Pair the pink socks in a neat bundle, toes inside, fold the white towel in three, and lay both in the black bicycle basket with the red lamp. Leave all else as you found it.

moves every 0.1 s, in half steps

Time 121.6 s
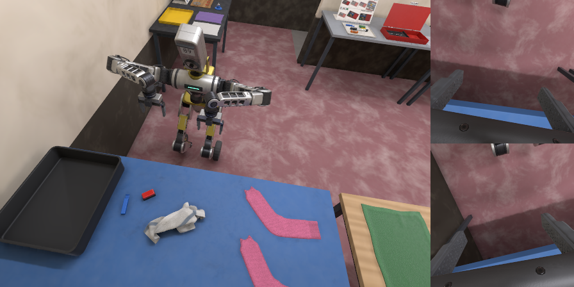C551 R431704465500600500598500480110e378661512 L510710443500600500598500480110e577666469

hold
R500498500 L500498500
R500490500e500490500 L500490500e500490500
R500480500e500480500 L500480500e500480500
R500470500e500470500 L500470500e500470500
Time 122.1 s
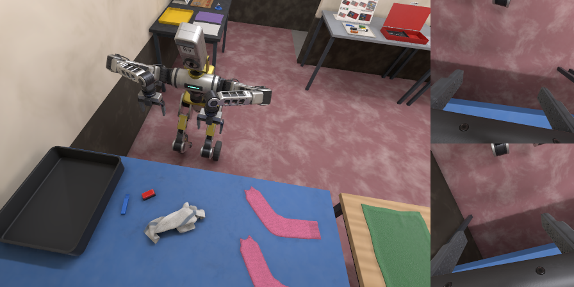C551 R431701465500600500598500480110e378659512 L510707443500600500598500480110e577664469

R500464500e500464500 L500464500e500464500
R500454500e500458500 L500454500e500458500
R500448500e503454500 L500448500e497454500
R500452500e503456500 L500452500e499456502
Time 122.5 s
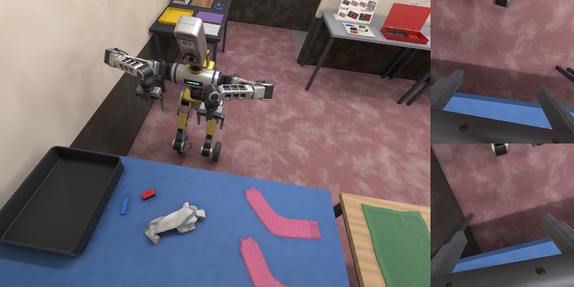C551 R431692465500600500598500480110e378650512 L510698443500600500598500480110e576655469

R500460500e500460500 L500460500e500460500
R500460500e500460500 L500462500e500460500
R500458500e500460500 L500458500e500460500
R500460500e500460500 L500460500e500460500
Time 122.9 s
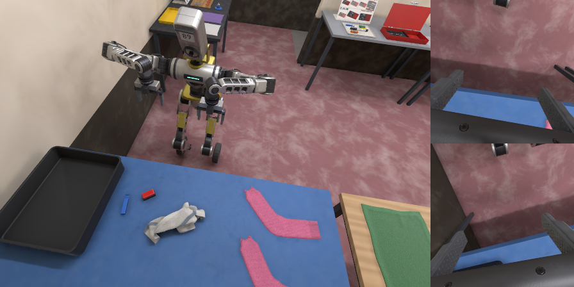C551 R431682465500600500598500480110e378641512 L510689443500600500598500480110e576647469

R500464500e500460500 L500462500e500460500
R500462500e500460500 L500462500e500460500
R500460500e500460500 L500460500e500460500
R500460500e500460500 L500460500e500460500
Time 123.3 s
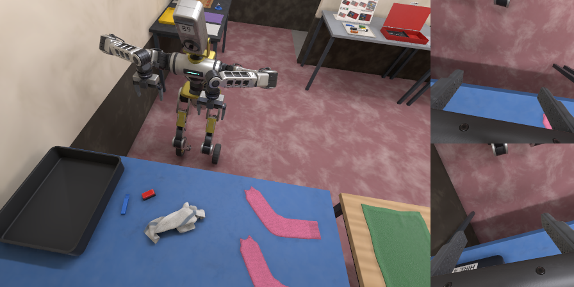C551 R431675465500600500598500480110e378633512 L510681443500600500598500480110e576638469

R500462500e498462499 L500462500e500460500
R500460500e500460500 L500460500e500460500
R500460500e500460500 L500460500e500460500
R500460500e500460500 L500460500e500460500
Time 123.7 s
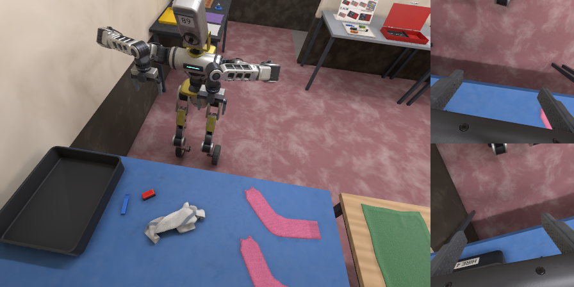C551 R431667465500600500598500480110e378624512 L510673443500600500598500480110e576629469

R500460500e500460500 L500458500e500460500
R500462500e500460500 L500462500e500460500
R500460500e500460500 L500460500e500460500
R500460500e500460500 L500460500e500460500
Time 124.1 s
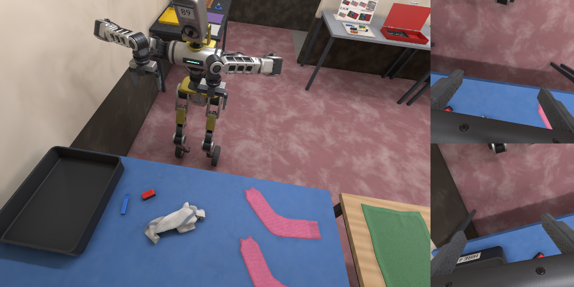C551 R431657465500600500598500480110e378615512 L510663443500600500598500480110e576621469

R500460500e500460500 L500460500e500460500
R500460500e500460500 L500460500e500460500
R500462500e500460500 L500462500e500460500
R500462500e500460500 L500462500e500462500
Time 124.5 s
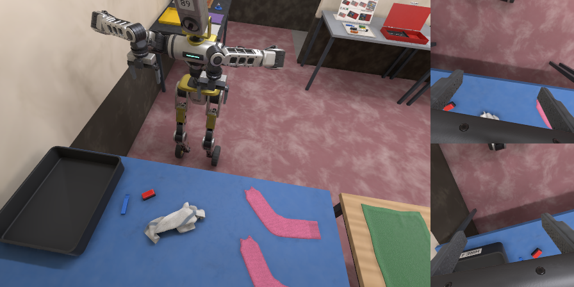C551 R431648465500600500598500480110e378607512 L510654443500600500598500480110e576612469

R500466500e497462500 L500468500e501464498
R500474500e497466500 L500474500e501466498
R500486500e497478500 L500484500e501478498
R500494500
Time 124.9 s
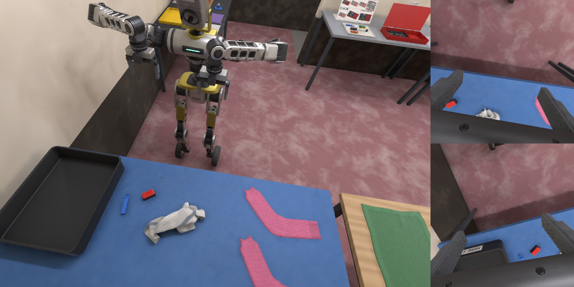C551 R431643465500600500598500480110e378600512 L510649443500600500598500480110e577605469

hold
hold
hold
hold
R498508493504514498478 L492496524514486498478
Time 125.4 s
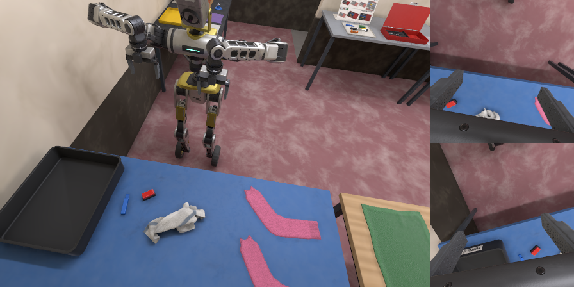C551 R431643465500600500598500480110e378600512 L510649443500600500598500480110e577605469

R495518486510530497460 L483494548527472498460
R494524482511536496467 L479494560532466497461
R495520484511532496500 L483494555532466497500
R499512492507520498500 L489496534521478499500
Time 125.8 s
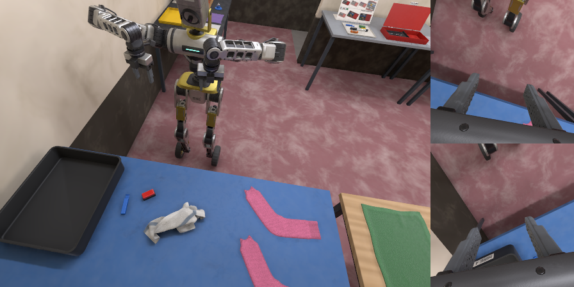C551 R430647462504600507591500458066e378602509 L506647454499598521600500502067e574605467

L496498512
hold
R500498500
hold
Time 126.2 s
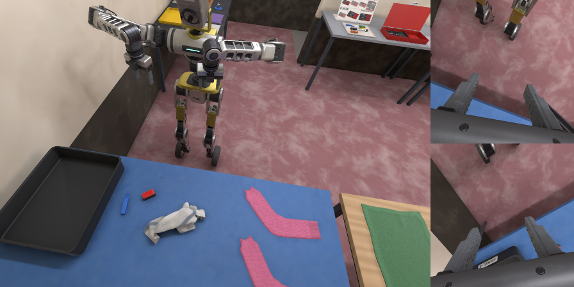C551 R430647462504600508589500455066e378602509 L506647456499597524600500506067e574605467

B500500504
B500500512
B500500521
B500500530
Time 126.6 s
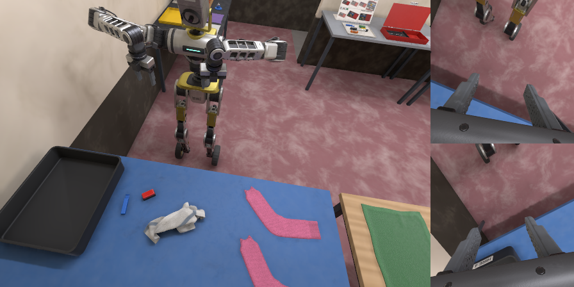C551 R434647459504600508591500459066e380602505 L510647457498597524600500510067e576605470

B500500538
L502500501 B500500545
R503500500 B500500552
B500500559
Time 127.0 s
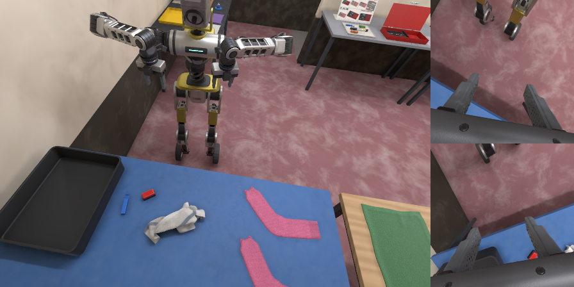C551 R448647453502600508596500472066e387602491 L523647461494597524597500524067e586605482

B500500565
B500500570
B500500574
L502500501 B500500578
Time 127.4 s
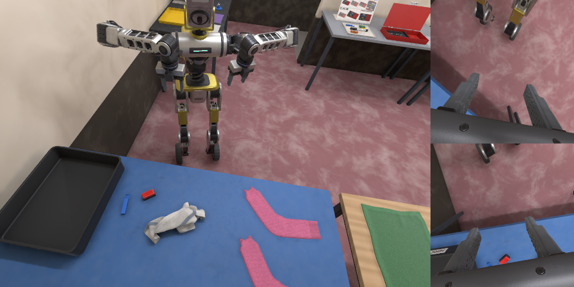C551 R469647446501600509600500493066e401602472 L541647470489597522590500544067e598605504

B500500580
B500500582
B500500583
B500500584
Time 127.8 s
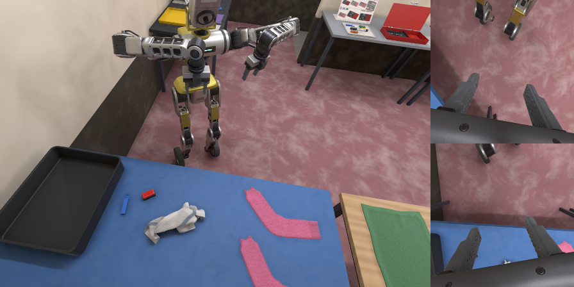C551 R492647444499600509599500515066e422602453 L556647484485597519578500562067e605605532

B500500582
B500500580
R500500500 B500500577
B500500574
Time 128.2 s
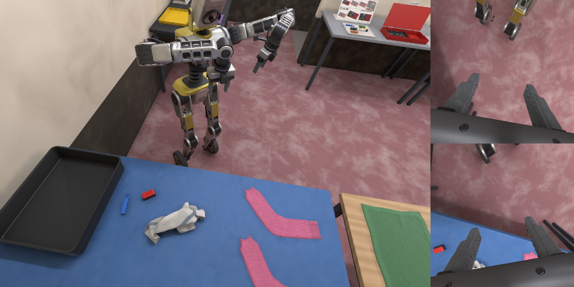C551 R519647449496600508591500541066e447602440 L571647504480597514559500581067e606605561

B500500569
B500500564
B500500558
B500500551
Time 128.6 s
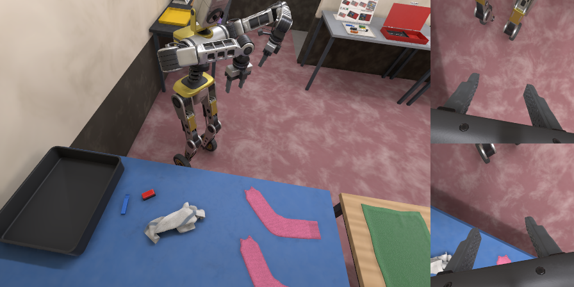C551 R537647457495600507582500557066e469602434 L578647520478597510543500590067e601605583

B500500543
R498500499 L500500497 B500500536
B500500528
B500500520
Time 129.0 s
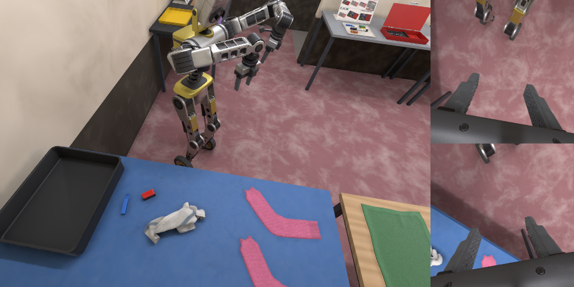C551 R546647462494600507576500565066e482602432 L580647529477597508534500594067e597605595

B500500511
R498500499 B501500503
B506500499
B514500499
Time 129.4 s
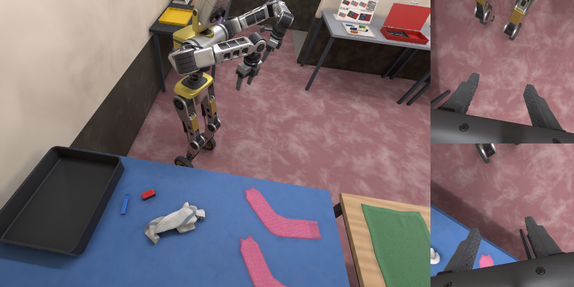C551 R548647462495600506575500566066e484602432 L582647530477597508533500595067e597605597

L502500497 B523500500
B531500501
B538500501
B544500500
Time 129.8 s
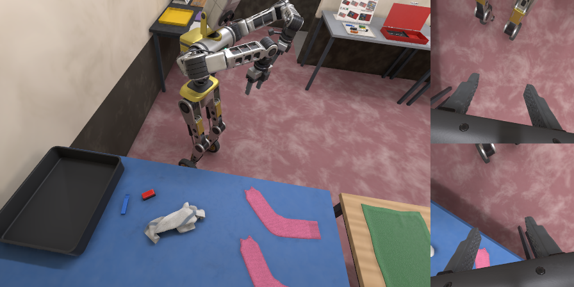C551 R560647454494600506575500566066e495602425 L593647522477597508532500595067e607605590

B550500500
B556500500
B561500500
B564500500
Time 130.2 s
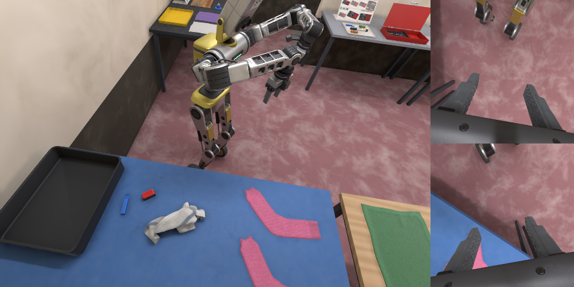C551 R580647440494600506575500566066e514602412 L614647508477597508533500595067e626605577

B567500500
B570500500
B572500500
B573500500
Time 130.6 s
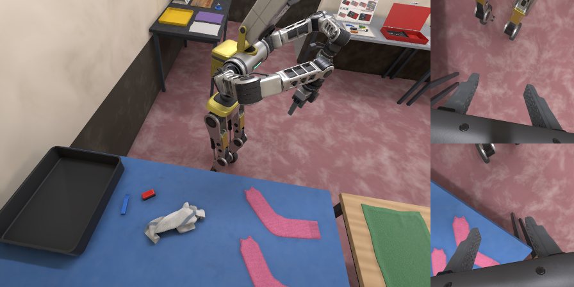C551 R605647423494600507575500566066e539602395 L639647491477597508532500595067e651605560

B572500500
B571500500
B568500500
B565500500
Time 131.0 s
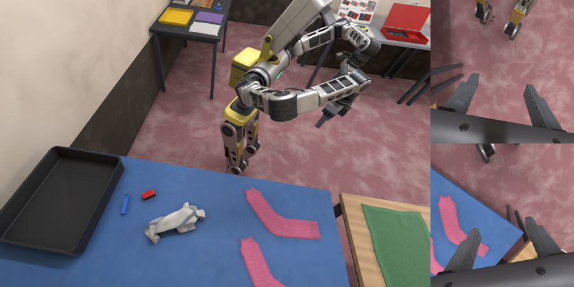C551 R631647406494600507575500566066e564602378 L664647474477597508532500595067e677605543

B562500500
B558500500
B552500500
L499500502 B545500500
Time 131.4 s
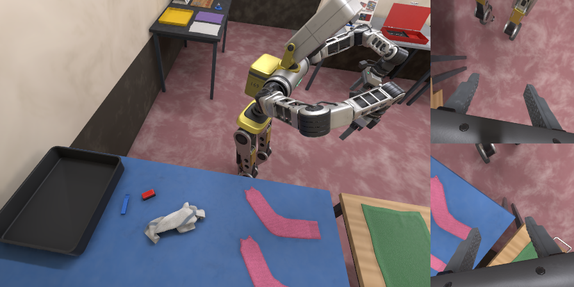C551 R651647393494600507575500566066e585602364 L684647460477597508532500595067e697605529

B539500500
B532500500
B525500500
B517500500
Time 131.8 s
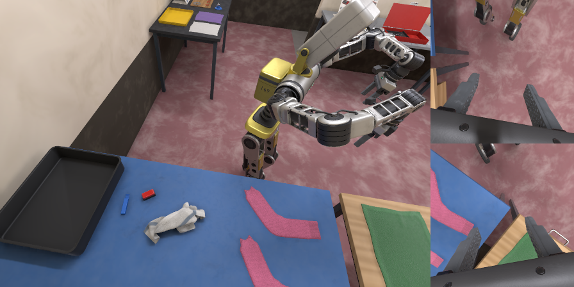C551 R661647386494600507575500566066e597602356 L695647453477597508532500595067e709605521

B509500500
B503500498
B501500492
B503500483
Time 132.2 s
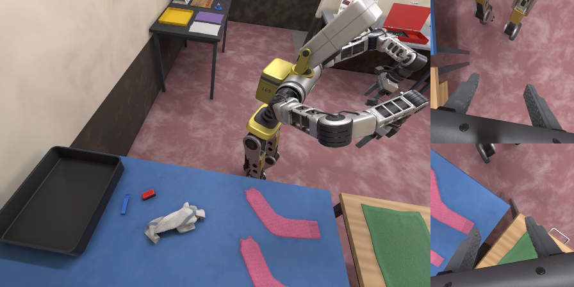C551 R661647384494600507576500565066e598602355 L696647451477597508534500594067e712605519

B506500473
R500500497 B509500463
L500500497 B510500455
R498500499 B512499447
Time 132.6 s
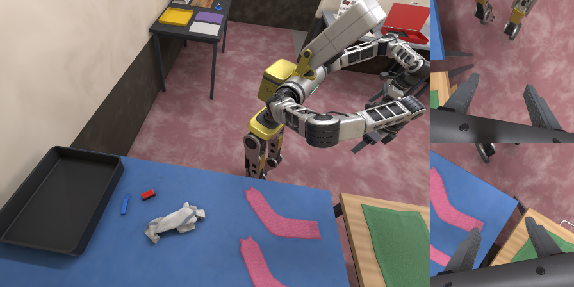C551 R655647377495600507582500557066e589602354 L696647440478597510543500590067e719605505

B513499440
R498500499500502500500 B514499434
B515499429
B517499425
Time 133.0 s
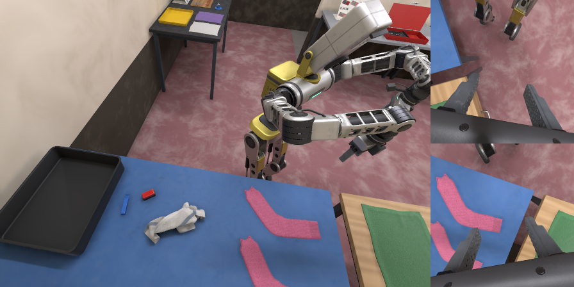C551 R638647364497600508593500537066e570602355 L692647416481597515562500579067e728605478

L498500499 B517499421
L500500497500502500500 B517499418
B517499417
B518499418
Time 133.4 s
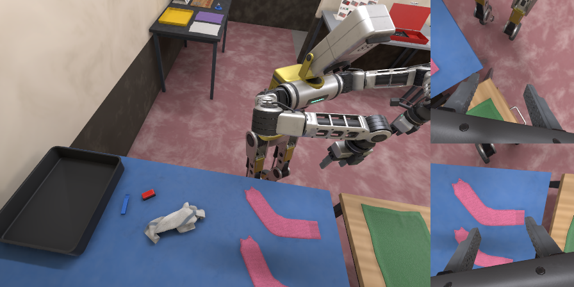C551 R616647354499600509599500513066e549602362 L682647391485597519580500561067e731605443

B518498419
B517498421
B516499424
B515499429
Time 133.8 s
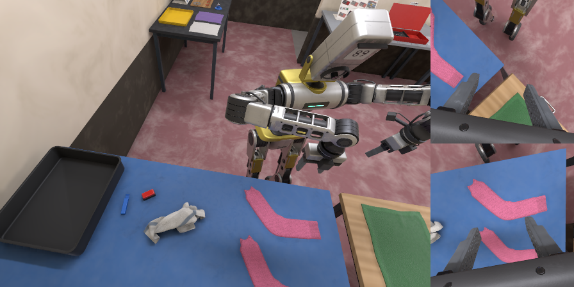C551 R594647349501600509599500489066e530602372 L666647370490597522591500540067e726605409

B514499434
B513499440
B511500447
R500500500 L502500501 B510500455
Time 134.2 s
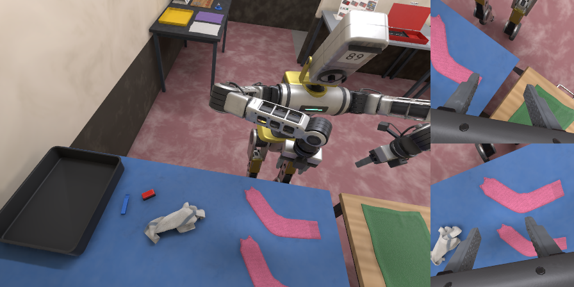C551 R577647349503600508596500473066e518602384 L652647358494597524597500524067e717605384

B508500464
B506500472
L502500501500498500500 B504500482
R503500500 B502500491
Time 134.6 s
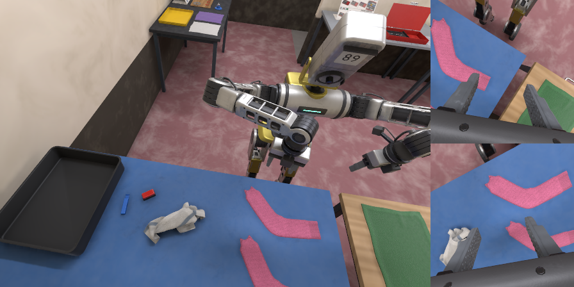C551 R570647350503600508594500465066e513602390 L646647353496597524598500518067e712605373

R503500500500498500500
R503500500 B502500500
B504500501
B506500500
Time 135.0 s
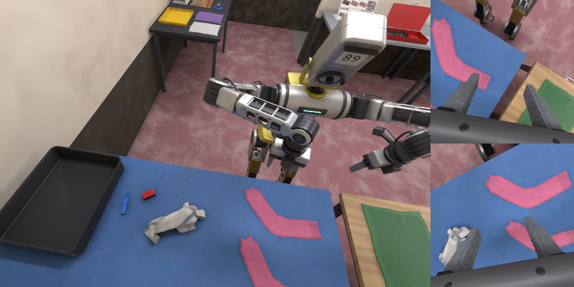C551 R570647349503600508594500466066e513602389 L646647352496597524598500518067e712605372

B507500500
B508500500
B509500500
B510500500
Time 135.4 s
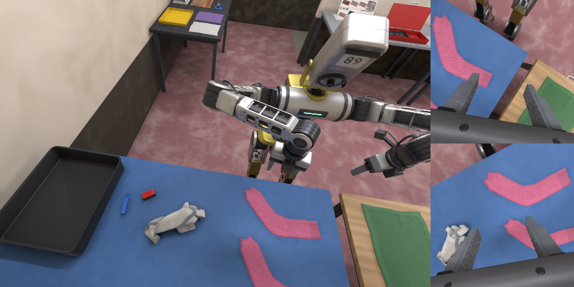C551 R570647345503600508594500466066e513602386 L645647349496597524598500518067e711605368

B511500500
B510500500
B509500500
B509500500
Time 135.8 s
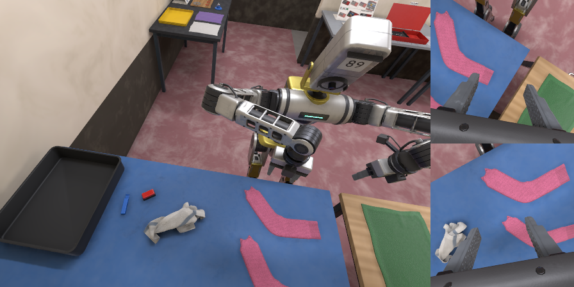C551 R570647341503600508594500466066e512602381 L645647344496597524598500518067e711605364

B508500500
B506500500
B504500500
hold
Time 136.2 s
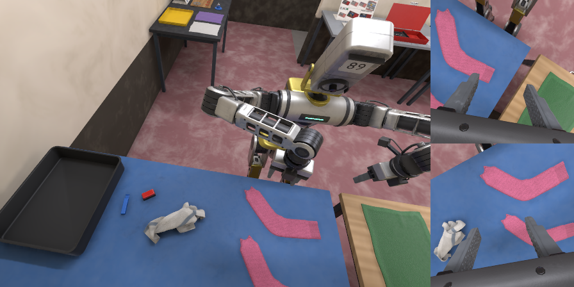C551 R569647338503600508594500466066e512602379 L645647342496597524598500518067e711605361

hold
hold
hold
hold
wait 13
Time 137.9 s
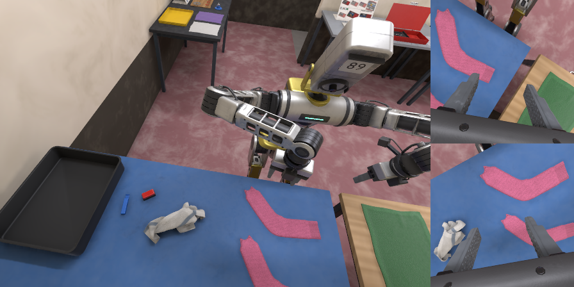C551 R569647338503600508594500466066e512602379 L645647342496597524598500518067e711605361

R496532489500510500500 L492532468490504500497
R490562477499518502497 L483564434479508501500
R488578470499522502500 L478578417474510500500
R489576471499524502497 L478576417474510500500e478522476
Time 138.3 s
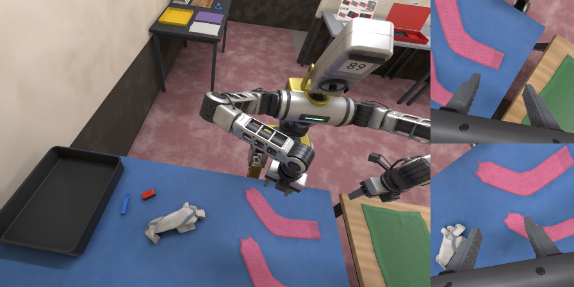C551 R568660334503600507589501454061e511606377 L641660329496599510599502512064e708609357

R490574474496524502500e497522490 L480576421473510502500e478522476
R488574473496522502500e499520489 L480576421472512501497e478526476
R488574473499522502500 L479574420472512501500e476526476
R488574473499522502497 L477574419473510502500
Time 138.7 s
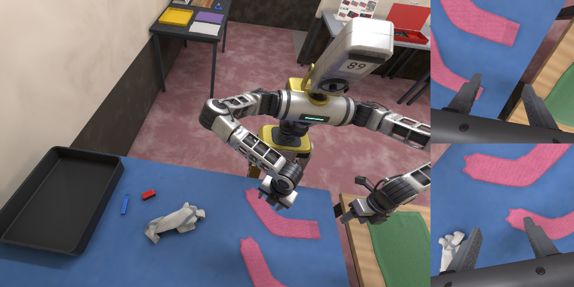C551 R565676328503600506580501440058e511611374 L637676312496600491600504503061e703614352

R488574473497522500500 L477574419473510502500
R489574471497522500500 L479574420473510502497
R488576473498524503500 L479574420473510502500
R490574474498524503500 L477574419474510500500
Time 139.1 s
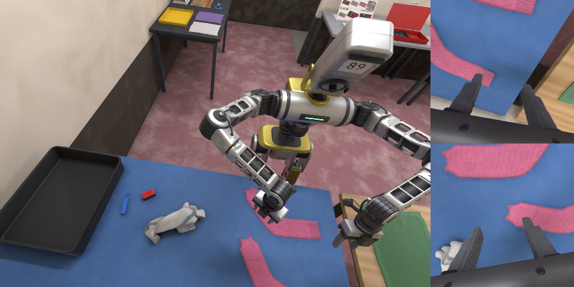C551 R563692322502600504568501427058e512618370 L632692295494596474600505495058e697622347

R490574474497522500500e512526481 L479574420473510499500
R488574473497522500496 L479572420472510501497
R488574473498522503500 L479572420473510502500
R488574473498522503495 L477572419473510502500
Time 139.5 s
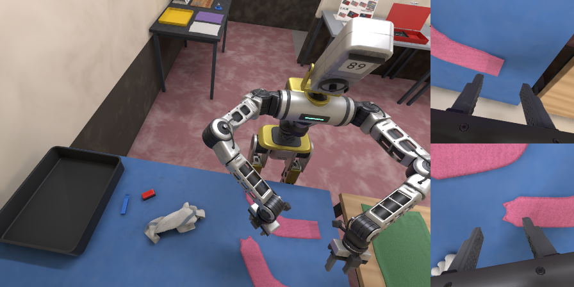C551 R560708316501600502555501417058e515625366 L628708278491590457599504487055e688632343

R489574471497522500500 L477572419473510502500
R488574473497524500500 L479572420472510501497
R488574473499524502500 L477572422472510501500
R490568474499522502500 L478566427474510500500
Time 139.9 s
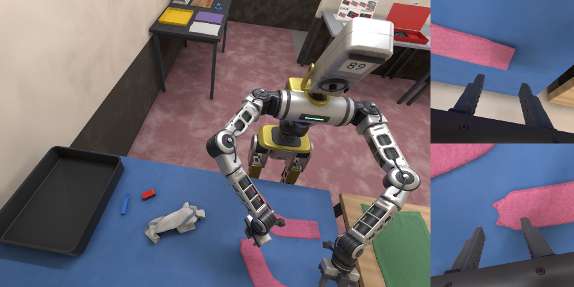C551 R558724311500600501540501408053e519634362 L623723261487580441598501479052e677646341

R494544485497512500500 L486540453484506501500
R498514496497504500500 L496512482
R500498500499500502497 L501498496
R500498500500500500497 L501500498499500502500
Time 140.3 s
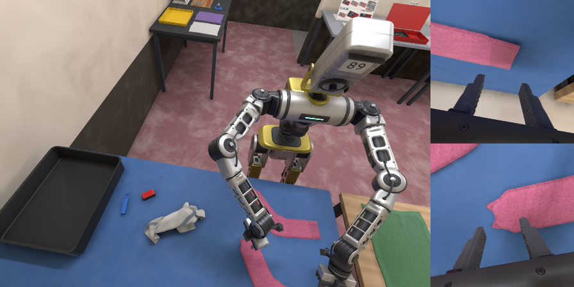C551 R557728309500600500536500407050e520638360 L622726257486577438597500477052e671652342

hold
hold
hold
hold
hold
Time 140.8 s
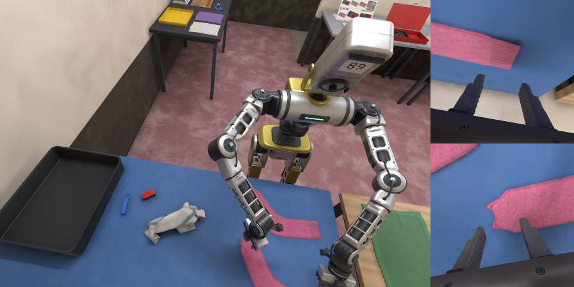C551 R557728309500600500536500407050e520638361 L622726257485577437597500477052e671653342

R502528497 L499528502
R502554494 L496554502
R502556494 L494558501
R501542496 L496542499
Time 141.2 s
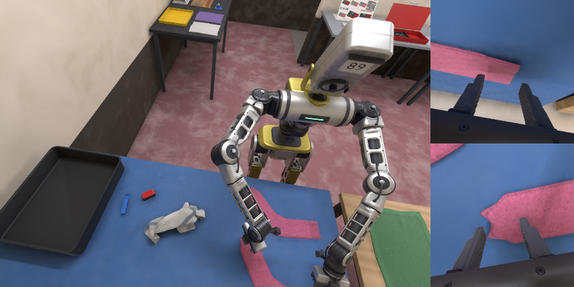C551 R558737308500600500536500407050e523643359 L621736257485577438597500477052e666659343

R501534498 L499532502
R500530500 L502528501
R500516500 L500518500
hold
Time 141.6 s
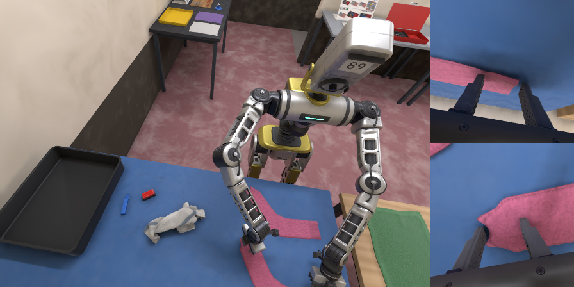C551 R558742308500600500536500407050e525647359 L621740257485576437597500477052e663663345

hold
R500504500 L499504502
R500502497502500501487 L497502500501500498486
R502502494 L493502502
R503502492502500501490 L488502503501500498474
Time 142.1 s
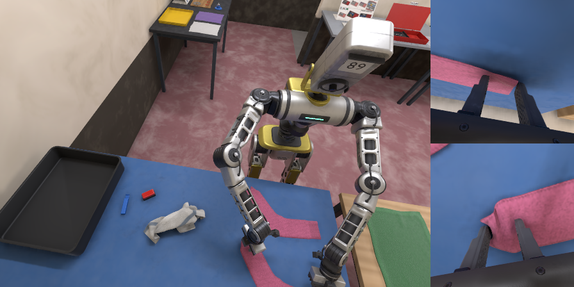C551 R558742307500600500536500407037e525647358 L620740257485577437597500477038e662663345

R503502490500500500490 L488502503
R504502488500500500490 L488502503500500500490
R504502488500500500490 L488502503500500500490
R506502489502500501491 L488502503500500500492
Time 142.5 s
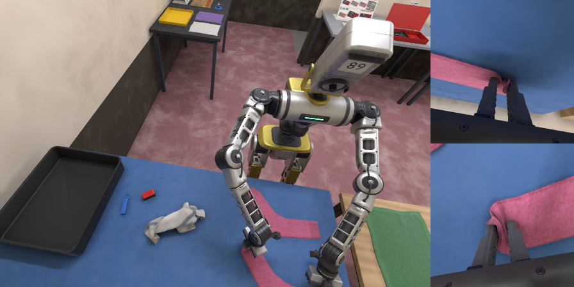C551 R559742305500600500536500407017e527648357 L618740258485577437597500477015e660664346

R504502488500500500491 L486502505500500500492
R504502488501500498495 L489502504500500500495
R503500492 L490500503
R501500496
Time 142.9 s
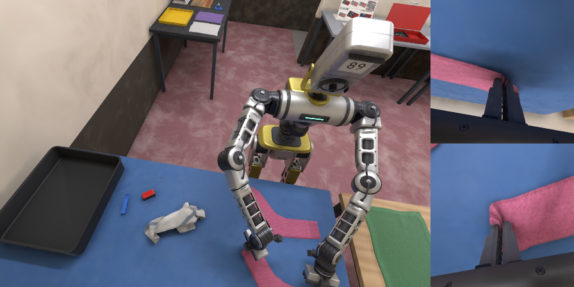C551 R560742303501600500536500407004e530649357 L615740259485576437597500477004e659664346

R501500496 L497500500
R502498497 L497498500
R502488497 L497488500
R500478497e501478496 L497478500
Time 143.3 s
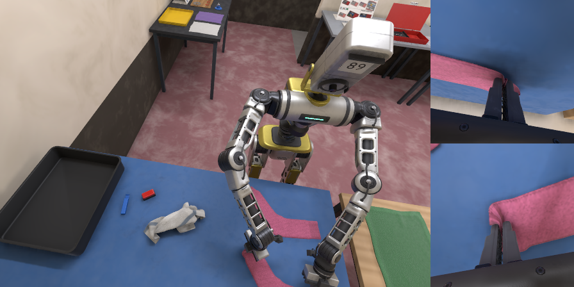C551 R560741302501600500536500407004e530649356 L615740259485577437597500477004e659663346

R500474497e501474496 L498472499
R501476498e497486498 L499476502
R501486498 L499486502
hold
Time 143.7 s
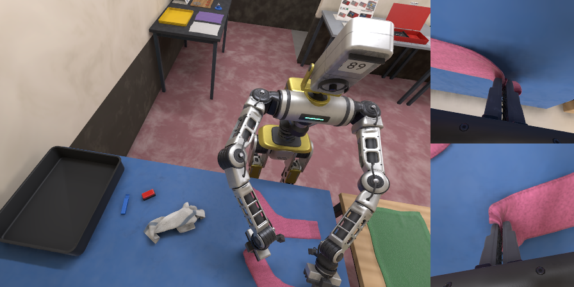C551 R560736302501600500536500407004e529645356 L614735259485576437597500477004e662659344

hold
hold
R504468511 L495468519515500497500
R510434523 L491438538529500492500
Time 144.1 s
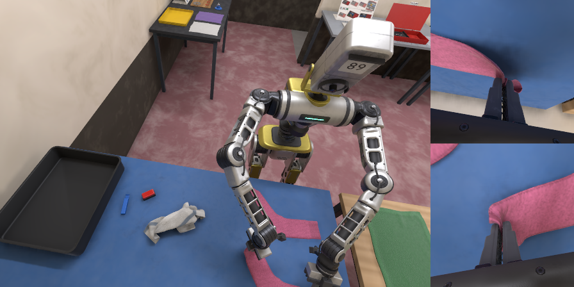C551 R561731303501600500536500407004e528643357 L614730261487581443597500477004e663657343

R512418527 L489418550535502491500
R511426531 L490426555535500491500
R506442545502496501500 L498442567526494495500
R500458566502490501500 L505458585515488497500
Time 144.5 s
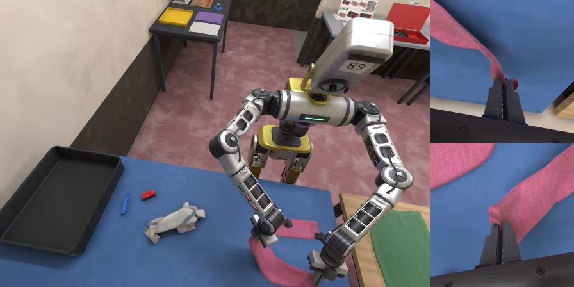C551 R563717312500600500538500408004e521632360 L612716275492591460598500480004e668644340

R495468578500488500500 L512468595508486499500e551442497
R495472582500488500500 L511470597506486499500
R495474582503488500500 L512474595506484499500
R496476580503488500500e466472537 L515476595507484498500
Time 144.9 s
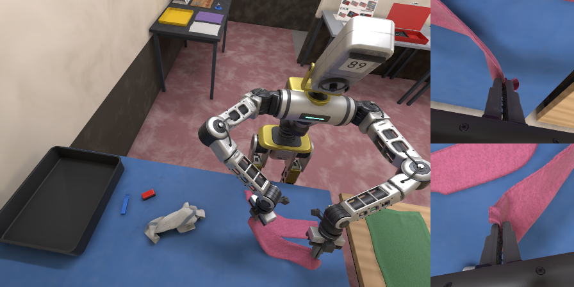C551 R561711329500600500546500411004e511625368 L615710295496593463600500490004e678633341

R500484578502490501500e473478532 L518486590506486499500
R508500577502492501500e476496524 L522500586506490499500
R518522572e480522512 L529522573503494500500
R522542566e489536501 L535542563
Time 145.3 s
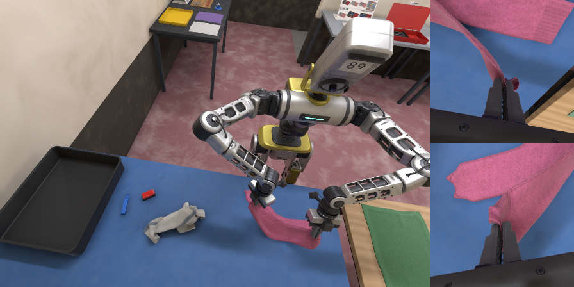C551 R564713345500600500550500414004e506625373 L620712312499594465600500496004e685630342

R525550560e503534490 L534552557
R524554557e505530486 L532554553
R521556552e502550491 L528554545
R514558544e501558493 L526558538
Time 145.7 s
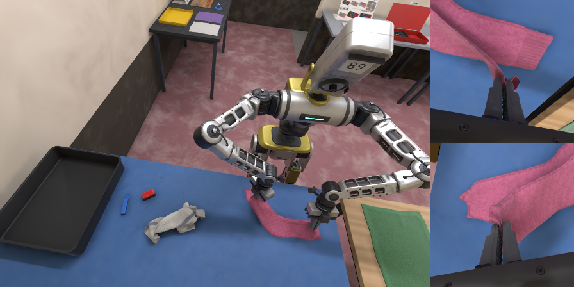C551 R568724357500600501550501414004e507633371 L627723323499594465600500496004e690635343

R510556536e505546494 L522558530e507520501
R510556533 L522556524
R506554528500498500500e504546501 L518554519e509542502
R501548521498498499510e497550510 L515548514500500500510e509540505
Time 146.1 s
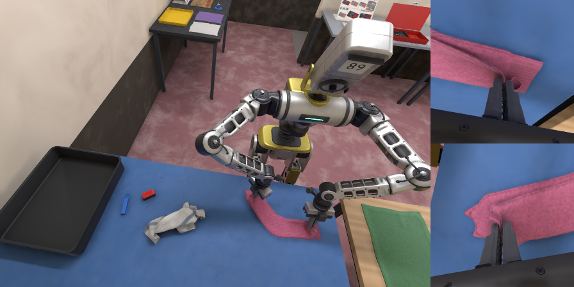C551 R570736363500600500551500414007e508644370 L631735328499594466600500496004e691642343

R498536516498500499506e494534511 L512536507500500500506
R495522514500500500517e497520508 L513522503500498500525
R493508512 L516510499
R492500514500500500538 L518502499500500500540
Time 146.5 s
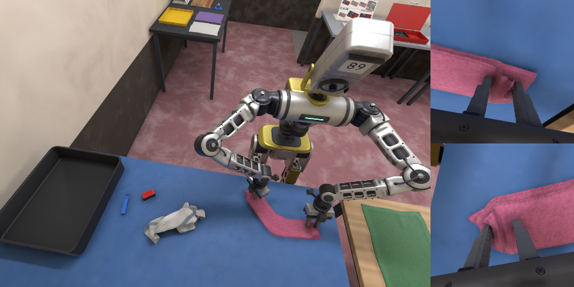C551 R569740366500600500551500414045e507649372 L634740328499594465600500497046e693646344

R489498517 L518496499500502500521
R488498519 L521496499500500500506
R487498523e482508524 L527498498e530504511
R485498529e475514532 L533500500e541514519
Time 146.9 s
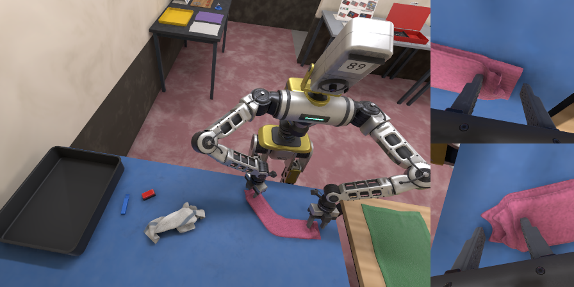C551 R566740371500600500551500414053e504649376 L639739328499594465600500497056e698645346

R481498531e474510533 L536498500e542508520
R483496528500500500503 L531494499
R493480509 L511478499
R506462489 L487464500
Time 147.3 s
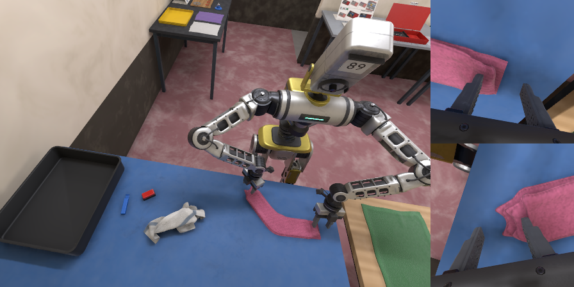C551 R564737374500600500551500414056e500650381 L644736328499594465600500497056e704645349

R514454475 L473456499
R517460472 L469460501
R512476481 L479474501
hold
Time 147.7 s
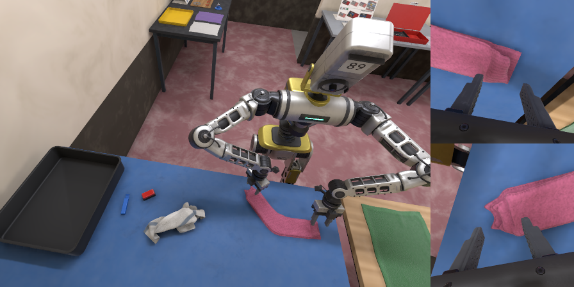C551 R567730370500600500551500414056e501646379 L639729328499594466600500497056e702641347

hold
R500500500 L498500499
R500506500498500499500 L501498498
R501534496491500495500 L521492496
R502560491486500492500 L541484494
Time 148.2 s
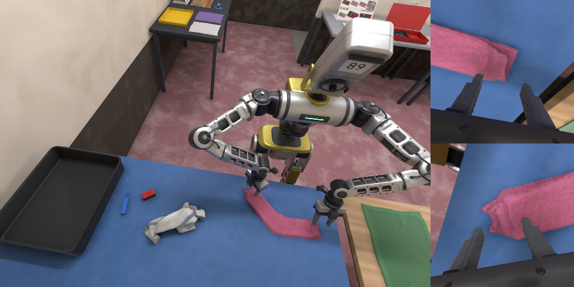C551 R567733370501600497551497414056e501648379 L640728328499594465600500497056e703640348

R502558494489500494500 L549482492
R501540496497500498493 L549482492
R502520497498500499500 L550482491
R504506495498500499488 L549482492
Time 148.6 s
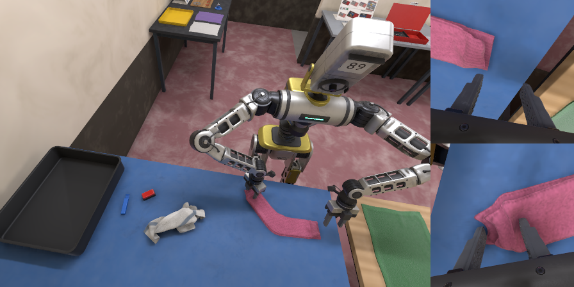C551 R567741368504600493551491414037e501653380 L652724326499594465600500497056e713636354

R506504492495500496500 L545484494
R506502489494500495489 L536488493
R506502489494500495500 L521494496
R506502489494500495490e501498498
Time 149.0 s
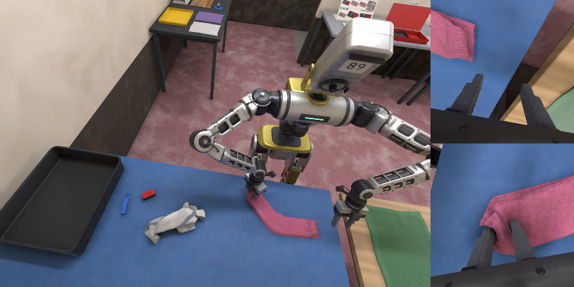C551 R569741366507599489551486415016e501653380 L658721325499594465600500497056e720634359

R507502488492500497490 L500498500
R507500488494500498492
R506500489495500496492
R505500491495500496500
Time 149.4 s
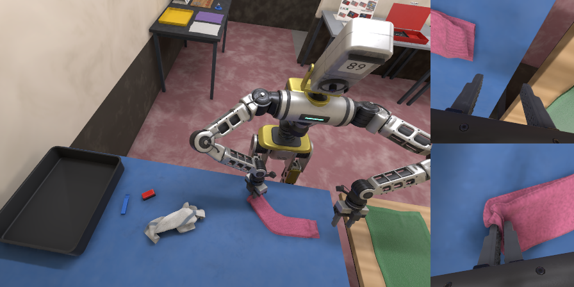C551 R570741364510598484550482416007e501653380 L658721325499594465600500497056e720634359

R502500494
R501498496
hold
R501498498
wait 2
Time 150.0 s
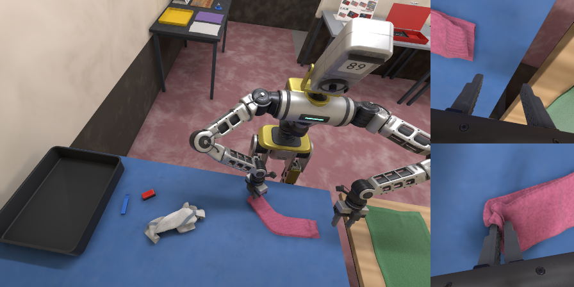C551 R570741363510598483550481416007e501653380 L658721325499594465600500497056e720634359

hold
R500500500500500500495
R504488495508498506500
R510466487524490518500
R514448483535484527500
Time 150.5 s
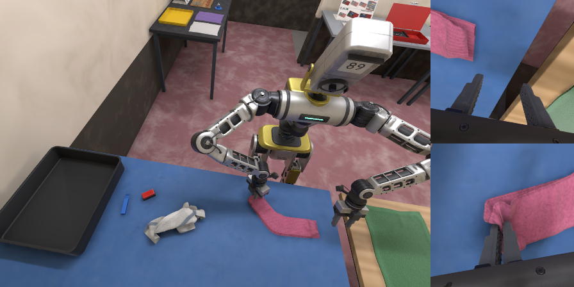C551 R571739363507599488552486416005e505650375 L658721325499594465600500497056e720634359

R516440482539482531500
R522442479533484526500
R533448470523486516500
R539458462515486509500
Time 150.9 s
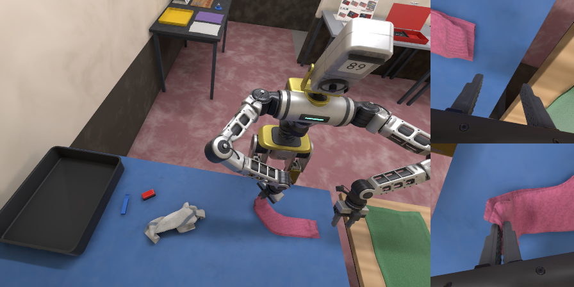C551 R576726357487598514562519424005e519642362 L658721325499594465600500497056e720634359

R544468456512486507500
R547482453512486507500
R547492453512486507500
R547504453512486507500
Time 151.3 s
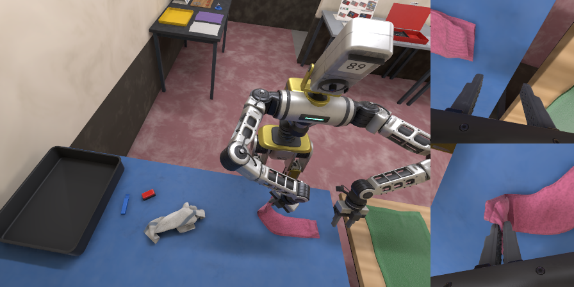C551 R586721347480596521568529433005e533641354 L658721325499594465600500497056e720634359

R546518454512486507500
R543530458512486507500
R538542461512486507500
R530554468514486505500
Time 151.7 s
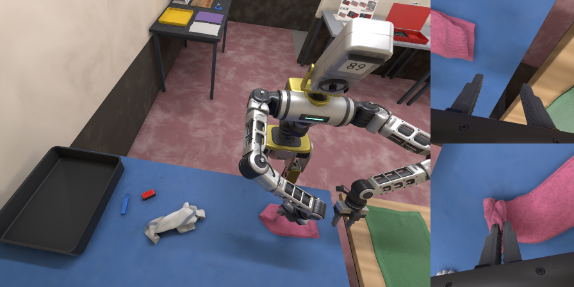C551 R595727338472592528573539444005e550648351 L658721325499594465600500497056e720634359

R520564478515486507500
R513554487509490502510
R509528492499494494506
R506508492491498488507 L500500500
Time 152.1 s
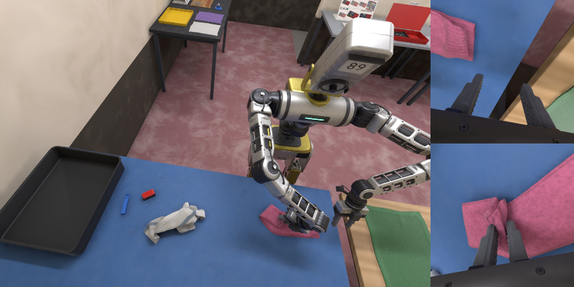C551 R599737335469590532576543452011e561656352 L658721325499594465600500497056e720634359

R506498492488500486500
R510498490488500483512
R516498489486500476500
R521500486482500474500
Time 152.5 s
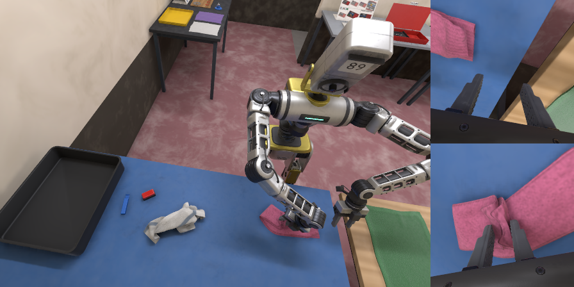C551 R601737333482595524581528449024e554654351 L658721325499594465600500497056e720634359

R524498483481500472500
R521486486482500474500
R515464491487500477500
R508444496491502483500
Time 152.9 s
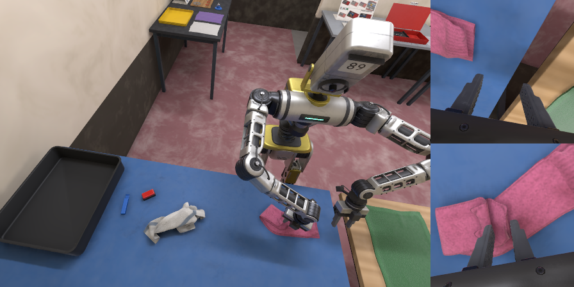C551 R605735330498599512585508447024e545652352 L658721325499594465600500497056e720634359

R502430497493502489500e466456501
R501442498495500494500e480460500
R500470500
hold
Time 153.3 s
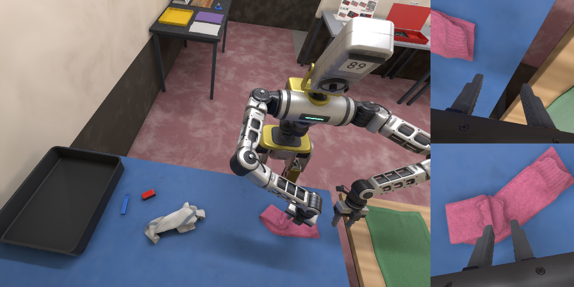C551 R606722330506600507585499447024e539645353 L658721325499594465600500497056e720634359

hold
hold
R470484519496522505500
R439466539491542508503
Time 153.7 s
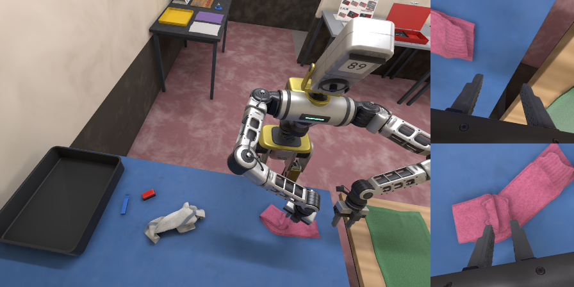C551 R601720332504600505579500438025e537643353 L658721325499594466600500497056e720634359

R420460544490544510500 L492502501503500500500
R415466538494534508506 L484508501508500499500
R407474529498522506500 L473514499516500499500
R398482520500512503507 L464518500518500499500
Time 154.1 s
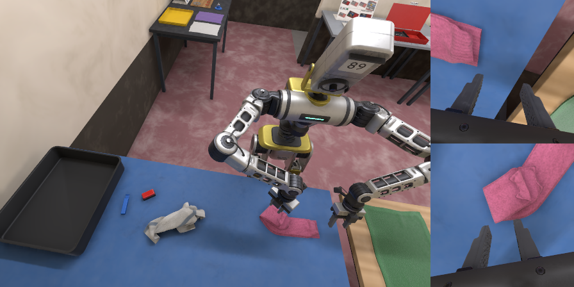C551 R583713340500600500563500422041e520636361 L654723325499596473600500497056e716634356

R395484517500506500500 L458520502521500499500
R395484517500504500507 L456522501521500499500
R397486519502504501500 L456520501521500499500
R397486519502504501507 L458520502522500502500
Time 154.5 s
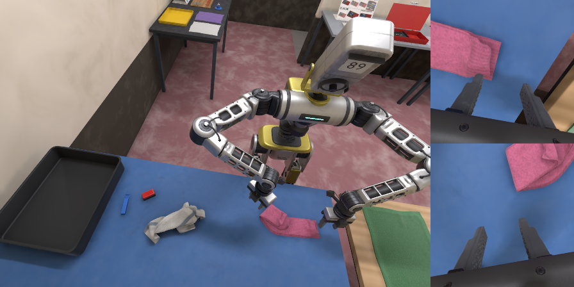C551 R563710343500600500561500420047e502634376 L646727325500599487600499497056e706636349

R395484517500506500500e442490587 L459520501522500502500
R404486516500506500500 L463518502518500499500
R441490510 L476510502511500499500
R479496504
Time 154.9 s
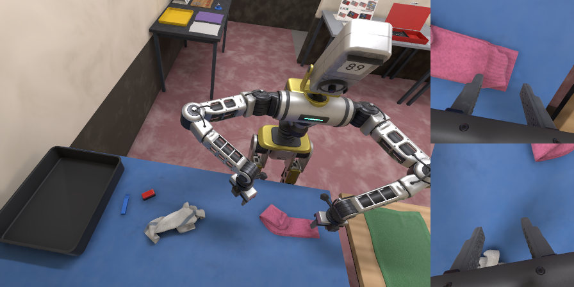C551 R544707347501600500558499418054e492633393 L638731325500600500600500497056e698640345

R498500499502500501500
hold
hold
L497520500501500508497
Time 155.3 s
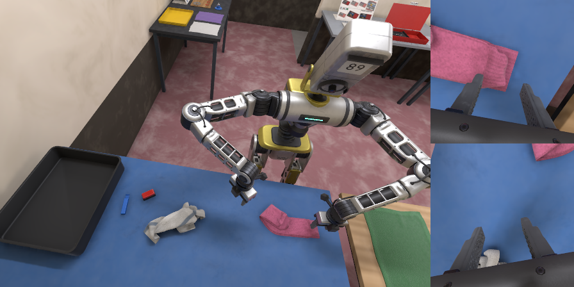C551 R544707346500600500558500418054e492633393 L638731325500600500600500497055e698641345

L497538500502500517500
L500546500502500514500
L498540499499500507500
L497530500
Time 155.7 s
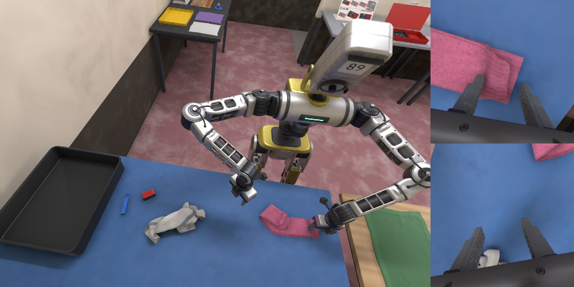C551 R544707346500600500558500418054e492633393 L638740325491600501600509497053e700647347

L497518500499500502490
L496506499
L492502501500500503490
L487502500501500506500
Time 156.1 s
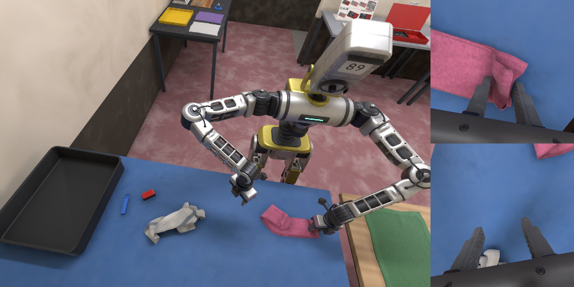C551 R544707346500600500558500418054e492633393 L637742325490599501599510497033e699648347

L487502500499500507489
L489502501499500507500
L490500500499500507488
L490500500501500508500
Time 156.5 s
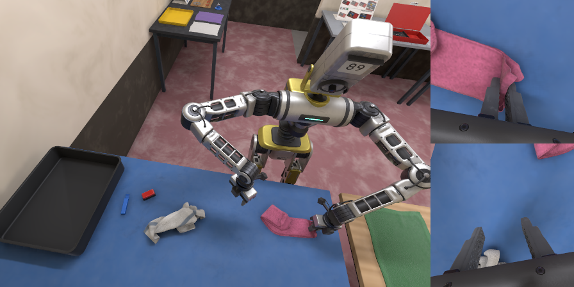C551 R544707346500600500558500418054e492633393 L634741325484599500599516497010e700649347

L490502500501500506495
L490500500501500506495
L489500501
L494500501500500503500
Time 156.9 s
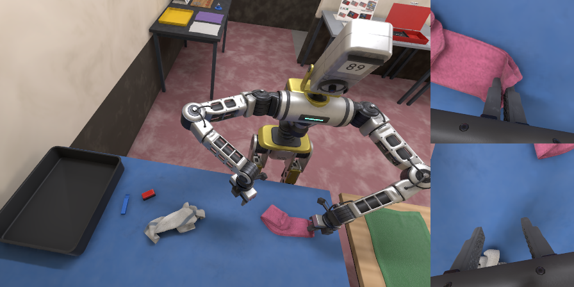C551 R544707346500600500558500418054e492633393 L632741325481598501598519497006e700650347

hold
L500500500
L499498502
hold
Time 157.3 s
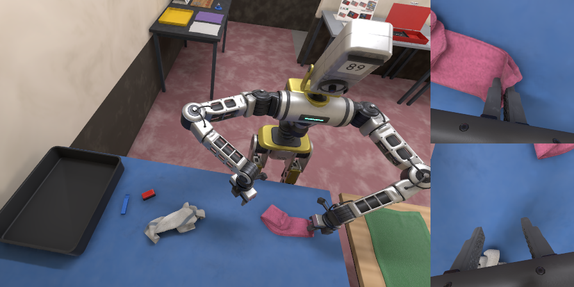C551 R544707346500600500558500418054e492633393 L632741326480598501598520497006e700650347

hold
hold
hold
R480486490500512500500 L490476503496510479500e464470482
R460472479500524500500 L481450505492518458500e425450467
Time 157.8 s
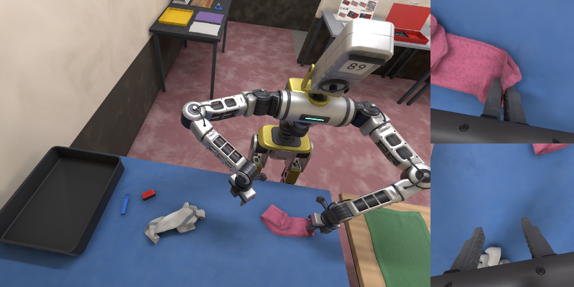C551 R541705345500600500553500415054e492633393 L631737326490599500599510492006e698648346

R451468475500528500500 L474436505490520451500e403440465
R453470476500528500500 L477440507491520453500e401450474
R454466474500530500500 L467442510493520464500
R454466474500530500500 L454450517496518476500
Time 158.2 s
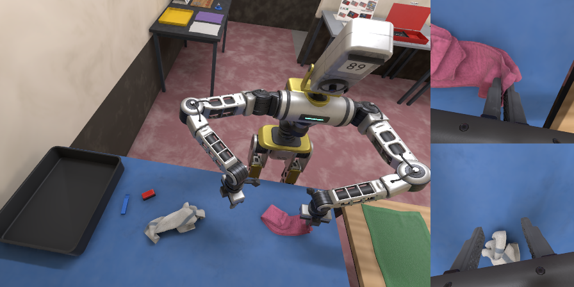C551 R531698340501600500533500406054e490631397 L624725328519598492595480478006e678637341

R454466474500528500500 L444460520499516482500
R453468476499528502500 L438470520499516484500
R452468473499528502500 L436480524499518484500
R454468474500528500500 L433490524499518484500
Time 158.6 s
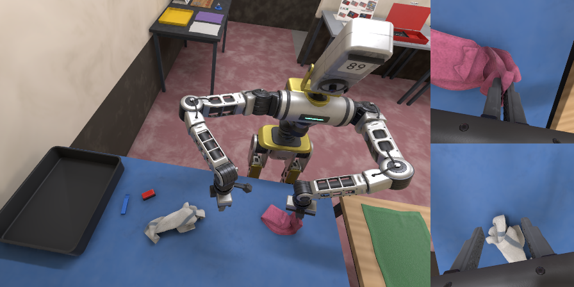C551 R521691334500600500513500401054e490630399 L611719333530595489589468466006e661634341

R459472478500524500500 L433504524501518483500
R468478483500520500500 L436518524501518483500
R482486491500512500500 L443532521499518482500
L451546518500518480500e423562537
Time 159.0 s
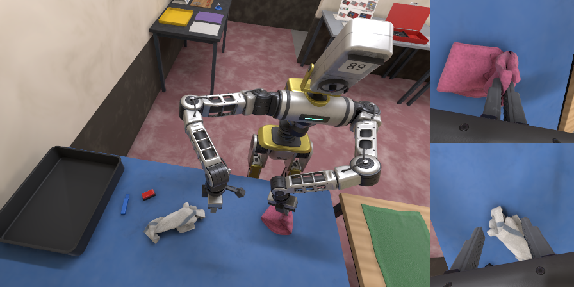C551 R515687331501600500501500400054e490629399 L598724338541590484578457455006e642640346

R498500499 L462558513502518481500e442588539
L473562512504516482510e455586541
L483546509506512492504e476556527
L488522506508508503505e499526507
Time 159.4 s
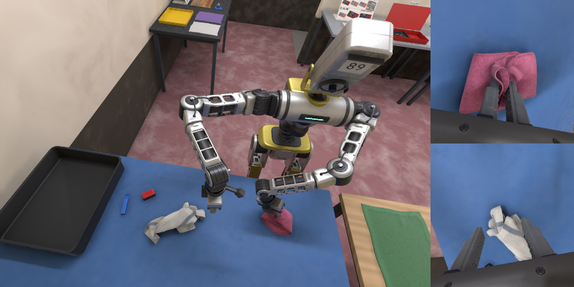C551 R515687331501600500501500400054e490629399 L592734340548586484569452446010e631656354

L492508504507504511500e518508494
L494502505509500515513
L484500511512500520500
L475498516517500524500
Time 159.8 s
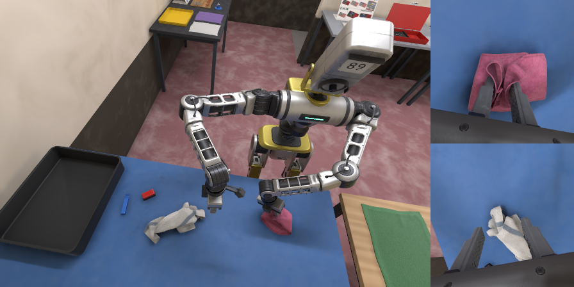C551 R515687331501600500501500400054e490629399 L590735342536593490573465442024e636657352

L470498522520500526500
L470496522521500529500
L475478519518500526500
L484456511514500518500
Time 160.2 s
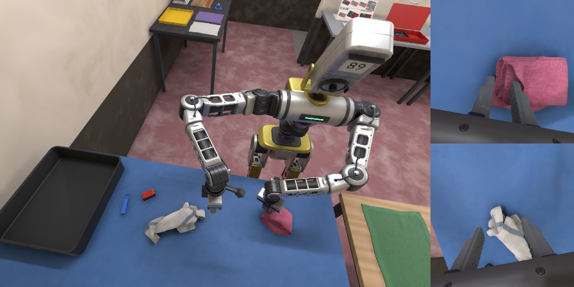C551 R515687331501600500501500400054e490629399 L584731346518598503578488439024e642657348

L492436504510500513500
L498430503507500511500
L500454500
L500484500502500501500
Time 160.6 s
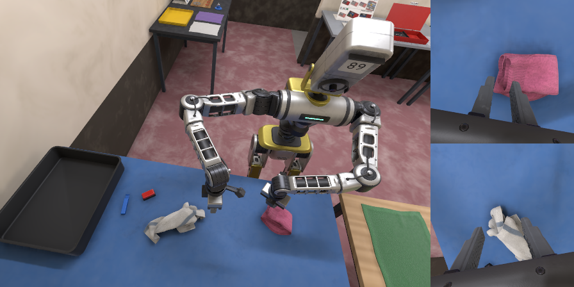C551 R515687331501600500501500400054e490629399 L583720346512599507578495438024e647651345

hold
hold
hold
hold
L534490483500484500511
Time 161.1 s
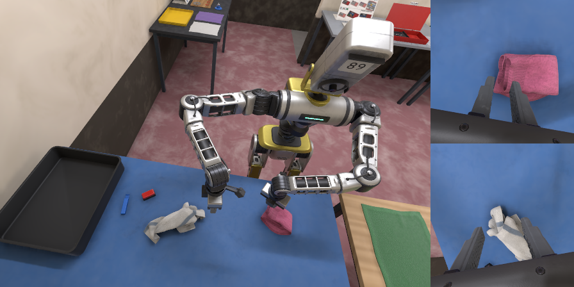C551 R515687331501600500501500400054e490629399 L584720346512599508579495439024e647651345

L569480467502468501521
L586476458500460503500
L585476460500460503511
L582476460500460503500
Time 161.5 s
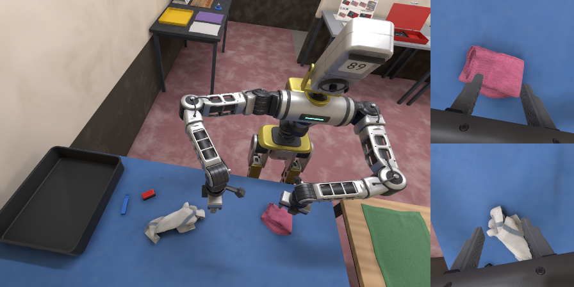C551 R515687331501600500501500400054e490629399 L602715338508599511593497464056e665648341

L582476460502462501511
L582476460502462501500
L582476460502462501510
L582476460500462503500
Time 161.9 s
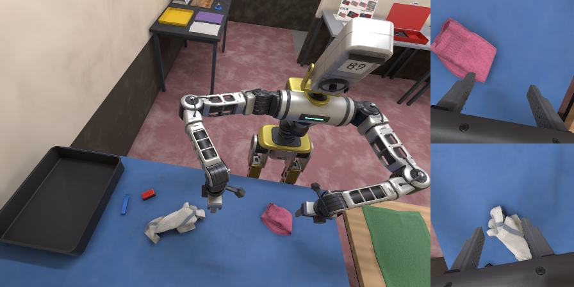C551 R515687331501600500501500400054e490629399 L619710329502599513600499492077e684645342

L575478462500464503500
L547486476502476501500
hold
L500500500
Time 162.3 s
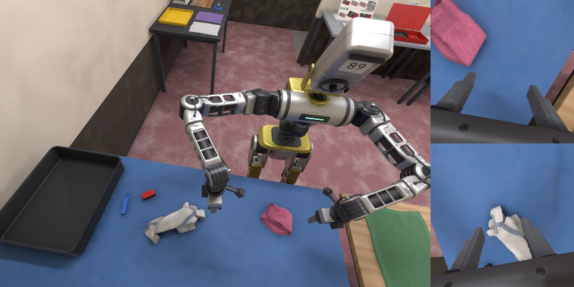C551 R515687331501600500501500400054e490629399 L627707325499599514600500507077e694644344

hold
R508500503
R543500513502494491500
R582500525504486482500
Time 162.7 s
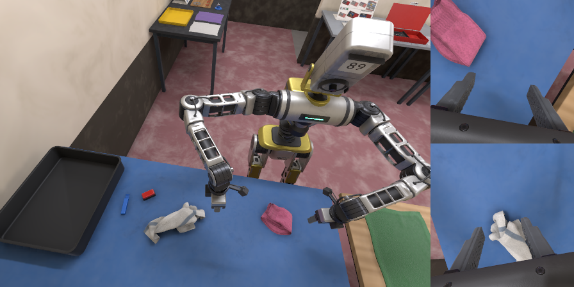C551 R521687333505600501504501400054e490629399 L627707325499599514600500506077e694644344

R601500533503482477500
R604500533503482477500
R601502533504484475500e505500486
R601500533504484475500e507496485
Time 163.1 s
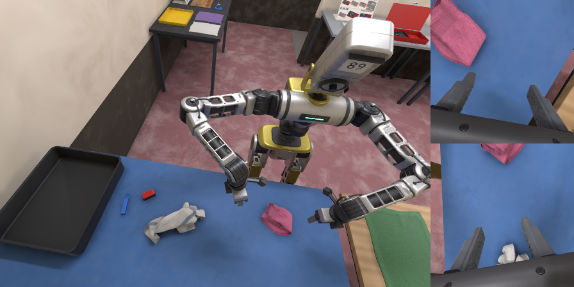C551 R543687340521598505517501401054e490630397 L627707325499599514600500506077e694644344

R603500534504482475500e509500479
R595498531503482477500e510502477
R558500520
R519500508501498496500
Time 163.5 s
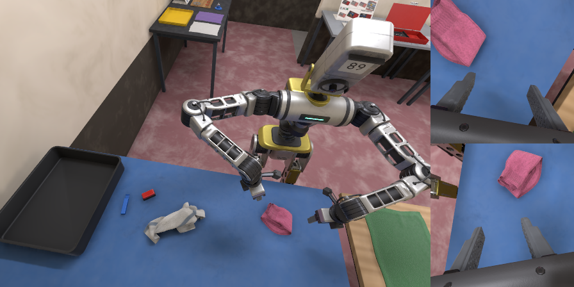C551 R559687345532594509526500404054e492630393 L627707325499599514600500506077e694644344

R502498501501500498500
hold
B499500500
B491500500
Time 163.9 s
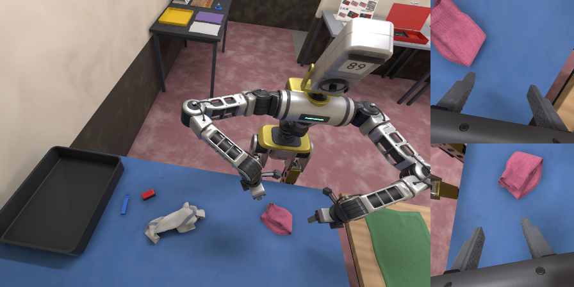C551 R559687346533594509527500404054e492630393 L627707325499599514600500506077e694644344

B477500500
B467500500
B469500500
B483500500
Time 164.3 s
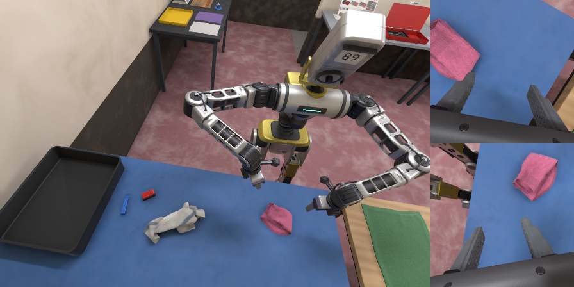C551 R560687359533594509527500404054e493630404 L628707338499599514600500506077e695644356

B496500497
B501500492
B500500484
B498500477
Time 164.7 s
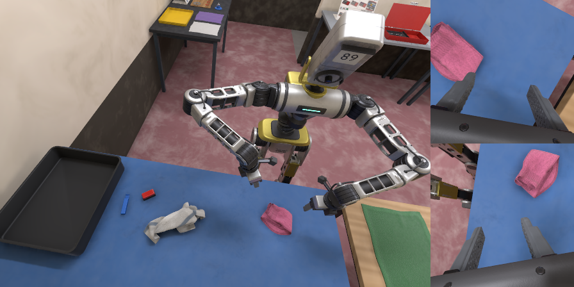C551 R557687360533594508523500403054e492630409 L625707337500599514600500503077e693644355

R499500502 B497500470
L498500499 B496500463
B494500457
R499500502 B493500451
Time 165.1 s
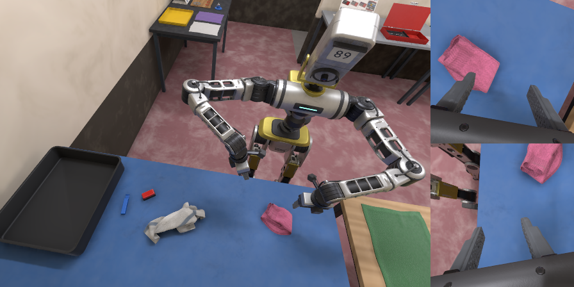C551 R548687369534594504512500401054e489630424 L613707339501599514600500491077e683644349

B493501445
L498500499 B493501439
R500500500 B493500434
L499500502 B492500430
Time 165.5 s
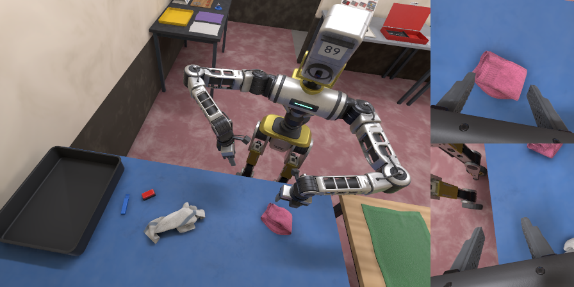C551 R536687387534594498493500400054e488630450 L594707345504599514596500473077e666644342

R499500502 B491501426
B491501423
B491501420
B491501418
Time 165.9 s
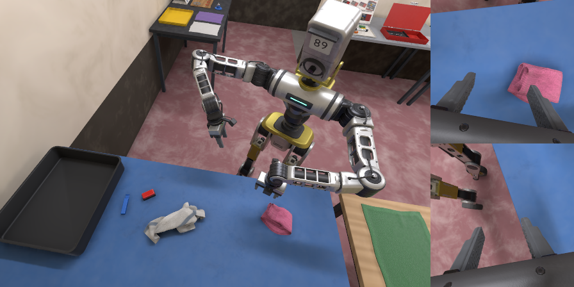C551 R525687411533594490470500405054e494630483 L572707357507599512587500451077e642644337

B490501416
B490500415
B490500415
B490501415
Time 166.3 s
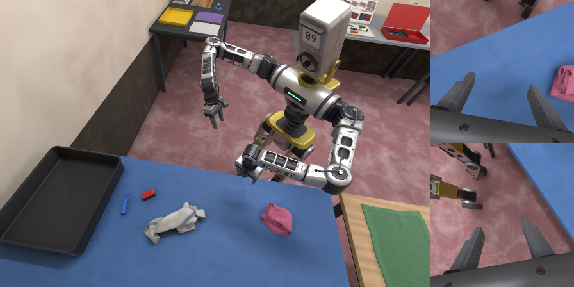C551 R521687439529594482447500415054e508630517 L552707375510599510572500431077e615644339

R500500500 B490501416
B491501417
B491501419
B491501422
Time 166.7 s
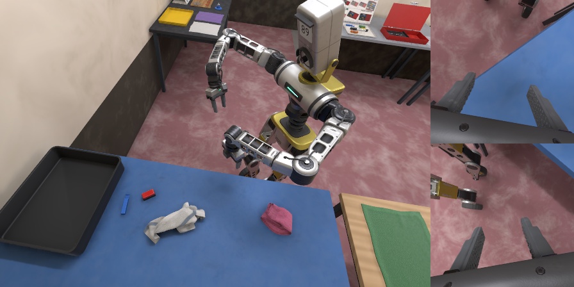C551 R523687467524594476428500431054e531630545 L538707397512599507553500415077e590644346

B491500426
B492500429
B492500433
B493501438
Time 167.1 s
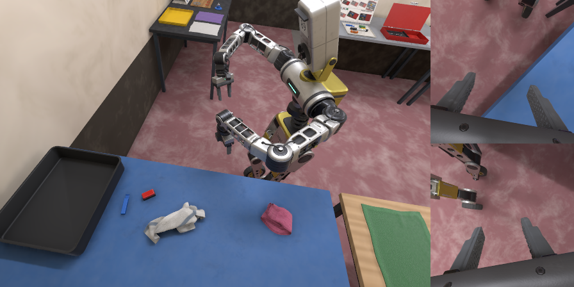C551 R531687489518594471415500447054e555630565 L531707418513599505534500406077e570644358

B493501444
B494500450
B495500456
R498500499 B496500462
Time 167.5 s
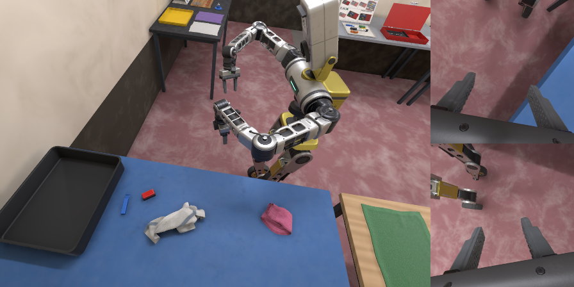C551 R539687504514594469408500460054e575630576 L528707433514599502520500402077e558644369

B496500468
L500500497 B497500475
B498500482
R500500497 L500500497 B499500490
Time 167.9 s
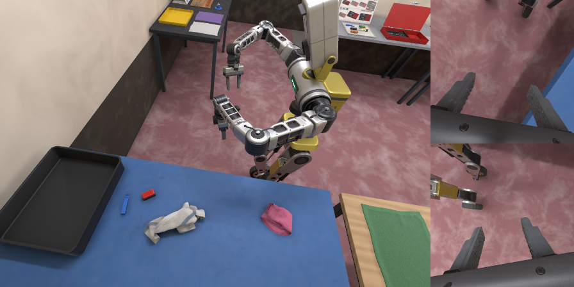C551 R543687510512594468406500466054e585630580 L528707440514599502514500401077e553644375

B501500497
B505500500
B511500501
B519500501
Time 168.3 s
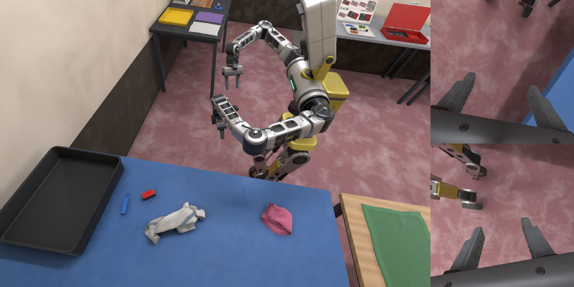C551 R541687510512594468406500466054e584630580 L526707440514599502513500401077e550644375

B527500501
B534500501
B540500502
B546500502
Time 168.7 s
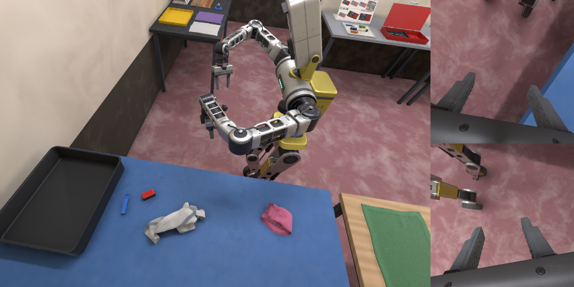C551 R525687509512594468406500466054e569630580 L510707440514599502514500401077e537644375

B552500502
B557500502
B561500503
B565501503
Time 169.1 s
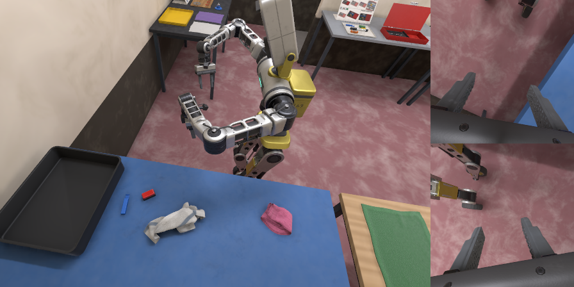C551 R499687509512594468406500465054e545630580 L485707439514599502515500401077e513644374

B568501503
B570500503
B572500503
B573500503
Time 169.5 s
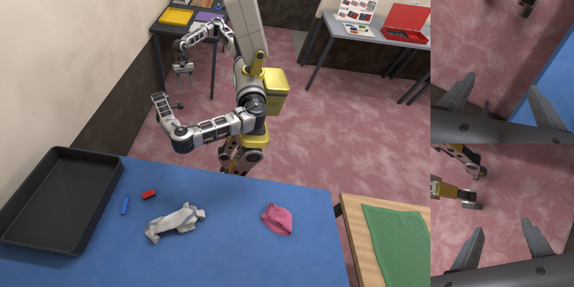C551 R472687508512594468406500465054e513630579 L458707438514599502516500401077e484644373

B573500504
B572500504
B571500503
B569500503
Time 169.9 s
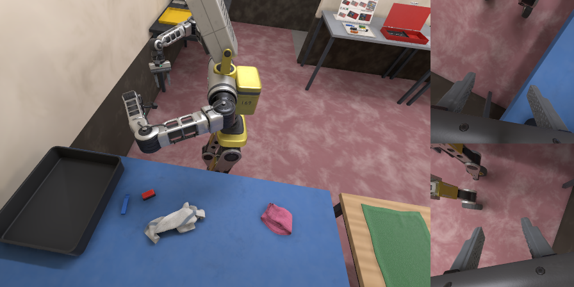C551 R437687506513594468407500463054e481630578 L424707436514599502517500401077e454644372

B566501503
B562501503
B557500502
R502500501 B552500502
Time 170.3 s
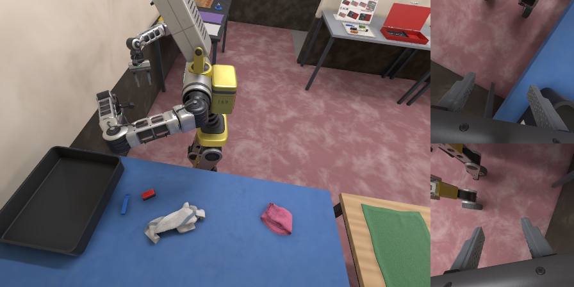C551 R410687505513594468407501463054e453630577 L398707434514599502517500402077e428644371

B547500502
B541500502
B535500502
B528500501
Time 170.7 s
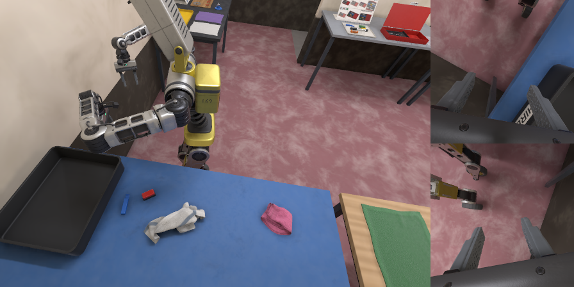C551 R395687504513594469407501462054e434630576 L382707433514599502518500402077e410644369

B521500501
B513500501
B506500500
hold
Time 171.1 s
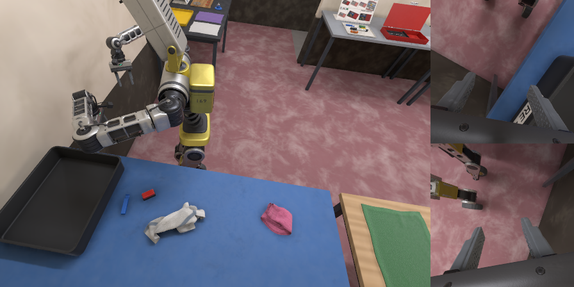C551 R388687503513594469407501462054e427630575 L376707433514599502518500402077e404644369

hold
hold
hold
hold
B508500500
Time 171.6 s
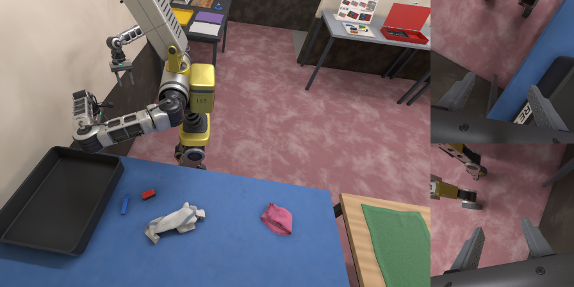C551 R388687503513594469407500462054e428630575 L376707433514599502518500402077e404644369

B522500500
B536500500
B542500500
B536500500
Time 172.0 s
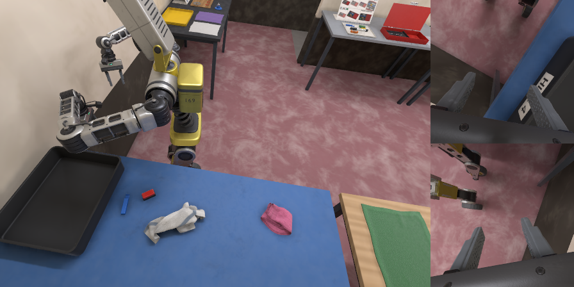C551 R373687503513594469407500462054e415630575 L361707432514599502518500402077e391644369

B521500501
B506500502
B498500507
B497500514
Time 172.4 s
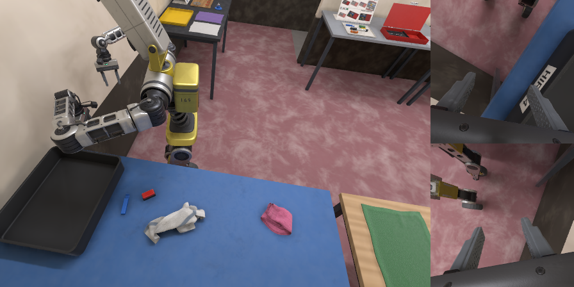C551 R370687502514594469408500461054e408630574 L359707431514599502519500402077e386644368

B499500521
B500500528
B500500535
L501500498 B499500542
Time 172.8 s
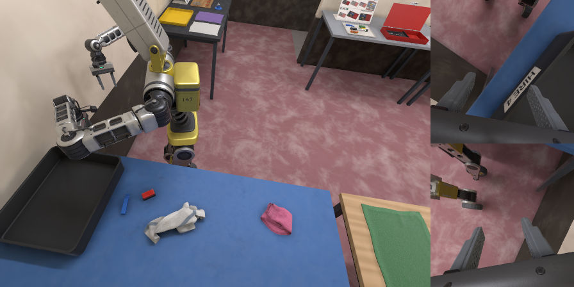C551 R366687493516594470412500453054e400630570 L362707422514599504528500404077e394644362

R500500497 B499500548
B500500553
B500500558
B499500564
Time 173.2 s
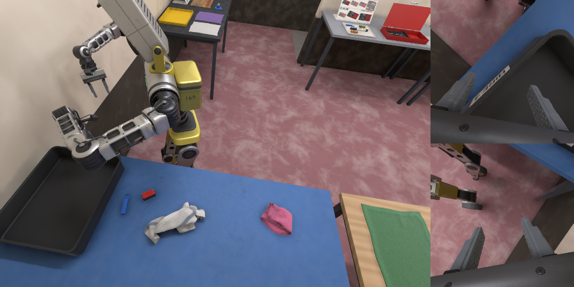C551 R362687476521594473421500439054e383630558 L369707405513599506544500410077e410644352

L501500498 B499500569
B499500573
B499500576
B498500579
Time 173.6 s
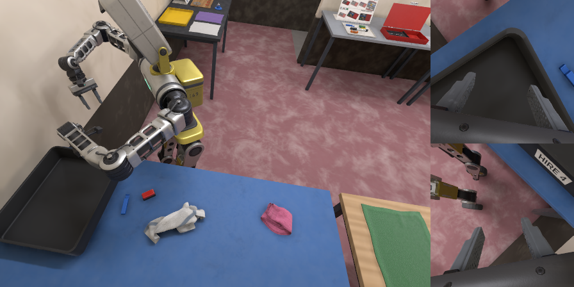C551 R360687456526594478434501425054e363630539 L381707388511599508560500420077e434644343

B498500581
B499500583
B499500585
B499500586
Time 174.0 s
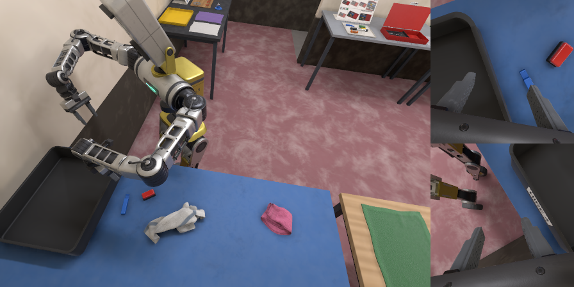C551 R365687428531594486457501409054e347630512 L404707368509599511580500440077e464644340

B499499585
B499499585
R500500500 B498500584
B498500582
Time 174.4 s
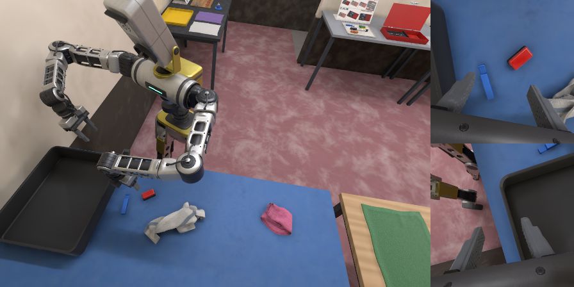C551 R376687405534594494482501402054e337630481 L429707356506599513592500462077e494644344

B499500580
B499500577
B499500574
B499500570
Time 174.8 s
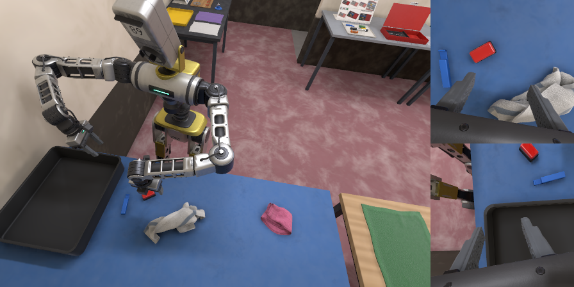C551 R389687388534594501502501400054e336630451 L450707351503599514598500481077e519644354

B499500565
B499500560
B499500555
B499500550
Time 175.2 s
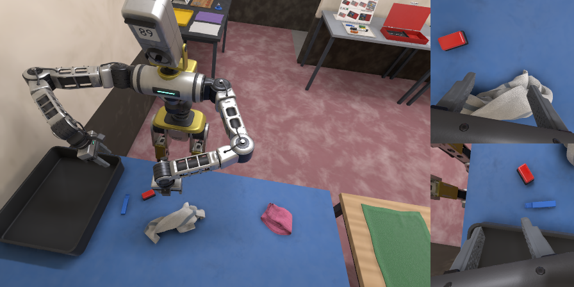C551 R405687375533594508522501402054e339630428 L472707351500599514600500501077e538644366

B500500543
R497500500 B500500537
L498500499 B500500530
B499500524
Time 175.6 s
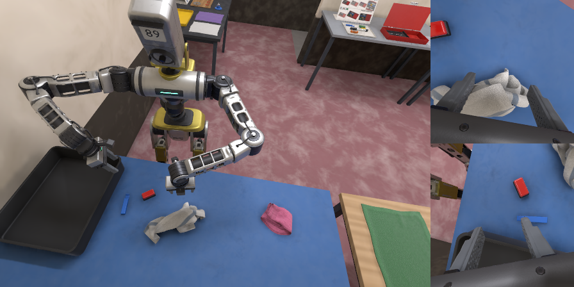C551 R413687369532594511531500405054e343630414 L482707352499599514599500511077e548644375

B499500517
R499500502 L497500500 B500500509
hold
hold
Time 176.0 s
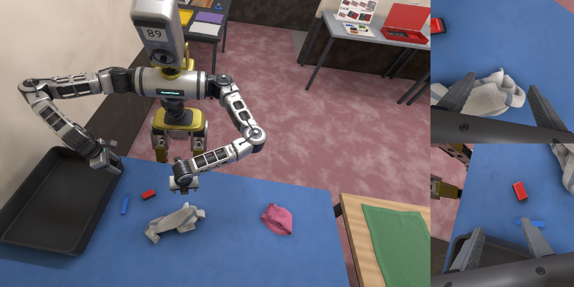C551 R415687368532594512534500406054e345630410 L485707353498599514599500514077e550644378

hold
hold
hold
L514508460496492499490
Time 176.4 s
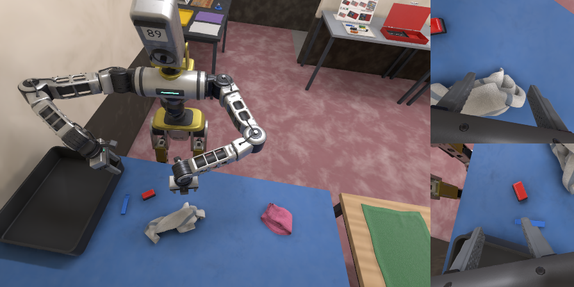C551 R415687368532594512534500406054e345630410 L485707352498599514599500515077e550644378

L526516421491484498482
L530524407488482499500
L529532411488484499497
L527542420489486501500
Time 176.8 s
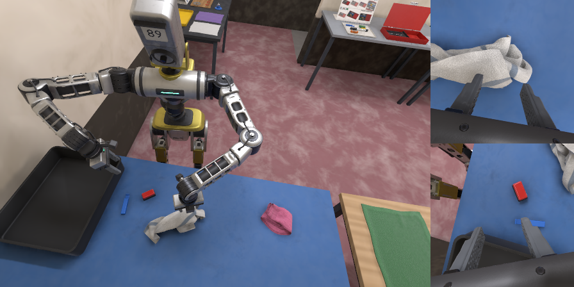C551 R415687368532594512534500406054e345630410 L492713333498600506596501527056e547646377

L525552426489486504496
L522558429489486504500
L519554434490488503500
L512534459
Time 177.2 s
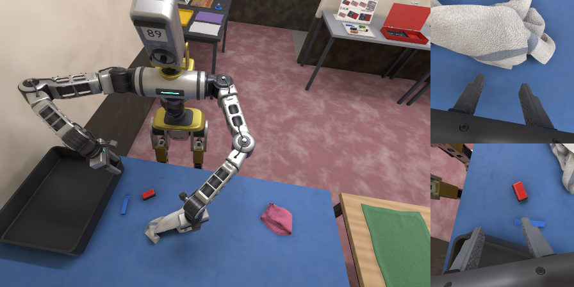C551 R415687368532594512534500406054e345630410 L496725319495600499593505536052e541652376

L504512485496498499500
hold
hold
L498518509514504505500
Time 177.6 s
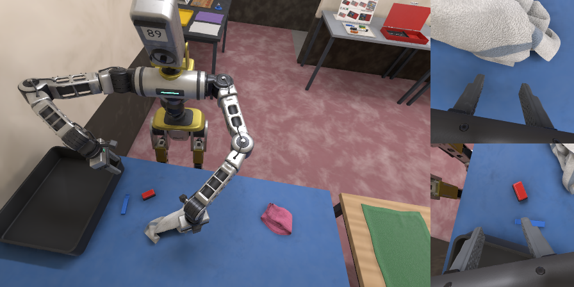C551 R415687368532594512534500406054e345630410 L496725318495600498593505536052e540653376

L495534516525506510497
L491540521527508511500
L492534519522506507500
L494526518512504504500
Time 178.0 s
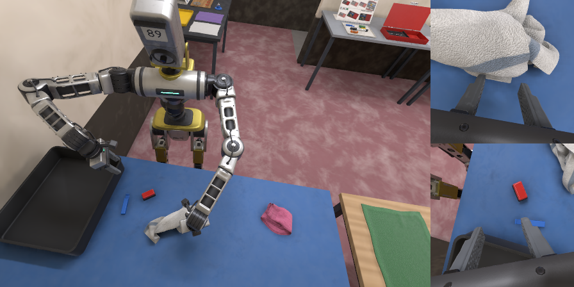C551 R415687368532594512534500406054e345630410 L495733322489598517595505532049e532658375

L494520518
L497526513500500500500
L498534509
L498534503
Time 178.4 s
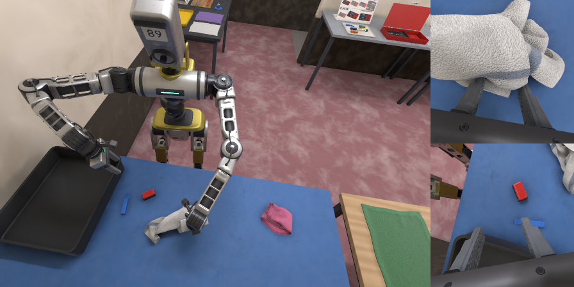C551 R415687368532594512534500406054e345630410 L494739325489598518595505532049e531661376

L497526500500500500492
L494516501
L493508499500500500490
L491508498
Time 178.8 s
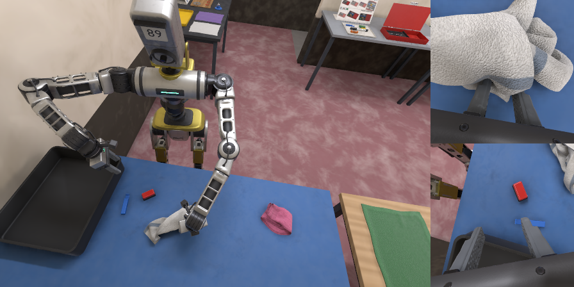C551 R415687368532594512534500406054e345630410 L493741325488598518595506532031e528663376

L491506498500500503490
L488508499499500504500
L488508499500500503490
L488506499499500502500
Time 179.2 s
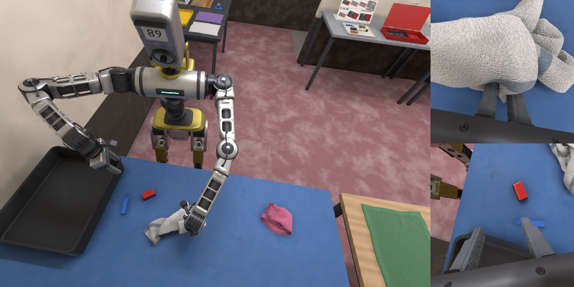C551 R415687368532594512534500406054e345630410 L491741324486597517595508532015e527663376

L488508499499500502493
L491508498499500502493
L491506498500500503495
L493506499502500501495
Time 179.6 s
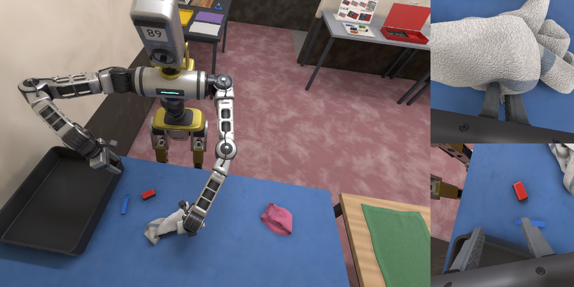C551 R415687368532594512534500406054e345630410 L489741323484597517594510532010e526663376

L494506501500500500495
L497504500500500500495
L500502500
L501488496498500493500
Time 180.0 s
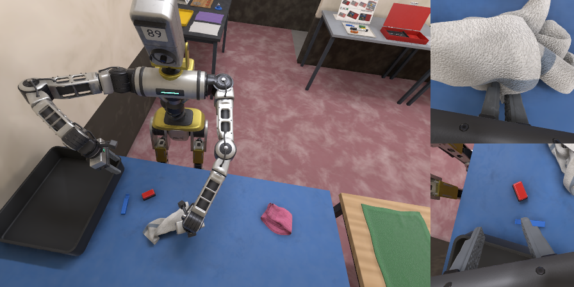C551 R415687368532594512534500406054e345630410 L489740323484597517594510532009e525663376

L502474491495500486500
L503464487495500484500
L503464487495498486500
L503476492497498490500
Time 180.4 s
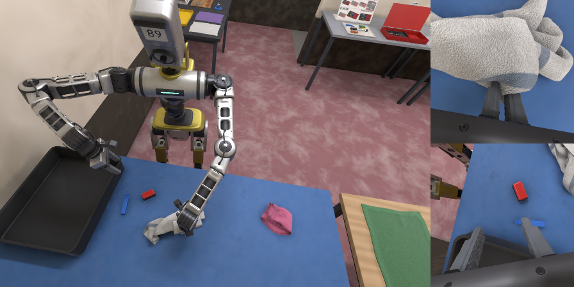C551 R415687368532594512534500406054e345630410 L489734321495599513595501532008e525659375

L502492497
hold
hold
hold
R503482500498512480508 L498466506500498500500
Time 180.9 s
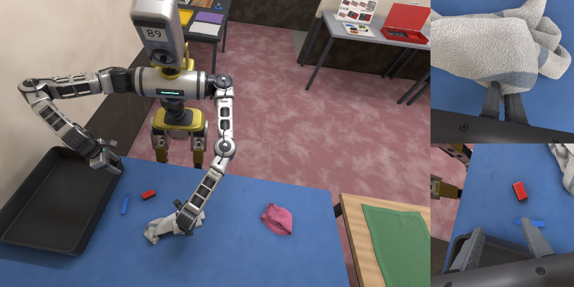C551 R415687368532594512534500406054e345630410 L489733320496599513595500532008e524658374

R507464498498524460516 L496432512502496501500
R507456501497528452500 L495412514502492501500
R508456499495528451524 L494414518503490500500
R508456496495528451500 L492408524503484500500
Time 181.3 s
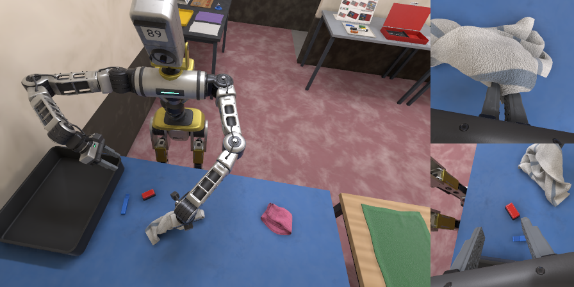C551 R417679368561579501514490401059e339634424 L488717323495599513593500537008e533650374

R505454496497528452527 L488400531502476501500
R504452498497528452500 L486394537502472501500
R504452498497528452508 L486394537502470501500
R502452497495528451500 L486396535503470502500
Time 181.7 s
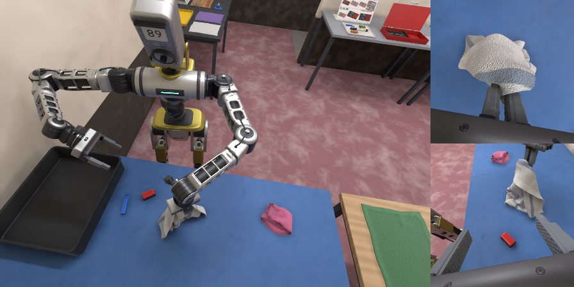C551 R418670367581556486492487401094e335637438 L486698330492599513586500551008e542640374

R501452496495528451508 L487396533504470501500
R498452496497526452500 L489394534503470500500e512442507
R498452496497526452508 L488394531500470500500
R496452495497528452500 L489394530502468501500
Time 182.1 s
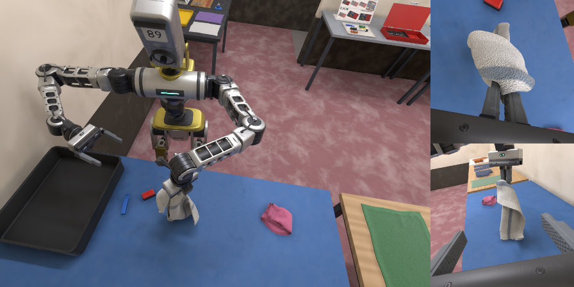C551 R418658366591520464465492407110e335639450 L483672338489599511570500571008e545628376

R495456496497526455500 L488394529502468501500
R497472498499516472500 L489398527502470501500
L490402523502472501500
R498498499498500499500 L493408515500476500500
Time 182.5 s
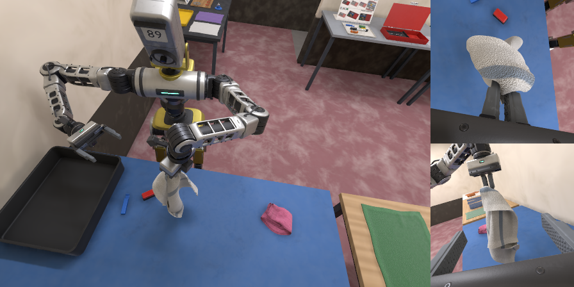C551 R417652365588500453453500412110e336640455 L481650343485599509553500585008e545618378

L496414512500480500500e489444514
R500500500e500504500 L495418509500482500500e487436520
L495418509500482500500e484436523
L497418508500482500500e480440525
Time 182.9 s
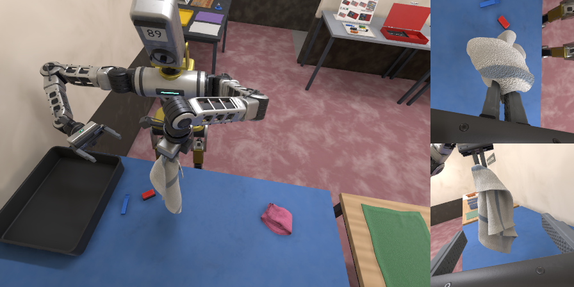C551 R417652365588500453453500412110e336641454 L480632346485599507541500591008e542605382

L497418508500480500500e478446526
L497418510500480500500e473446528
L497422508500482500500e471450528
L498450506
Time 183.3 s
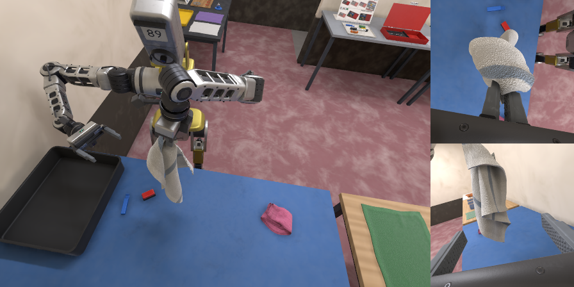C551 R417652365588500453453500412110e336641454 L479614348484599505527500596008e536593388

L499484502
hold
hold
L500500500499498502500
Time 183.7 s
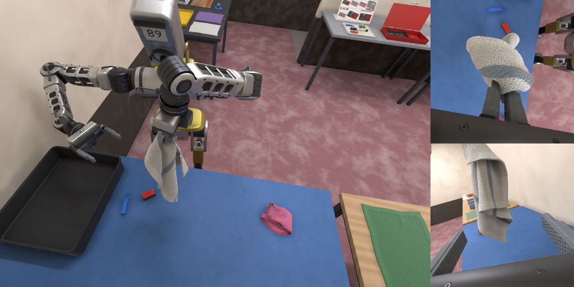C551 R417652365588500453453500412110e336641454 L479612348484599505527500596008e535592388

hold
hold
hold
hold
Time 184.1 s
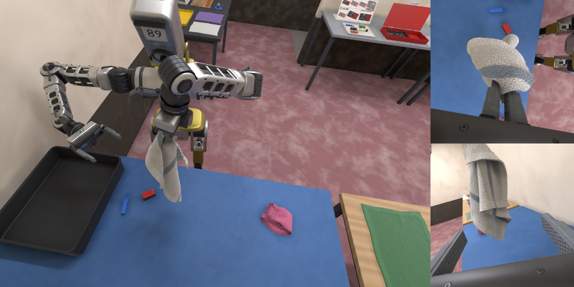C551 R417652365588500453453500412110e336641454 L479612348483598504526500597008e535592389

hold
hold
hold
hold
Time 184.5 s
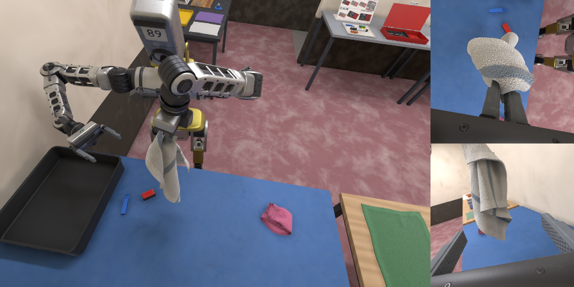C551 R417652365588500453453500412110e336641454 L479612348483598504526500597008e535592389

hold
hold
hold
hold
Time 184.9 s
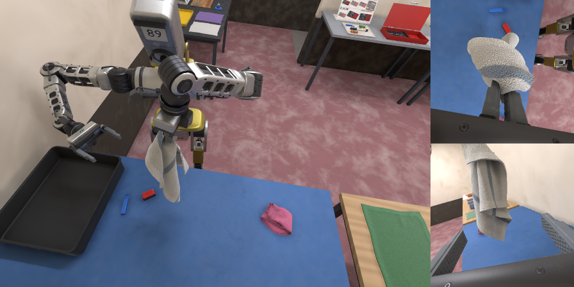C551 R417652365588500453453500412110e336641454 L479612348483598504526500597008e535592389

hold
hold
hold
hold
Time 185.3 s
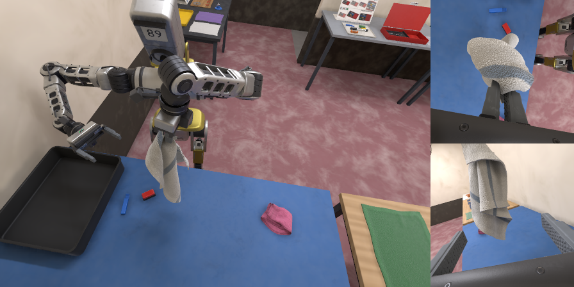C551 R417652365588500453453500412110e336641454 L479612348483598504526500597008e535592389

hold
hold
hold
hold
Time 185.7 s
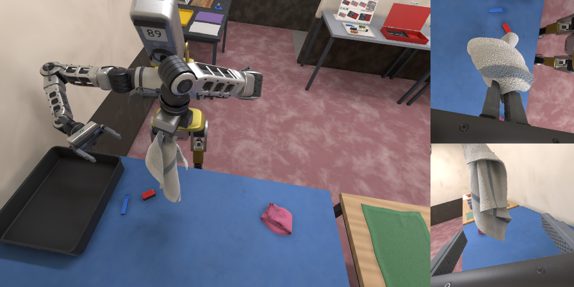C551 R417652365588500453453500412110e336641454 L479612348483598504526500597008e535592389

hold
hold
hold
hold
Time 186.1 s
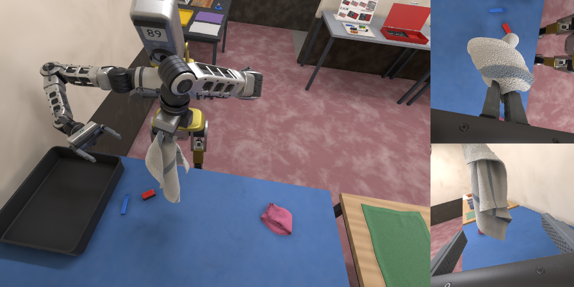C551 R417652365588500453453500412110e336641454 L479612348483598504526500597008e535592389

hold
hold
hold
hold
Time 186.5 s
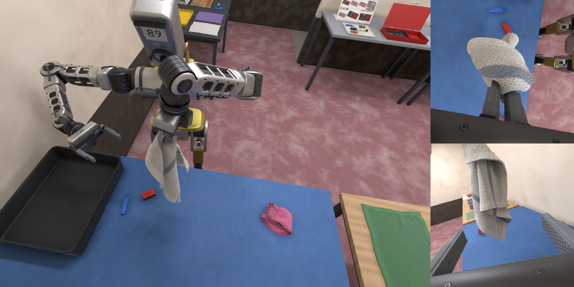C551 R417652365588500453453500412110e336641454 L479612348483598504526500597008e535592389

hold
hold
hold
hold
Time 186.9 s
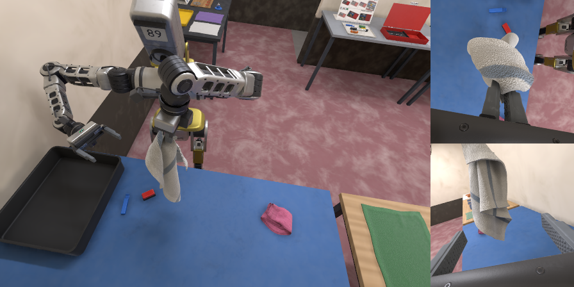C551 R417652365588500453453500412110e336641454 L479612348483598504526500597008e535592389

hold
hold
hold
hold
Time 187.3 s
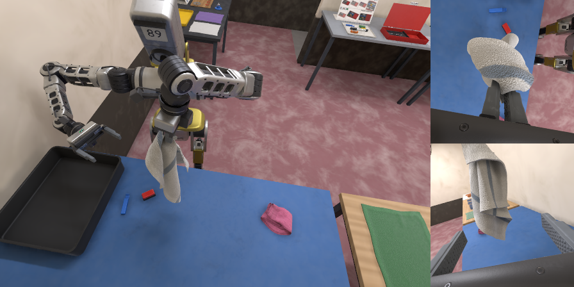C551 R417652365588500453453500412110e336641454 L479612348483598504526500597008e535592389

hold
hold
hold
hold
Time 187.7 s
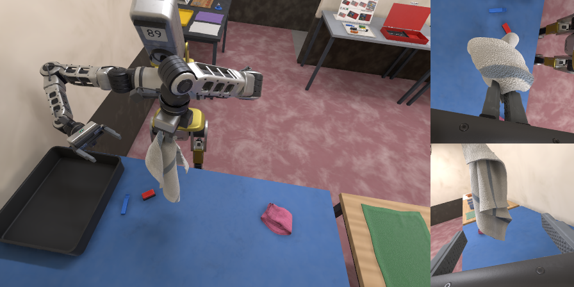C551 R417652365588500453453500412110e336641454 L479612348483598504526500597008e535592389

R509502495500480503487 L500500500500512500500e493496502
R518502486500462503475 L500500500500524500500e489492504
R522504482502454504500 L498500499500530500500
R524502483501454506487 L498500499500532500500
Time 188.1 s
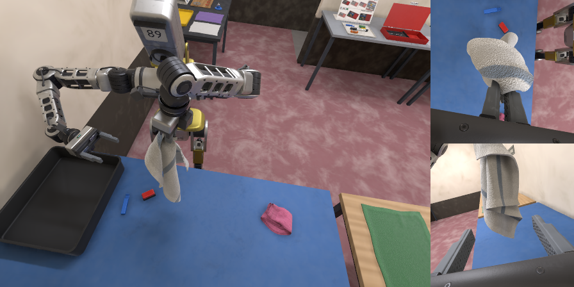C551 R419653364595501469469499405085e335639441 L479612348484598506537500593008e534591389

R521502486499452504500 L499500502500532500500e487496497
R519504485499452504488 L500500500500532500500
R519504485499454504500 L500498500500532500500e488494503
R519504485501454506487 L500500500500530500500
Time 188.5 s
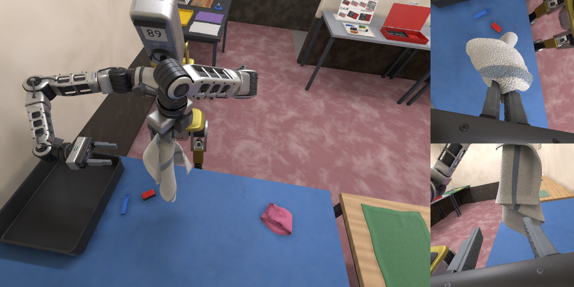C551 R424653360599506509509499400060e340635419 L479612348486598510560500580008e531591389

R517502485501454506500 L500498500500530500500e486496502
R515502484500456503497 L500500500500532500500
R515504484500468503500 L500500500500532500500e486496502
R517504485499482502500 L500500500500530500500
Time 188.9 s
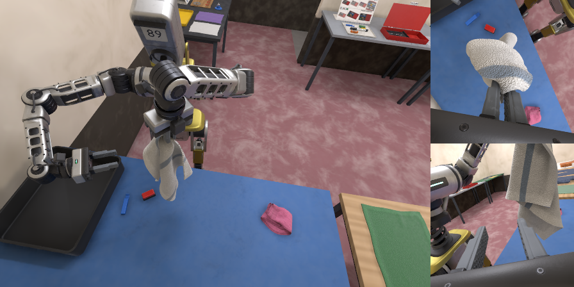C551 R428654356592508538539500408044e351634401 L479612348489598513576500565008e528590389

R518502486 L500498503500530500500e485490506
R519504485e519494479 L499500502500530500500e484486511
R521504483 L500500500500532500500e481486511
R521502483 L501500498500532500500e483488509
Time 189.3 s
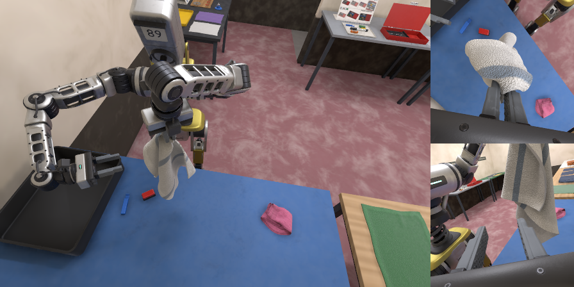C551 R432655353591509541541499409044e355633395 L479612348492598515589500546008e525588390

R519502482 L500500500500530500500e481488511
R518504484 L500498500500530500500e481488511
R519504485 L500498500500532500500e480490512
R521502486 L502500501500532500500e481488511
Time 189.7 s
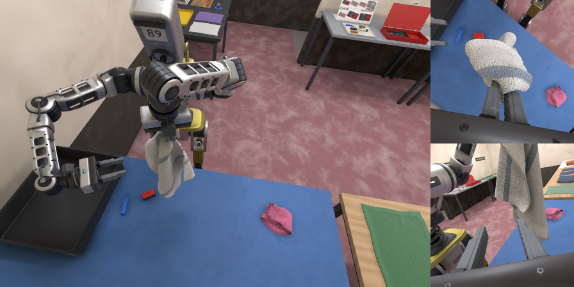C551 R436655349591509541541499409044e359634392 L479612348496598517597500525008e521585392

R523502493 L500500500500530500500e481490511
R526502502 L500500500500530500500e480490510
R528504509 L499500502500532500500e480492510
R529504512 L500500500500532500500e480494510
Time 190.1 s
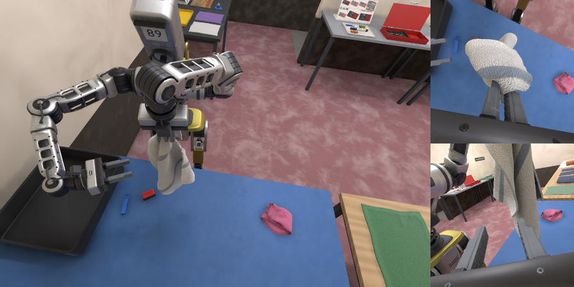C551 R441656349591509541541499409044e361634390 L479612348499598518600500502008e517583395

R529502512 L500498500500530500500e480494510
R529502512 L500500500500530500500e483494509
R526502512 L500500500500528500500
R521502512 L500500500500524500500e487496507
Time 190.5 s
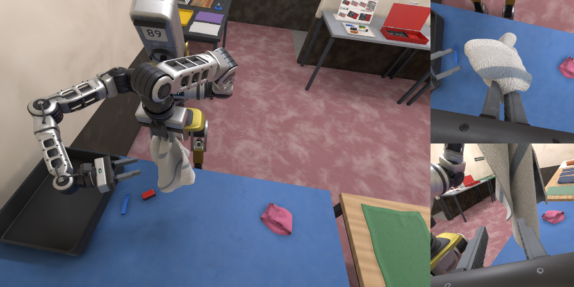C551 R447657352591509541541499409044e361634389 L479612348503598517598500480008e513582396

R512502507 L500500500500514500500
hold
R500500500 L500500500500502500500
hold
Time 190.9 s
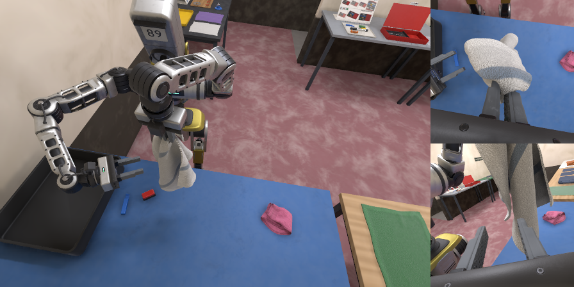C551 R449657353591509541541499409044e362634389 L479612348504598517597500474008e512582397

hold
hold
hold
hold
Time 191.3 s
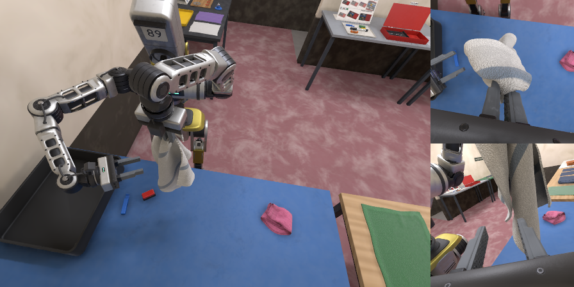C551 R449657353591509541541499409044e362634389 L479612348505598517597500474008e512582397

hold
hold
hold
hold
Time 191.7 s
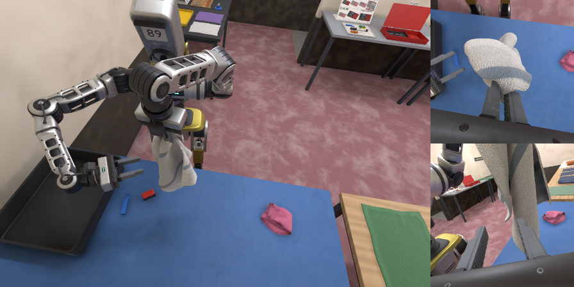C551 R449657353591509541541499409044e362634389 L479612348505598517597500474008e512582397

hold
hold
hold
hold
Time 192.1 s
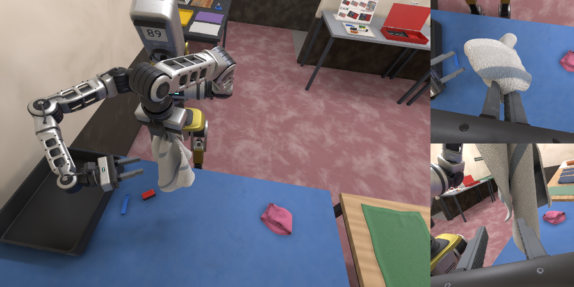C551 R449657353591509541541499409044e362634389 L479612348504598517597500474008e512582397

hold
hold
hold
hold
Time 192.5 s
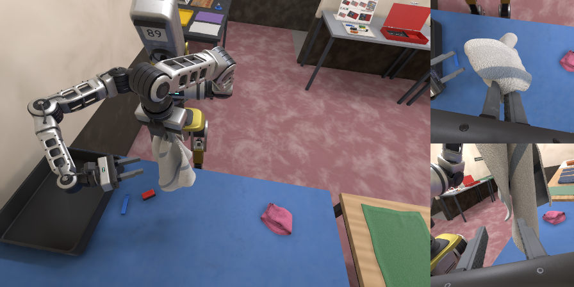C551 R449657353591509541541499409044e362634389 L479612348504598517597500474008e512582397

hold
hold
hold
hold
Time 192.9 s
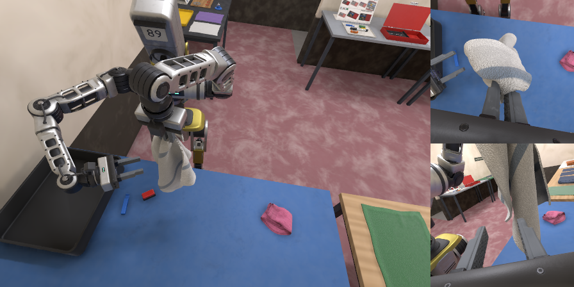C551 R449657353591509541541499409044e362634389 L479612348504598517597500474008e512582397

hold
hold
hold
hold
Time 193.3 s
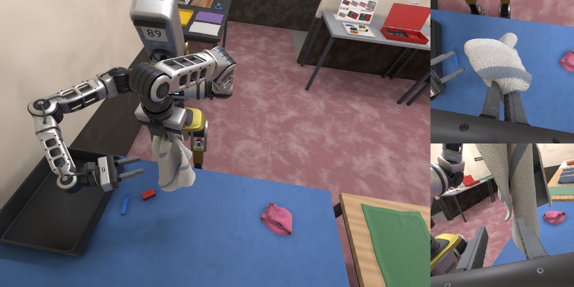C551 R449657353591509541541499409044e362634389 L479612348505598517597500474008e512582397

hold
hold
hold
hold
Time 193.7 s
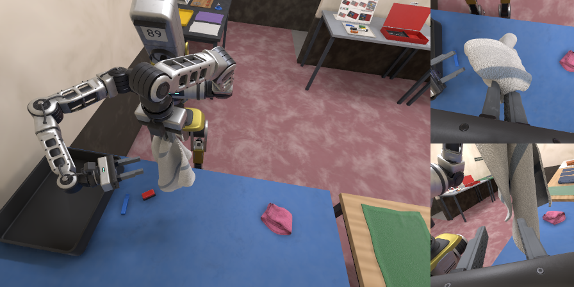C551 R449657353591509541541499409044e362634389 L479612348505598517597500474008e512582397

hold
hold
hold
hold
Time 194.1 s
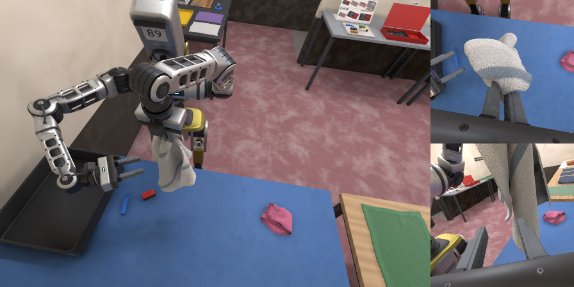C551 R449657353591509541541499409044e362634389 L479612348505598517597500474008e512582397

hold
hold
hold
hold
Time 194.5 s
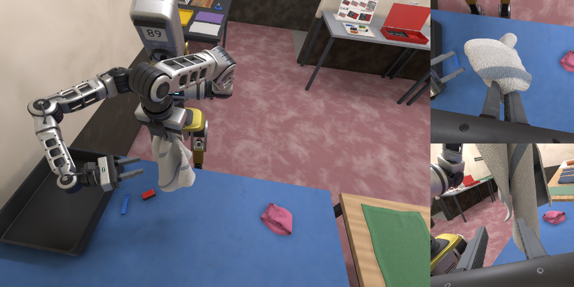C551 R449657353591509541541499409044e362634389 L479612348504598517597500474008e512582397

hold
hold
R516502502507500488494
R534506506512500474489
R541508506515500468500
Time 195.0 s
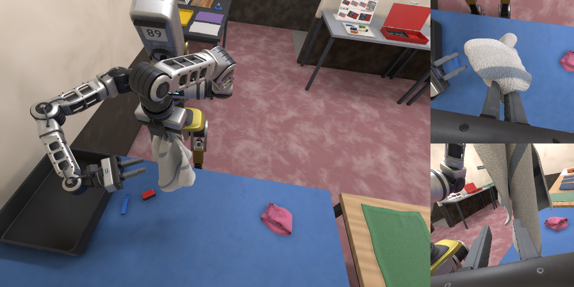C551 R452657353591499541541500409033e363638388 L479612348505598517597500474008e512582397

R542504508514500473500
R546498516508500483500
R550494521502500494496
R547492521
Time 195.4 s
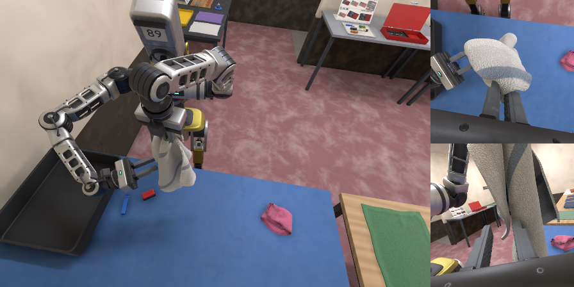C551 R461657356590484541541500409029e367645386 L479612348505598517597500474008e512582397

R539492518500500500490e512494491
R523496510
R509498505499500502490
hold
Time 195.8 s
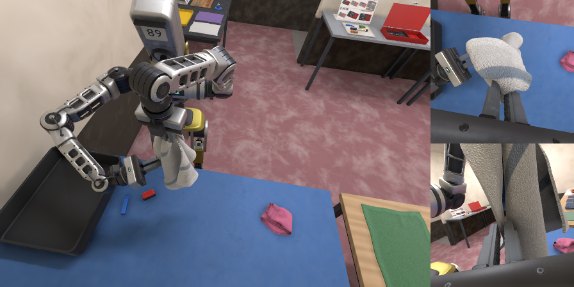C551 R468656359590484541541500409008e369644384 L479612348504598517597500474008e512582397

R502500501
hold
R502500501500500500495
hold
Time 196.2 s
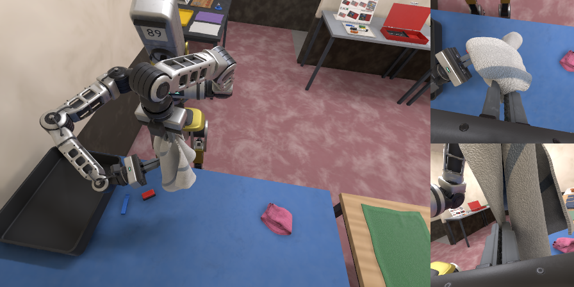C551 R468656359590485541541500409003e369644384 L479612348504598517597500474008e512582397

hold
hold
hold
R498500499
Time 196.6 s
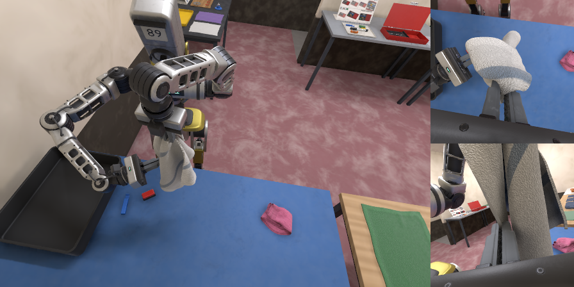C551 R468656359590485541541500409003e369644384 L479612348504598517597500474008e512582397

R497500498
R496500499
R496502499
hold
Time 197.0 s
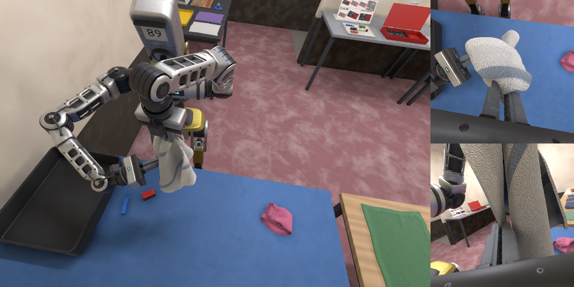C551 R468656359590485541541500409003e368644384 L479612348504598517597500474008e512582397

hold
hold
hold
hold
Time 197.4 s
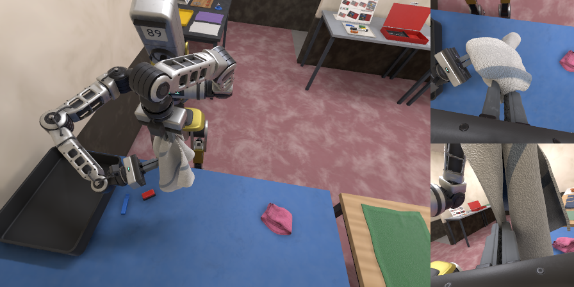C551 R467656359590485541541500409003e368644385 L479612348505598517597500474008e512582397

hold
hold
hold
hold
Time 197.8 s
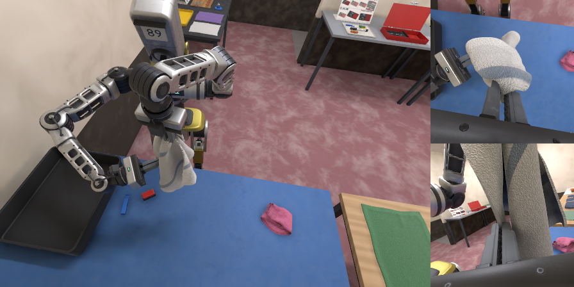C551 R467656359590485541541500409003e368644384 L479612348505598517597500474008e512582397

hold
hold
hold
hold
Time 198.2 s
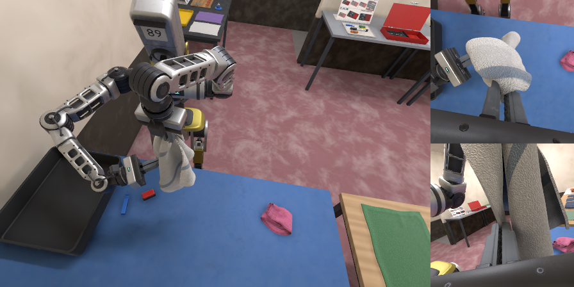C551 R467656359590485541541500409003e368644384 L479612348505598517597500474008e512582397

hold
hold
hold
hold
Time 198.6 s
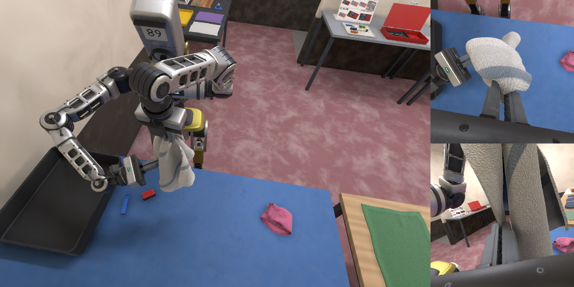C551 R467656359590485541541500409003e368644384 L479612348504598517597500474008e512582397

hold
hold
hold
hold
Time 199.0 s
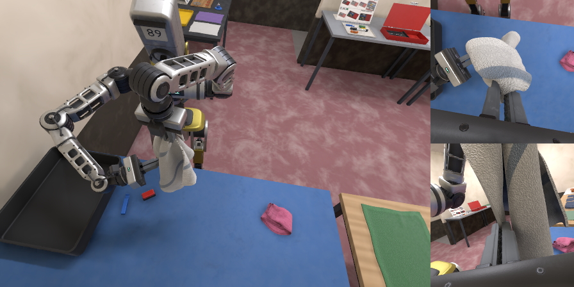C551 R467656359590485541541500409003e368644384 L479612348504598517597500474008e512582397

hold
hold
hold
hold
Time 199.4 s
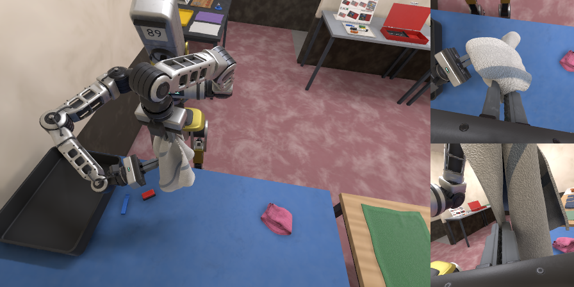C551 R467656359590485541541500409003e368644384 L479612348504598517597500474008e512582397

hold
hold
R492474494496500512500 L512502504500500510500
R485450491490500523500 L521506509501500521500e571492510
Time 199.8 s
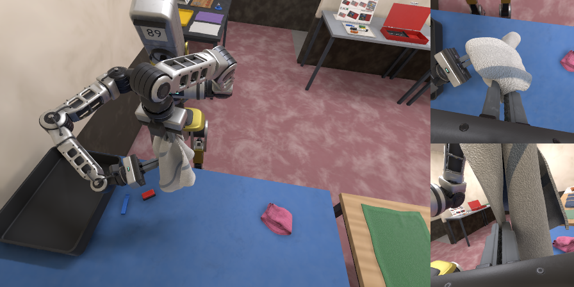C551 R467655358590488541541500409003e368642385 L480613348502599517597502474008e514581398

R482436491486500527500 L526506512499500527500e592496506
R482438491488500529500 L526508512499500527500e590504504
R477440487488500529500 L523506510501500528500e588510505
R477440487486500527500 L521506512502500527500e583518504
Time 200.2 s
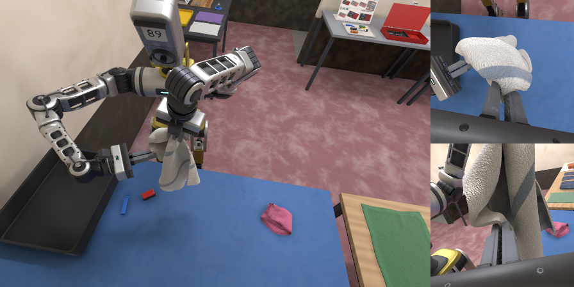C551 R462641356591511541541500409003e365626387 L485614350483597517594521474008e533581399

R479440488486500527500 L524506511500500526500e578518507
R480442490488500529500 L524506511500500526510
R483452492487500530500 L523504510500500523500
R488466493485500532500e523436513 L519502508501500516511
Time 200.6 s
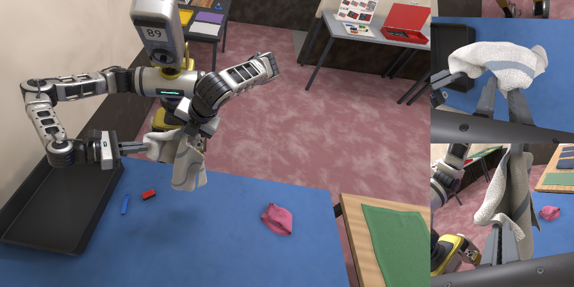C551 R458630354587531539541500409003e367613390 L490615353467593517589536474018e548585401

R494482495486500535500 L518500504
R498494499485500536500 L517500501500500503515
R502498501483500538500 L518500499500500503500
R504494498483500538500 L526502500501500506500
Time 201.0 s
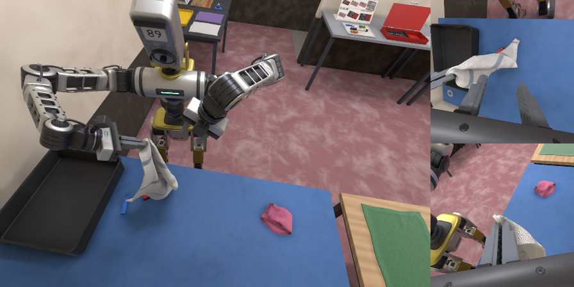C551 R457627353575556534541500409003e374601392 L494615353462591517587541474044e553587402

R509488495483502538500 L536502500500500513500
R515482494483506538500 L546500500500500520500e555534507
R518476494483506538500 L551500499500500523500
R516476492483506538500 L551500499500500523500
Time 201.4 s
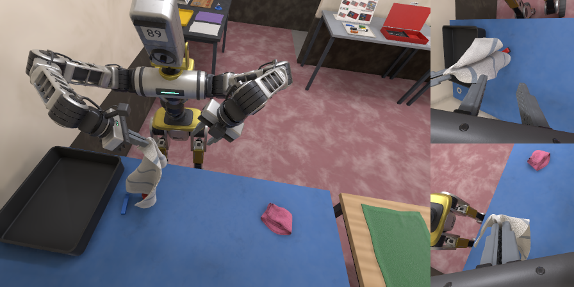C551 R460623352554581523538500408003e385590394 L503616353450585517581552474044e563593404

R515476491485506536500 L544504502504496524500
R513476490487506533500 L536508505510490523508
R513478493490508525500e561472512 L520518510523480523500
R513482493492510519500 L505528514534472524507
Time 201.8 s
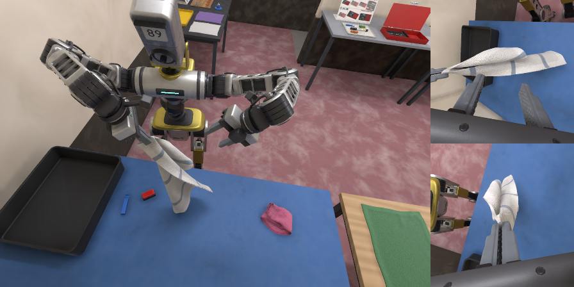C551 R463619350533593512534500406003e398583397 L511618354435574519572568485052e573600407

R511482493495510516500 L496532515540466524500
R511482493495508516500 L496532515542466525506e539536528
R512482494495508516500 L498532516542466525500
R512482494495510516500 L499532514540466524507
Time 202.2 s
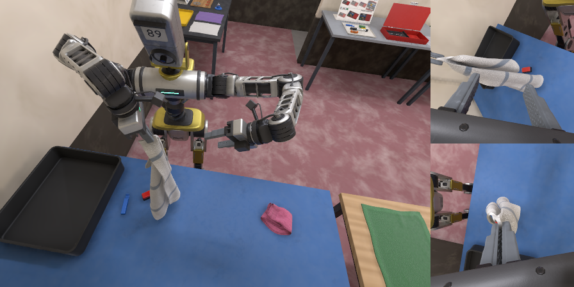C551 R465615349522597507527500404003e408581398 L510625357418554520558578524065e581609413

R509484495496510512500 L499532514540466524500
R508488496498510506500 L499532512540466524506
R504494498500510500500 L499532512542466525500
R500498500502508494500 L500532510542466525507
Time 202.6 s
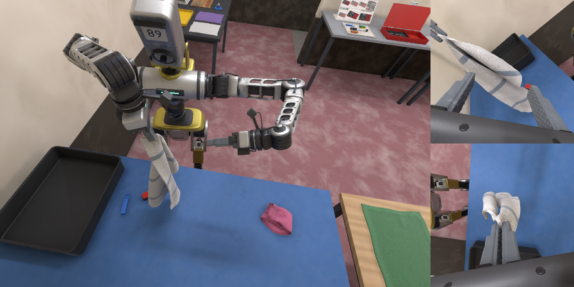C551 R467612348517598503520500402003e413580398 L510631360406534510533573560078e589619421

R500500500502508491500 L500534510540466524500
R500500500502510491500 L500534510540466524507
R500500500501510493500 L503534510540466524500
R500500500501510493500 L504532508540466524506
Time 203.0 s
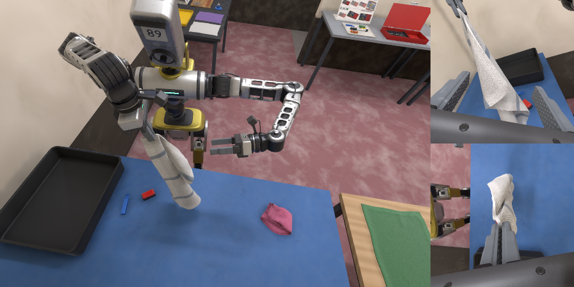C551 R467612348523597503514500401003e410580399 L510639362401516493503554584092e594630432

R500500500501508493500 L504534508540464524500
R500500500501508493500 L504536508540464524507
R500498500501508493500 L507536508540466524500
R499498502501508493500 L507536508540468524505
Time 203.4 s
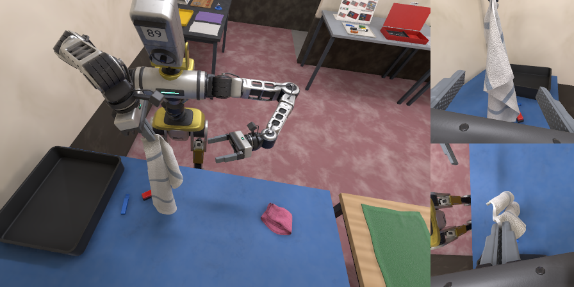C551 R467612348528596502508500400003e407579400 L511646364405504470472525593105e595641445

R500500500501508493500 L505534506537470521500e498522552
R500500500499508494500 L504530505529474518500
R500500500499508494500 L503518502517484511500
R500500500501508496500
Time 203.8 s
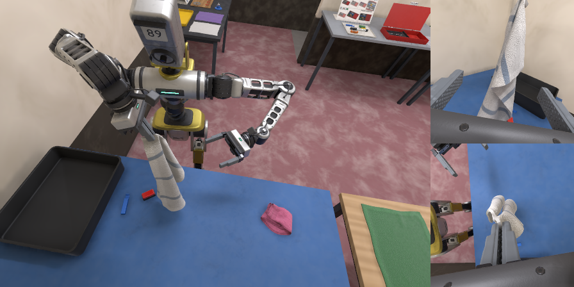C551 R467612348532595500503500400003e404579401 L512652365411500454454501589110e595644454

R498500499501504496500 L500500500
hold
R500500500
hold
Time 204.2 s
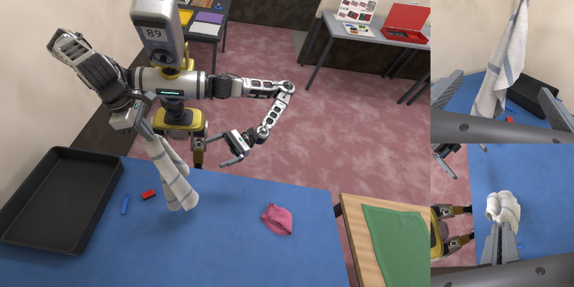C551 R467612348534594500500500400003e402579401 L512652365412500453453500588110e595644454

hold
hold
hold
hold
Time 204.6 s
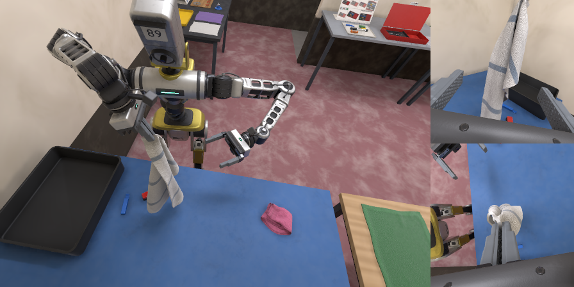C551 R467612348534594500500500400003e402579401 L512652365412500453453500588110e594644454

hold
hold
hold
hold
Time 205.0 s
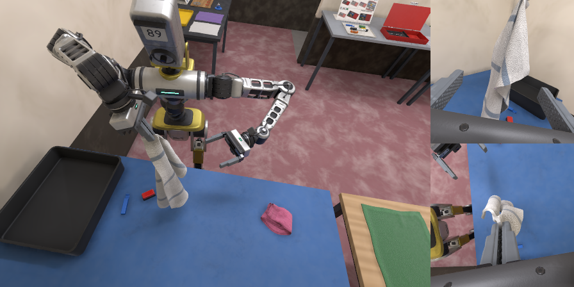C551 R467612348534594500500500400003e402579401 L512652365412500453453500588110e595644454

hold
hold
hold
hold
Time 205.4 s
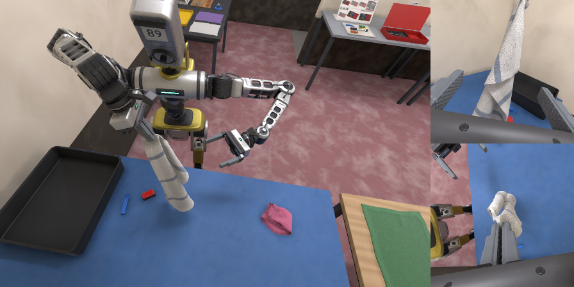C551 R467612348534594500500500400003e402579401 L512652365412500453453500588110e595644454

hold
hold
hold
hold
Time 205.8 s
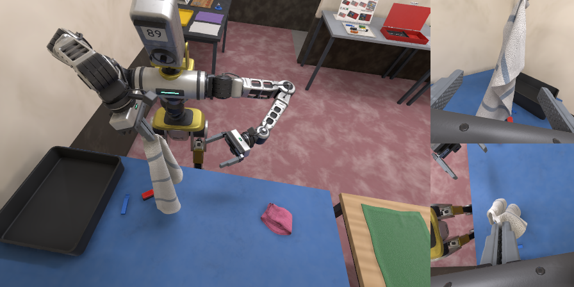C551 R467612348534594500500500400003e402579401 L512652365412500453453500588110e595644454

hold
hold
hold
hold
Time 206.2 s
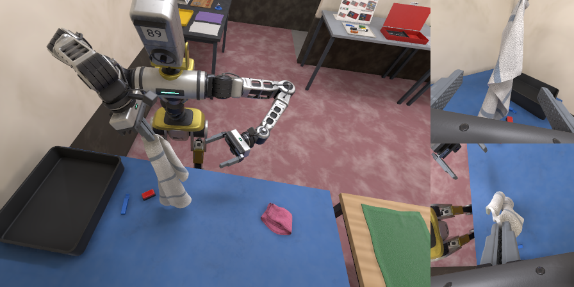C551 R467612348534594500500500400003e402579401 L512652365412500453453500588110e595644454

hold
hold
hold
hold
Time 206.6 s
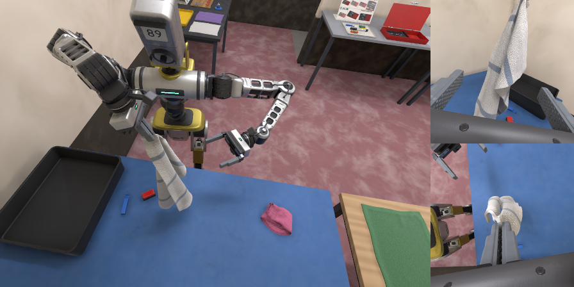C551 R467612348534594500500500400003e402579401 L512652365412500453453500588110e595644454

hold
hold
hold
hold
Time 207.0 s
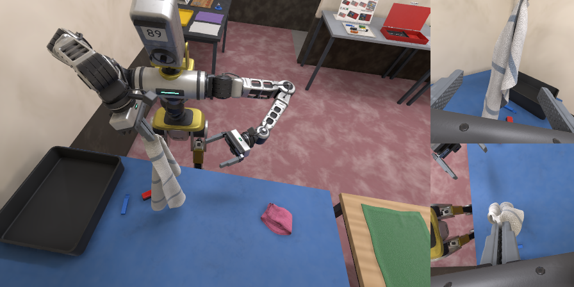C551 R467612348534594500500500400003e402579401 L512652365412500453453500588110e595644454

hold
hold
hold
hold
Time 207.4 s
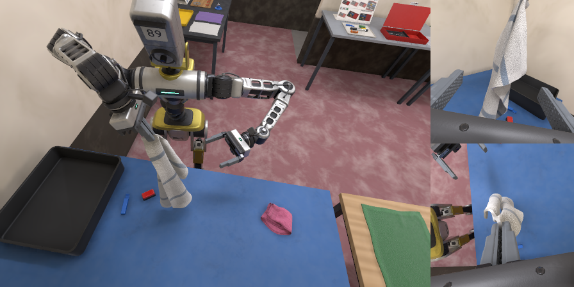C551 R467612348534594500500500400003e402579401 L512652365412500453453500588110e595644454

hold
hold
hold
hold
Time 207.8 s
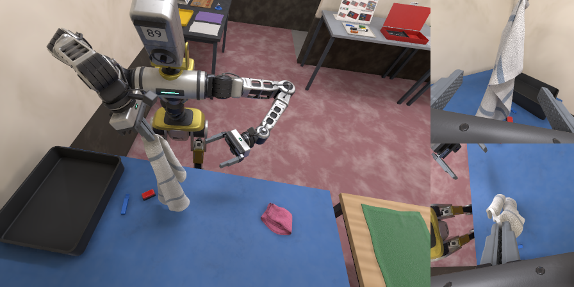C551 R467612348534594500500500400003e402579401 L512652365412500453453500588110e595644454

hold
hold
hold
hold
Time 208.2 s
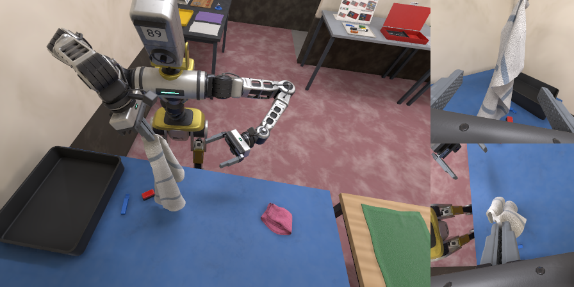C551 R467612348534594500500500400003e402579401 L512652365412500453453500588110e595644454

hold
hold
hold
hold
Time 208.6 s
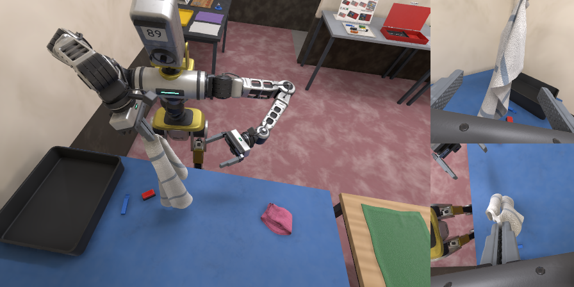C551 R467612348534594500500500400003e402579401 L512652365412500453453500588110e595644454

hold
hold
hold
hold
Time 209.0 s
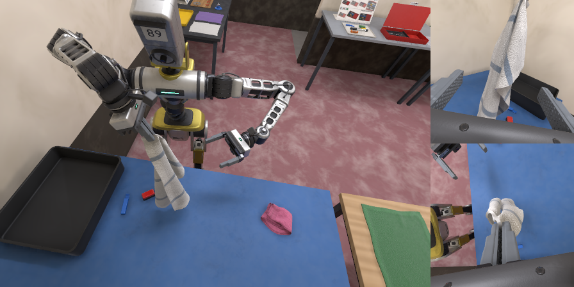C551 R467612348534594500500500400003e402579401 L512652365412500453453500588110e595644454

hold
hold
hold
hold
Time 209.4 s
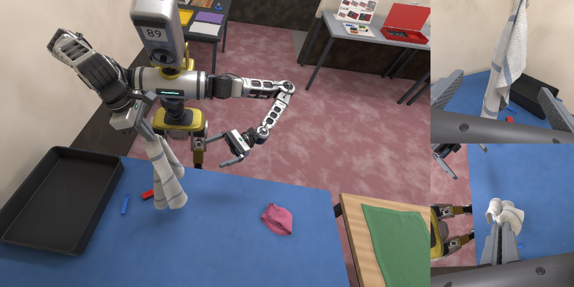C551 R467612348534594500500500400003e402579401 L512652365412500453453500588110e595644454

hold
hold
hold
hold
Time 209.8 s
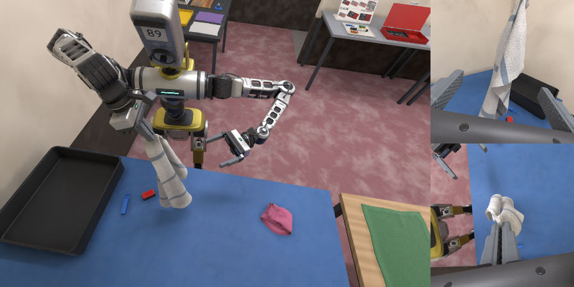C551 R467612348534594500500500400003e402579401 L512652365412500453453500588110e595644454

hold
hold
hold
hold
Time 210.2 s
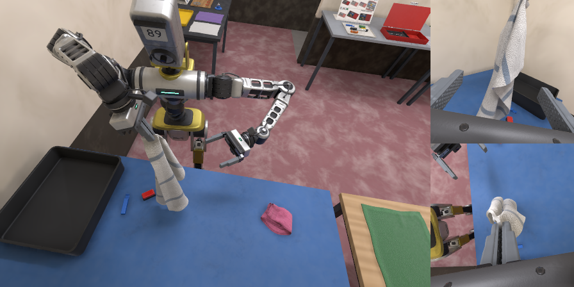C551 R467612348534594500500500400003e402579401 L512652365412500453453500588110e595644454

hold
hold
hold
hold
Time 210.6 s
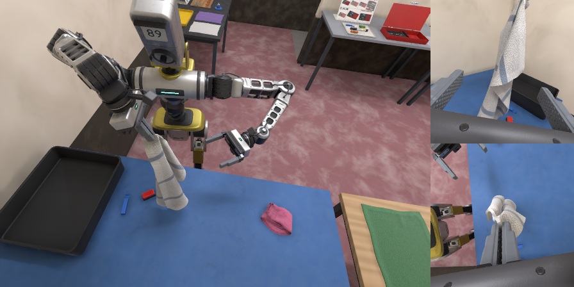C551 R467612348534594500500500400003e402579401 L512652365412500453453500588110e595644454

hold
hold
hold
hold
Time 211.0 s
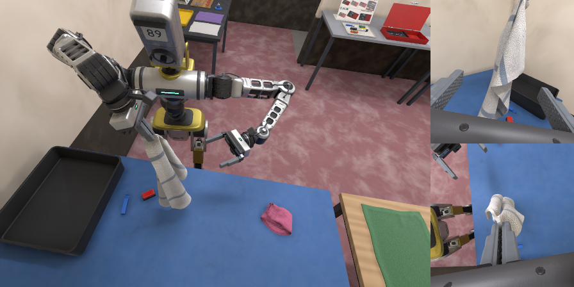C551 R467612348534594500500500400003e402579401 L512652365412500453453500588110e595644454

hold
hold
hold
hold
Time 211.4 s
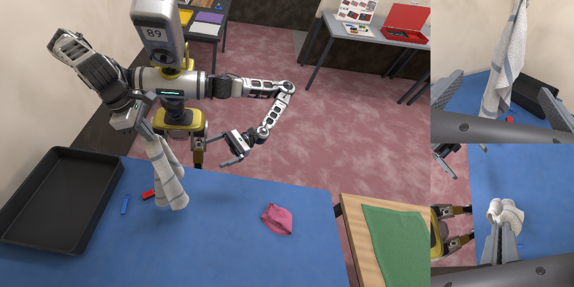C551 R467612348534594500500500400003e402579401 L512652365412500453453500588110e595644454

hold
hold
hold
hold
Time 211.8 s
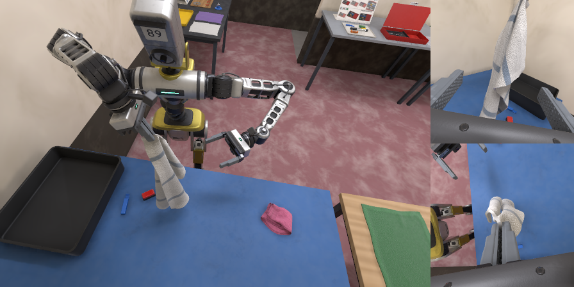C551 R467612348534594500500500400003e402579401 L512652365412500453453500588110e595644454

hold
hold
hold
hold
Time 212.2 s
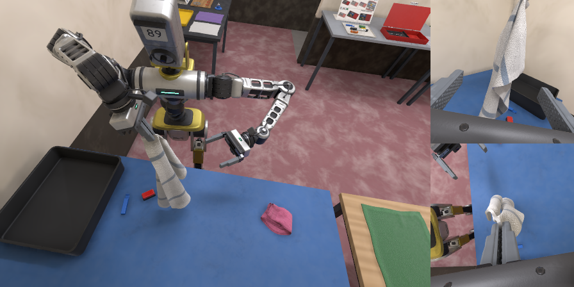C551 R467612348534594500500500400003e402579401 L512652365412500453453500588110e595644454

hold
hold
hold
hold
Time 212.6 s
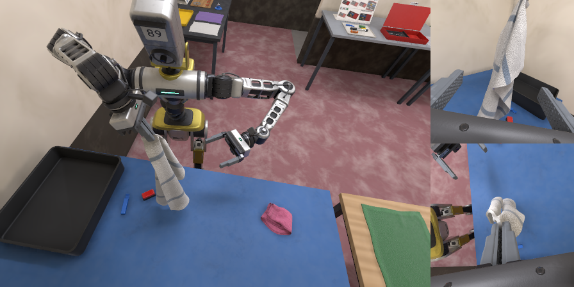C551 R467612348534594500500500400003e402579401 L512652365412500453453500588110e595644454

hold
hold
hold
hold
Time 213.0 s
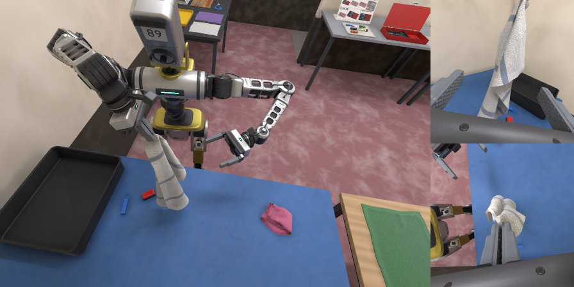C551 R467612348534594500500500400003e402579401 L512652365412500453453500588110e595644454

hold
hold
hold
hold
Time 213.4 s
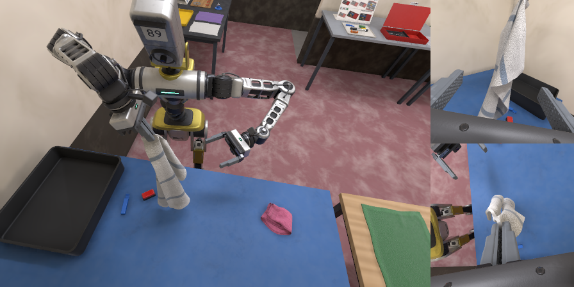C551 R467612348534594500500500400003e402579401 L512652365412500453453500588110e595644454

hold
hold
hold
hold
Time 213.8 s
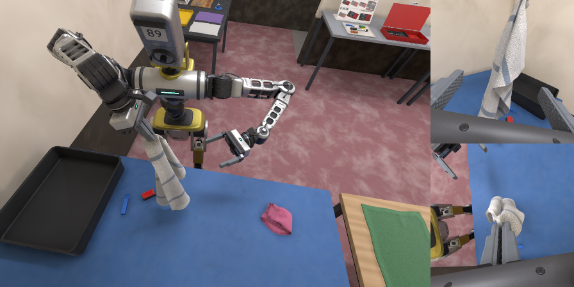C551 R467612348534594500500500400003e402579401 L512652365412500453453500588110e595644454

hold
hold
hold
hold
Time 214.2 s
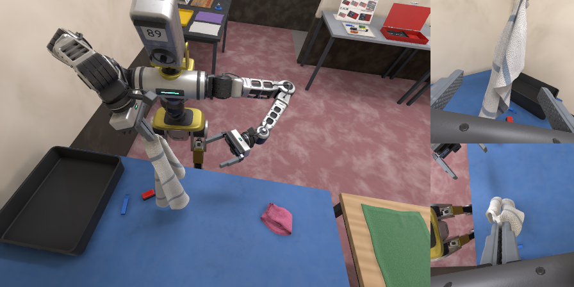C551 R467612348534594500500500400003e402579401 L512652365412500453453500588110e595644454

hold
hold
hold
hold
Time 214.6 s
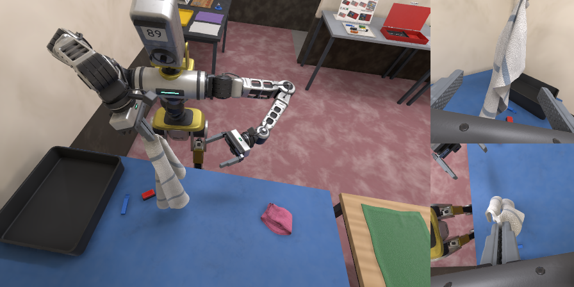C551 R467612348534594500500500400003e402579401 L512652365412500453453500588110e595644454

hold
hold
hold
hold
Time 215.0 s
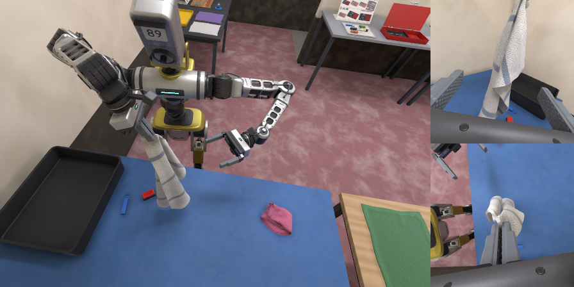C551 R467612348534594500500500400003e402579401 L512652365412500453453500588110e595644454

hold
hold
hold
hold
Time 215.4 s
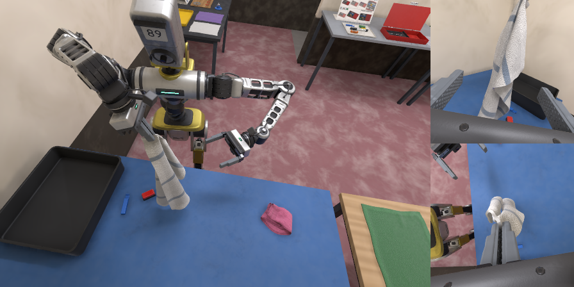C551 R467612348534594500500500400003e402579401 L512652365412500453453500588110e595644454

hold
hold
hold
hold
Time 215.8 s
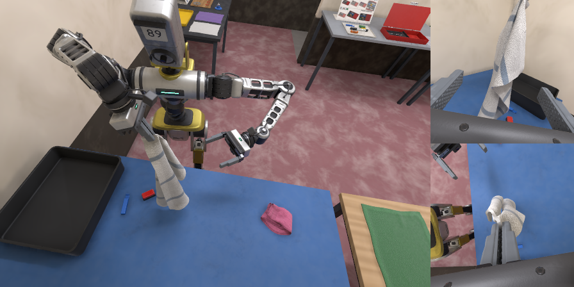C551 R467612348534594500500500400003e402579401 L512652365412500453453500588110e595644454

hold
hold
hold
hold
hold
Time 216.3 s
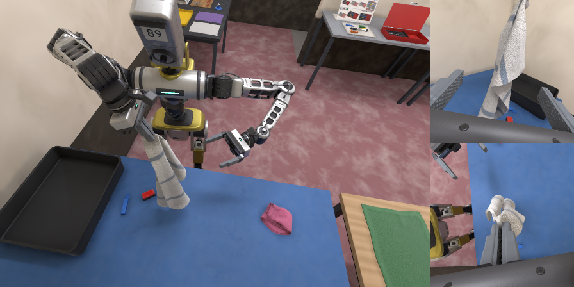C551 R467612348534594500500500400003e402579401 L512652365412500453453500588110e595644454

hold
hold
hold
hold
hold
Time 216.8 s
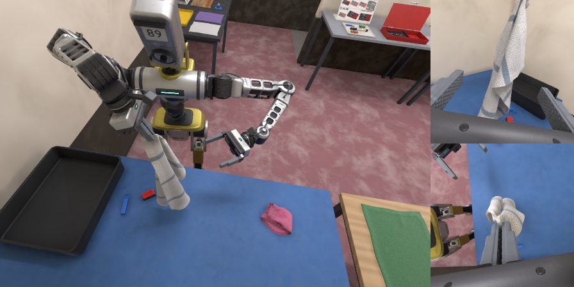C551 R467612348534594500500500400003e402579401 L512652365412500453453500588110e595644454

hold
hold
hold
hold
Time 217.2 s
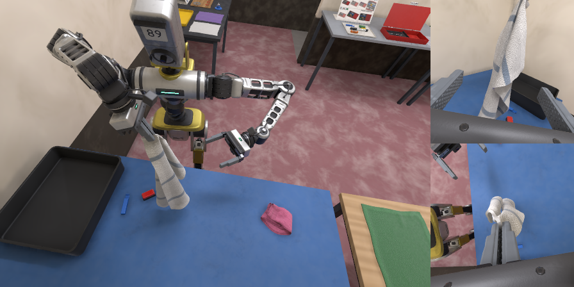C551 R467612348534594500500500400003e402579401 L512652365412500453453500588110e595644454

hold
hold
hold
hold
hold
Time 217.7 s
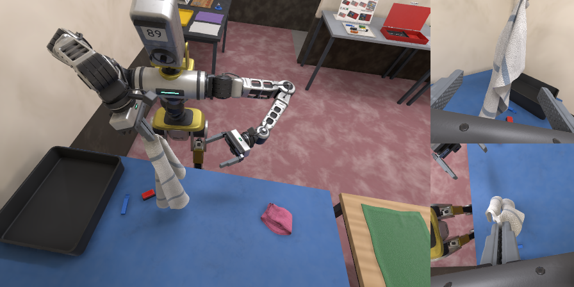C551 R467612348534594500500500400003e402579401 L512652365412500453453500588110e595644454

R499500502500526500500 L493498492502506494490
R496500502500550500500e484486523 L488496486503514490481
R493498502500558500500e480488522 L485496483504518488500
R493498502500558500500e482490519 L486496482504516488490
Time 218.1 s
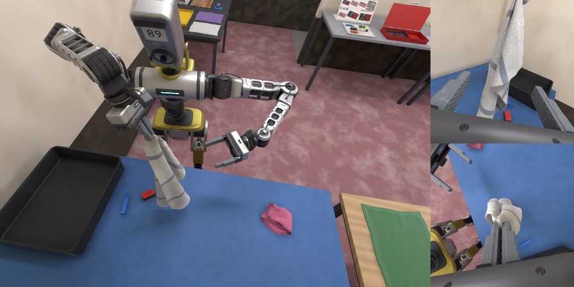C551 R466612348532594489467500406003e400577404 L509651362408507462462501593081e595641447

R495498504500558500500e488488519 L488494480503516487500
R495500504500558500500e494490518 L486494482503516487491
R493500502500560500500e496492515 L486494482504516488500
R493500502500560500500e502492514 L486496482504516488490
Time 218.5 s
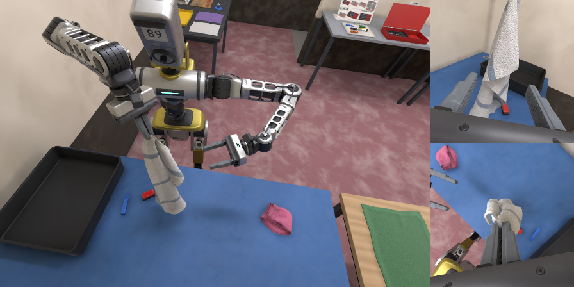C551 R465612349526594478435500424003e398575408 L507650359405516472472501596072e595636436

R494498501500558500500e507492511 L488496483504516488500
R496500502500558500500e511492509 L488494483504516488490
R494500501500560500500e514494505 L488494483503516490500
R493500502500560500500e518496504 L486496482501514488497
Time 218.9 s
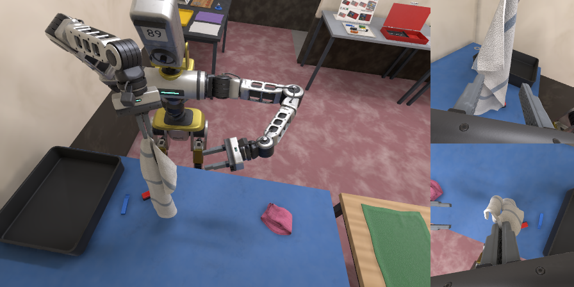C551 R463612349512594468407500464003e400573410 L504649354404526486486500599049e592630426

R495500504500558500500e520498500 L482496481502510491500
R495498504500558500500 L476494479502506494500
R493500502500560500500e529496505 L470494477
R493500502500560500500e526502495 L467494474
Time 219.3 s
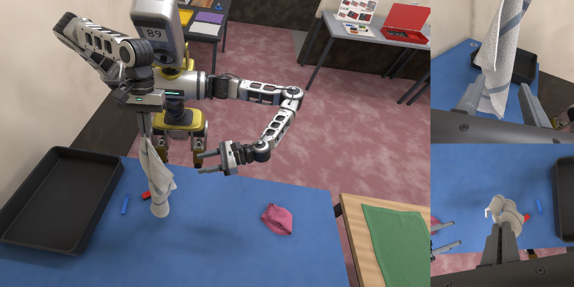C551 R462612350498594466400500507003e405572411 L498648350405530490490500599049e589626417

R493500502500558500500 L467494474
R493500502500558500500 L467492474500500500497
R495500504500558500500 L467492474
R495500504500558500500 L466494476
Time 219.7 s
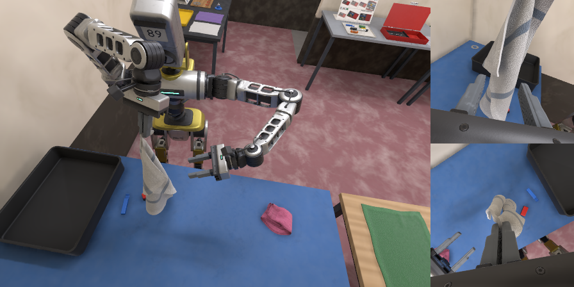C551 R461612350484594470412500548003e413572411 L491647344405530491490500599049e584623410

R495500504500558500500e536506493 L467494477
R493500502500558500500 L466496479
R493500502500560500500 L465504486
R493500502500560500500 L466508494
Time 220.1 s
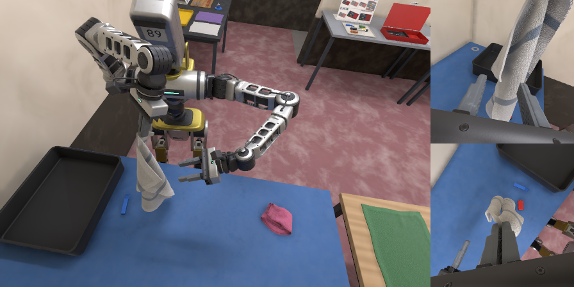C551 R460612351474594478436500577003e421574409 L484646341405530491490499599046e580622403

R495500504500558500500e529518479 L467508497
R495500504500558500500 L467510497
R493500502500558500500 L465512496
R496500502500554500500 L468510495
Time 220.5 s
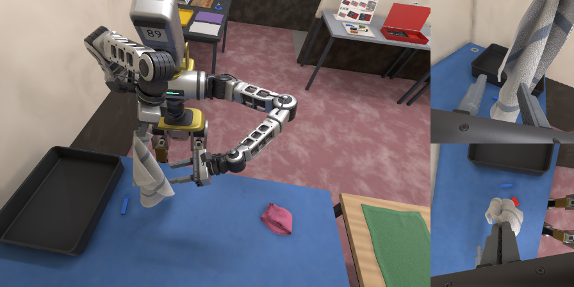C551 R458612351467594493480500598003e427577405 L476649340405530490490500599046e577622399

R499500502500534500500 L480506500
hold
hold
hold
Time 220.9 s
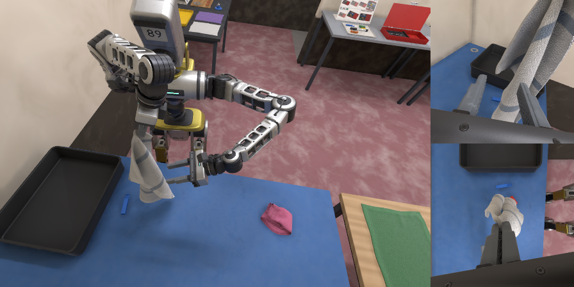C551 R458612351466594496489500599003e429579404 L475649340405530490490500599046e575622398

hold
hold
hold
hold
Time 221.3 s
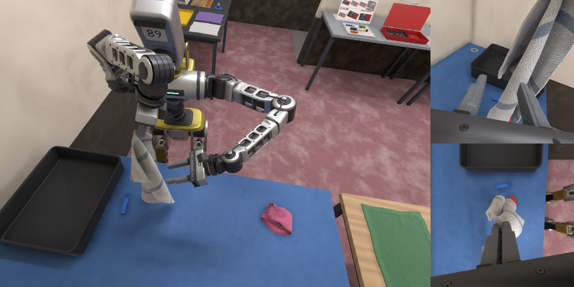C551 R458612351466594496489500599003e429579404 L475649340405530490490500599046e575622398

hold
hold
hold
hold
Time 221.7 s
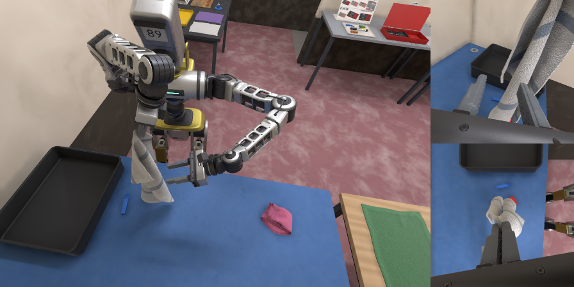C551 R458612351466594496489500599003e429579404 L475649340405530490490500599046e575622398

hold
hold
hold
hold
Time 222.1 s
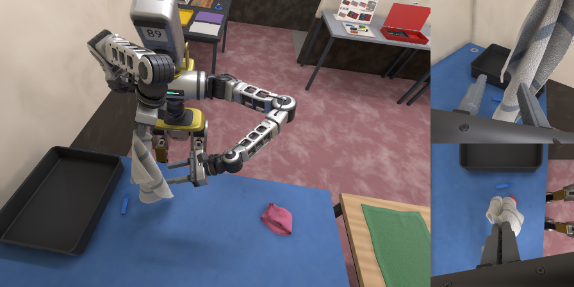C551 R458612351466594496489500599003e429579404 L475649340405530490490500599046e575622398

hold
hold
hold
hold
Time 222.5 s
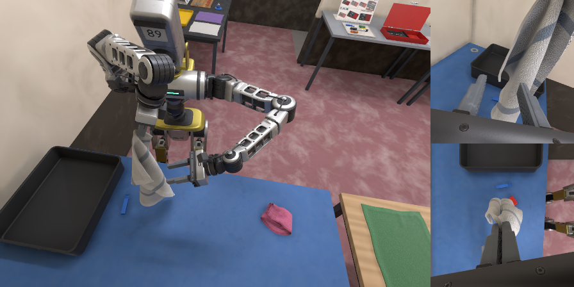C551 R458612351466594496489500599003e429579404 L475649340405530490490500599046e575622398

hold
hold
hold
hold
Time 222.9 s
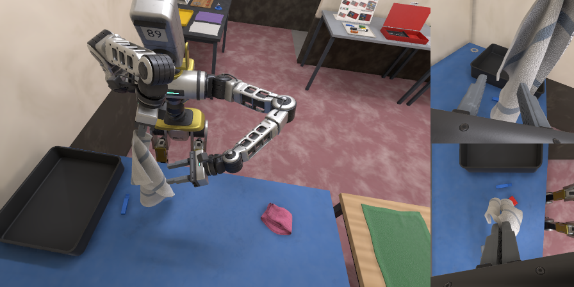C551 R458612351466594496489500599003e429579404 L475649340405530490490500599046e575622398

hold
hold
hold
hold
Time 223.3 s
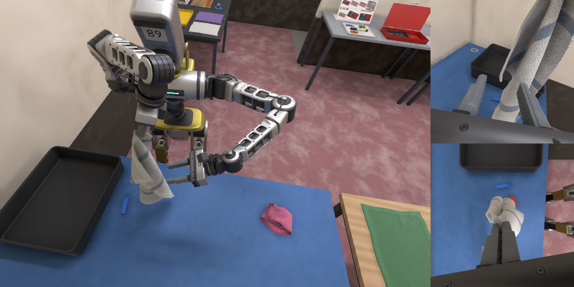C551 R458612351466594496489500599003e429579404 L475649340405530490490500599046e575622398

hold
hold
hold
hold
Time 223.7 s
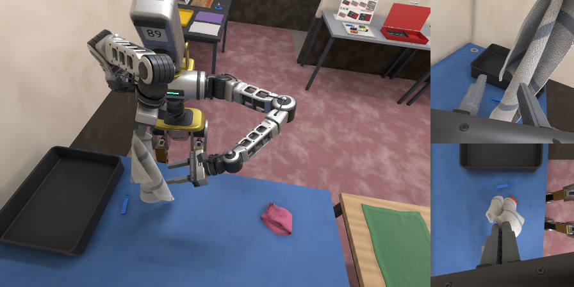C551 R458612351466594496489500599003e429579404 L475649340405530490490500599046e575622398

hold
hold
hold
hold
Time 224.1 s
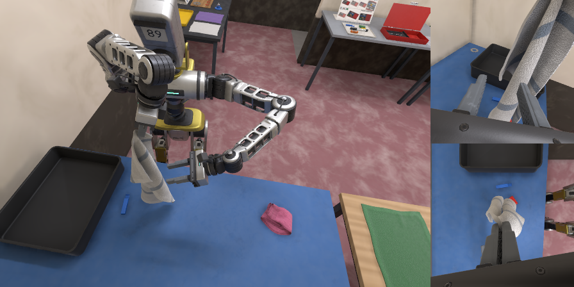C551 R458612351466594496489500599003e429579404 L475649340405530490490500599046e575622398

hold
hold
hold
hold
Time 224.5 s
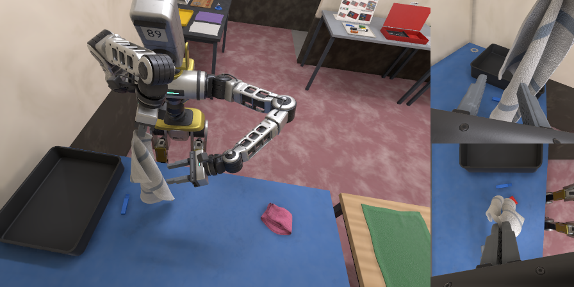C551 R458612351466594496489500599003e429579404 L475649340405530490490500599046e575622398

hold
hold
hold
hold
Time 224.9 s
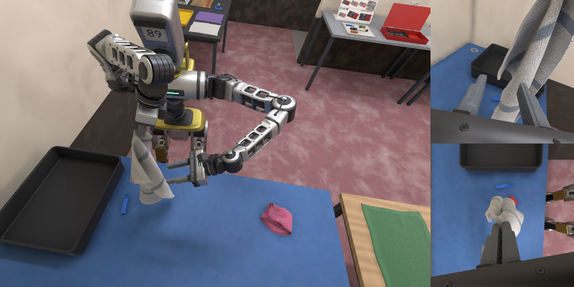C551 R458612351466594496489500599003e429579404 L475649340405530490490500599046e575622398

hold
hold
hold
hold
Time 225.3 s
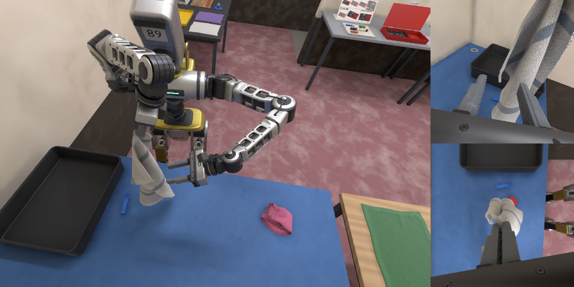C551 R458612351466594496489500599003e429579404 L475649340405530490490500599046e575622398

hold
hold
hold
hold
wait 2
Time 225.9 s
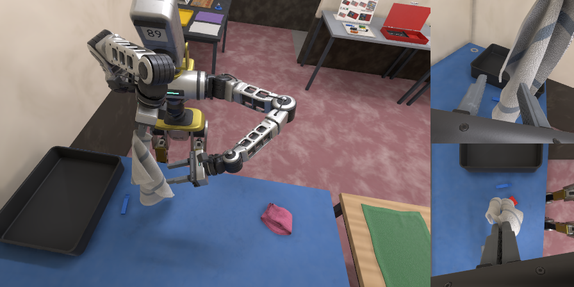C551 R458612351466594496489500599003e429579404 L475649340405530490490500599046e575622398

hold
hold
hold
hold
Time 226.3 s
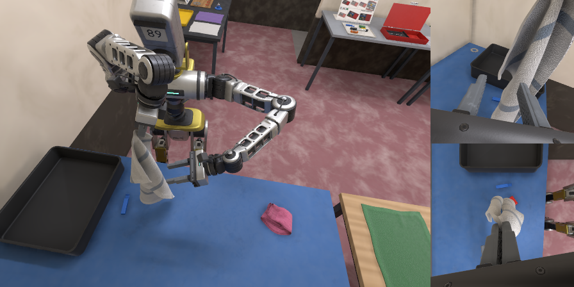C551 R458612351466594496489500599003e429579404 L475649340405530490490500599046e575622398

L474514498500500500496e484500482
L451526495500500500494e472506468
L441530495e465510463
L442526496e466510466
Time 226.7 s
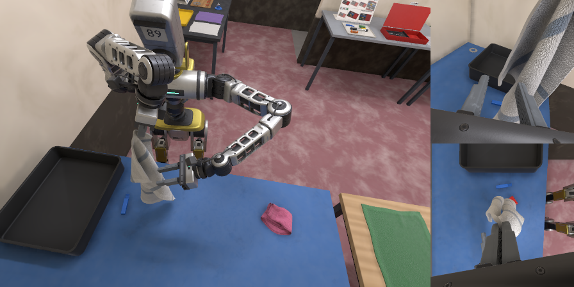C551 R458612351466594496489500599003e429579404 L465654339405530490490500599040e571623392

L442522496e465510467
L447518494499500502493e465508470
L458514495e470506477
L470508497500500500488e479506484
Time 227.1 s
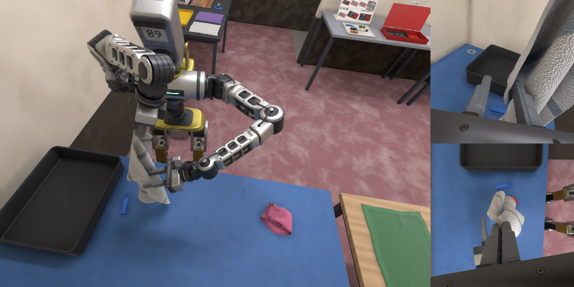C551 R458612351466594496489500599003e429579404 L454658338405529491490500600022e563625386

L483504499e489504491
L493502499500500500489
hold
L500500500500500500497
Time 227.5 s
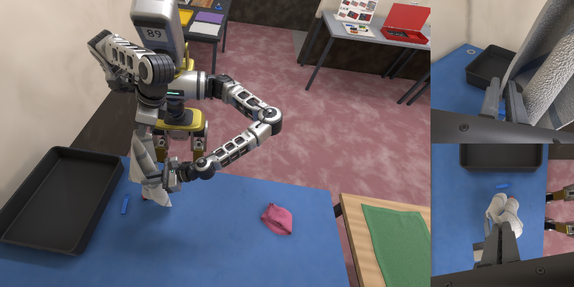C551 R458612351466594496489500599003e429579404 L453658338405529491490500600010e562626385

L499500502500500500495
hold
L498500499
hold
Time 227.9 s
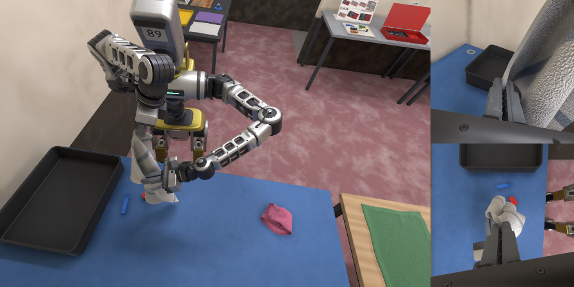C551 R458612351466594496489500599003e429579404 L453658338405529491490500600004e561626385

hold
hold
hold
hold
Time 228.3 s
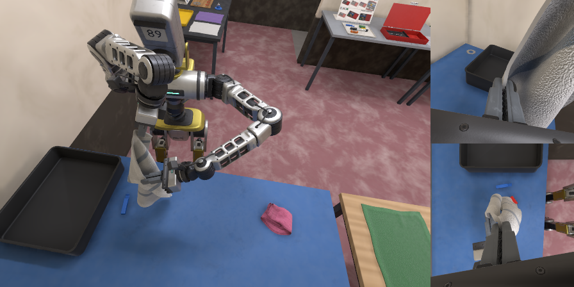C551 R458612351466594496489500599003e429579404 L452658338405529491490500600004e561626385

hold
hold
hold
hold
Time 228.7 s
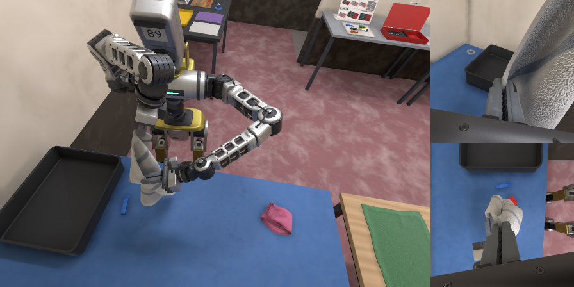C551 R458612351466594496489500599003e429579404 L452658338405529491490500600004e561626385

hold
hold
hold
hold
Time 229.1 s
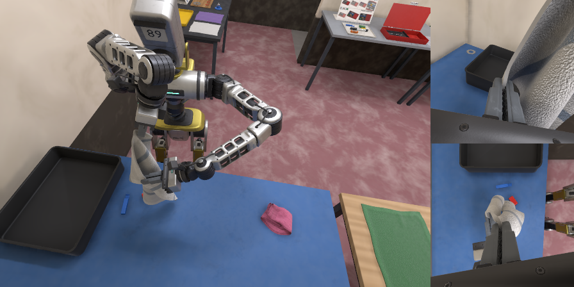C551 R458612351466594496489500599003e429579404 L453658338405529491490500600004e561626385

hold
hold
hold
hold
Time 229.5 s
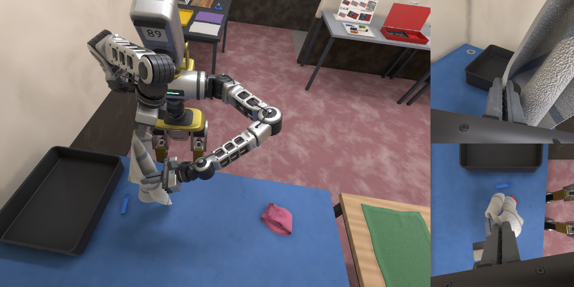C551 R458612351466594496489500599003e429579404 L453658338405529491490500600004e561626385

hold
hold
hold
hold
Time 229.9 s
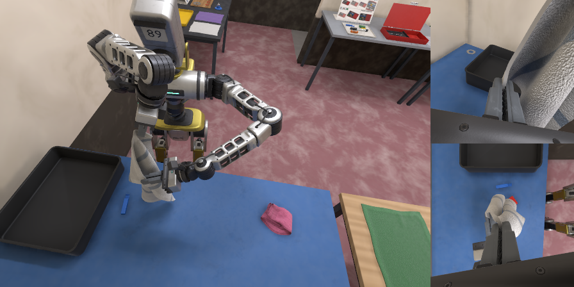C551 R458612351466594496489500599003e429579404 L453658338405529491490500600004e561626385

hold
hold
hold
hold
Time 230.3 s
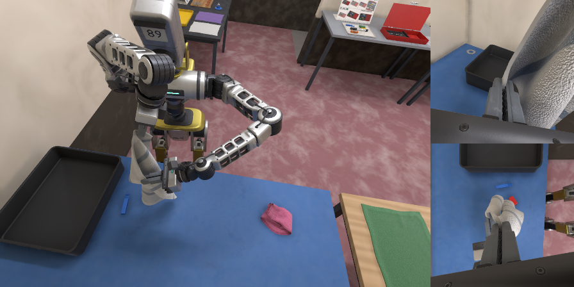C551 R458612351466594496489500599003e429579404 L453658338405529491490500600004e561626385

hold
hold
hold
hold
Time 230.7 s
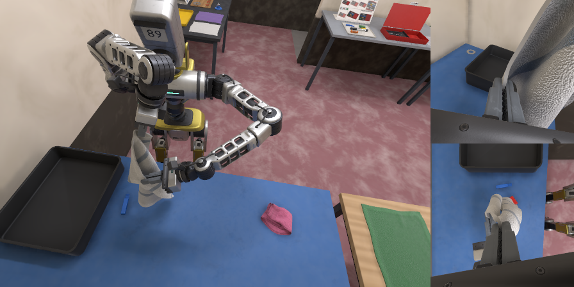C551 R458612351466594496489500599003e429579404 L453658338405529491490500600004e561626385

hold
hold
hold
hold
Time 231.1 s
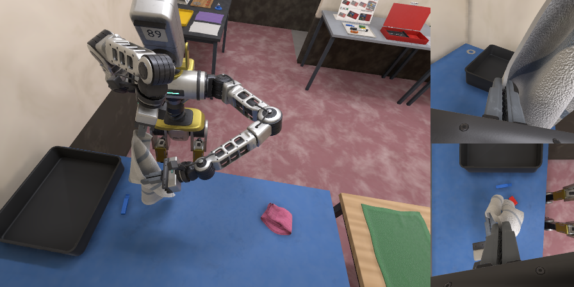C551 R458612351466594496489500599003e429579404 L453658338405529491490500600004e561626385

hold
hold
hold
hold
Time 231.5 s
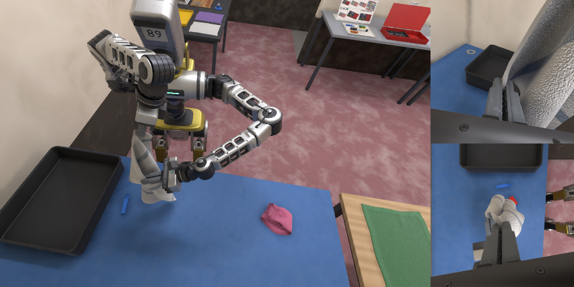C551 R458612351466594496489500599003e429579404 L453658338405529491490500600004e561626385

hold
hold
hold
hold
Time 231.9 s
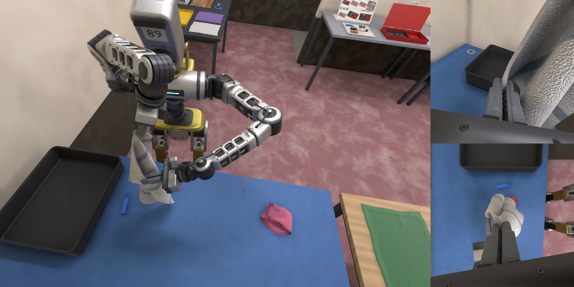C551 R458612351466594496489500599003e429579404 L453658338405529491490500600004e561626385

hold
hold
hold
hold
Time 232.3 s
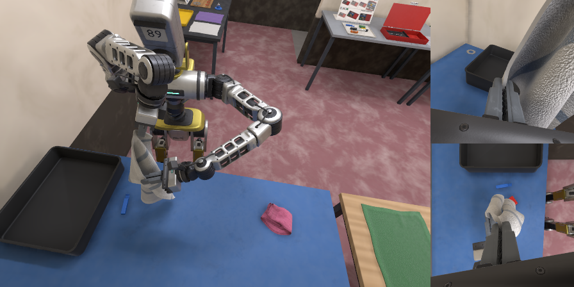C551 R458612351466594496489500599003e429579404 L453658338405529491490500600004e561626385

hold
hold
hold
L502500501
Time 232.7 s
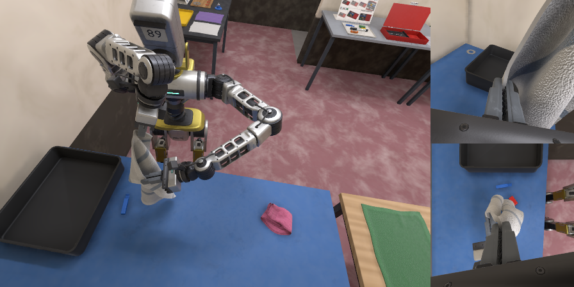C551 R458612351466594496489500599003e429579404 L453658338405529491490500600004e561626385

L504500501
hold
L503498500
hold
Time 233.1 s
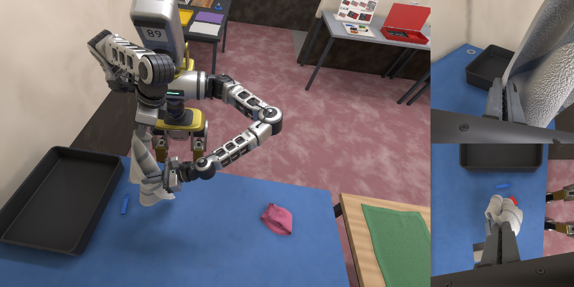C551 R458612351466594496489500599003e429579404 L453658338405529491490500600004e562626385

L502500501
hold
hold
hold
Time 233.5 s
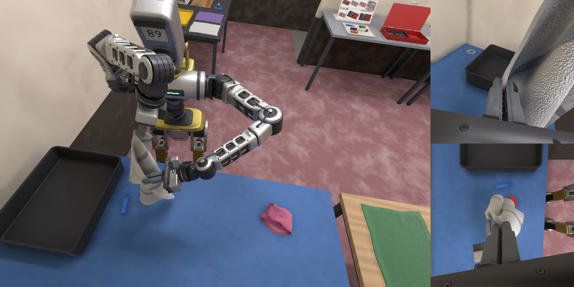C551 R458612351466594496489500599003e429579404 L453658338405529491490500600004e562626385

hold
hold
hold
hold
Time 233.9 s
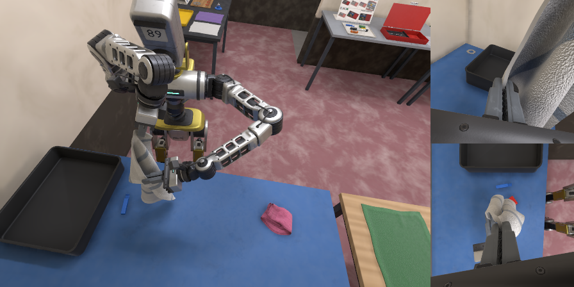C551 R458612351466594496489500599003e429579404 L453658338405529491490500600004e562626385

hold
hold
hold
hold
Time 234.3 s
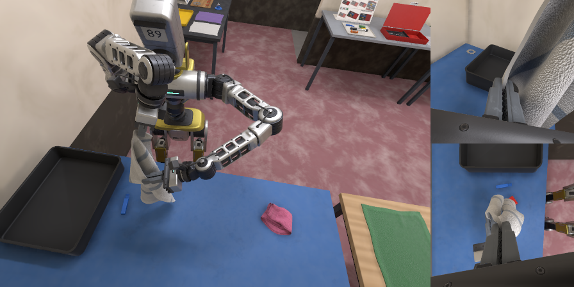C551 R458612351466594496489500599003e429579404 L453658338405529491490500600004e562626385

hold
hold
hold
hold
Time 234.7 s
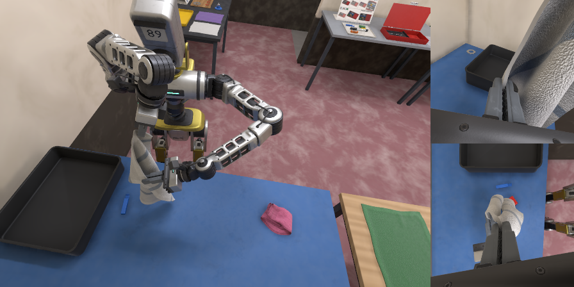C551 R458612351466594496489500599003e429579404 L453658338405529491490500600004e562626385

hold
hold
hold
hold
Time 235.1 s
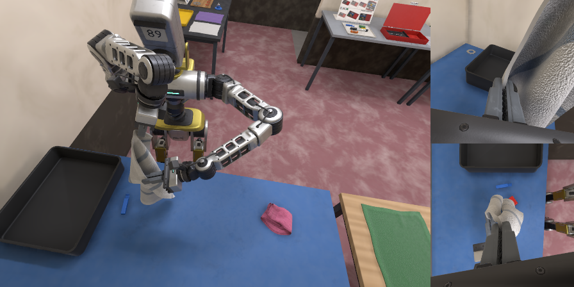C551 R458612351466594496489500599003e429579404 L453658338405529491490500600004e562626385

hold
hold
hold
hold
hold
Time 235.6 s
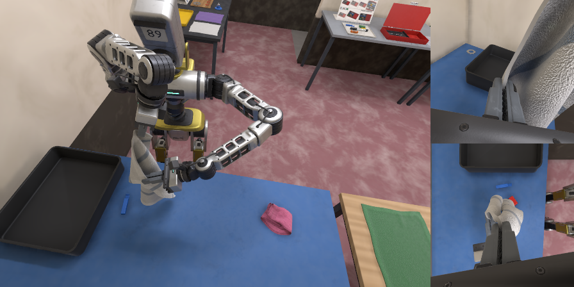C551 R458612351466594496489500599003e429579404 L453658338405529491490500600004e562626385

hold
hold
hold
hold
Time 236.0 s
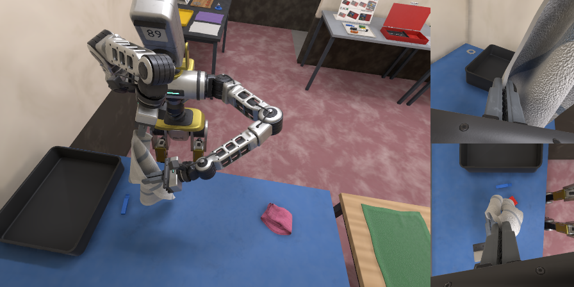C551 R458612351466594496489500599003e429579404 L453658338405529491490500600004e562626385

hold
hold
hold
hold
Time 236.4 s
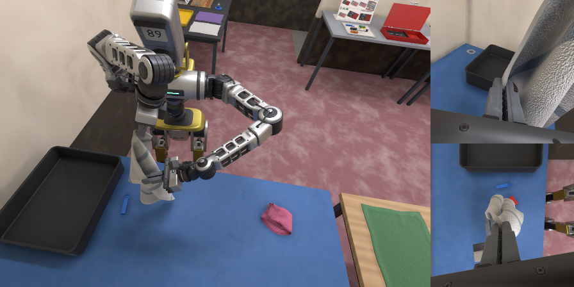C551 R458612351466594496489500599003e429579404 L453658338405529491490500600004e562626385

hold
hold
hold
hold
hold
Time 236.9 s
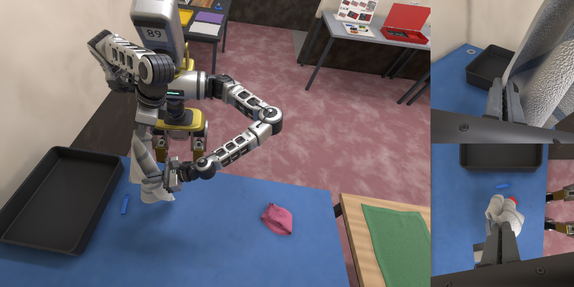C551 R458612351466594496489500599003e429579404 L453658338405529491490500600004e562626385

R500504497504476495500 L518492499501502488500
R499506494506452489500 L540484498502504478500
R498508496505442486500 L550480498502504474500
R498508496505440486500 L551484499502504474500
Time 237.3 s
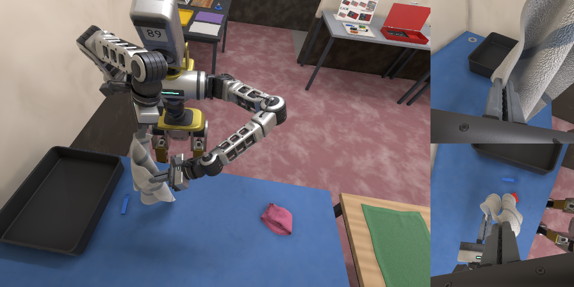C551 R458614350476596490457499590003e422577404 L461655338410543493492500600004e563616388

R502508494507440488500 L550482498502504474500
R502508494507440488500 L550482498501504473500
R501508496509442489500 L547480498501506473500
R501508496510442490500 L546480500501506473500
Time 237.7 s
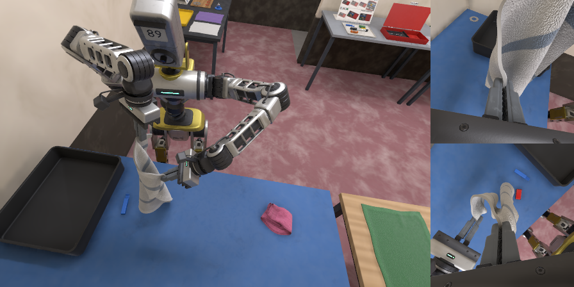C551 R458615349489599488423499563003e412577403 L472651337420560497496500600004e562606393

R501510493513440493500 L544478499501504473500
R501510493514440495500 L544478499500504474500e496478512
R499508494514440495500 L543478500501504476500e498488506
R501508496512440494500 L544478499501504476500e492484507
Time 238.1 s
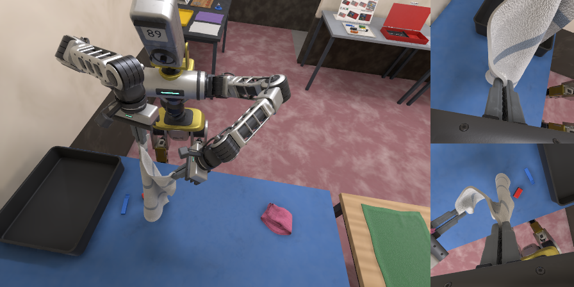C551 R458617348497600495403499524003e408581397 L482646337432574499499500600004e561600396

R501510496511440496500 L541476499501506473500e488480506
R499508494510440497500 L541476499501506473500e489486501
R499508494506440499500 L541474499500504474500
R502510494501440498500 L541474499498506473500
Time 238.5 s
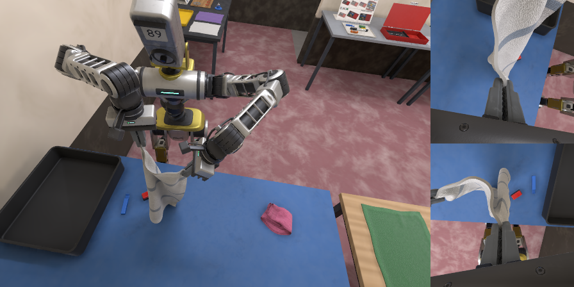C551 R458619347500600500402500479003e407585393 L491641337448585501502500600004e559596397

R501510496500438500500 L542474502499506472500
R499508494500438500500 L540474501498504473500
R499508494500440500500 L541474499498504473500e486490499
R499508494500440500500 L544474499500506474500
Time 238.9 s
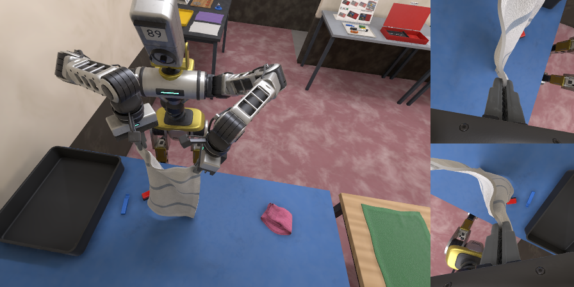C551 R458621346500600500421500439003e406588390 L500635337466594502506500600004e555592398

R499508494500438500500e499508494 L541474499500506474500
R501510493500438500500e499506494 L540472501498504473500
R501510496500438500500 L540472501497504472500
R501508496500438500500 L540472501498506473500
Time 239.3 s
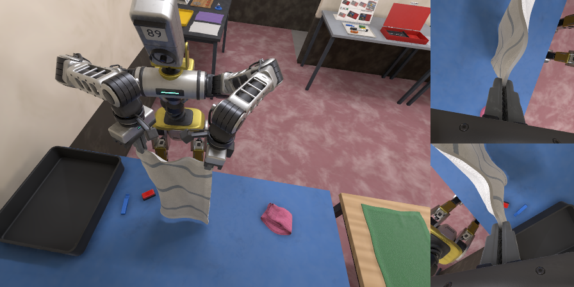C551 R458623345500600500456500410003e406590389 L509629337486599501509500600004e551588398

R501508493500440500500 L540472498498506473500
R501508493500444500500 L537474498497504475500
R500506497500464500500 L523482500498502483500
R500502500500486500500 L509492502
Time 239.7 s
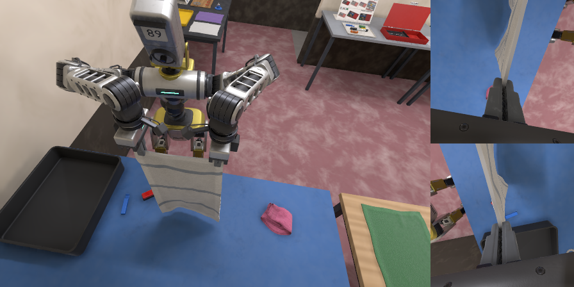C551 R458625344500600500487500401003e406593387 L515625337500600500512500599004e547586399

hold
L500502500
hold
hold
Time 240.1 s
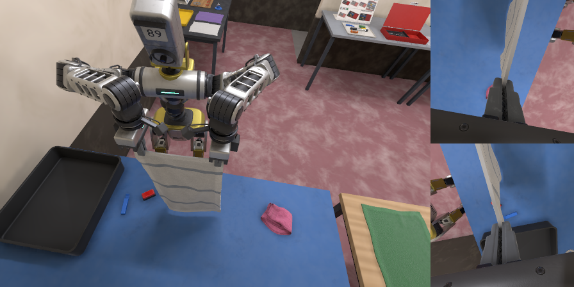C551 R458625343500600500488500401003e406593387 L515625337500600500512500599004e547585399

hold
hold
hold
hold
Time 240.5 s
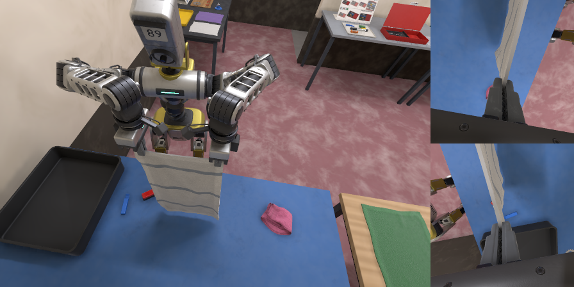C551 R458625344500600500487500401003e406593387 L515625337500600500512500599004e547585399

hold
hold
hold
hold
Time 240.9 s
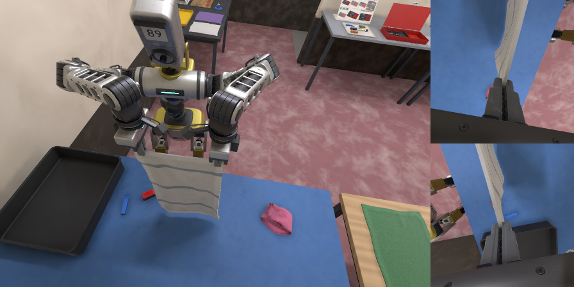C551 R458625344500600500487500401003e406593387 L515625337500600500512500599004e547585399

hold
hold
hold
hold
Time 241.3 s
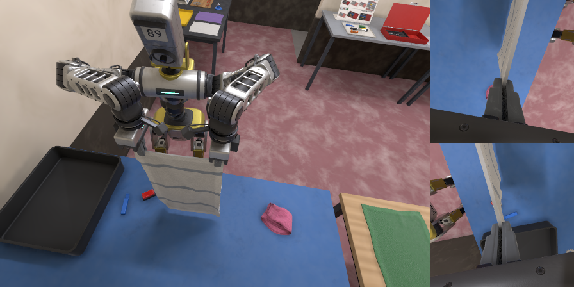C551 R458625344500600500487500401003e406593387 L515625337500600500512500599004e547585399

hold
hold
hold
hold
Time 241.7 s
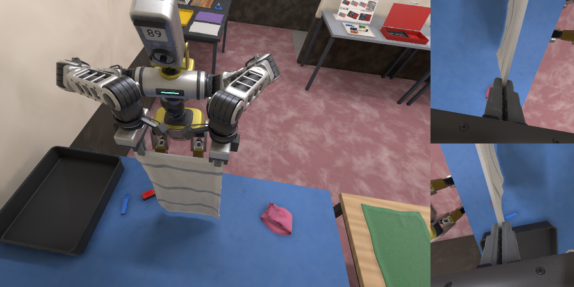C551 R458625344500600500487500401003e406593387 L515625337500600500512500599004e547585399

hold
hold
hold
hold
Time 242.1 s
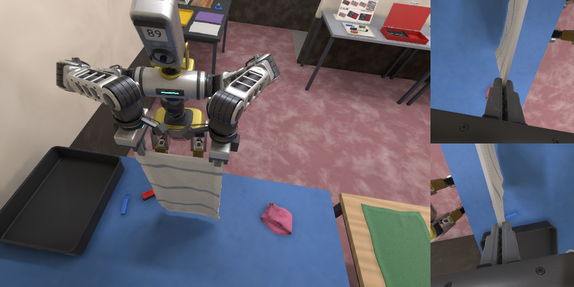C551 R458625344500600500487500401003e406593387 L515625337500600500512500599004e547585399

hold
hold
hold
hold
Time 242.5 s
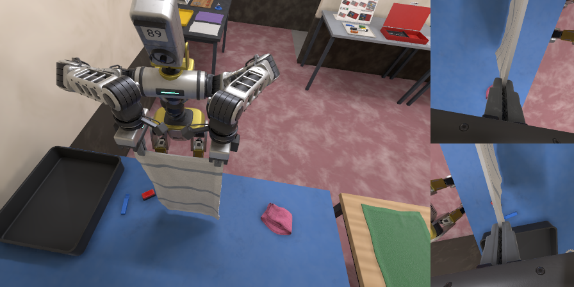C551 R458625344500600500487500401003e406593387 L515625337500600500512500599004e547585399

hold
hold
hold
hold
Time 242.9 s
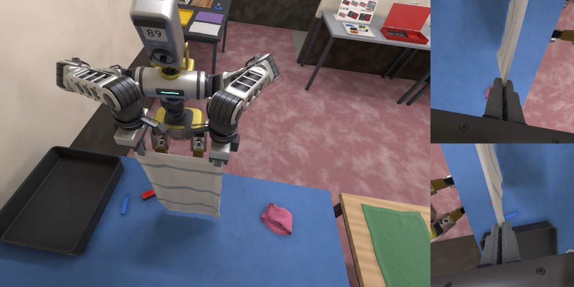C551 R458625344500600500487500401003e406593387 L515625337500600500512500599004e547585399

hold
hold
hold
hold
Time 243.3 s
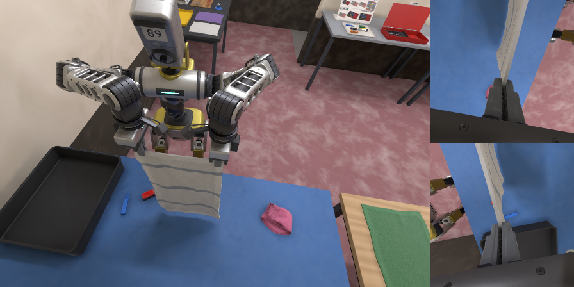C551 R458625344500600500487500401003e406593387 L515625337500600500512500599004e547585399

hold
hold
hold
hold
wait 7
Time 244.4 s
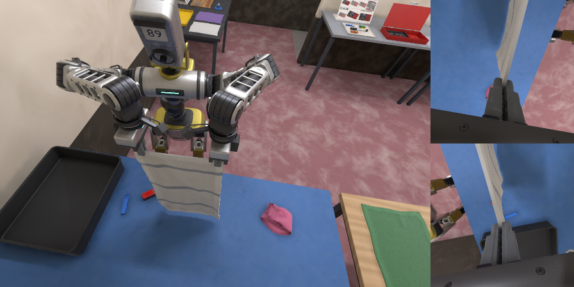C551 R458625344500600500487500401003e406593387 L515625337500600500512500599004e547585399

hold
R498502480492498501500 L499504479492500501500
R495506461483498502500 L496508459483500502500
R494508452480500502500 L494510452480500502500
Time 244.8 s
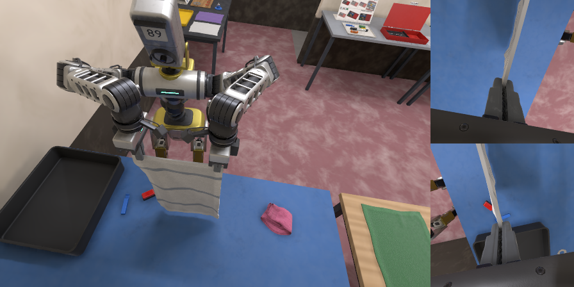C551 R458626338499600493488493401003e406593387 L514626331499600492512508599004e547586399

R494506452480500502500 L492508451480500502500
R494506452479500501500 L494508452480500502500e501516486
R492506451479500501500 L494508452480500502500
R492506451480500502500 L495510451480500502500
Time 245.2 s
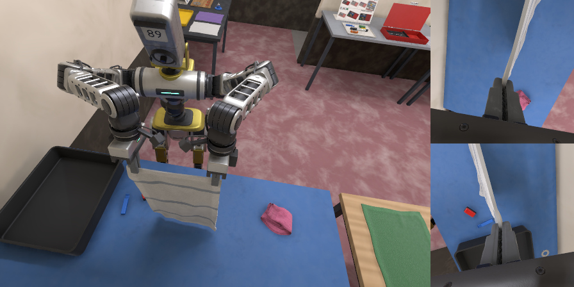C551 R456627328497598478488478403003e406594386 L513628321497598478511522597004e547589396

R494504452480500502500 L494508452480502502500
R494506452480500502500 L494508452480502502500
R494506455480500502500 L494508455480500502500
R496512466483500502500 L496514466482498501500
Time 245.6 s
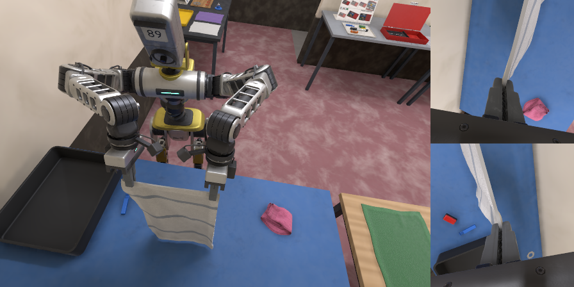C551 R455628318496594465489465407003e407595385 L511630311496594465511535593004e546591394

R498520486486500502500 L498522486486500502500
R502536520e467494507 L504538521
R508550552e459490511 L508552552
R510558569503500500500 L510558569503500500500e562512531
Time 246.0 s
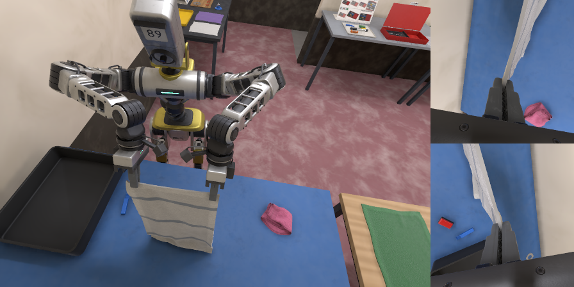C551 R456637324495592461489460409003e401594386 L512639317495592461512539591004e554591397

R508558572506500499500 L509558573506500499500
R508558572508500499500 L509558570507500501500
R509556573508500499500 L508556572508500499500e544520524
R509554573508500499500 L508554575508500499500e545528520
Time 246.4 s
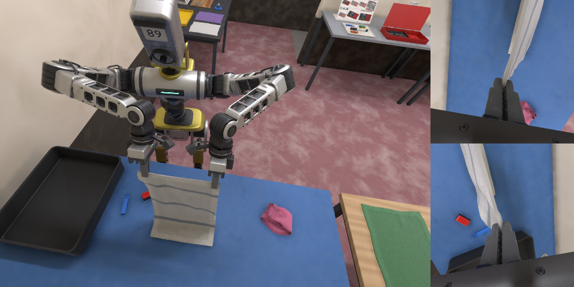C551 R458650340496594465489465407003e395595387 L514651332496594465512535593004e565595403

R509554573511500499500 L511556574508500499500
R509556573511500499500 L509556573511500499500
R509556573511500499500 L509556573514500498500e531526516
R508556575517500498500 L508556575517500498500e530534511
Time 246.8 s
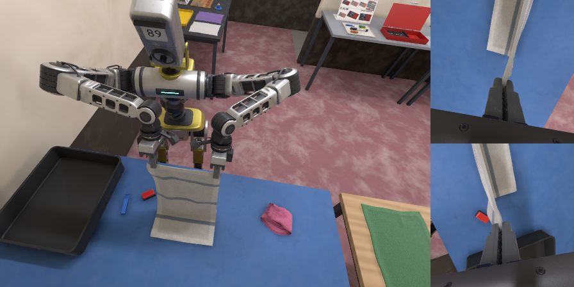C551 R460661355497596473488473405003e393596387 L516663348497596473512527596004e573601408

R509556576520500498500 L509556576520500498500
R509556576522500497500e505514491 L511556574522500497500
R509556576522500497500 L509556576522500497500e521530506
R509556576522500497500 L509556576522500497500e522538502
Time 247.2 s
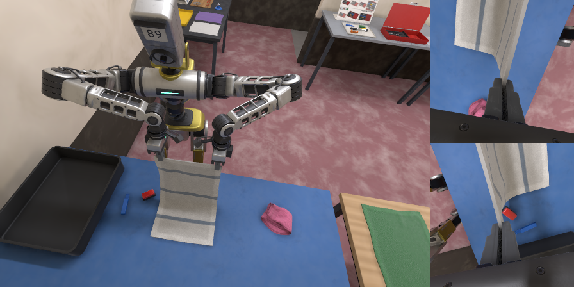C551 R462674371499599488488488401003e393599385 L518675365499599488512512599004e578607410

R509556576525500497500 L509556576525500497500
R509558576528500497500 L511558574528500497500
R509560573528500497500 L509560573528500497500e509536495
R509560573531500496500 L508560575530500498500e511542493
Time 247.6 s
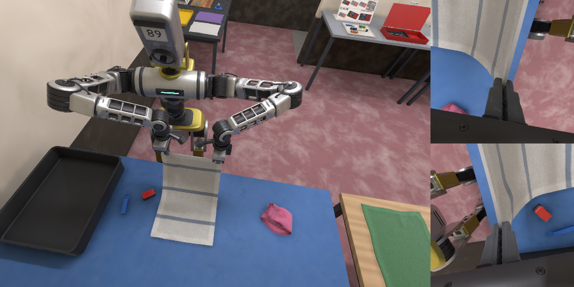C551 R464686388501600508488508401003e395606380 L520688381501600508512492599004e581615409

R508554567528500497500 L507554569528500497500e503530490
R504532544517500498500 L505532542518500496500
R501512516 L501512516
R502500501503500500500
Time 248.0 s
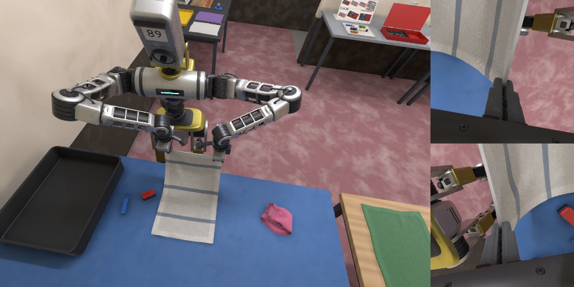C551 R465692395502598519488519403003e397612377 L521694388503598519512481597004e582619408

hold
L501498498
hold
hold
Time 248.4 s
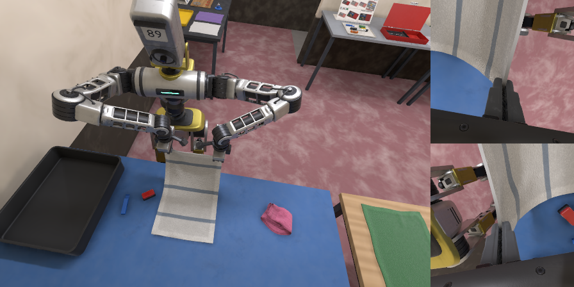C551 R465692395502598519488519403003e397613377 L521694388503598519512481597004e582619408

hold
hold
hold
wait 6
R498538499503498500500 L500538500503498500500e500528487
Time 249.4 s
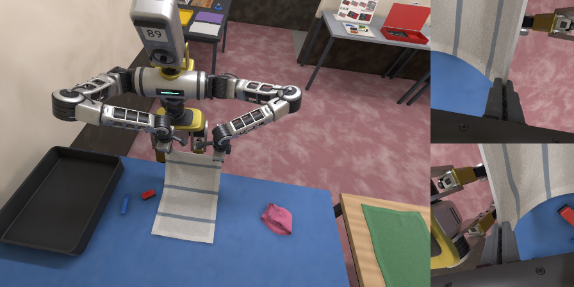C551 R465692395502598519488519403003e397613377 L521694388503598519512481597004e582619408

R498576493504498498500 L500576497504498501500e492546474
R495582474510498497500 L497582478510498500500
R494568452514500498500 L493566454514500498500
R492558438517500498500 L491556440517500498500
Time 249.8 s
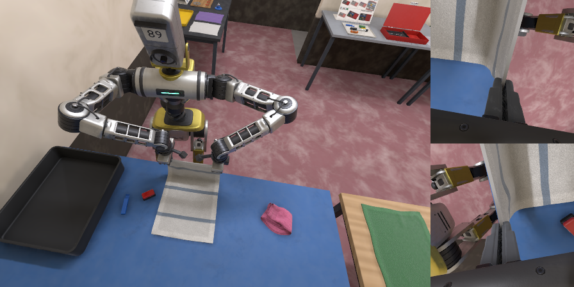C551 R464707390503597526489526404003e397624374 L521709383503597525511474596004e578626399

R492556433517500498500 L492552435517500498500
R491554430517500498500 L494548437517500498500
R493552431517500498500 L494546437516500499500
R493552431517500498500 L494546437516500499500
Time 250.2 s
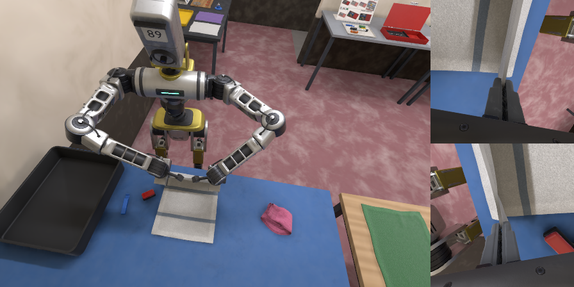C551 R462719375504592538490539408003e397638373 L519720370504592538510462592004e566633387

R493554434516500499500 L495550438517500498500
R494562439516500499500 L495558441517500498500
R495566445515500497510 L495564445515500497504
R496560454512500497505 L496558454512500497500
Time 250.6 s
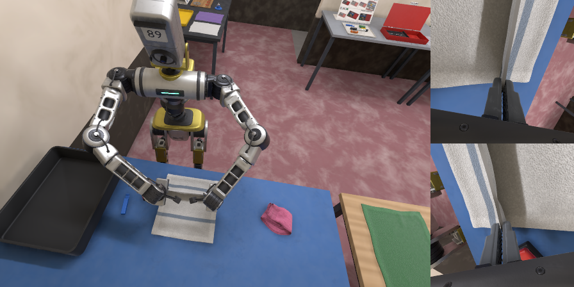C551 R461730363505587549490549413004e406652373 L518730359505587549510451587004e551646379

R497544462508500499504 L495544464508498499512
R497522478 L500522477
R497504488497500500510 L501504488497500500511
R497494490493500502500 L501494493493500499500
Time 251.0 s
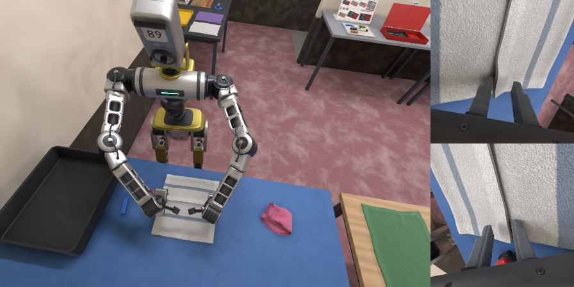C551 R460738357506584553491554416027e413659375 L517737352506585553510447584028e543653376

R498488486489502501500 L500488487490500500500
R497476472479502501500 L498478470480500502500
R494466455469500501512 L494466452469500504511
R493464447464502497500 L496462444464500505500e525448504
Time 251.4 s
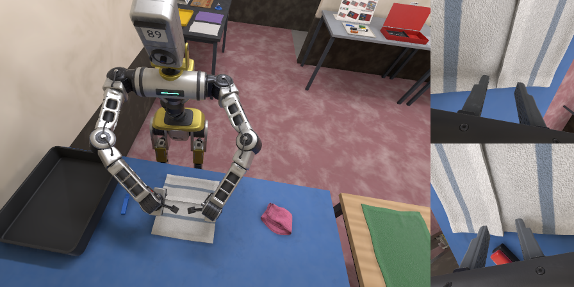C551 R460733351505591540490540409039e409652373 L516733346504591540510459591039e547647377

R493466447464502495510 L495466441465500503510e518458504
R491468447465504493500 L497468439465500503500e518464506
R492472445466504491500 L494474439466500504500
R492490435473502489500 L493492431475500503500
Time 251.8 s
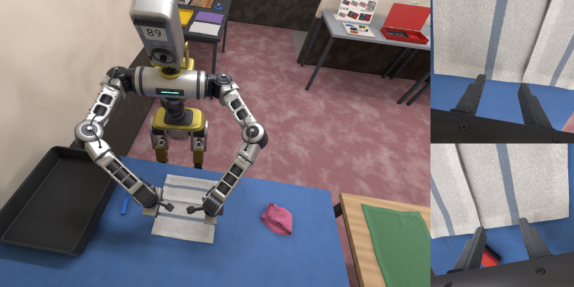C551 R458727341510598518489519402049e401642372 L515727335502598518511482598049e551639378

R491514427481502488500 L492516423483500502500
R490530419487502487500 L491532417489500501500
R493534421490500487500 L492534423492500501500
R495522451495500491500 L494524449
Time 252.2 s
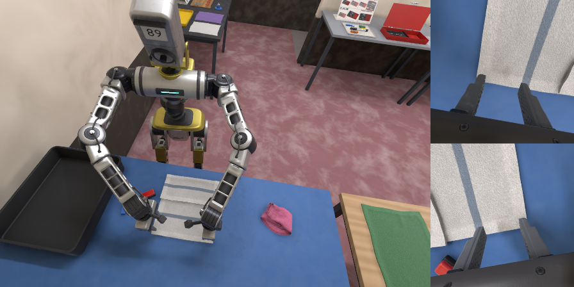C551 R456731323520598504489506401049e403649373 L513731316500600506511494599049e539647374

R499508482
hold
R502500501
R500502500 L500502500
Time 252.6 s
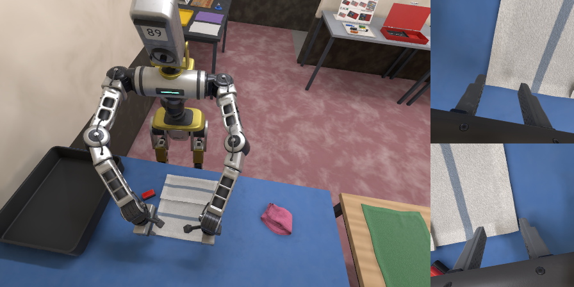C551 R456732321521598503489505401049e405651373 L513732314500600505511495599049e535649374

R502514494 L501512496
R505526491 L502526491
R505536491 L501538493
R502540494499500502500 L501540496498500499500
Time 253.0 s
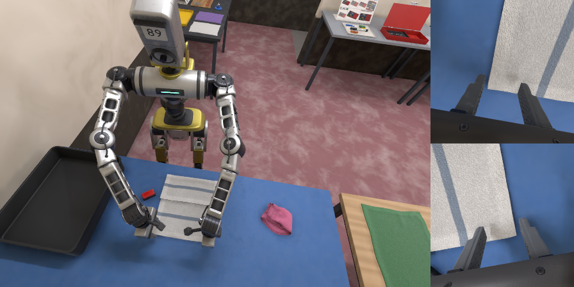C551 R456737319521598503489506401049e410655374 L513737313500600506511494599049e531654374

R500534500 L501532498
R500522503498500499492 L502522501500500500492
R501510506500500500500 L501512506
R499504507502500501486 L499504507500500500490
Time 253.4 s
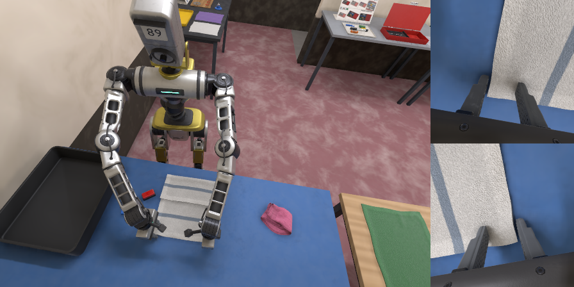C551 R457741319521598503489505401041e412658375 L513742313500600505511495599041e528658375

R501506508503500500500 L503504510503500500500
R500506510503500500490 L503504510503500500490
R502504514504500501500 L501504511504500498500
R500506513504500501490 L501506511506500499490
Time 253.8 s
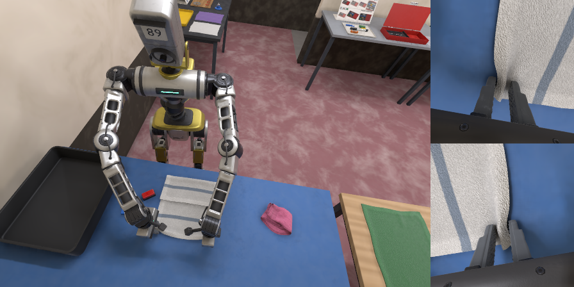C551 R457741321521598505489507401020e411658375 L514742315501600507511493599021e530657375

R501506511 L503504512
R500506510503500500494 L502506514503500500494
R500506513503500500494 L503504512503500500494
R500506513503500500500 L501504511
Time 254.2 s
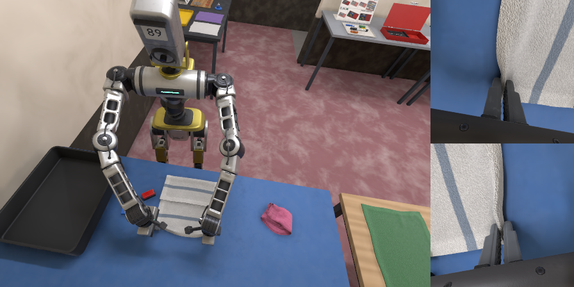C551 R457741323522597506489509401006e409658375 L514741317501600509511491599006e532656375

R500504510503500500500
L502502504
R500504503502500501490 L500502503503500500490
R500502503 L500502503
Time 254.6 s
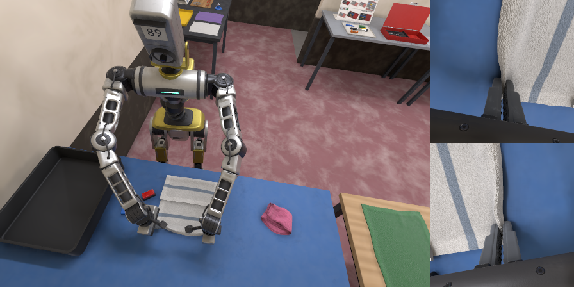C551 R457741324522597507489510401005e409658375 L514741318501600510511490599005e533656375

R500502503500500500500 L500502503500500500500
hold
hold
hold
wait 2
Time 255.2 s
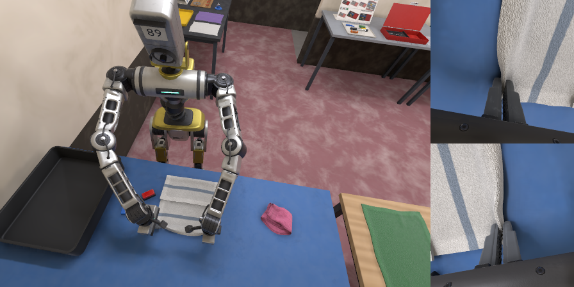C551 R457741324522597507489510401005e408657375 L514741318501600510511490599005e533655375

R498470509 L501470508
R499438517499500502500e456442488 L502436517
R499422524498500503500 L504420524497500500500
R501426531496500505500 L504424531494500501500e563426511
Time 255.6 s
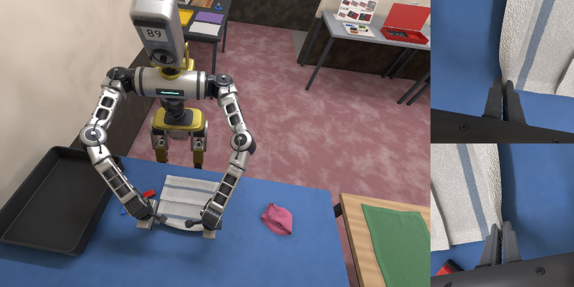C551 R457731328520598506489509401004e401648373 L514731321501600509511491599004e543646375

R503432538494500505500 L505432539492500501500
R506440551489500507500 L506440551490500503500
R507450559487500507500 L507450559489500504500
R508460565487498507500 L506460563486500505500
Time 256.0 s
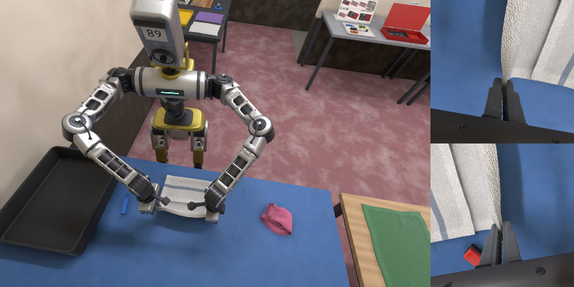C551 R458717338516599498488500401004e394634374 L516718331499600501511499599004e557632381

R507470569487500507500 L507470569486500505500
R508478572485500506500 L506476573485500503500
R508490575482500506500e511452506 L507490576484500505500e563496556
R508502575481500508500e525458504 L508502575481502505500e563514556
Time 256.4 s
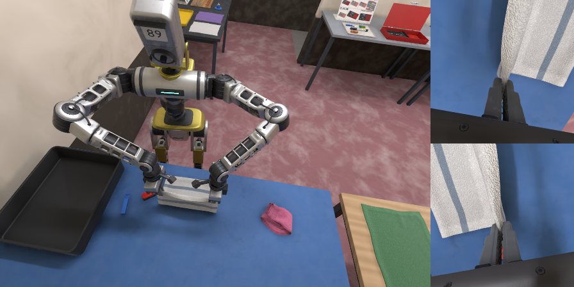C551 R460713353511599487489488401004e393623375 L517713346496599489511511599004e571627392

R511510574479500507500 L509512573478502506500e556524559
R508518572478502508500 L508518572476500504500e556534561
R506532568478502508500 L506530568479500504500e542546553
R507544559479502507500 L506544558479500504500
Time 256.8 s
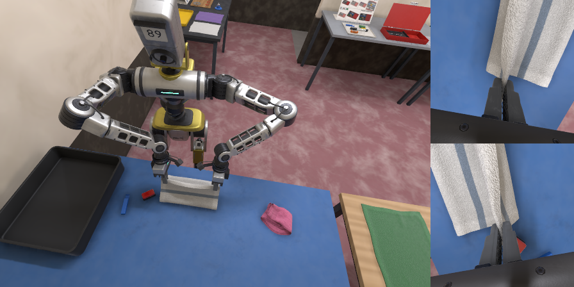C551 R462716368505596472490472404004e403620374 L519716362493596473510528596004e583634405

R505556552479502507500 L506556551479502504500
R506558545479504507500 L506556545479502504500e518554539
R505566536481502505500 L505564536480500502500e511566534
R503568525485502503510 L503566525483500502510
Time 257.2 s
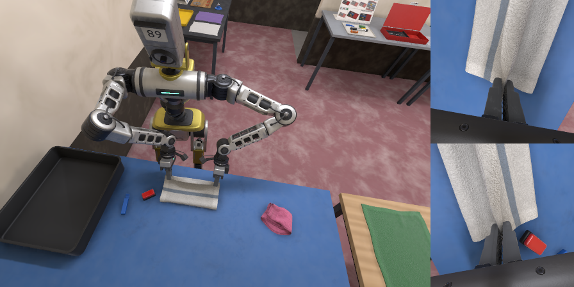C551 R463729378500591458490458410004e417632372 L520729372490591460510541591004e587646412

R502550517496502502504 L502550517494500501505
R501526511506502502513 L500526513506500499500
R501510508514500501500 L501510508515500497509
R501504511520500500518 L501504508521500496513
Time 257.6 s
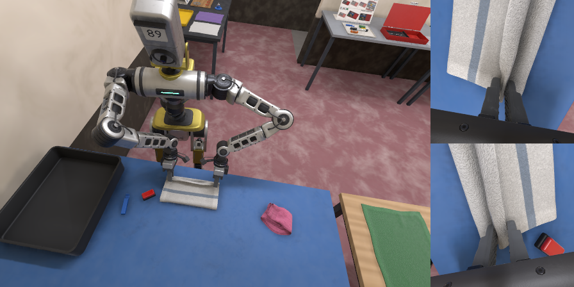C551 R463737381499592460490461409017e419638372 L521736375491592462510539592018e586649412

R502500514526502500500 L500502513524500496500
R501500521528502499500 L504500521526500495500
R502500530531500499500 L504500531531500493500
R505498536534500499500e483492499 L505498536533500493500e494496488
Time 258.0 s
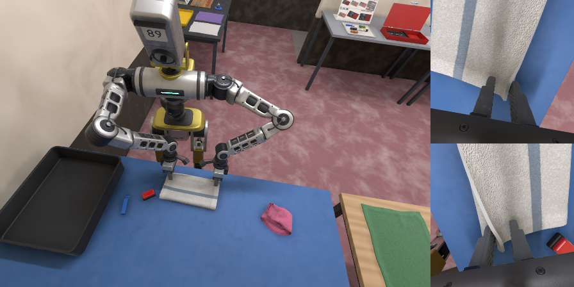C551 R464737386499598480489480403022e414637372 L521736379494598480511520597022e584647408

R505484532531500499500 L503484532531500493500e489484481
R503468522524502498500 L502470524525500494500e491476483
R501454508517506498500 L499454507516496495500e497472490
R499448494510514497508 L499448494510486497509e501476498
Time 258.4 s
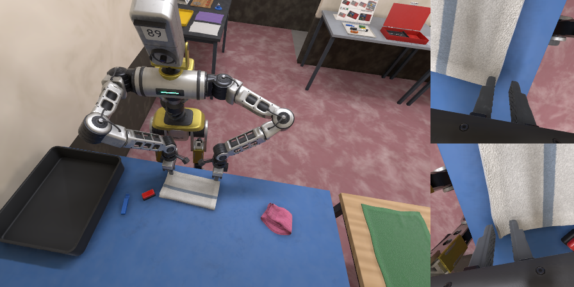C551 R464731390500600498487498401022e410632372 L522731384499600499510501599022e583643406

R496466482505538496500 L499466482506458499500e501488498
R494490472505566496507 L498490473506432502507e495502494
R496504466505580496500 L497502465505420504500e495502491
R496504466504582495508 L497504465505418504507
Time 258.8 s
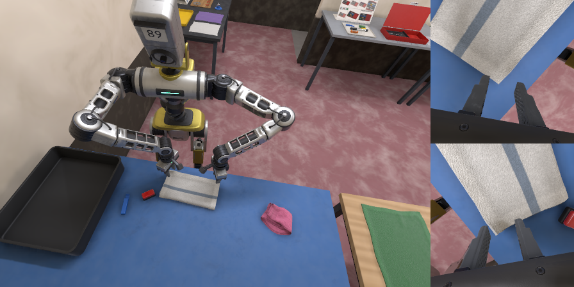C551 R464726385503600502448503415037e403631372 L521726379497600502468497595038e583642405

R495504468504582495500 L497504465505418504500
R494504465504582495507e478510503 L496504466505418504507
R494504465504582495500e480504502 L496504466505418504500
R494504465504582495507 L497504465503418502508
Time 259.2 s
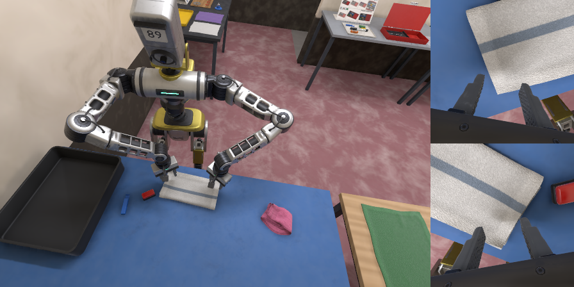C551 R462727378508600502409508460052e397634373 L520727371493600503419492559052e581643403

R494504465504582495500 L497504465503418502500
R495504468502576497500 L497504468505424504500
R496502479501548498500 L499502479502452504500
hold
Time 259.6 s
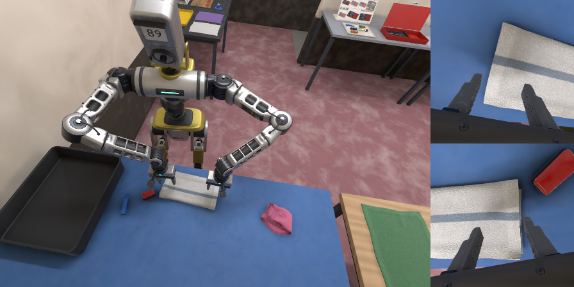C551 R461728372510599499401510508059e394636373 L520728365490599502402490514060e580645402

R500498500500502500500
R502498501500500500500 L500498500
hold
R500500500
hold
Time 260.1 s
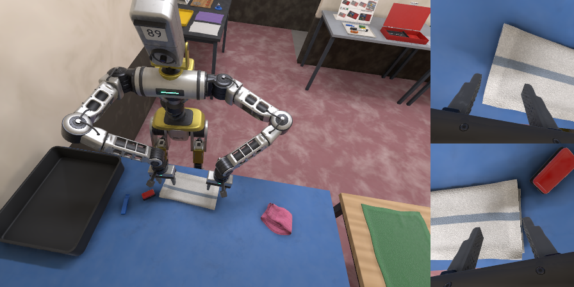C551 R461728372510599499401511511059e394636373 L520728365489599501401489511060e580645402

R494514508500504497497 L500514500502504501497
R487538523499510494500 L498538499501510506500
R485552526499512494500 L498552499501512506500
R491550515 L498550499
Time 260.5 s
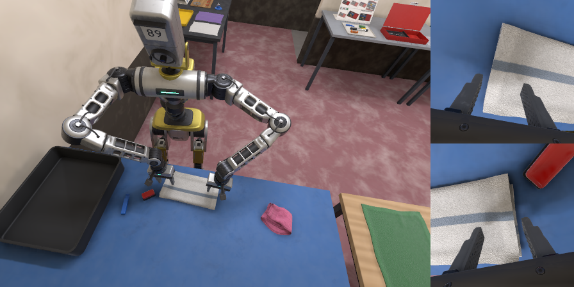C551 R459734375513599498402513517056e391641374 L520734365487599502402486517057e579648401

R498540506500502497500e504526501 L498540499
R502530501e508514499 L498530499
R504518498498500499492 L497518500500502503491
R506508499500500497500 L493508502501500506500
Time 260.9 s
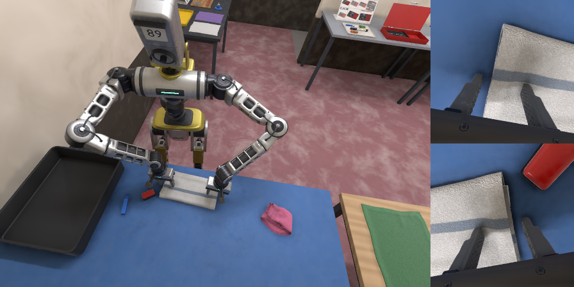C551 R459741376515599497403515517052e393645374 L519741364486599503403485518055e578651400

R508504499499500494485 L492504501501500506482
R510504497499500492500 L492502501501500508500
R510504497499500489490 L490502503501500511490
R514502498498500486490 L488502503503500512490
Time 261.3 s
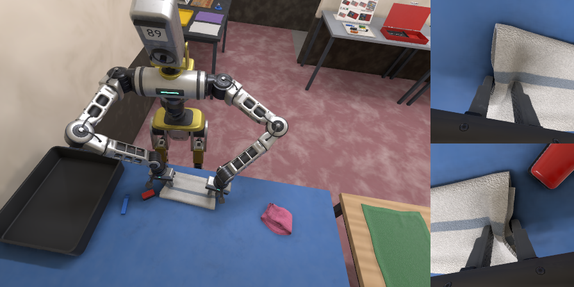C551 R461741375521598496404521517027e391646375 L517741365479598503404479518029e578651401

R511502499499500489490 L488502503503500512490
R514502498499500489490 L488502503503500512490
R512502497499500489491 L490502503503500510490
R512500497499500489491 L490500503503500510491
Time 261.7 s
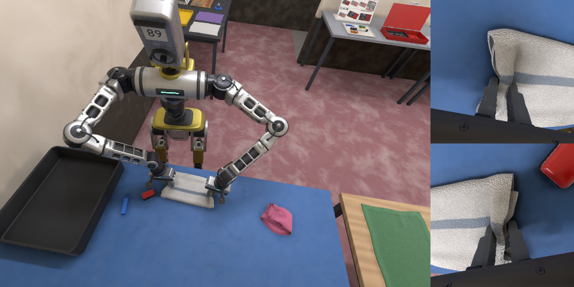C551 R464741375528596495406529517018e388648376 L514740365471596505406471517014e579652402

R508500499498500493493 L492500504502500507493
R506500499500500497494 L495500504502500504493
R503500500500500500495 L496500502502500501493
R501500498500500500495 L497500500500500500493
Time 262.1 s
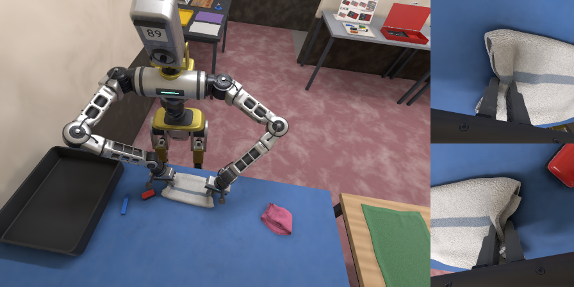C551 R465740375533594494407533517009e387649376 L513740366467594506407467517013e579653403

R501500498500500500495 L497500500500500500494
L500500500
hold
hold
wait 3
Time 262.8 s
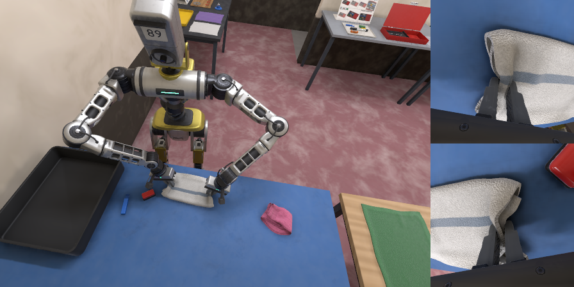C551 R465740375533594494407533517009e387649376 L513740366467594506407467517013e579653403

R498478499500500503500 L497476500498500496500e501482496
R497452498502500507500 L494452498498500493500
R497440498501500508500e505448494 L492440497499500492500
R497440498501500508500e506448495 L492442497499500492500
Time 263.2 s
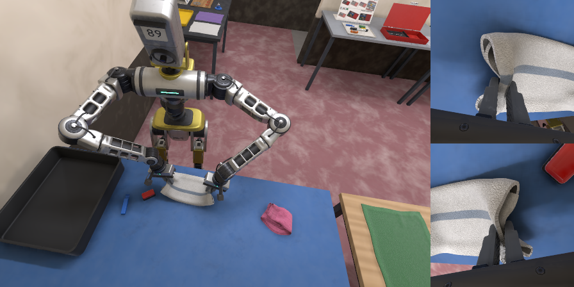C551 R465730374528596495406529517009e387642375 L512730365472596505406471517013e580648402

R494442495501500508500e501450498 L490440497499498492500e500488497
R487440490501498508500 L485440496499496492500e494474488
R473436479502492507500 L472436493501492493500
R456434468502486504500 L457434490499488494500
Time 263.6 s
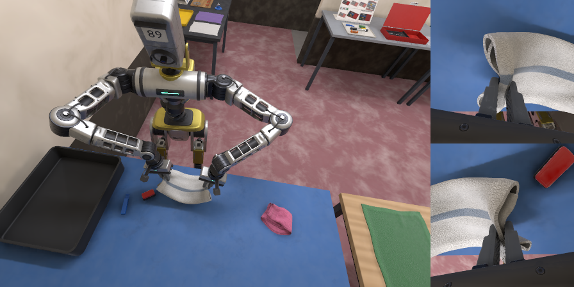C551 R460717371523597497404523513008e385631376 L507717364477597503404477513013e579642400

R448434462502484504500 L450432489500484497500
R447434461500484503500 L449434488500484497500
R440442456499484504500 L444442484501484496500
R433450453499484504500 L435452480501484496500
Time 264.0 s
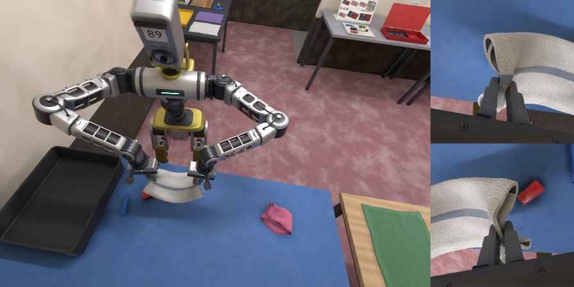C551 R448704362521598499402521502008e374624382 L496703361480598501402480501013e572637392

R425460449502484504500 L424460474500484497500
R419468447500484503500 L418466472500484497500
R418470446499484504500e463492527 L417470473500484497500
R424472448499484504500 L421472474500486497500
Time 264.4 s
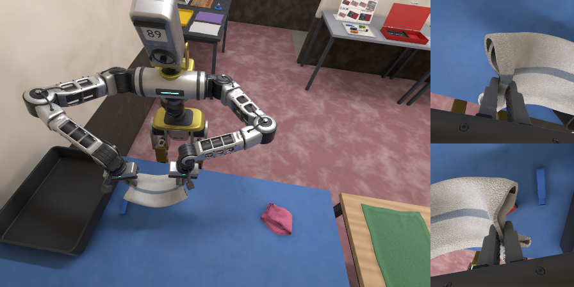C551 R433697352519598502402519492008e364623389 L480697356482598499402481491013e558634381

R453482469 L451482485500492497500
R483496489
hold
hold
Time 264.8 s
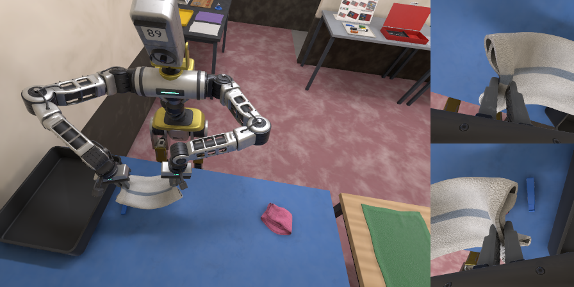C551 R427695348518598502402518488008e362623390 L474695354483598498402483488013e551632378

hold
R500500500
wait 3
B500500498
B500500491
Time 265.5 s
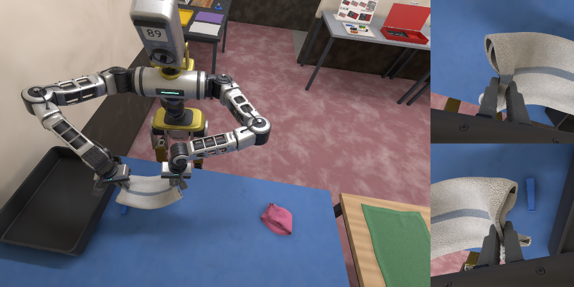C551 R427695348518598502402518488008e362622391 L474695354483598498402483488013e551632378

B500500478
B500500463
R497500500 L497500500 B500500450
B500500441
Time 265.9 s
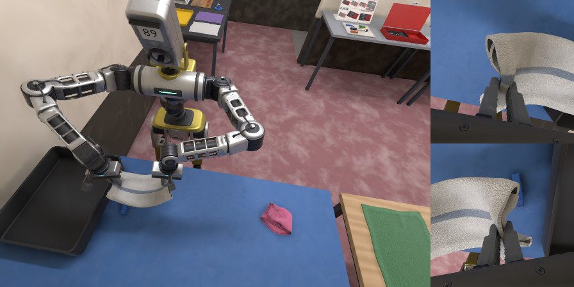C551 R416695353518598501402518498008e356622401 L463695354483598500402483498013e543632370

R499500502 L497500500 B500500433
R499500502 B500500427
B500500424
B500500425
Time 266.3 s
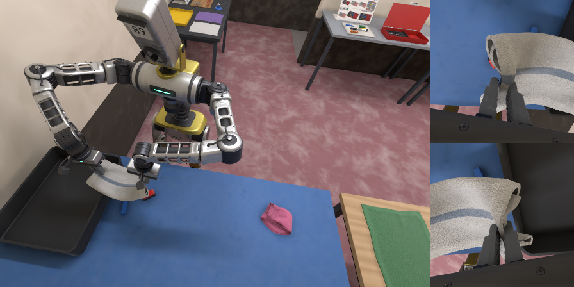C551 R397695364518598497403518516008e346623426 L444695356483598503403483516013e522632356

B500500429
B500500435
B500500443
B500500454
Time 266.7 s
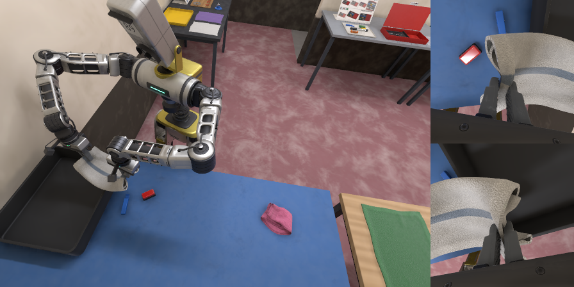C551 R377695382517598493409518537007e342623450 L421695363484599507409483537013e501632346

L501498498 B500500467
R501500498 B500500481
hold
R502500497 L503500500
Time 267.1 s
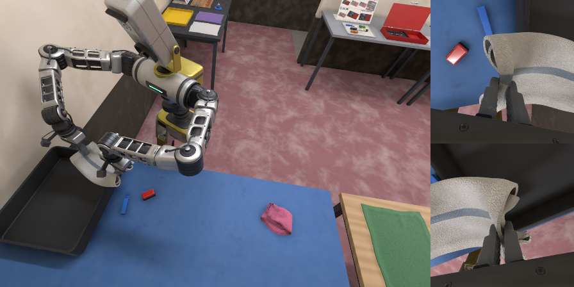C551 R373695388516598492411518543007e342623458 L415695367485598508412483543013e493632344

hold
hold
L500500500
hold
hold
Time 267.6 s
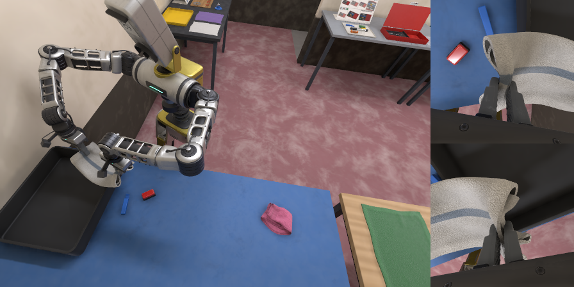C551 R373695387516598492411518543007e342623457 L416695366484598508411483543013e494632344

R457506497502490501500 L462506513498490499500
R414510494500482503500 L423512524500480497500
R391514494500478503500 L403514531500476497500
R392512492500476503500 L405514530498476499500
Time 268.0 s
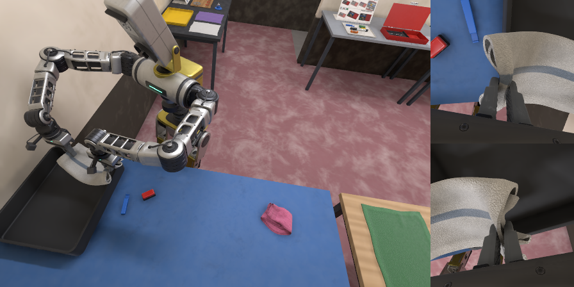C551 R355697386515599495406516531007e341625459 L400697371485599505406484531013e480633348

R398512491500476503500 L408512530498476499500
R399514493500478503500 L411516527498478499500
R412526495500482503500 L422526523500482497500
R432540496501486506500 L438540518500486497500
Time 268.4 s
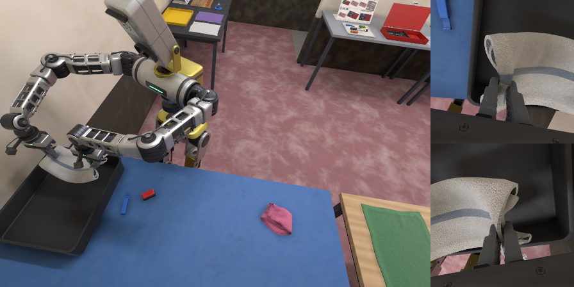C551 R335702385515599498403515517007e341630455 L382702377487599503402487516013e461636357

R454556497501492506500 L457556510497492498500
R470568499501496506500 L474570505497496498500
R480572502 L482572501500500497500
R486568502499500504500 L487568500500500497500
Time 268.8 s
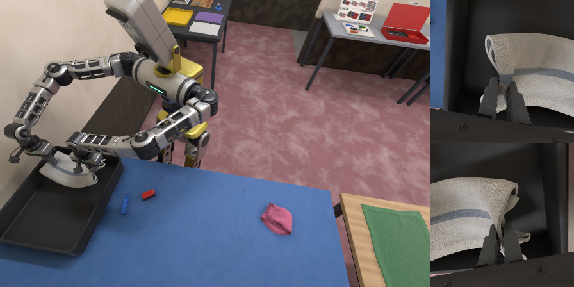C551 R329716385512599499402512514007e343638451 L377716378489599502402489514013e453644365

R492562501499500504500 L493562502500500497500
R497556500 L499556502
R498552499500500503500e509518485 L501552498
R498550499e509520485 L501552498498500499500
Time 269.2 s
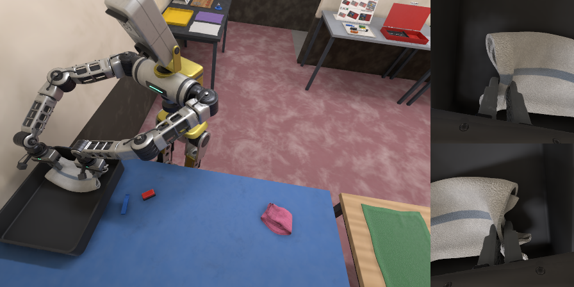C551 R328728385510600499402510515007e344644448 L376728378490600501401490514013e450652369

R497552500 L503552500
R499550502499500502500 L502548501
R500530500 L500530500
L500510500
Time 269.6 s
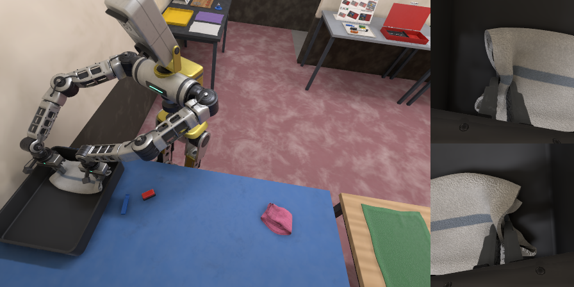C551 R328736385509600499402509515007e346649446 L376736378491600501401491514013e449657372

hold
hold
hold
R494502501502498501506 L504502498501500498510
R492502501500498503520 L507502498500500497514
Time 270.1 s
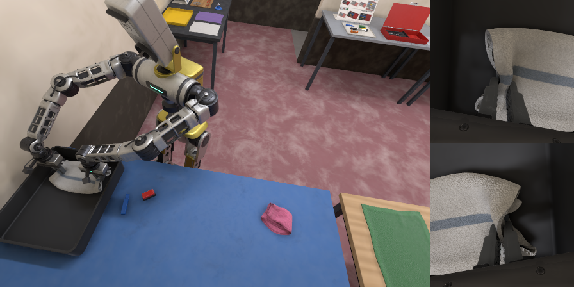C551 R328736385509600499401509514013e346649446 L377736378491600501401491514023e449657372

R490502500 L508500499500500497500
R486498502500500503504 L511496499500500497504
R479492504502500504500 L521494496501500496500
R472486503501500506500 L529488495499500494500
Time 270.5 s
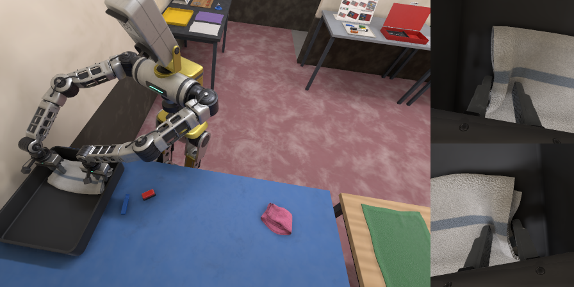C551 R325736385506600500401506514031e346649445 L380736377494600501401494514031e451656370

R473468502499500507500 L528468497498500493500
R480446502499500507500 L518446499498500493500
R490428503501500506500 L510428500501500493500
R496418502502502504529 L506418499501500493529
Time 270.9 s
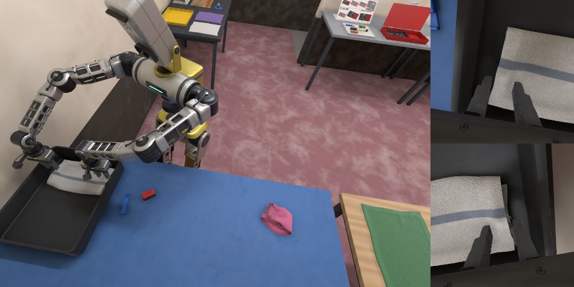C551 R320725386501600499401502514031e344643448 L384725377499600500401499514031e453649366

R500406500 L501406498
R503402500500500503500 L497404500
R503436500 L496436502
R502478501 L499478502
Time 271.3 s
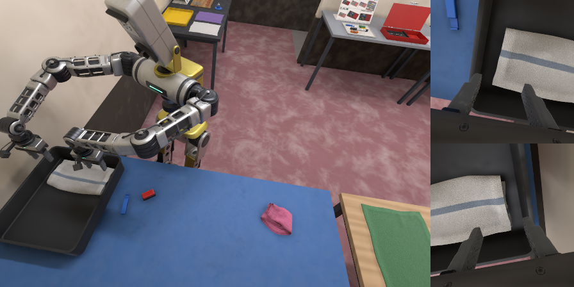C551 R321707386499600499401499514060e342633452 L384707377500600500401500514060e453640364

R500502500501500498500
hold
hold
L500500500
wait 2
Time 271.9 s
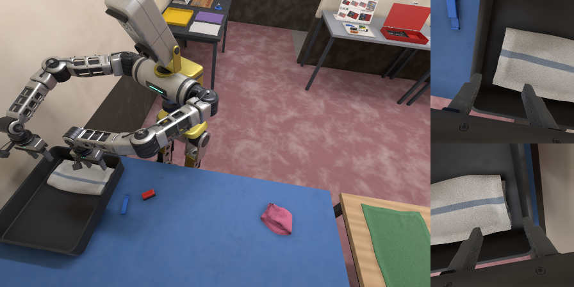C551 R321707386500600500401500514060e342633452 L384707377500600500401500514060e453640364

R500496500 L552488492500504500500
R500494500 L606474484500510500503
R501490498 L632468476502512501500e617458424
R501492498e501492498 L632468481500512500500e618462440
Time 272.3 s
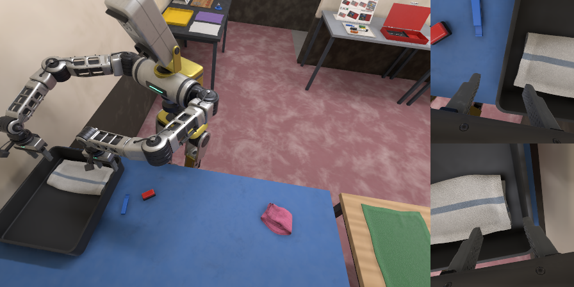C551 R321706386500600500401500514060e342633452 L401703374500600500402500520063e469634352

R500492500 L630468482500512500500e621472452
R506492499500496500500 L629470481501512498500e625478463
R538494494506480502500 L633482479501512498500e628484476
R569494486509462505500 L634494480500512497500e632492486
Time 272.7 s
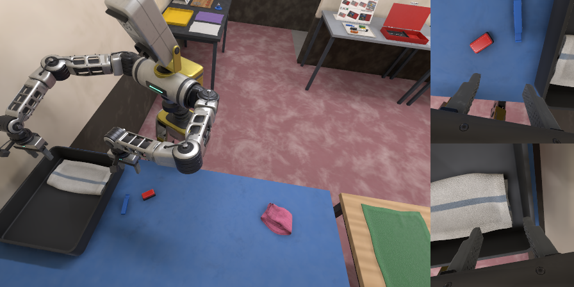C551 R324705385499600502400499508060e343631452 L429697370499600500404499528063e495629344

R592494480512450507500 L636498479500512497500e638498498
R602494480515446507500 L636500479501512498500e644502513
R603496479515446507500 L634500480501512498500
R603494479514446505500 L634500480498512499500
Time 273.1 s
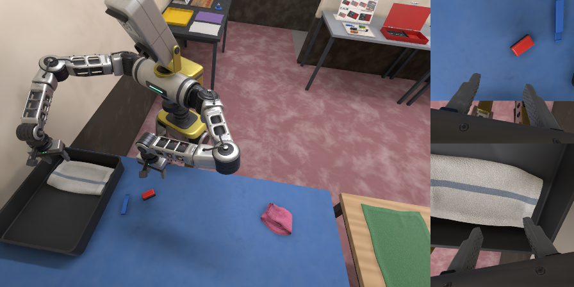C551 R342703381493599509403496475060e347627444 L454697366500600500406499535063e526630347

R603494479515444504500 L634500480498514499500
R601494477515444507500 L634500480501514498500
R601496477515444507500 L634500480501512498500
R601494477514446505500 L634502480498512499500
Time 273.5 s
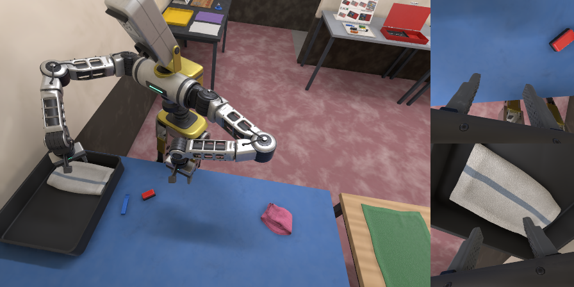C551 R366702376482597516426497433060e355625432 L485697361499600500411499545063e557636365

R601496477512446507500 L633502482498512499500
R601500477508444509500 L634504480501512498500e577542641
R600506479505444514500 L633514479501512498500
R600508479501444516500 L630524480500512500500
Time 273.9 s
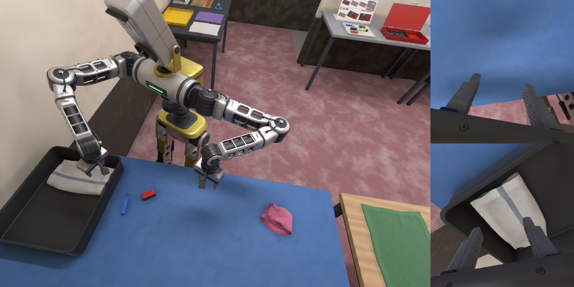C551 R388702371469594512459498409060e367624420 L513698357499600500415499552063e575644395

R603508479501444516500e577492453 L632528481500512497500
R603506479501446516500 L632526481500512497500
R601506477501446516500 L630526480498512499500e504506569
R602508476501444516500 L629528481498512499500e501504554
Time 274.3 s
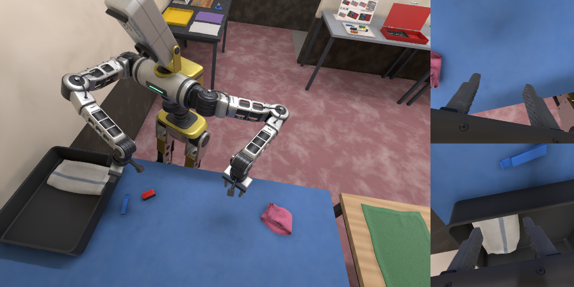C551 R410704366456590496500496400060e385623411 L541704353499600500420499560063e579646415

R604510477502444514500e581520471 L629528481498512499500e499504534
R604510477502444514500e567542476 L629528481500512500500e501500518
R596512478500448513500e555560482 L627526480500512500500e499504507
R582520483499456512500e549564490 L627526480498512499500e499504494
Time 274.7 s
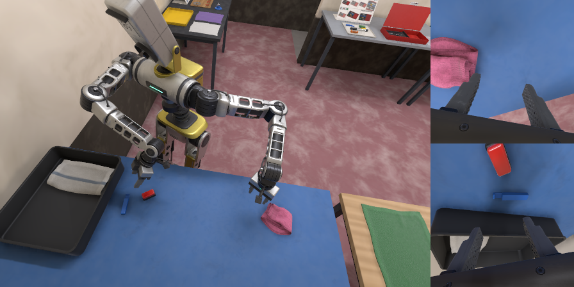C551 R430705362451585480536499407060e400631405 L566709349499600500424499565063e579647420

R549538490498474506500e529564495 L620530479500512497500e500502480
R518556496e510566500 L605534483500512497500e500504474
R500564497e502566504 L563548488e498510476
R497564500500500500500e505562506 L522560494e498514483
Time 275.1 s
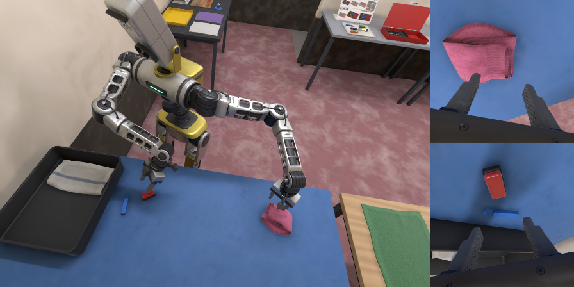C551 R438716360452583472550500413060e404645405 L590718346500600500430500571063e579648415

R499556502e504552508 L501550496
R500546500e504542508 L497530498
R500540500e504538508 L498514499
R502538501e507536508
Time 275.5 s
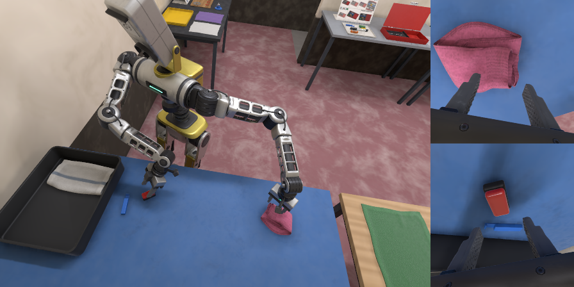C551 R438727360452583472550500413060e405655407 L590726346500600500430500571063e578650414

R500524500e504522505 L498500499
hold
hold
hold
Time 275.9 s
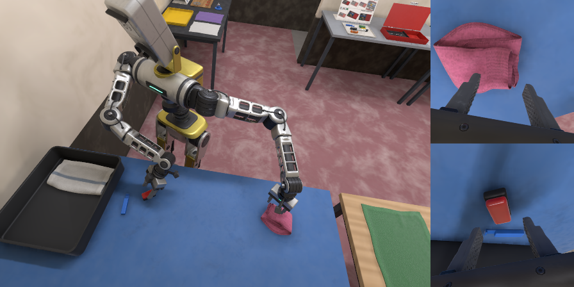C551 R438730360452583472550500414060e406658407 L590726346500600500430500571063e578650414

R497510498500502500497 L497516500490500490503
R494522495500504500500e502518507 L497532500480500480504
R494534498e504532511 L496538502478500480500
R497540500500502500500e506542515 L494534501482500484500
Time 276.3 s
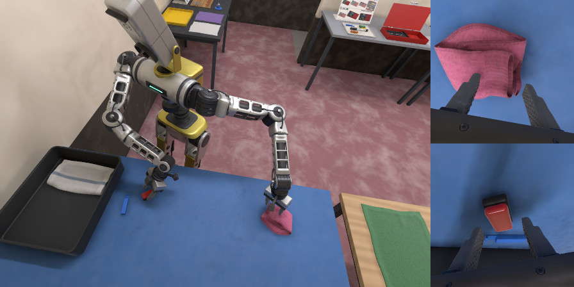C551 R437735360451583473548500413057e406662408 L590732346512598487431518570067e578651419

R500528500e506540515 L496522499489500491500
Re500532513
R500502500500500500490e496524512 L500504500
R500508500e500520510 L500518500
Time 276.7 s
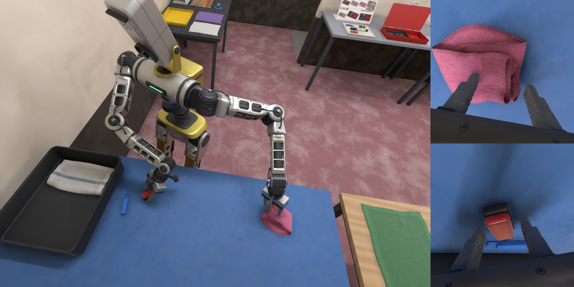C551 R437738360451583473548500412047e407669411 L589735346515598484432522570067e578652420

R498514499500500500477 L500532500
R500512500 L501530498500500500497
R500508500500500500490 L502518497
R500508500500500500490 L504508495498500496491
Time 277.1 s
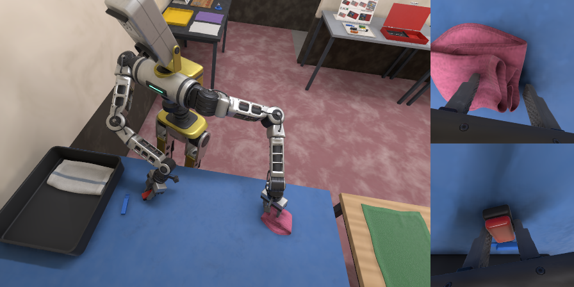C551 R437739360450583473548500412033e407670412 L590740345515598484432522570056e578654418

R500508500501500498490 L506502492496500495478
L509500492493500492500
L511500489492500491490
L511500489491500493490
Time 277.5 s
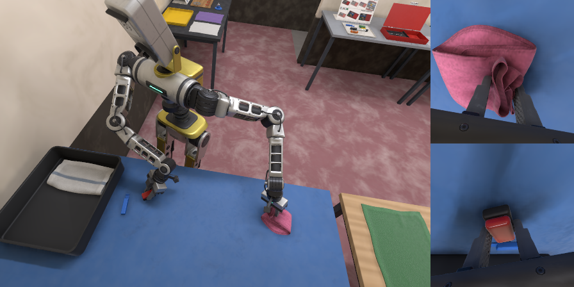C551 R437739360450583473548500412033e408671412 L591740344520596480433529569032e578654419

L510498487492500494490e498510506
L509498489495500496490
L509496489498500499490
L509496489500500500490
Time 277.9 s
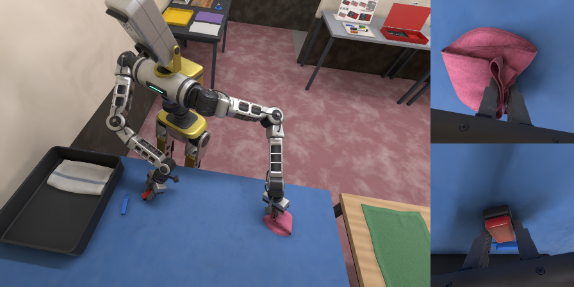C551 R437739360450583473548500412033e407671412 L593739341523594476434533567014e577655419

L509498492501500498493
L506498495501500498493
L502498497500500500495
L501498498500500500495
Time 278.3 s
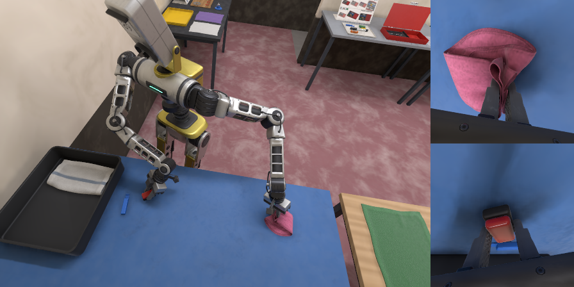C551 R437739360450583473548500412033e407671412 L594738340523594476434533567010e577654418

L501498498500500500495
hold
hold
hold
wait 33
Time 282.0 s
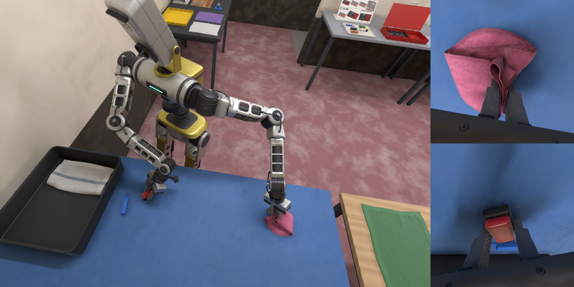C551 R437739360451583473548500412033e407671412 L595738340523594476434533567010e577654418

R500476500 L505474494495500496500
R500446500 L509448489492500491500
R498426499 L511434489490500490500e502486524
R497424500 L511434489490500490500e500490526
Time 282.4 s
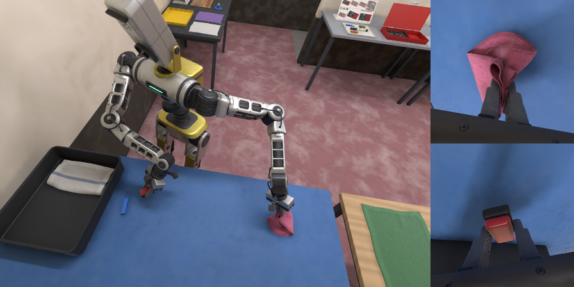C551 R437727360451583473548500412033e404666410 L596727338528591471436540565010e578652421

R478426498499496502500 L507436485490502490500e501488518
R455428493499492502500 L496440479492504491500e501488511
R433430491500488500500 L464446462494512495500
R419434490500486500500 L432452447497520498500
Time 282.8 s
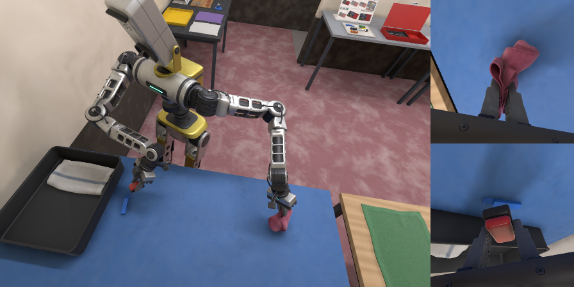C551 R427712358453583469554500416033e392657409 L592715332530588464442547567010e578649422

R407452486500486500500 L415456436500524497500e503490454
R398474484502486501500 L412456437501526498500e501494447
R394490486502486501500 L414456438500526500500e499490443
R391496486500486500500 L414458441500524500500e495490441
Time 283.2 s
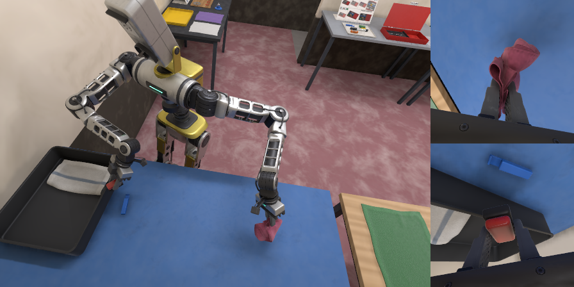C551 R405707355456583465563500422033e374651416 L573705319524588460455547576010e579647411

R390498485500486500500 L408464446500524500500e493492441
R391500484500486500500 L402472454500526500500e492490445
R393500485500486500500 L397480460500528500500e489488443
R391498486500486500500 L394482463500528500500e485488441
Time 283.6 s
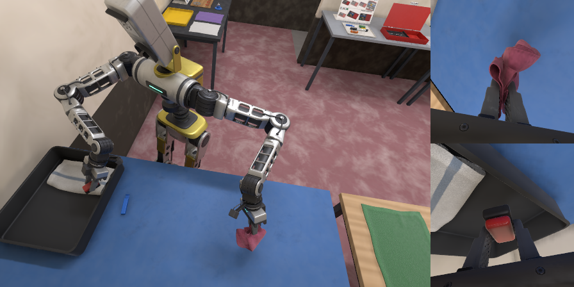C551 R384706352460583461570500428033e359647427 L555700310517589457469546583010e576645399

R390496485500486500500 L393482465500528500500e481488437
R390498485500486500500 L392482466500528500500
R393500485499486502500 L392482466500528500500
R394508486499488502500 L392484469500526500500
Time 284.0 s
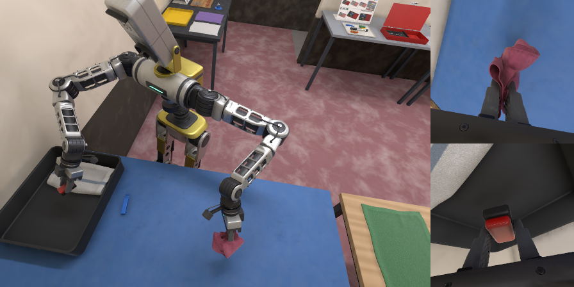C551 R358706349465583457578500437033e351646437 L529696302507589454488546588010e571641384

R399526487500488500500 L391486481500526500500
R403544488500490500500 L388490497500528500500
R403552488500490500500 L387494506500528500500
R407552489500490500500 L386494510500528500500
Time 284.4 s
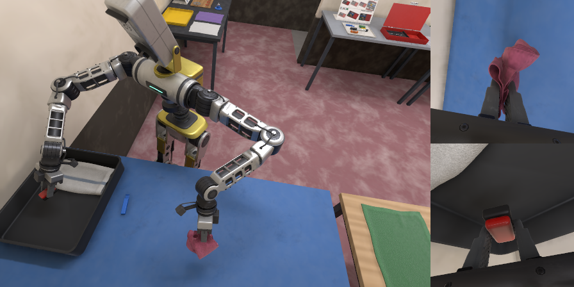C551 R339714347468583455582500442033e349649441 L508694301499589454503546589010e564638372

R425554489499492502500 L386494510500528500500
R448554492499494502500 L387494511500528500500e450480451
R474554495 L387494511502528501500e444478449
R493554499 L387494511502528501500e441482452
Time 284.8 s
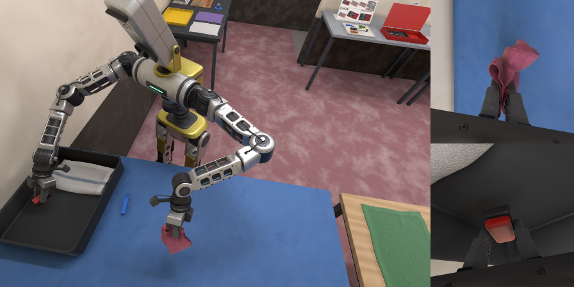C551 R327727345470583453584500446033e352655438 L480692304489589456523546586010e552634360

R502556501 L391498526500528500500e444484459
R503554500 L397498541500530500500
R500544500 L399498551500530500500
R502530501 L399500555500528500500
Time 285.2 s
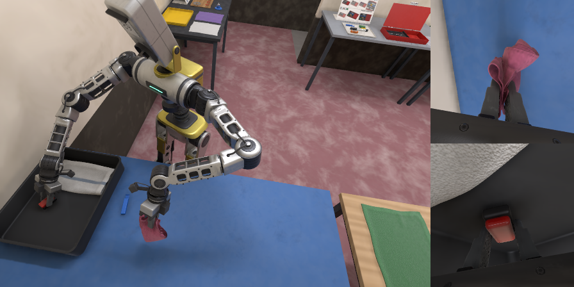C551 R327737345469583453584500446033e356662436 L460692311481589459538546580010e540631352

R500516500 L400500557500528500500
R501508498501498498510 L400498557500528500500e434488474
L400500557502528501500e424488477
R502504501500500500514 L404500552500528500500e426492481
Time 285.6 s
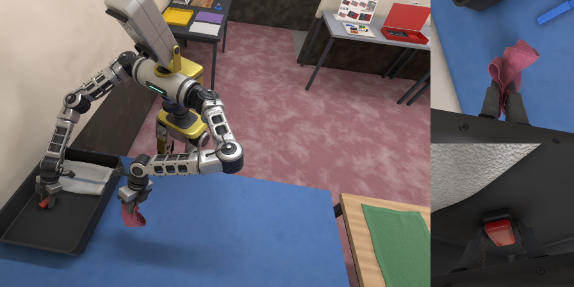C551 R327739345470583453585500447054e357663435 L436692325472589464555545570010e525629346

R504480505 L430500542500522500500e441496487
R505460509 L458500525500512500500
R507438513 L481500511502506501500
R511426519 L495500504
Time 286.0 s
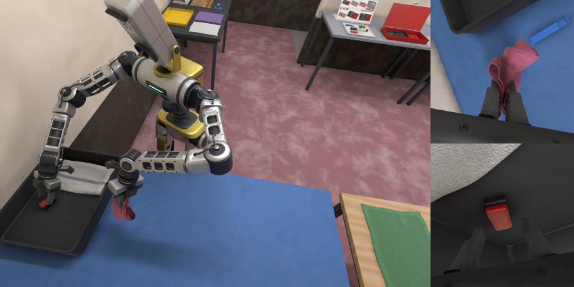C551 R328729347470583453584500446054e352658439 L428692330469589467561545565010e516629344

R516416525
R519412530
R523408538
R527406544501500498500
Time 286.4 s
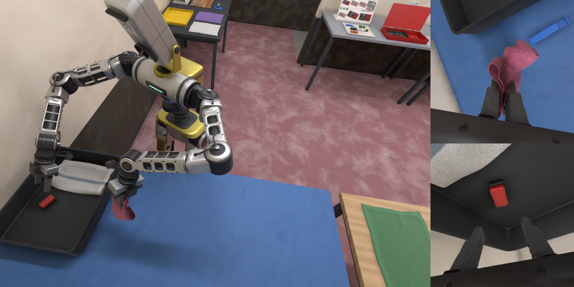C551 R333710354469583453584500446054e344647449 L428692330469589467561545565010e516629344

R531412552502508494500
R535424563506516489500
R541442580513532480500
R545458596519546472500
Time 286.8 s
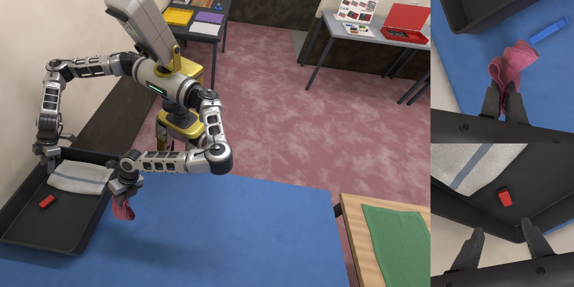C551 R341695369471588463574496433054e340639459 L428692330469589467561545565010e516629344

R547466602521552466500
R549468604521554466500
R551466603521554466500
R554466603523554467500
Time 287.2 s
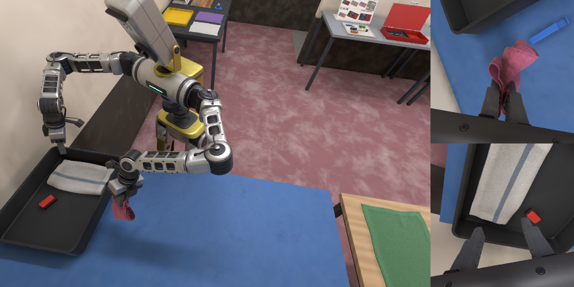C551 R351688391484598485541493409054e338635467 L428692330469589467561545565010e516629344

R554466603524554466500
R549466597520552468500
R532478560513532480500
R513492523507512491500
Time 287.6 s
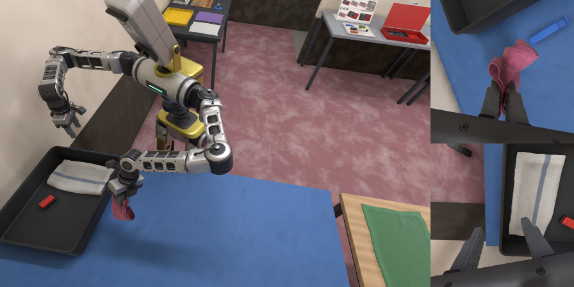C551 R359682407498600499513499401054e337634476 L428692330469589467561545565010e516629344

hold
hold
R500502500500500500500
hold
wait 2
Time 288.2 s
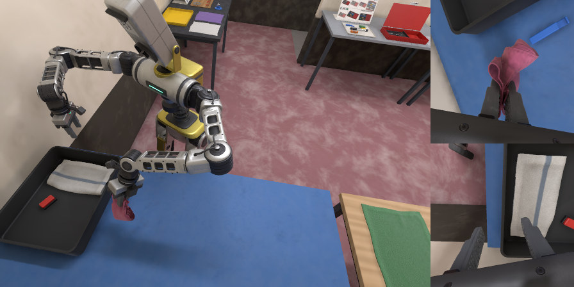C551 R360682407500600500512500401054e337634476 L428692330469589467561545565010e516629344

B500500495
B500500481
R499500502 L499500502498502499500 B500500463
B500500448
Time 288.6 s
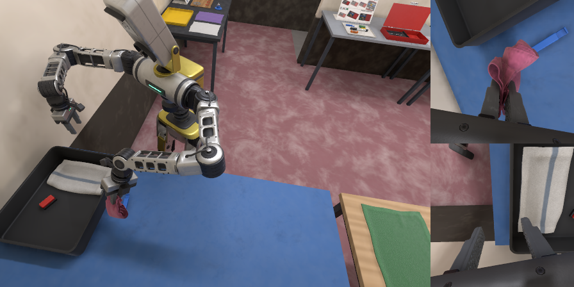C551 R356682415500600500505500400054e339634483 L419692333466589469566545560010e510629342

L497500500 B500500442
B500500445
L500500500 B500500456
B500500473
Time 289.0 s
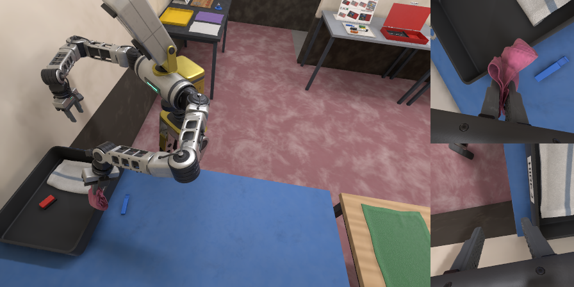C551 R351682432500600500490500401054e344634503 L400692341463589475574545550010e490629336

hold
L504500498
R501500498
hold
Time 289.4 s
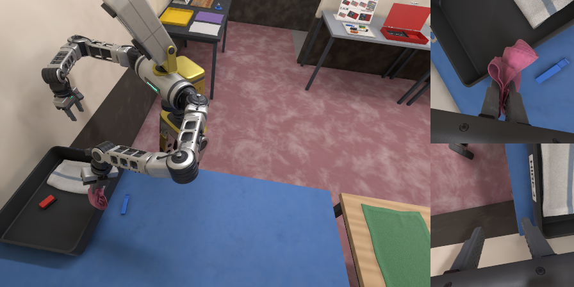C551 R351682433500600500489500401054e345634504 L400692341462589475574545549010e489629336

L499498502500500500500
hold
hold
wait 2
L457500500
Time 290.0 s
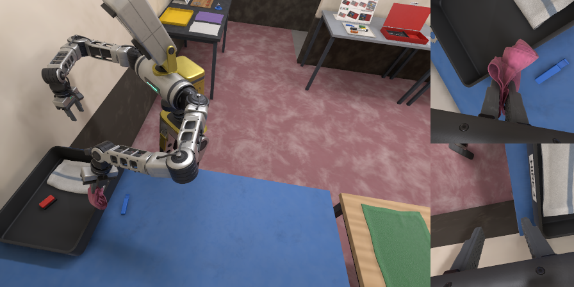C551 R351682433500600500489500401054e345634504 L399692341462589475574545550010e489629336

L416500498499500502500
L394502499498500503500
L397502496
L401504491496502505500
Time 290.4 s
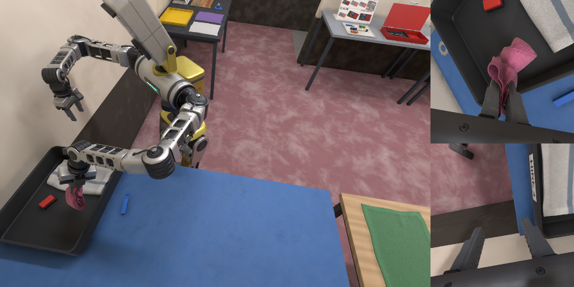C551 R351682433500600500489500401054e345634504 L377692341461588474573547549010e471630340

L404512483
L411526468496500505500
L420540456496500505500
L428548452496500505500
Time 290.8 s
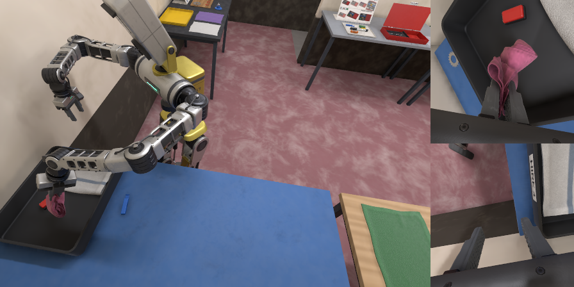C551 R351682433500600500489500401054e345634504 L359699334459587473572550548010e454636347

L438554456496500505500
L456562468494502505500
L473568479492502507500
L485570486495500506500
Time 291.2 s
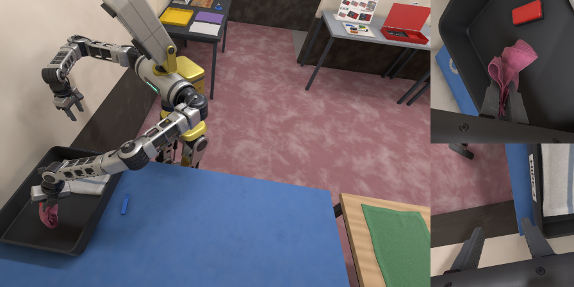C551 R351682433500600500489500401054e345634504 L350712328455584470570554547010e444647355

L493568492
L506564502
L517556511
L528548517501500496500
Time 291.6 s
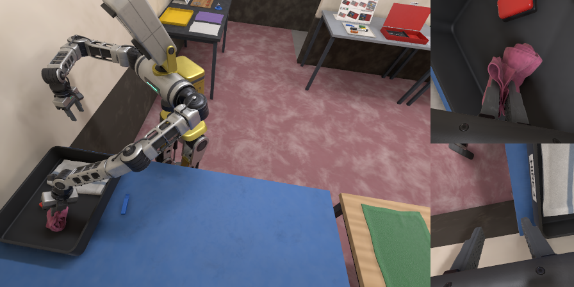C551 R351682433500600500489500401054e345634504 L352725329455584470570555547010e443654358

L532540520503500492500
L532534520506502492500
L532532520506502492500
L533530523506500492500
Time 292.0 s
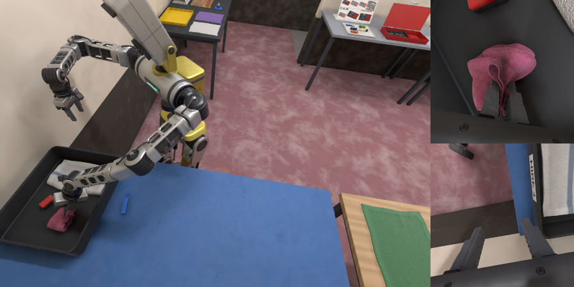C551 R351682433500600500489500401054e345634504 L359732334459587473573549549010e447656356

L531524522505500491500
L520514513
hold
hold
hold
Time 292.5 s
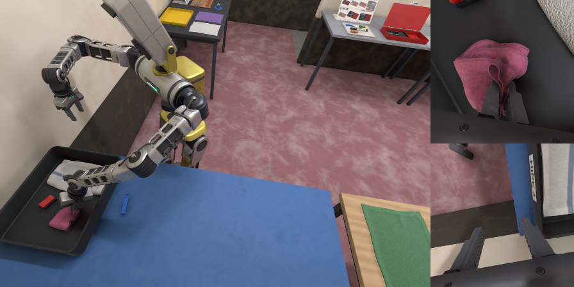C551 R351682433500600500489500401054e345634504 L362735336462589474574546550010e449657354

hold
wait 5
L503500502502500497510
L505498504504500495520
L506496505504500495500
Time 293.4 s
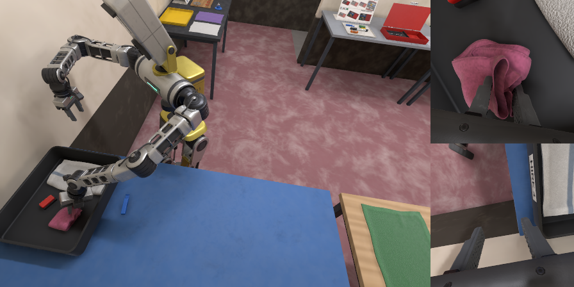C551 R351682433500600500489500401054e345634504 L363735336464590476575544550030e449657354

L508496506505500494504
L517492511507500488500
L523484516511500483500
L526470518513500480500
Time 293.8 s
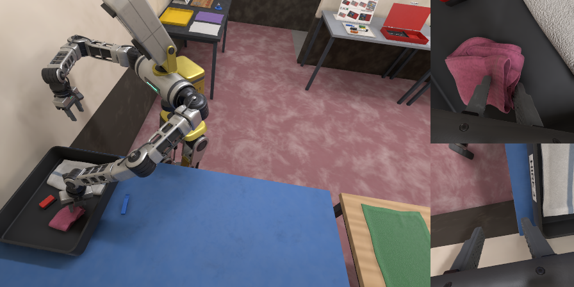C551 R351682433500600500489500401054e345634504 L366733339471594481578534552034e449655353

L526458518513500480500
L520442513511500483500
L514426508511500486510
L526418515511500486500
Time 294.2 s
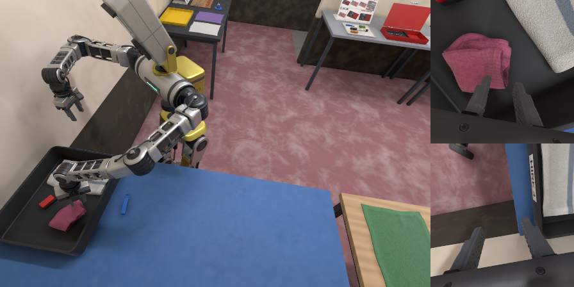C551 R351682433500600500489500401054e345634504 L370723341482598488581521554034e449648352

L543416529509500485522e524446476
L555416537509500485500e531440473
L561418542511500483511
L567422544509500485500
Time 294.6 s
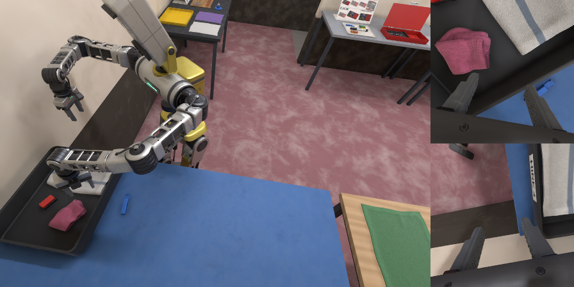C551 R351682433500600500489500401054e345634504 L381703349495600496583507555068e455636346

L570430547509500489507
L578446550505500494500
L585460556502500497507
L587466560
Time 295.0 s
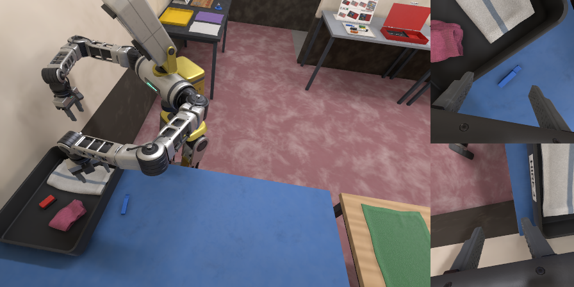C551 R351682433500600500489500401054e345634504 L398690359500600500583501555082e467629341

L587466560501498498506
L587466560
L581470555
L551482535
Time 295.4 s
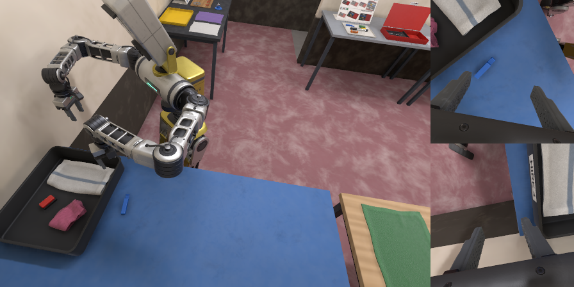C551 R351682433500600500489500401054e345634504 L416683372500600500583500556088e480625338

L519494512
hold
hold
hold
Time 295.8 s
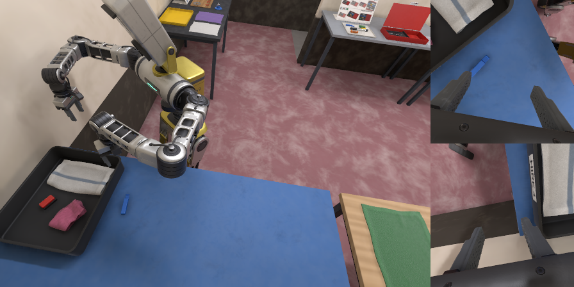C551 R351682433500600500489500401054e345634504 L418682373500600500583500556088e481624338

hold
hold
hold
hold
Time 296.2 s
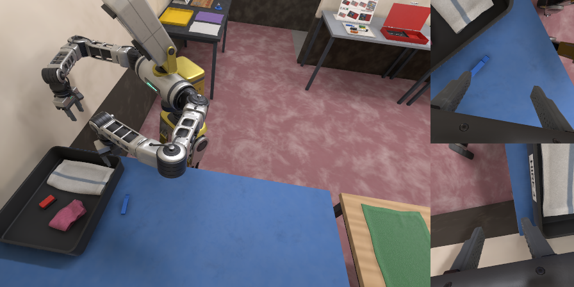C551 R351682433500600500489500401054e345634504 L418682373500600500583500556088e481624338

hold
hold
hold
hold
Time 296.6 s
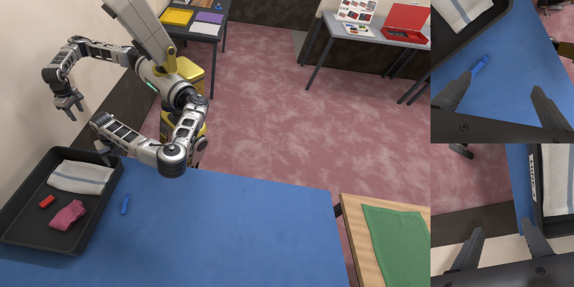C551 R351682433500600500489500401054e345634504 L418682373500600500583500556088e481624338

done
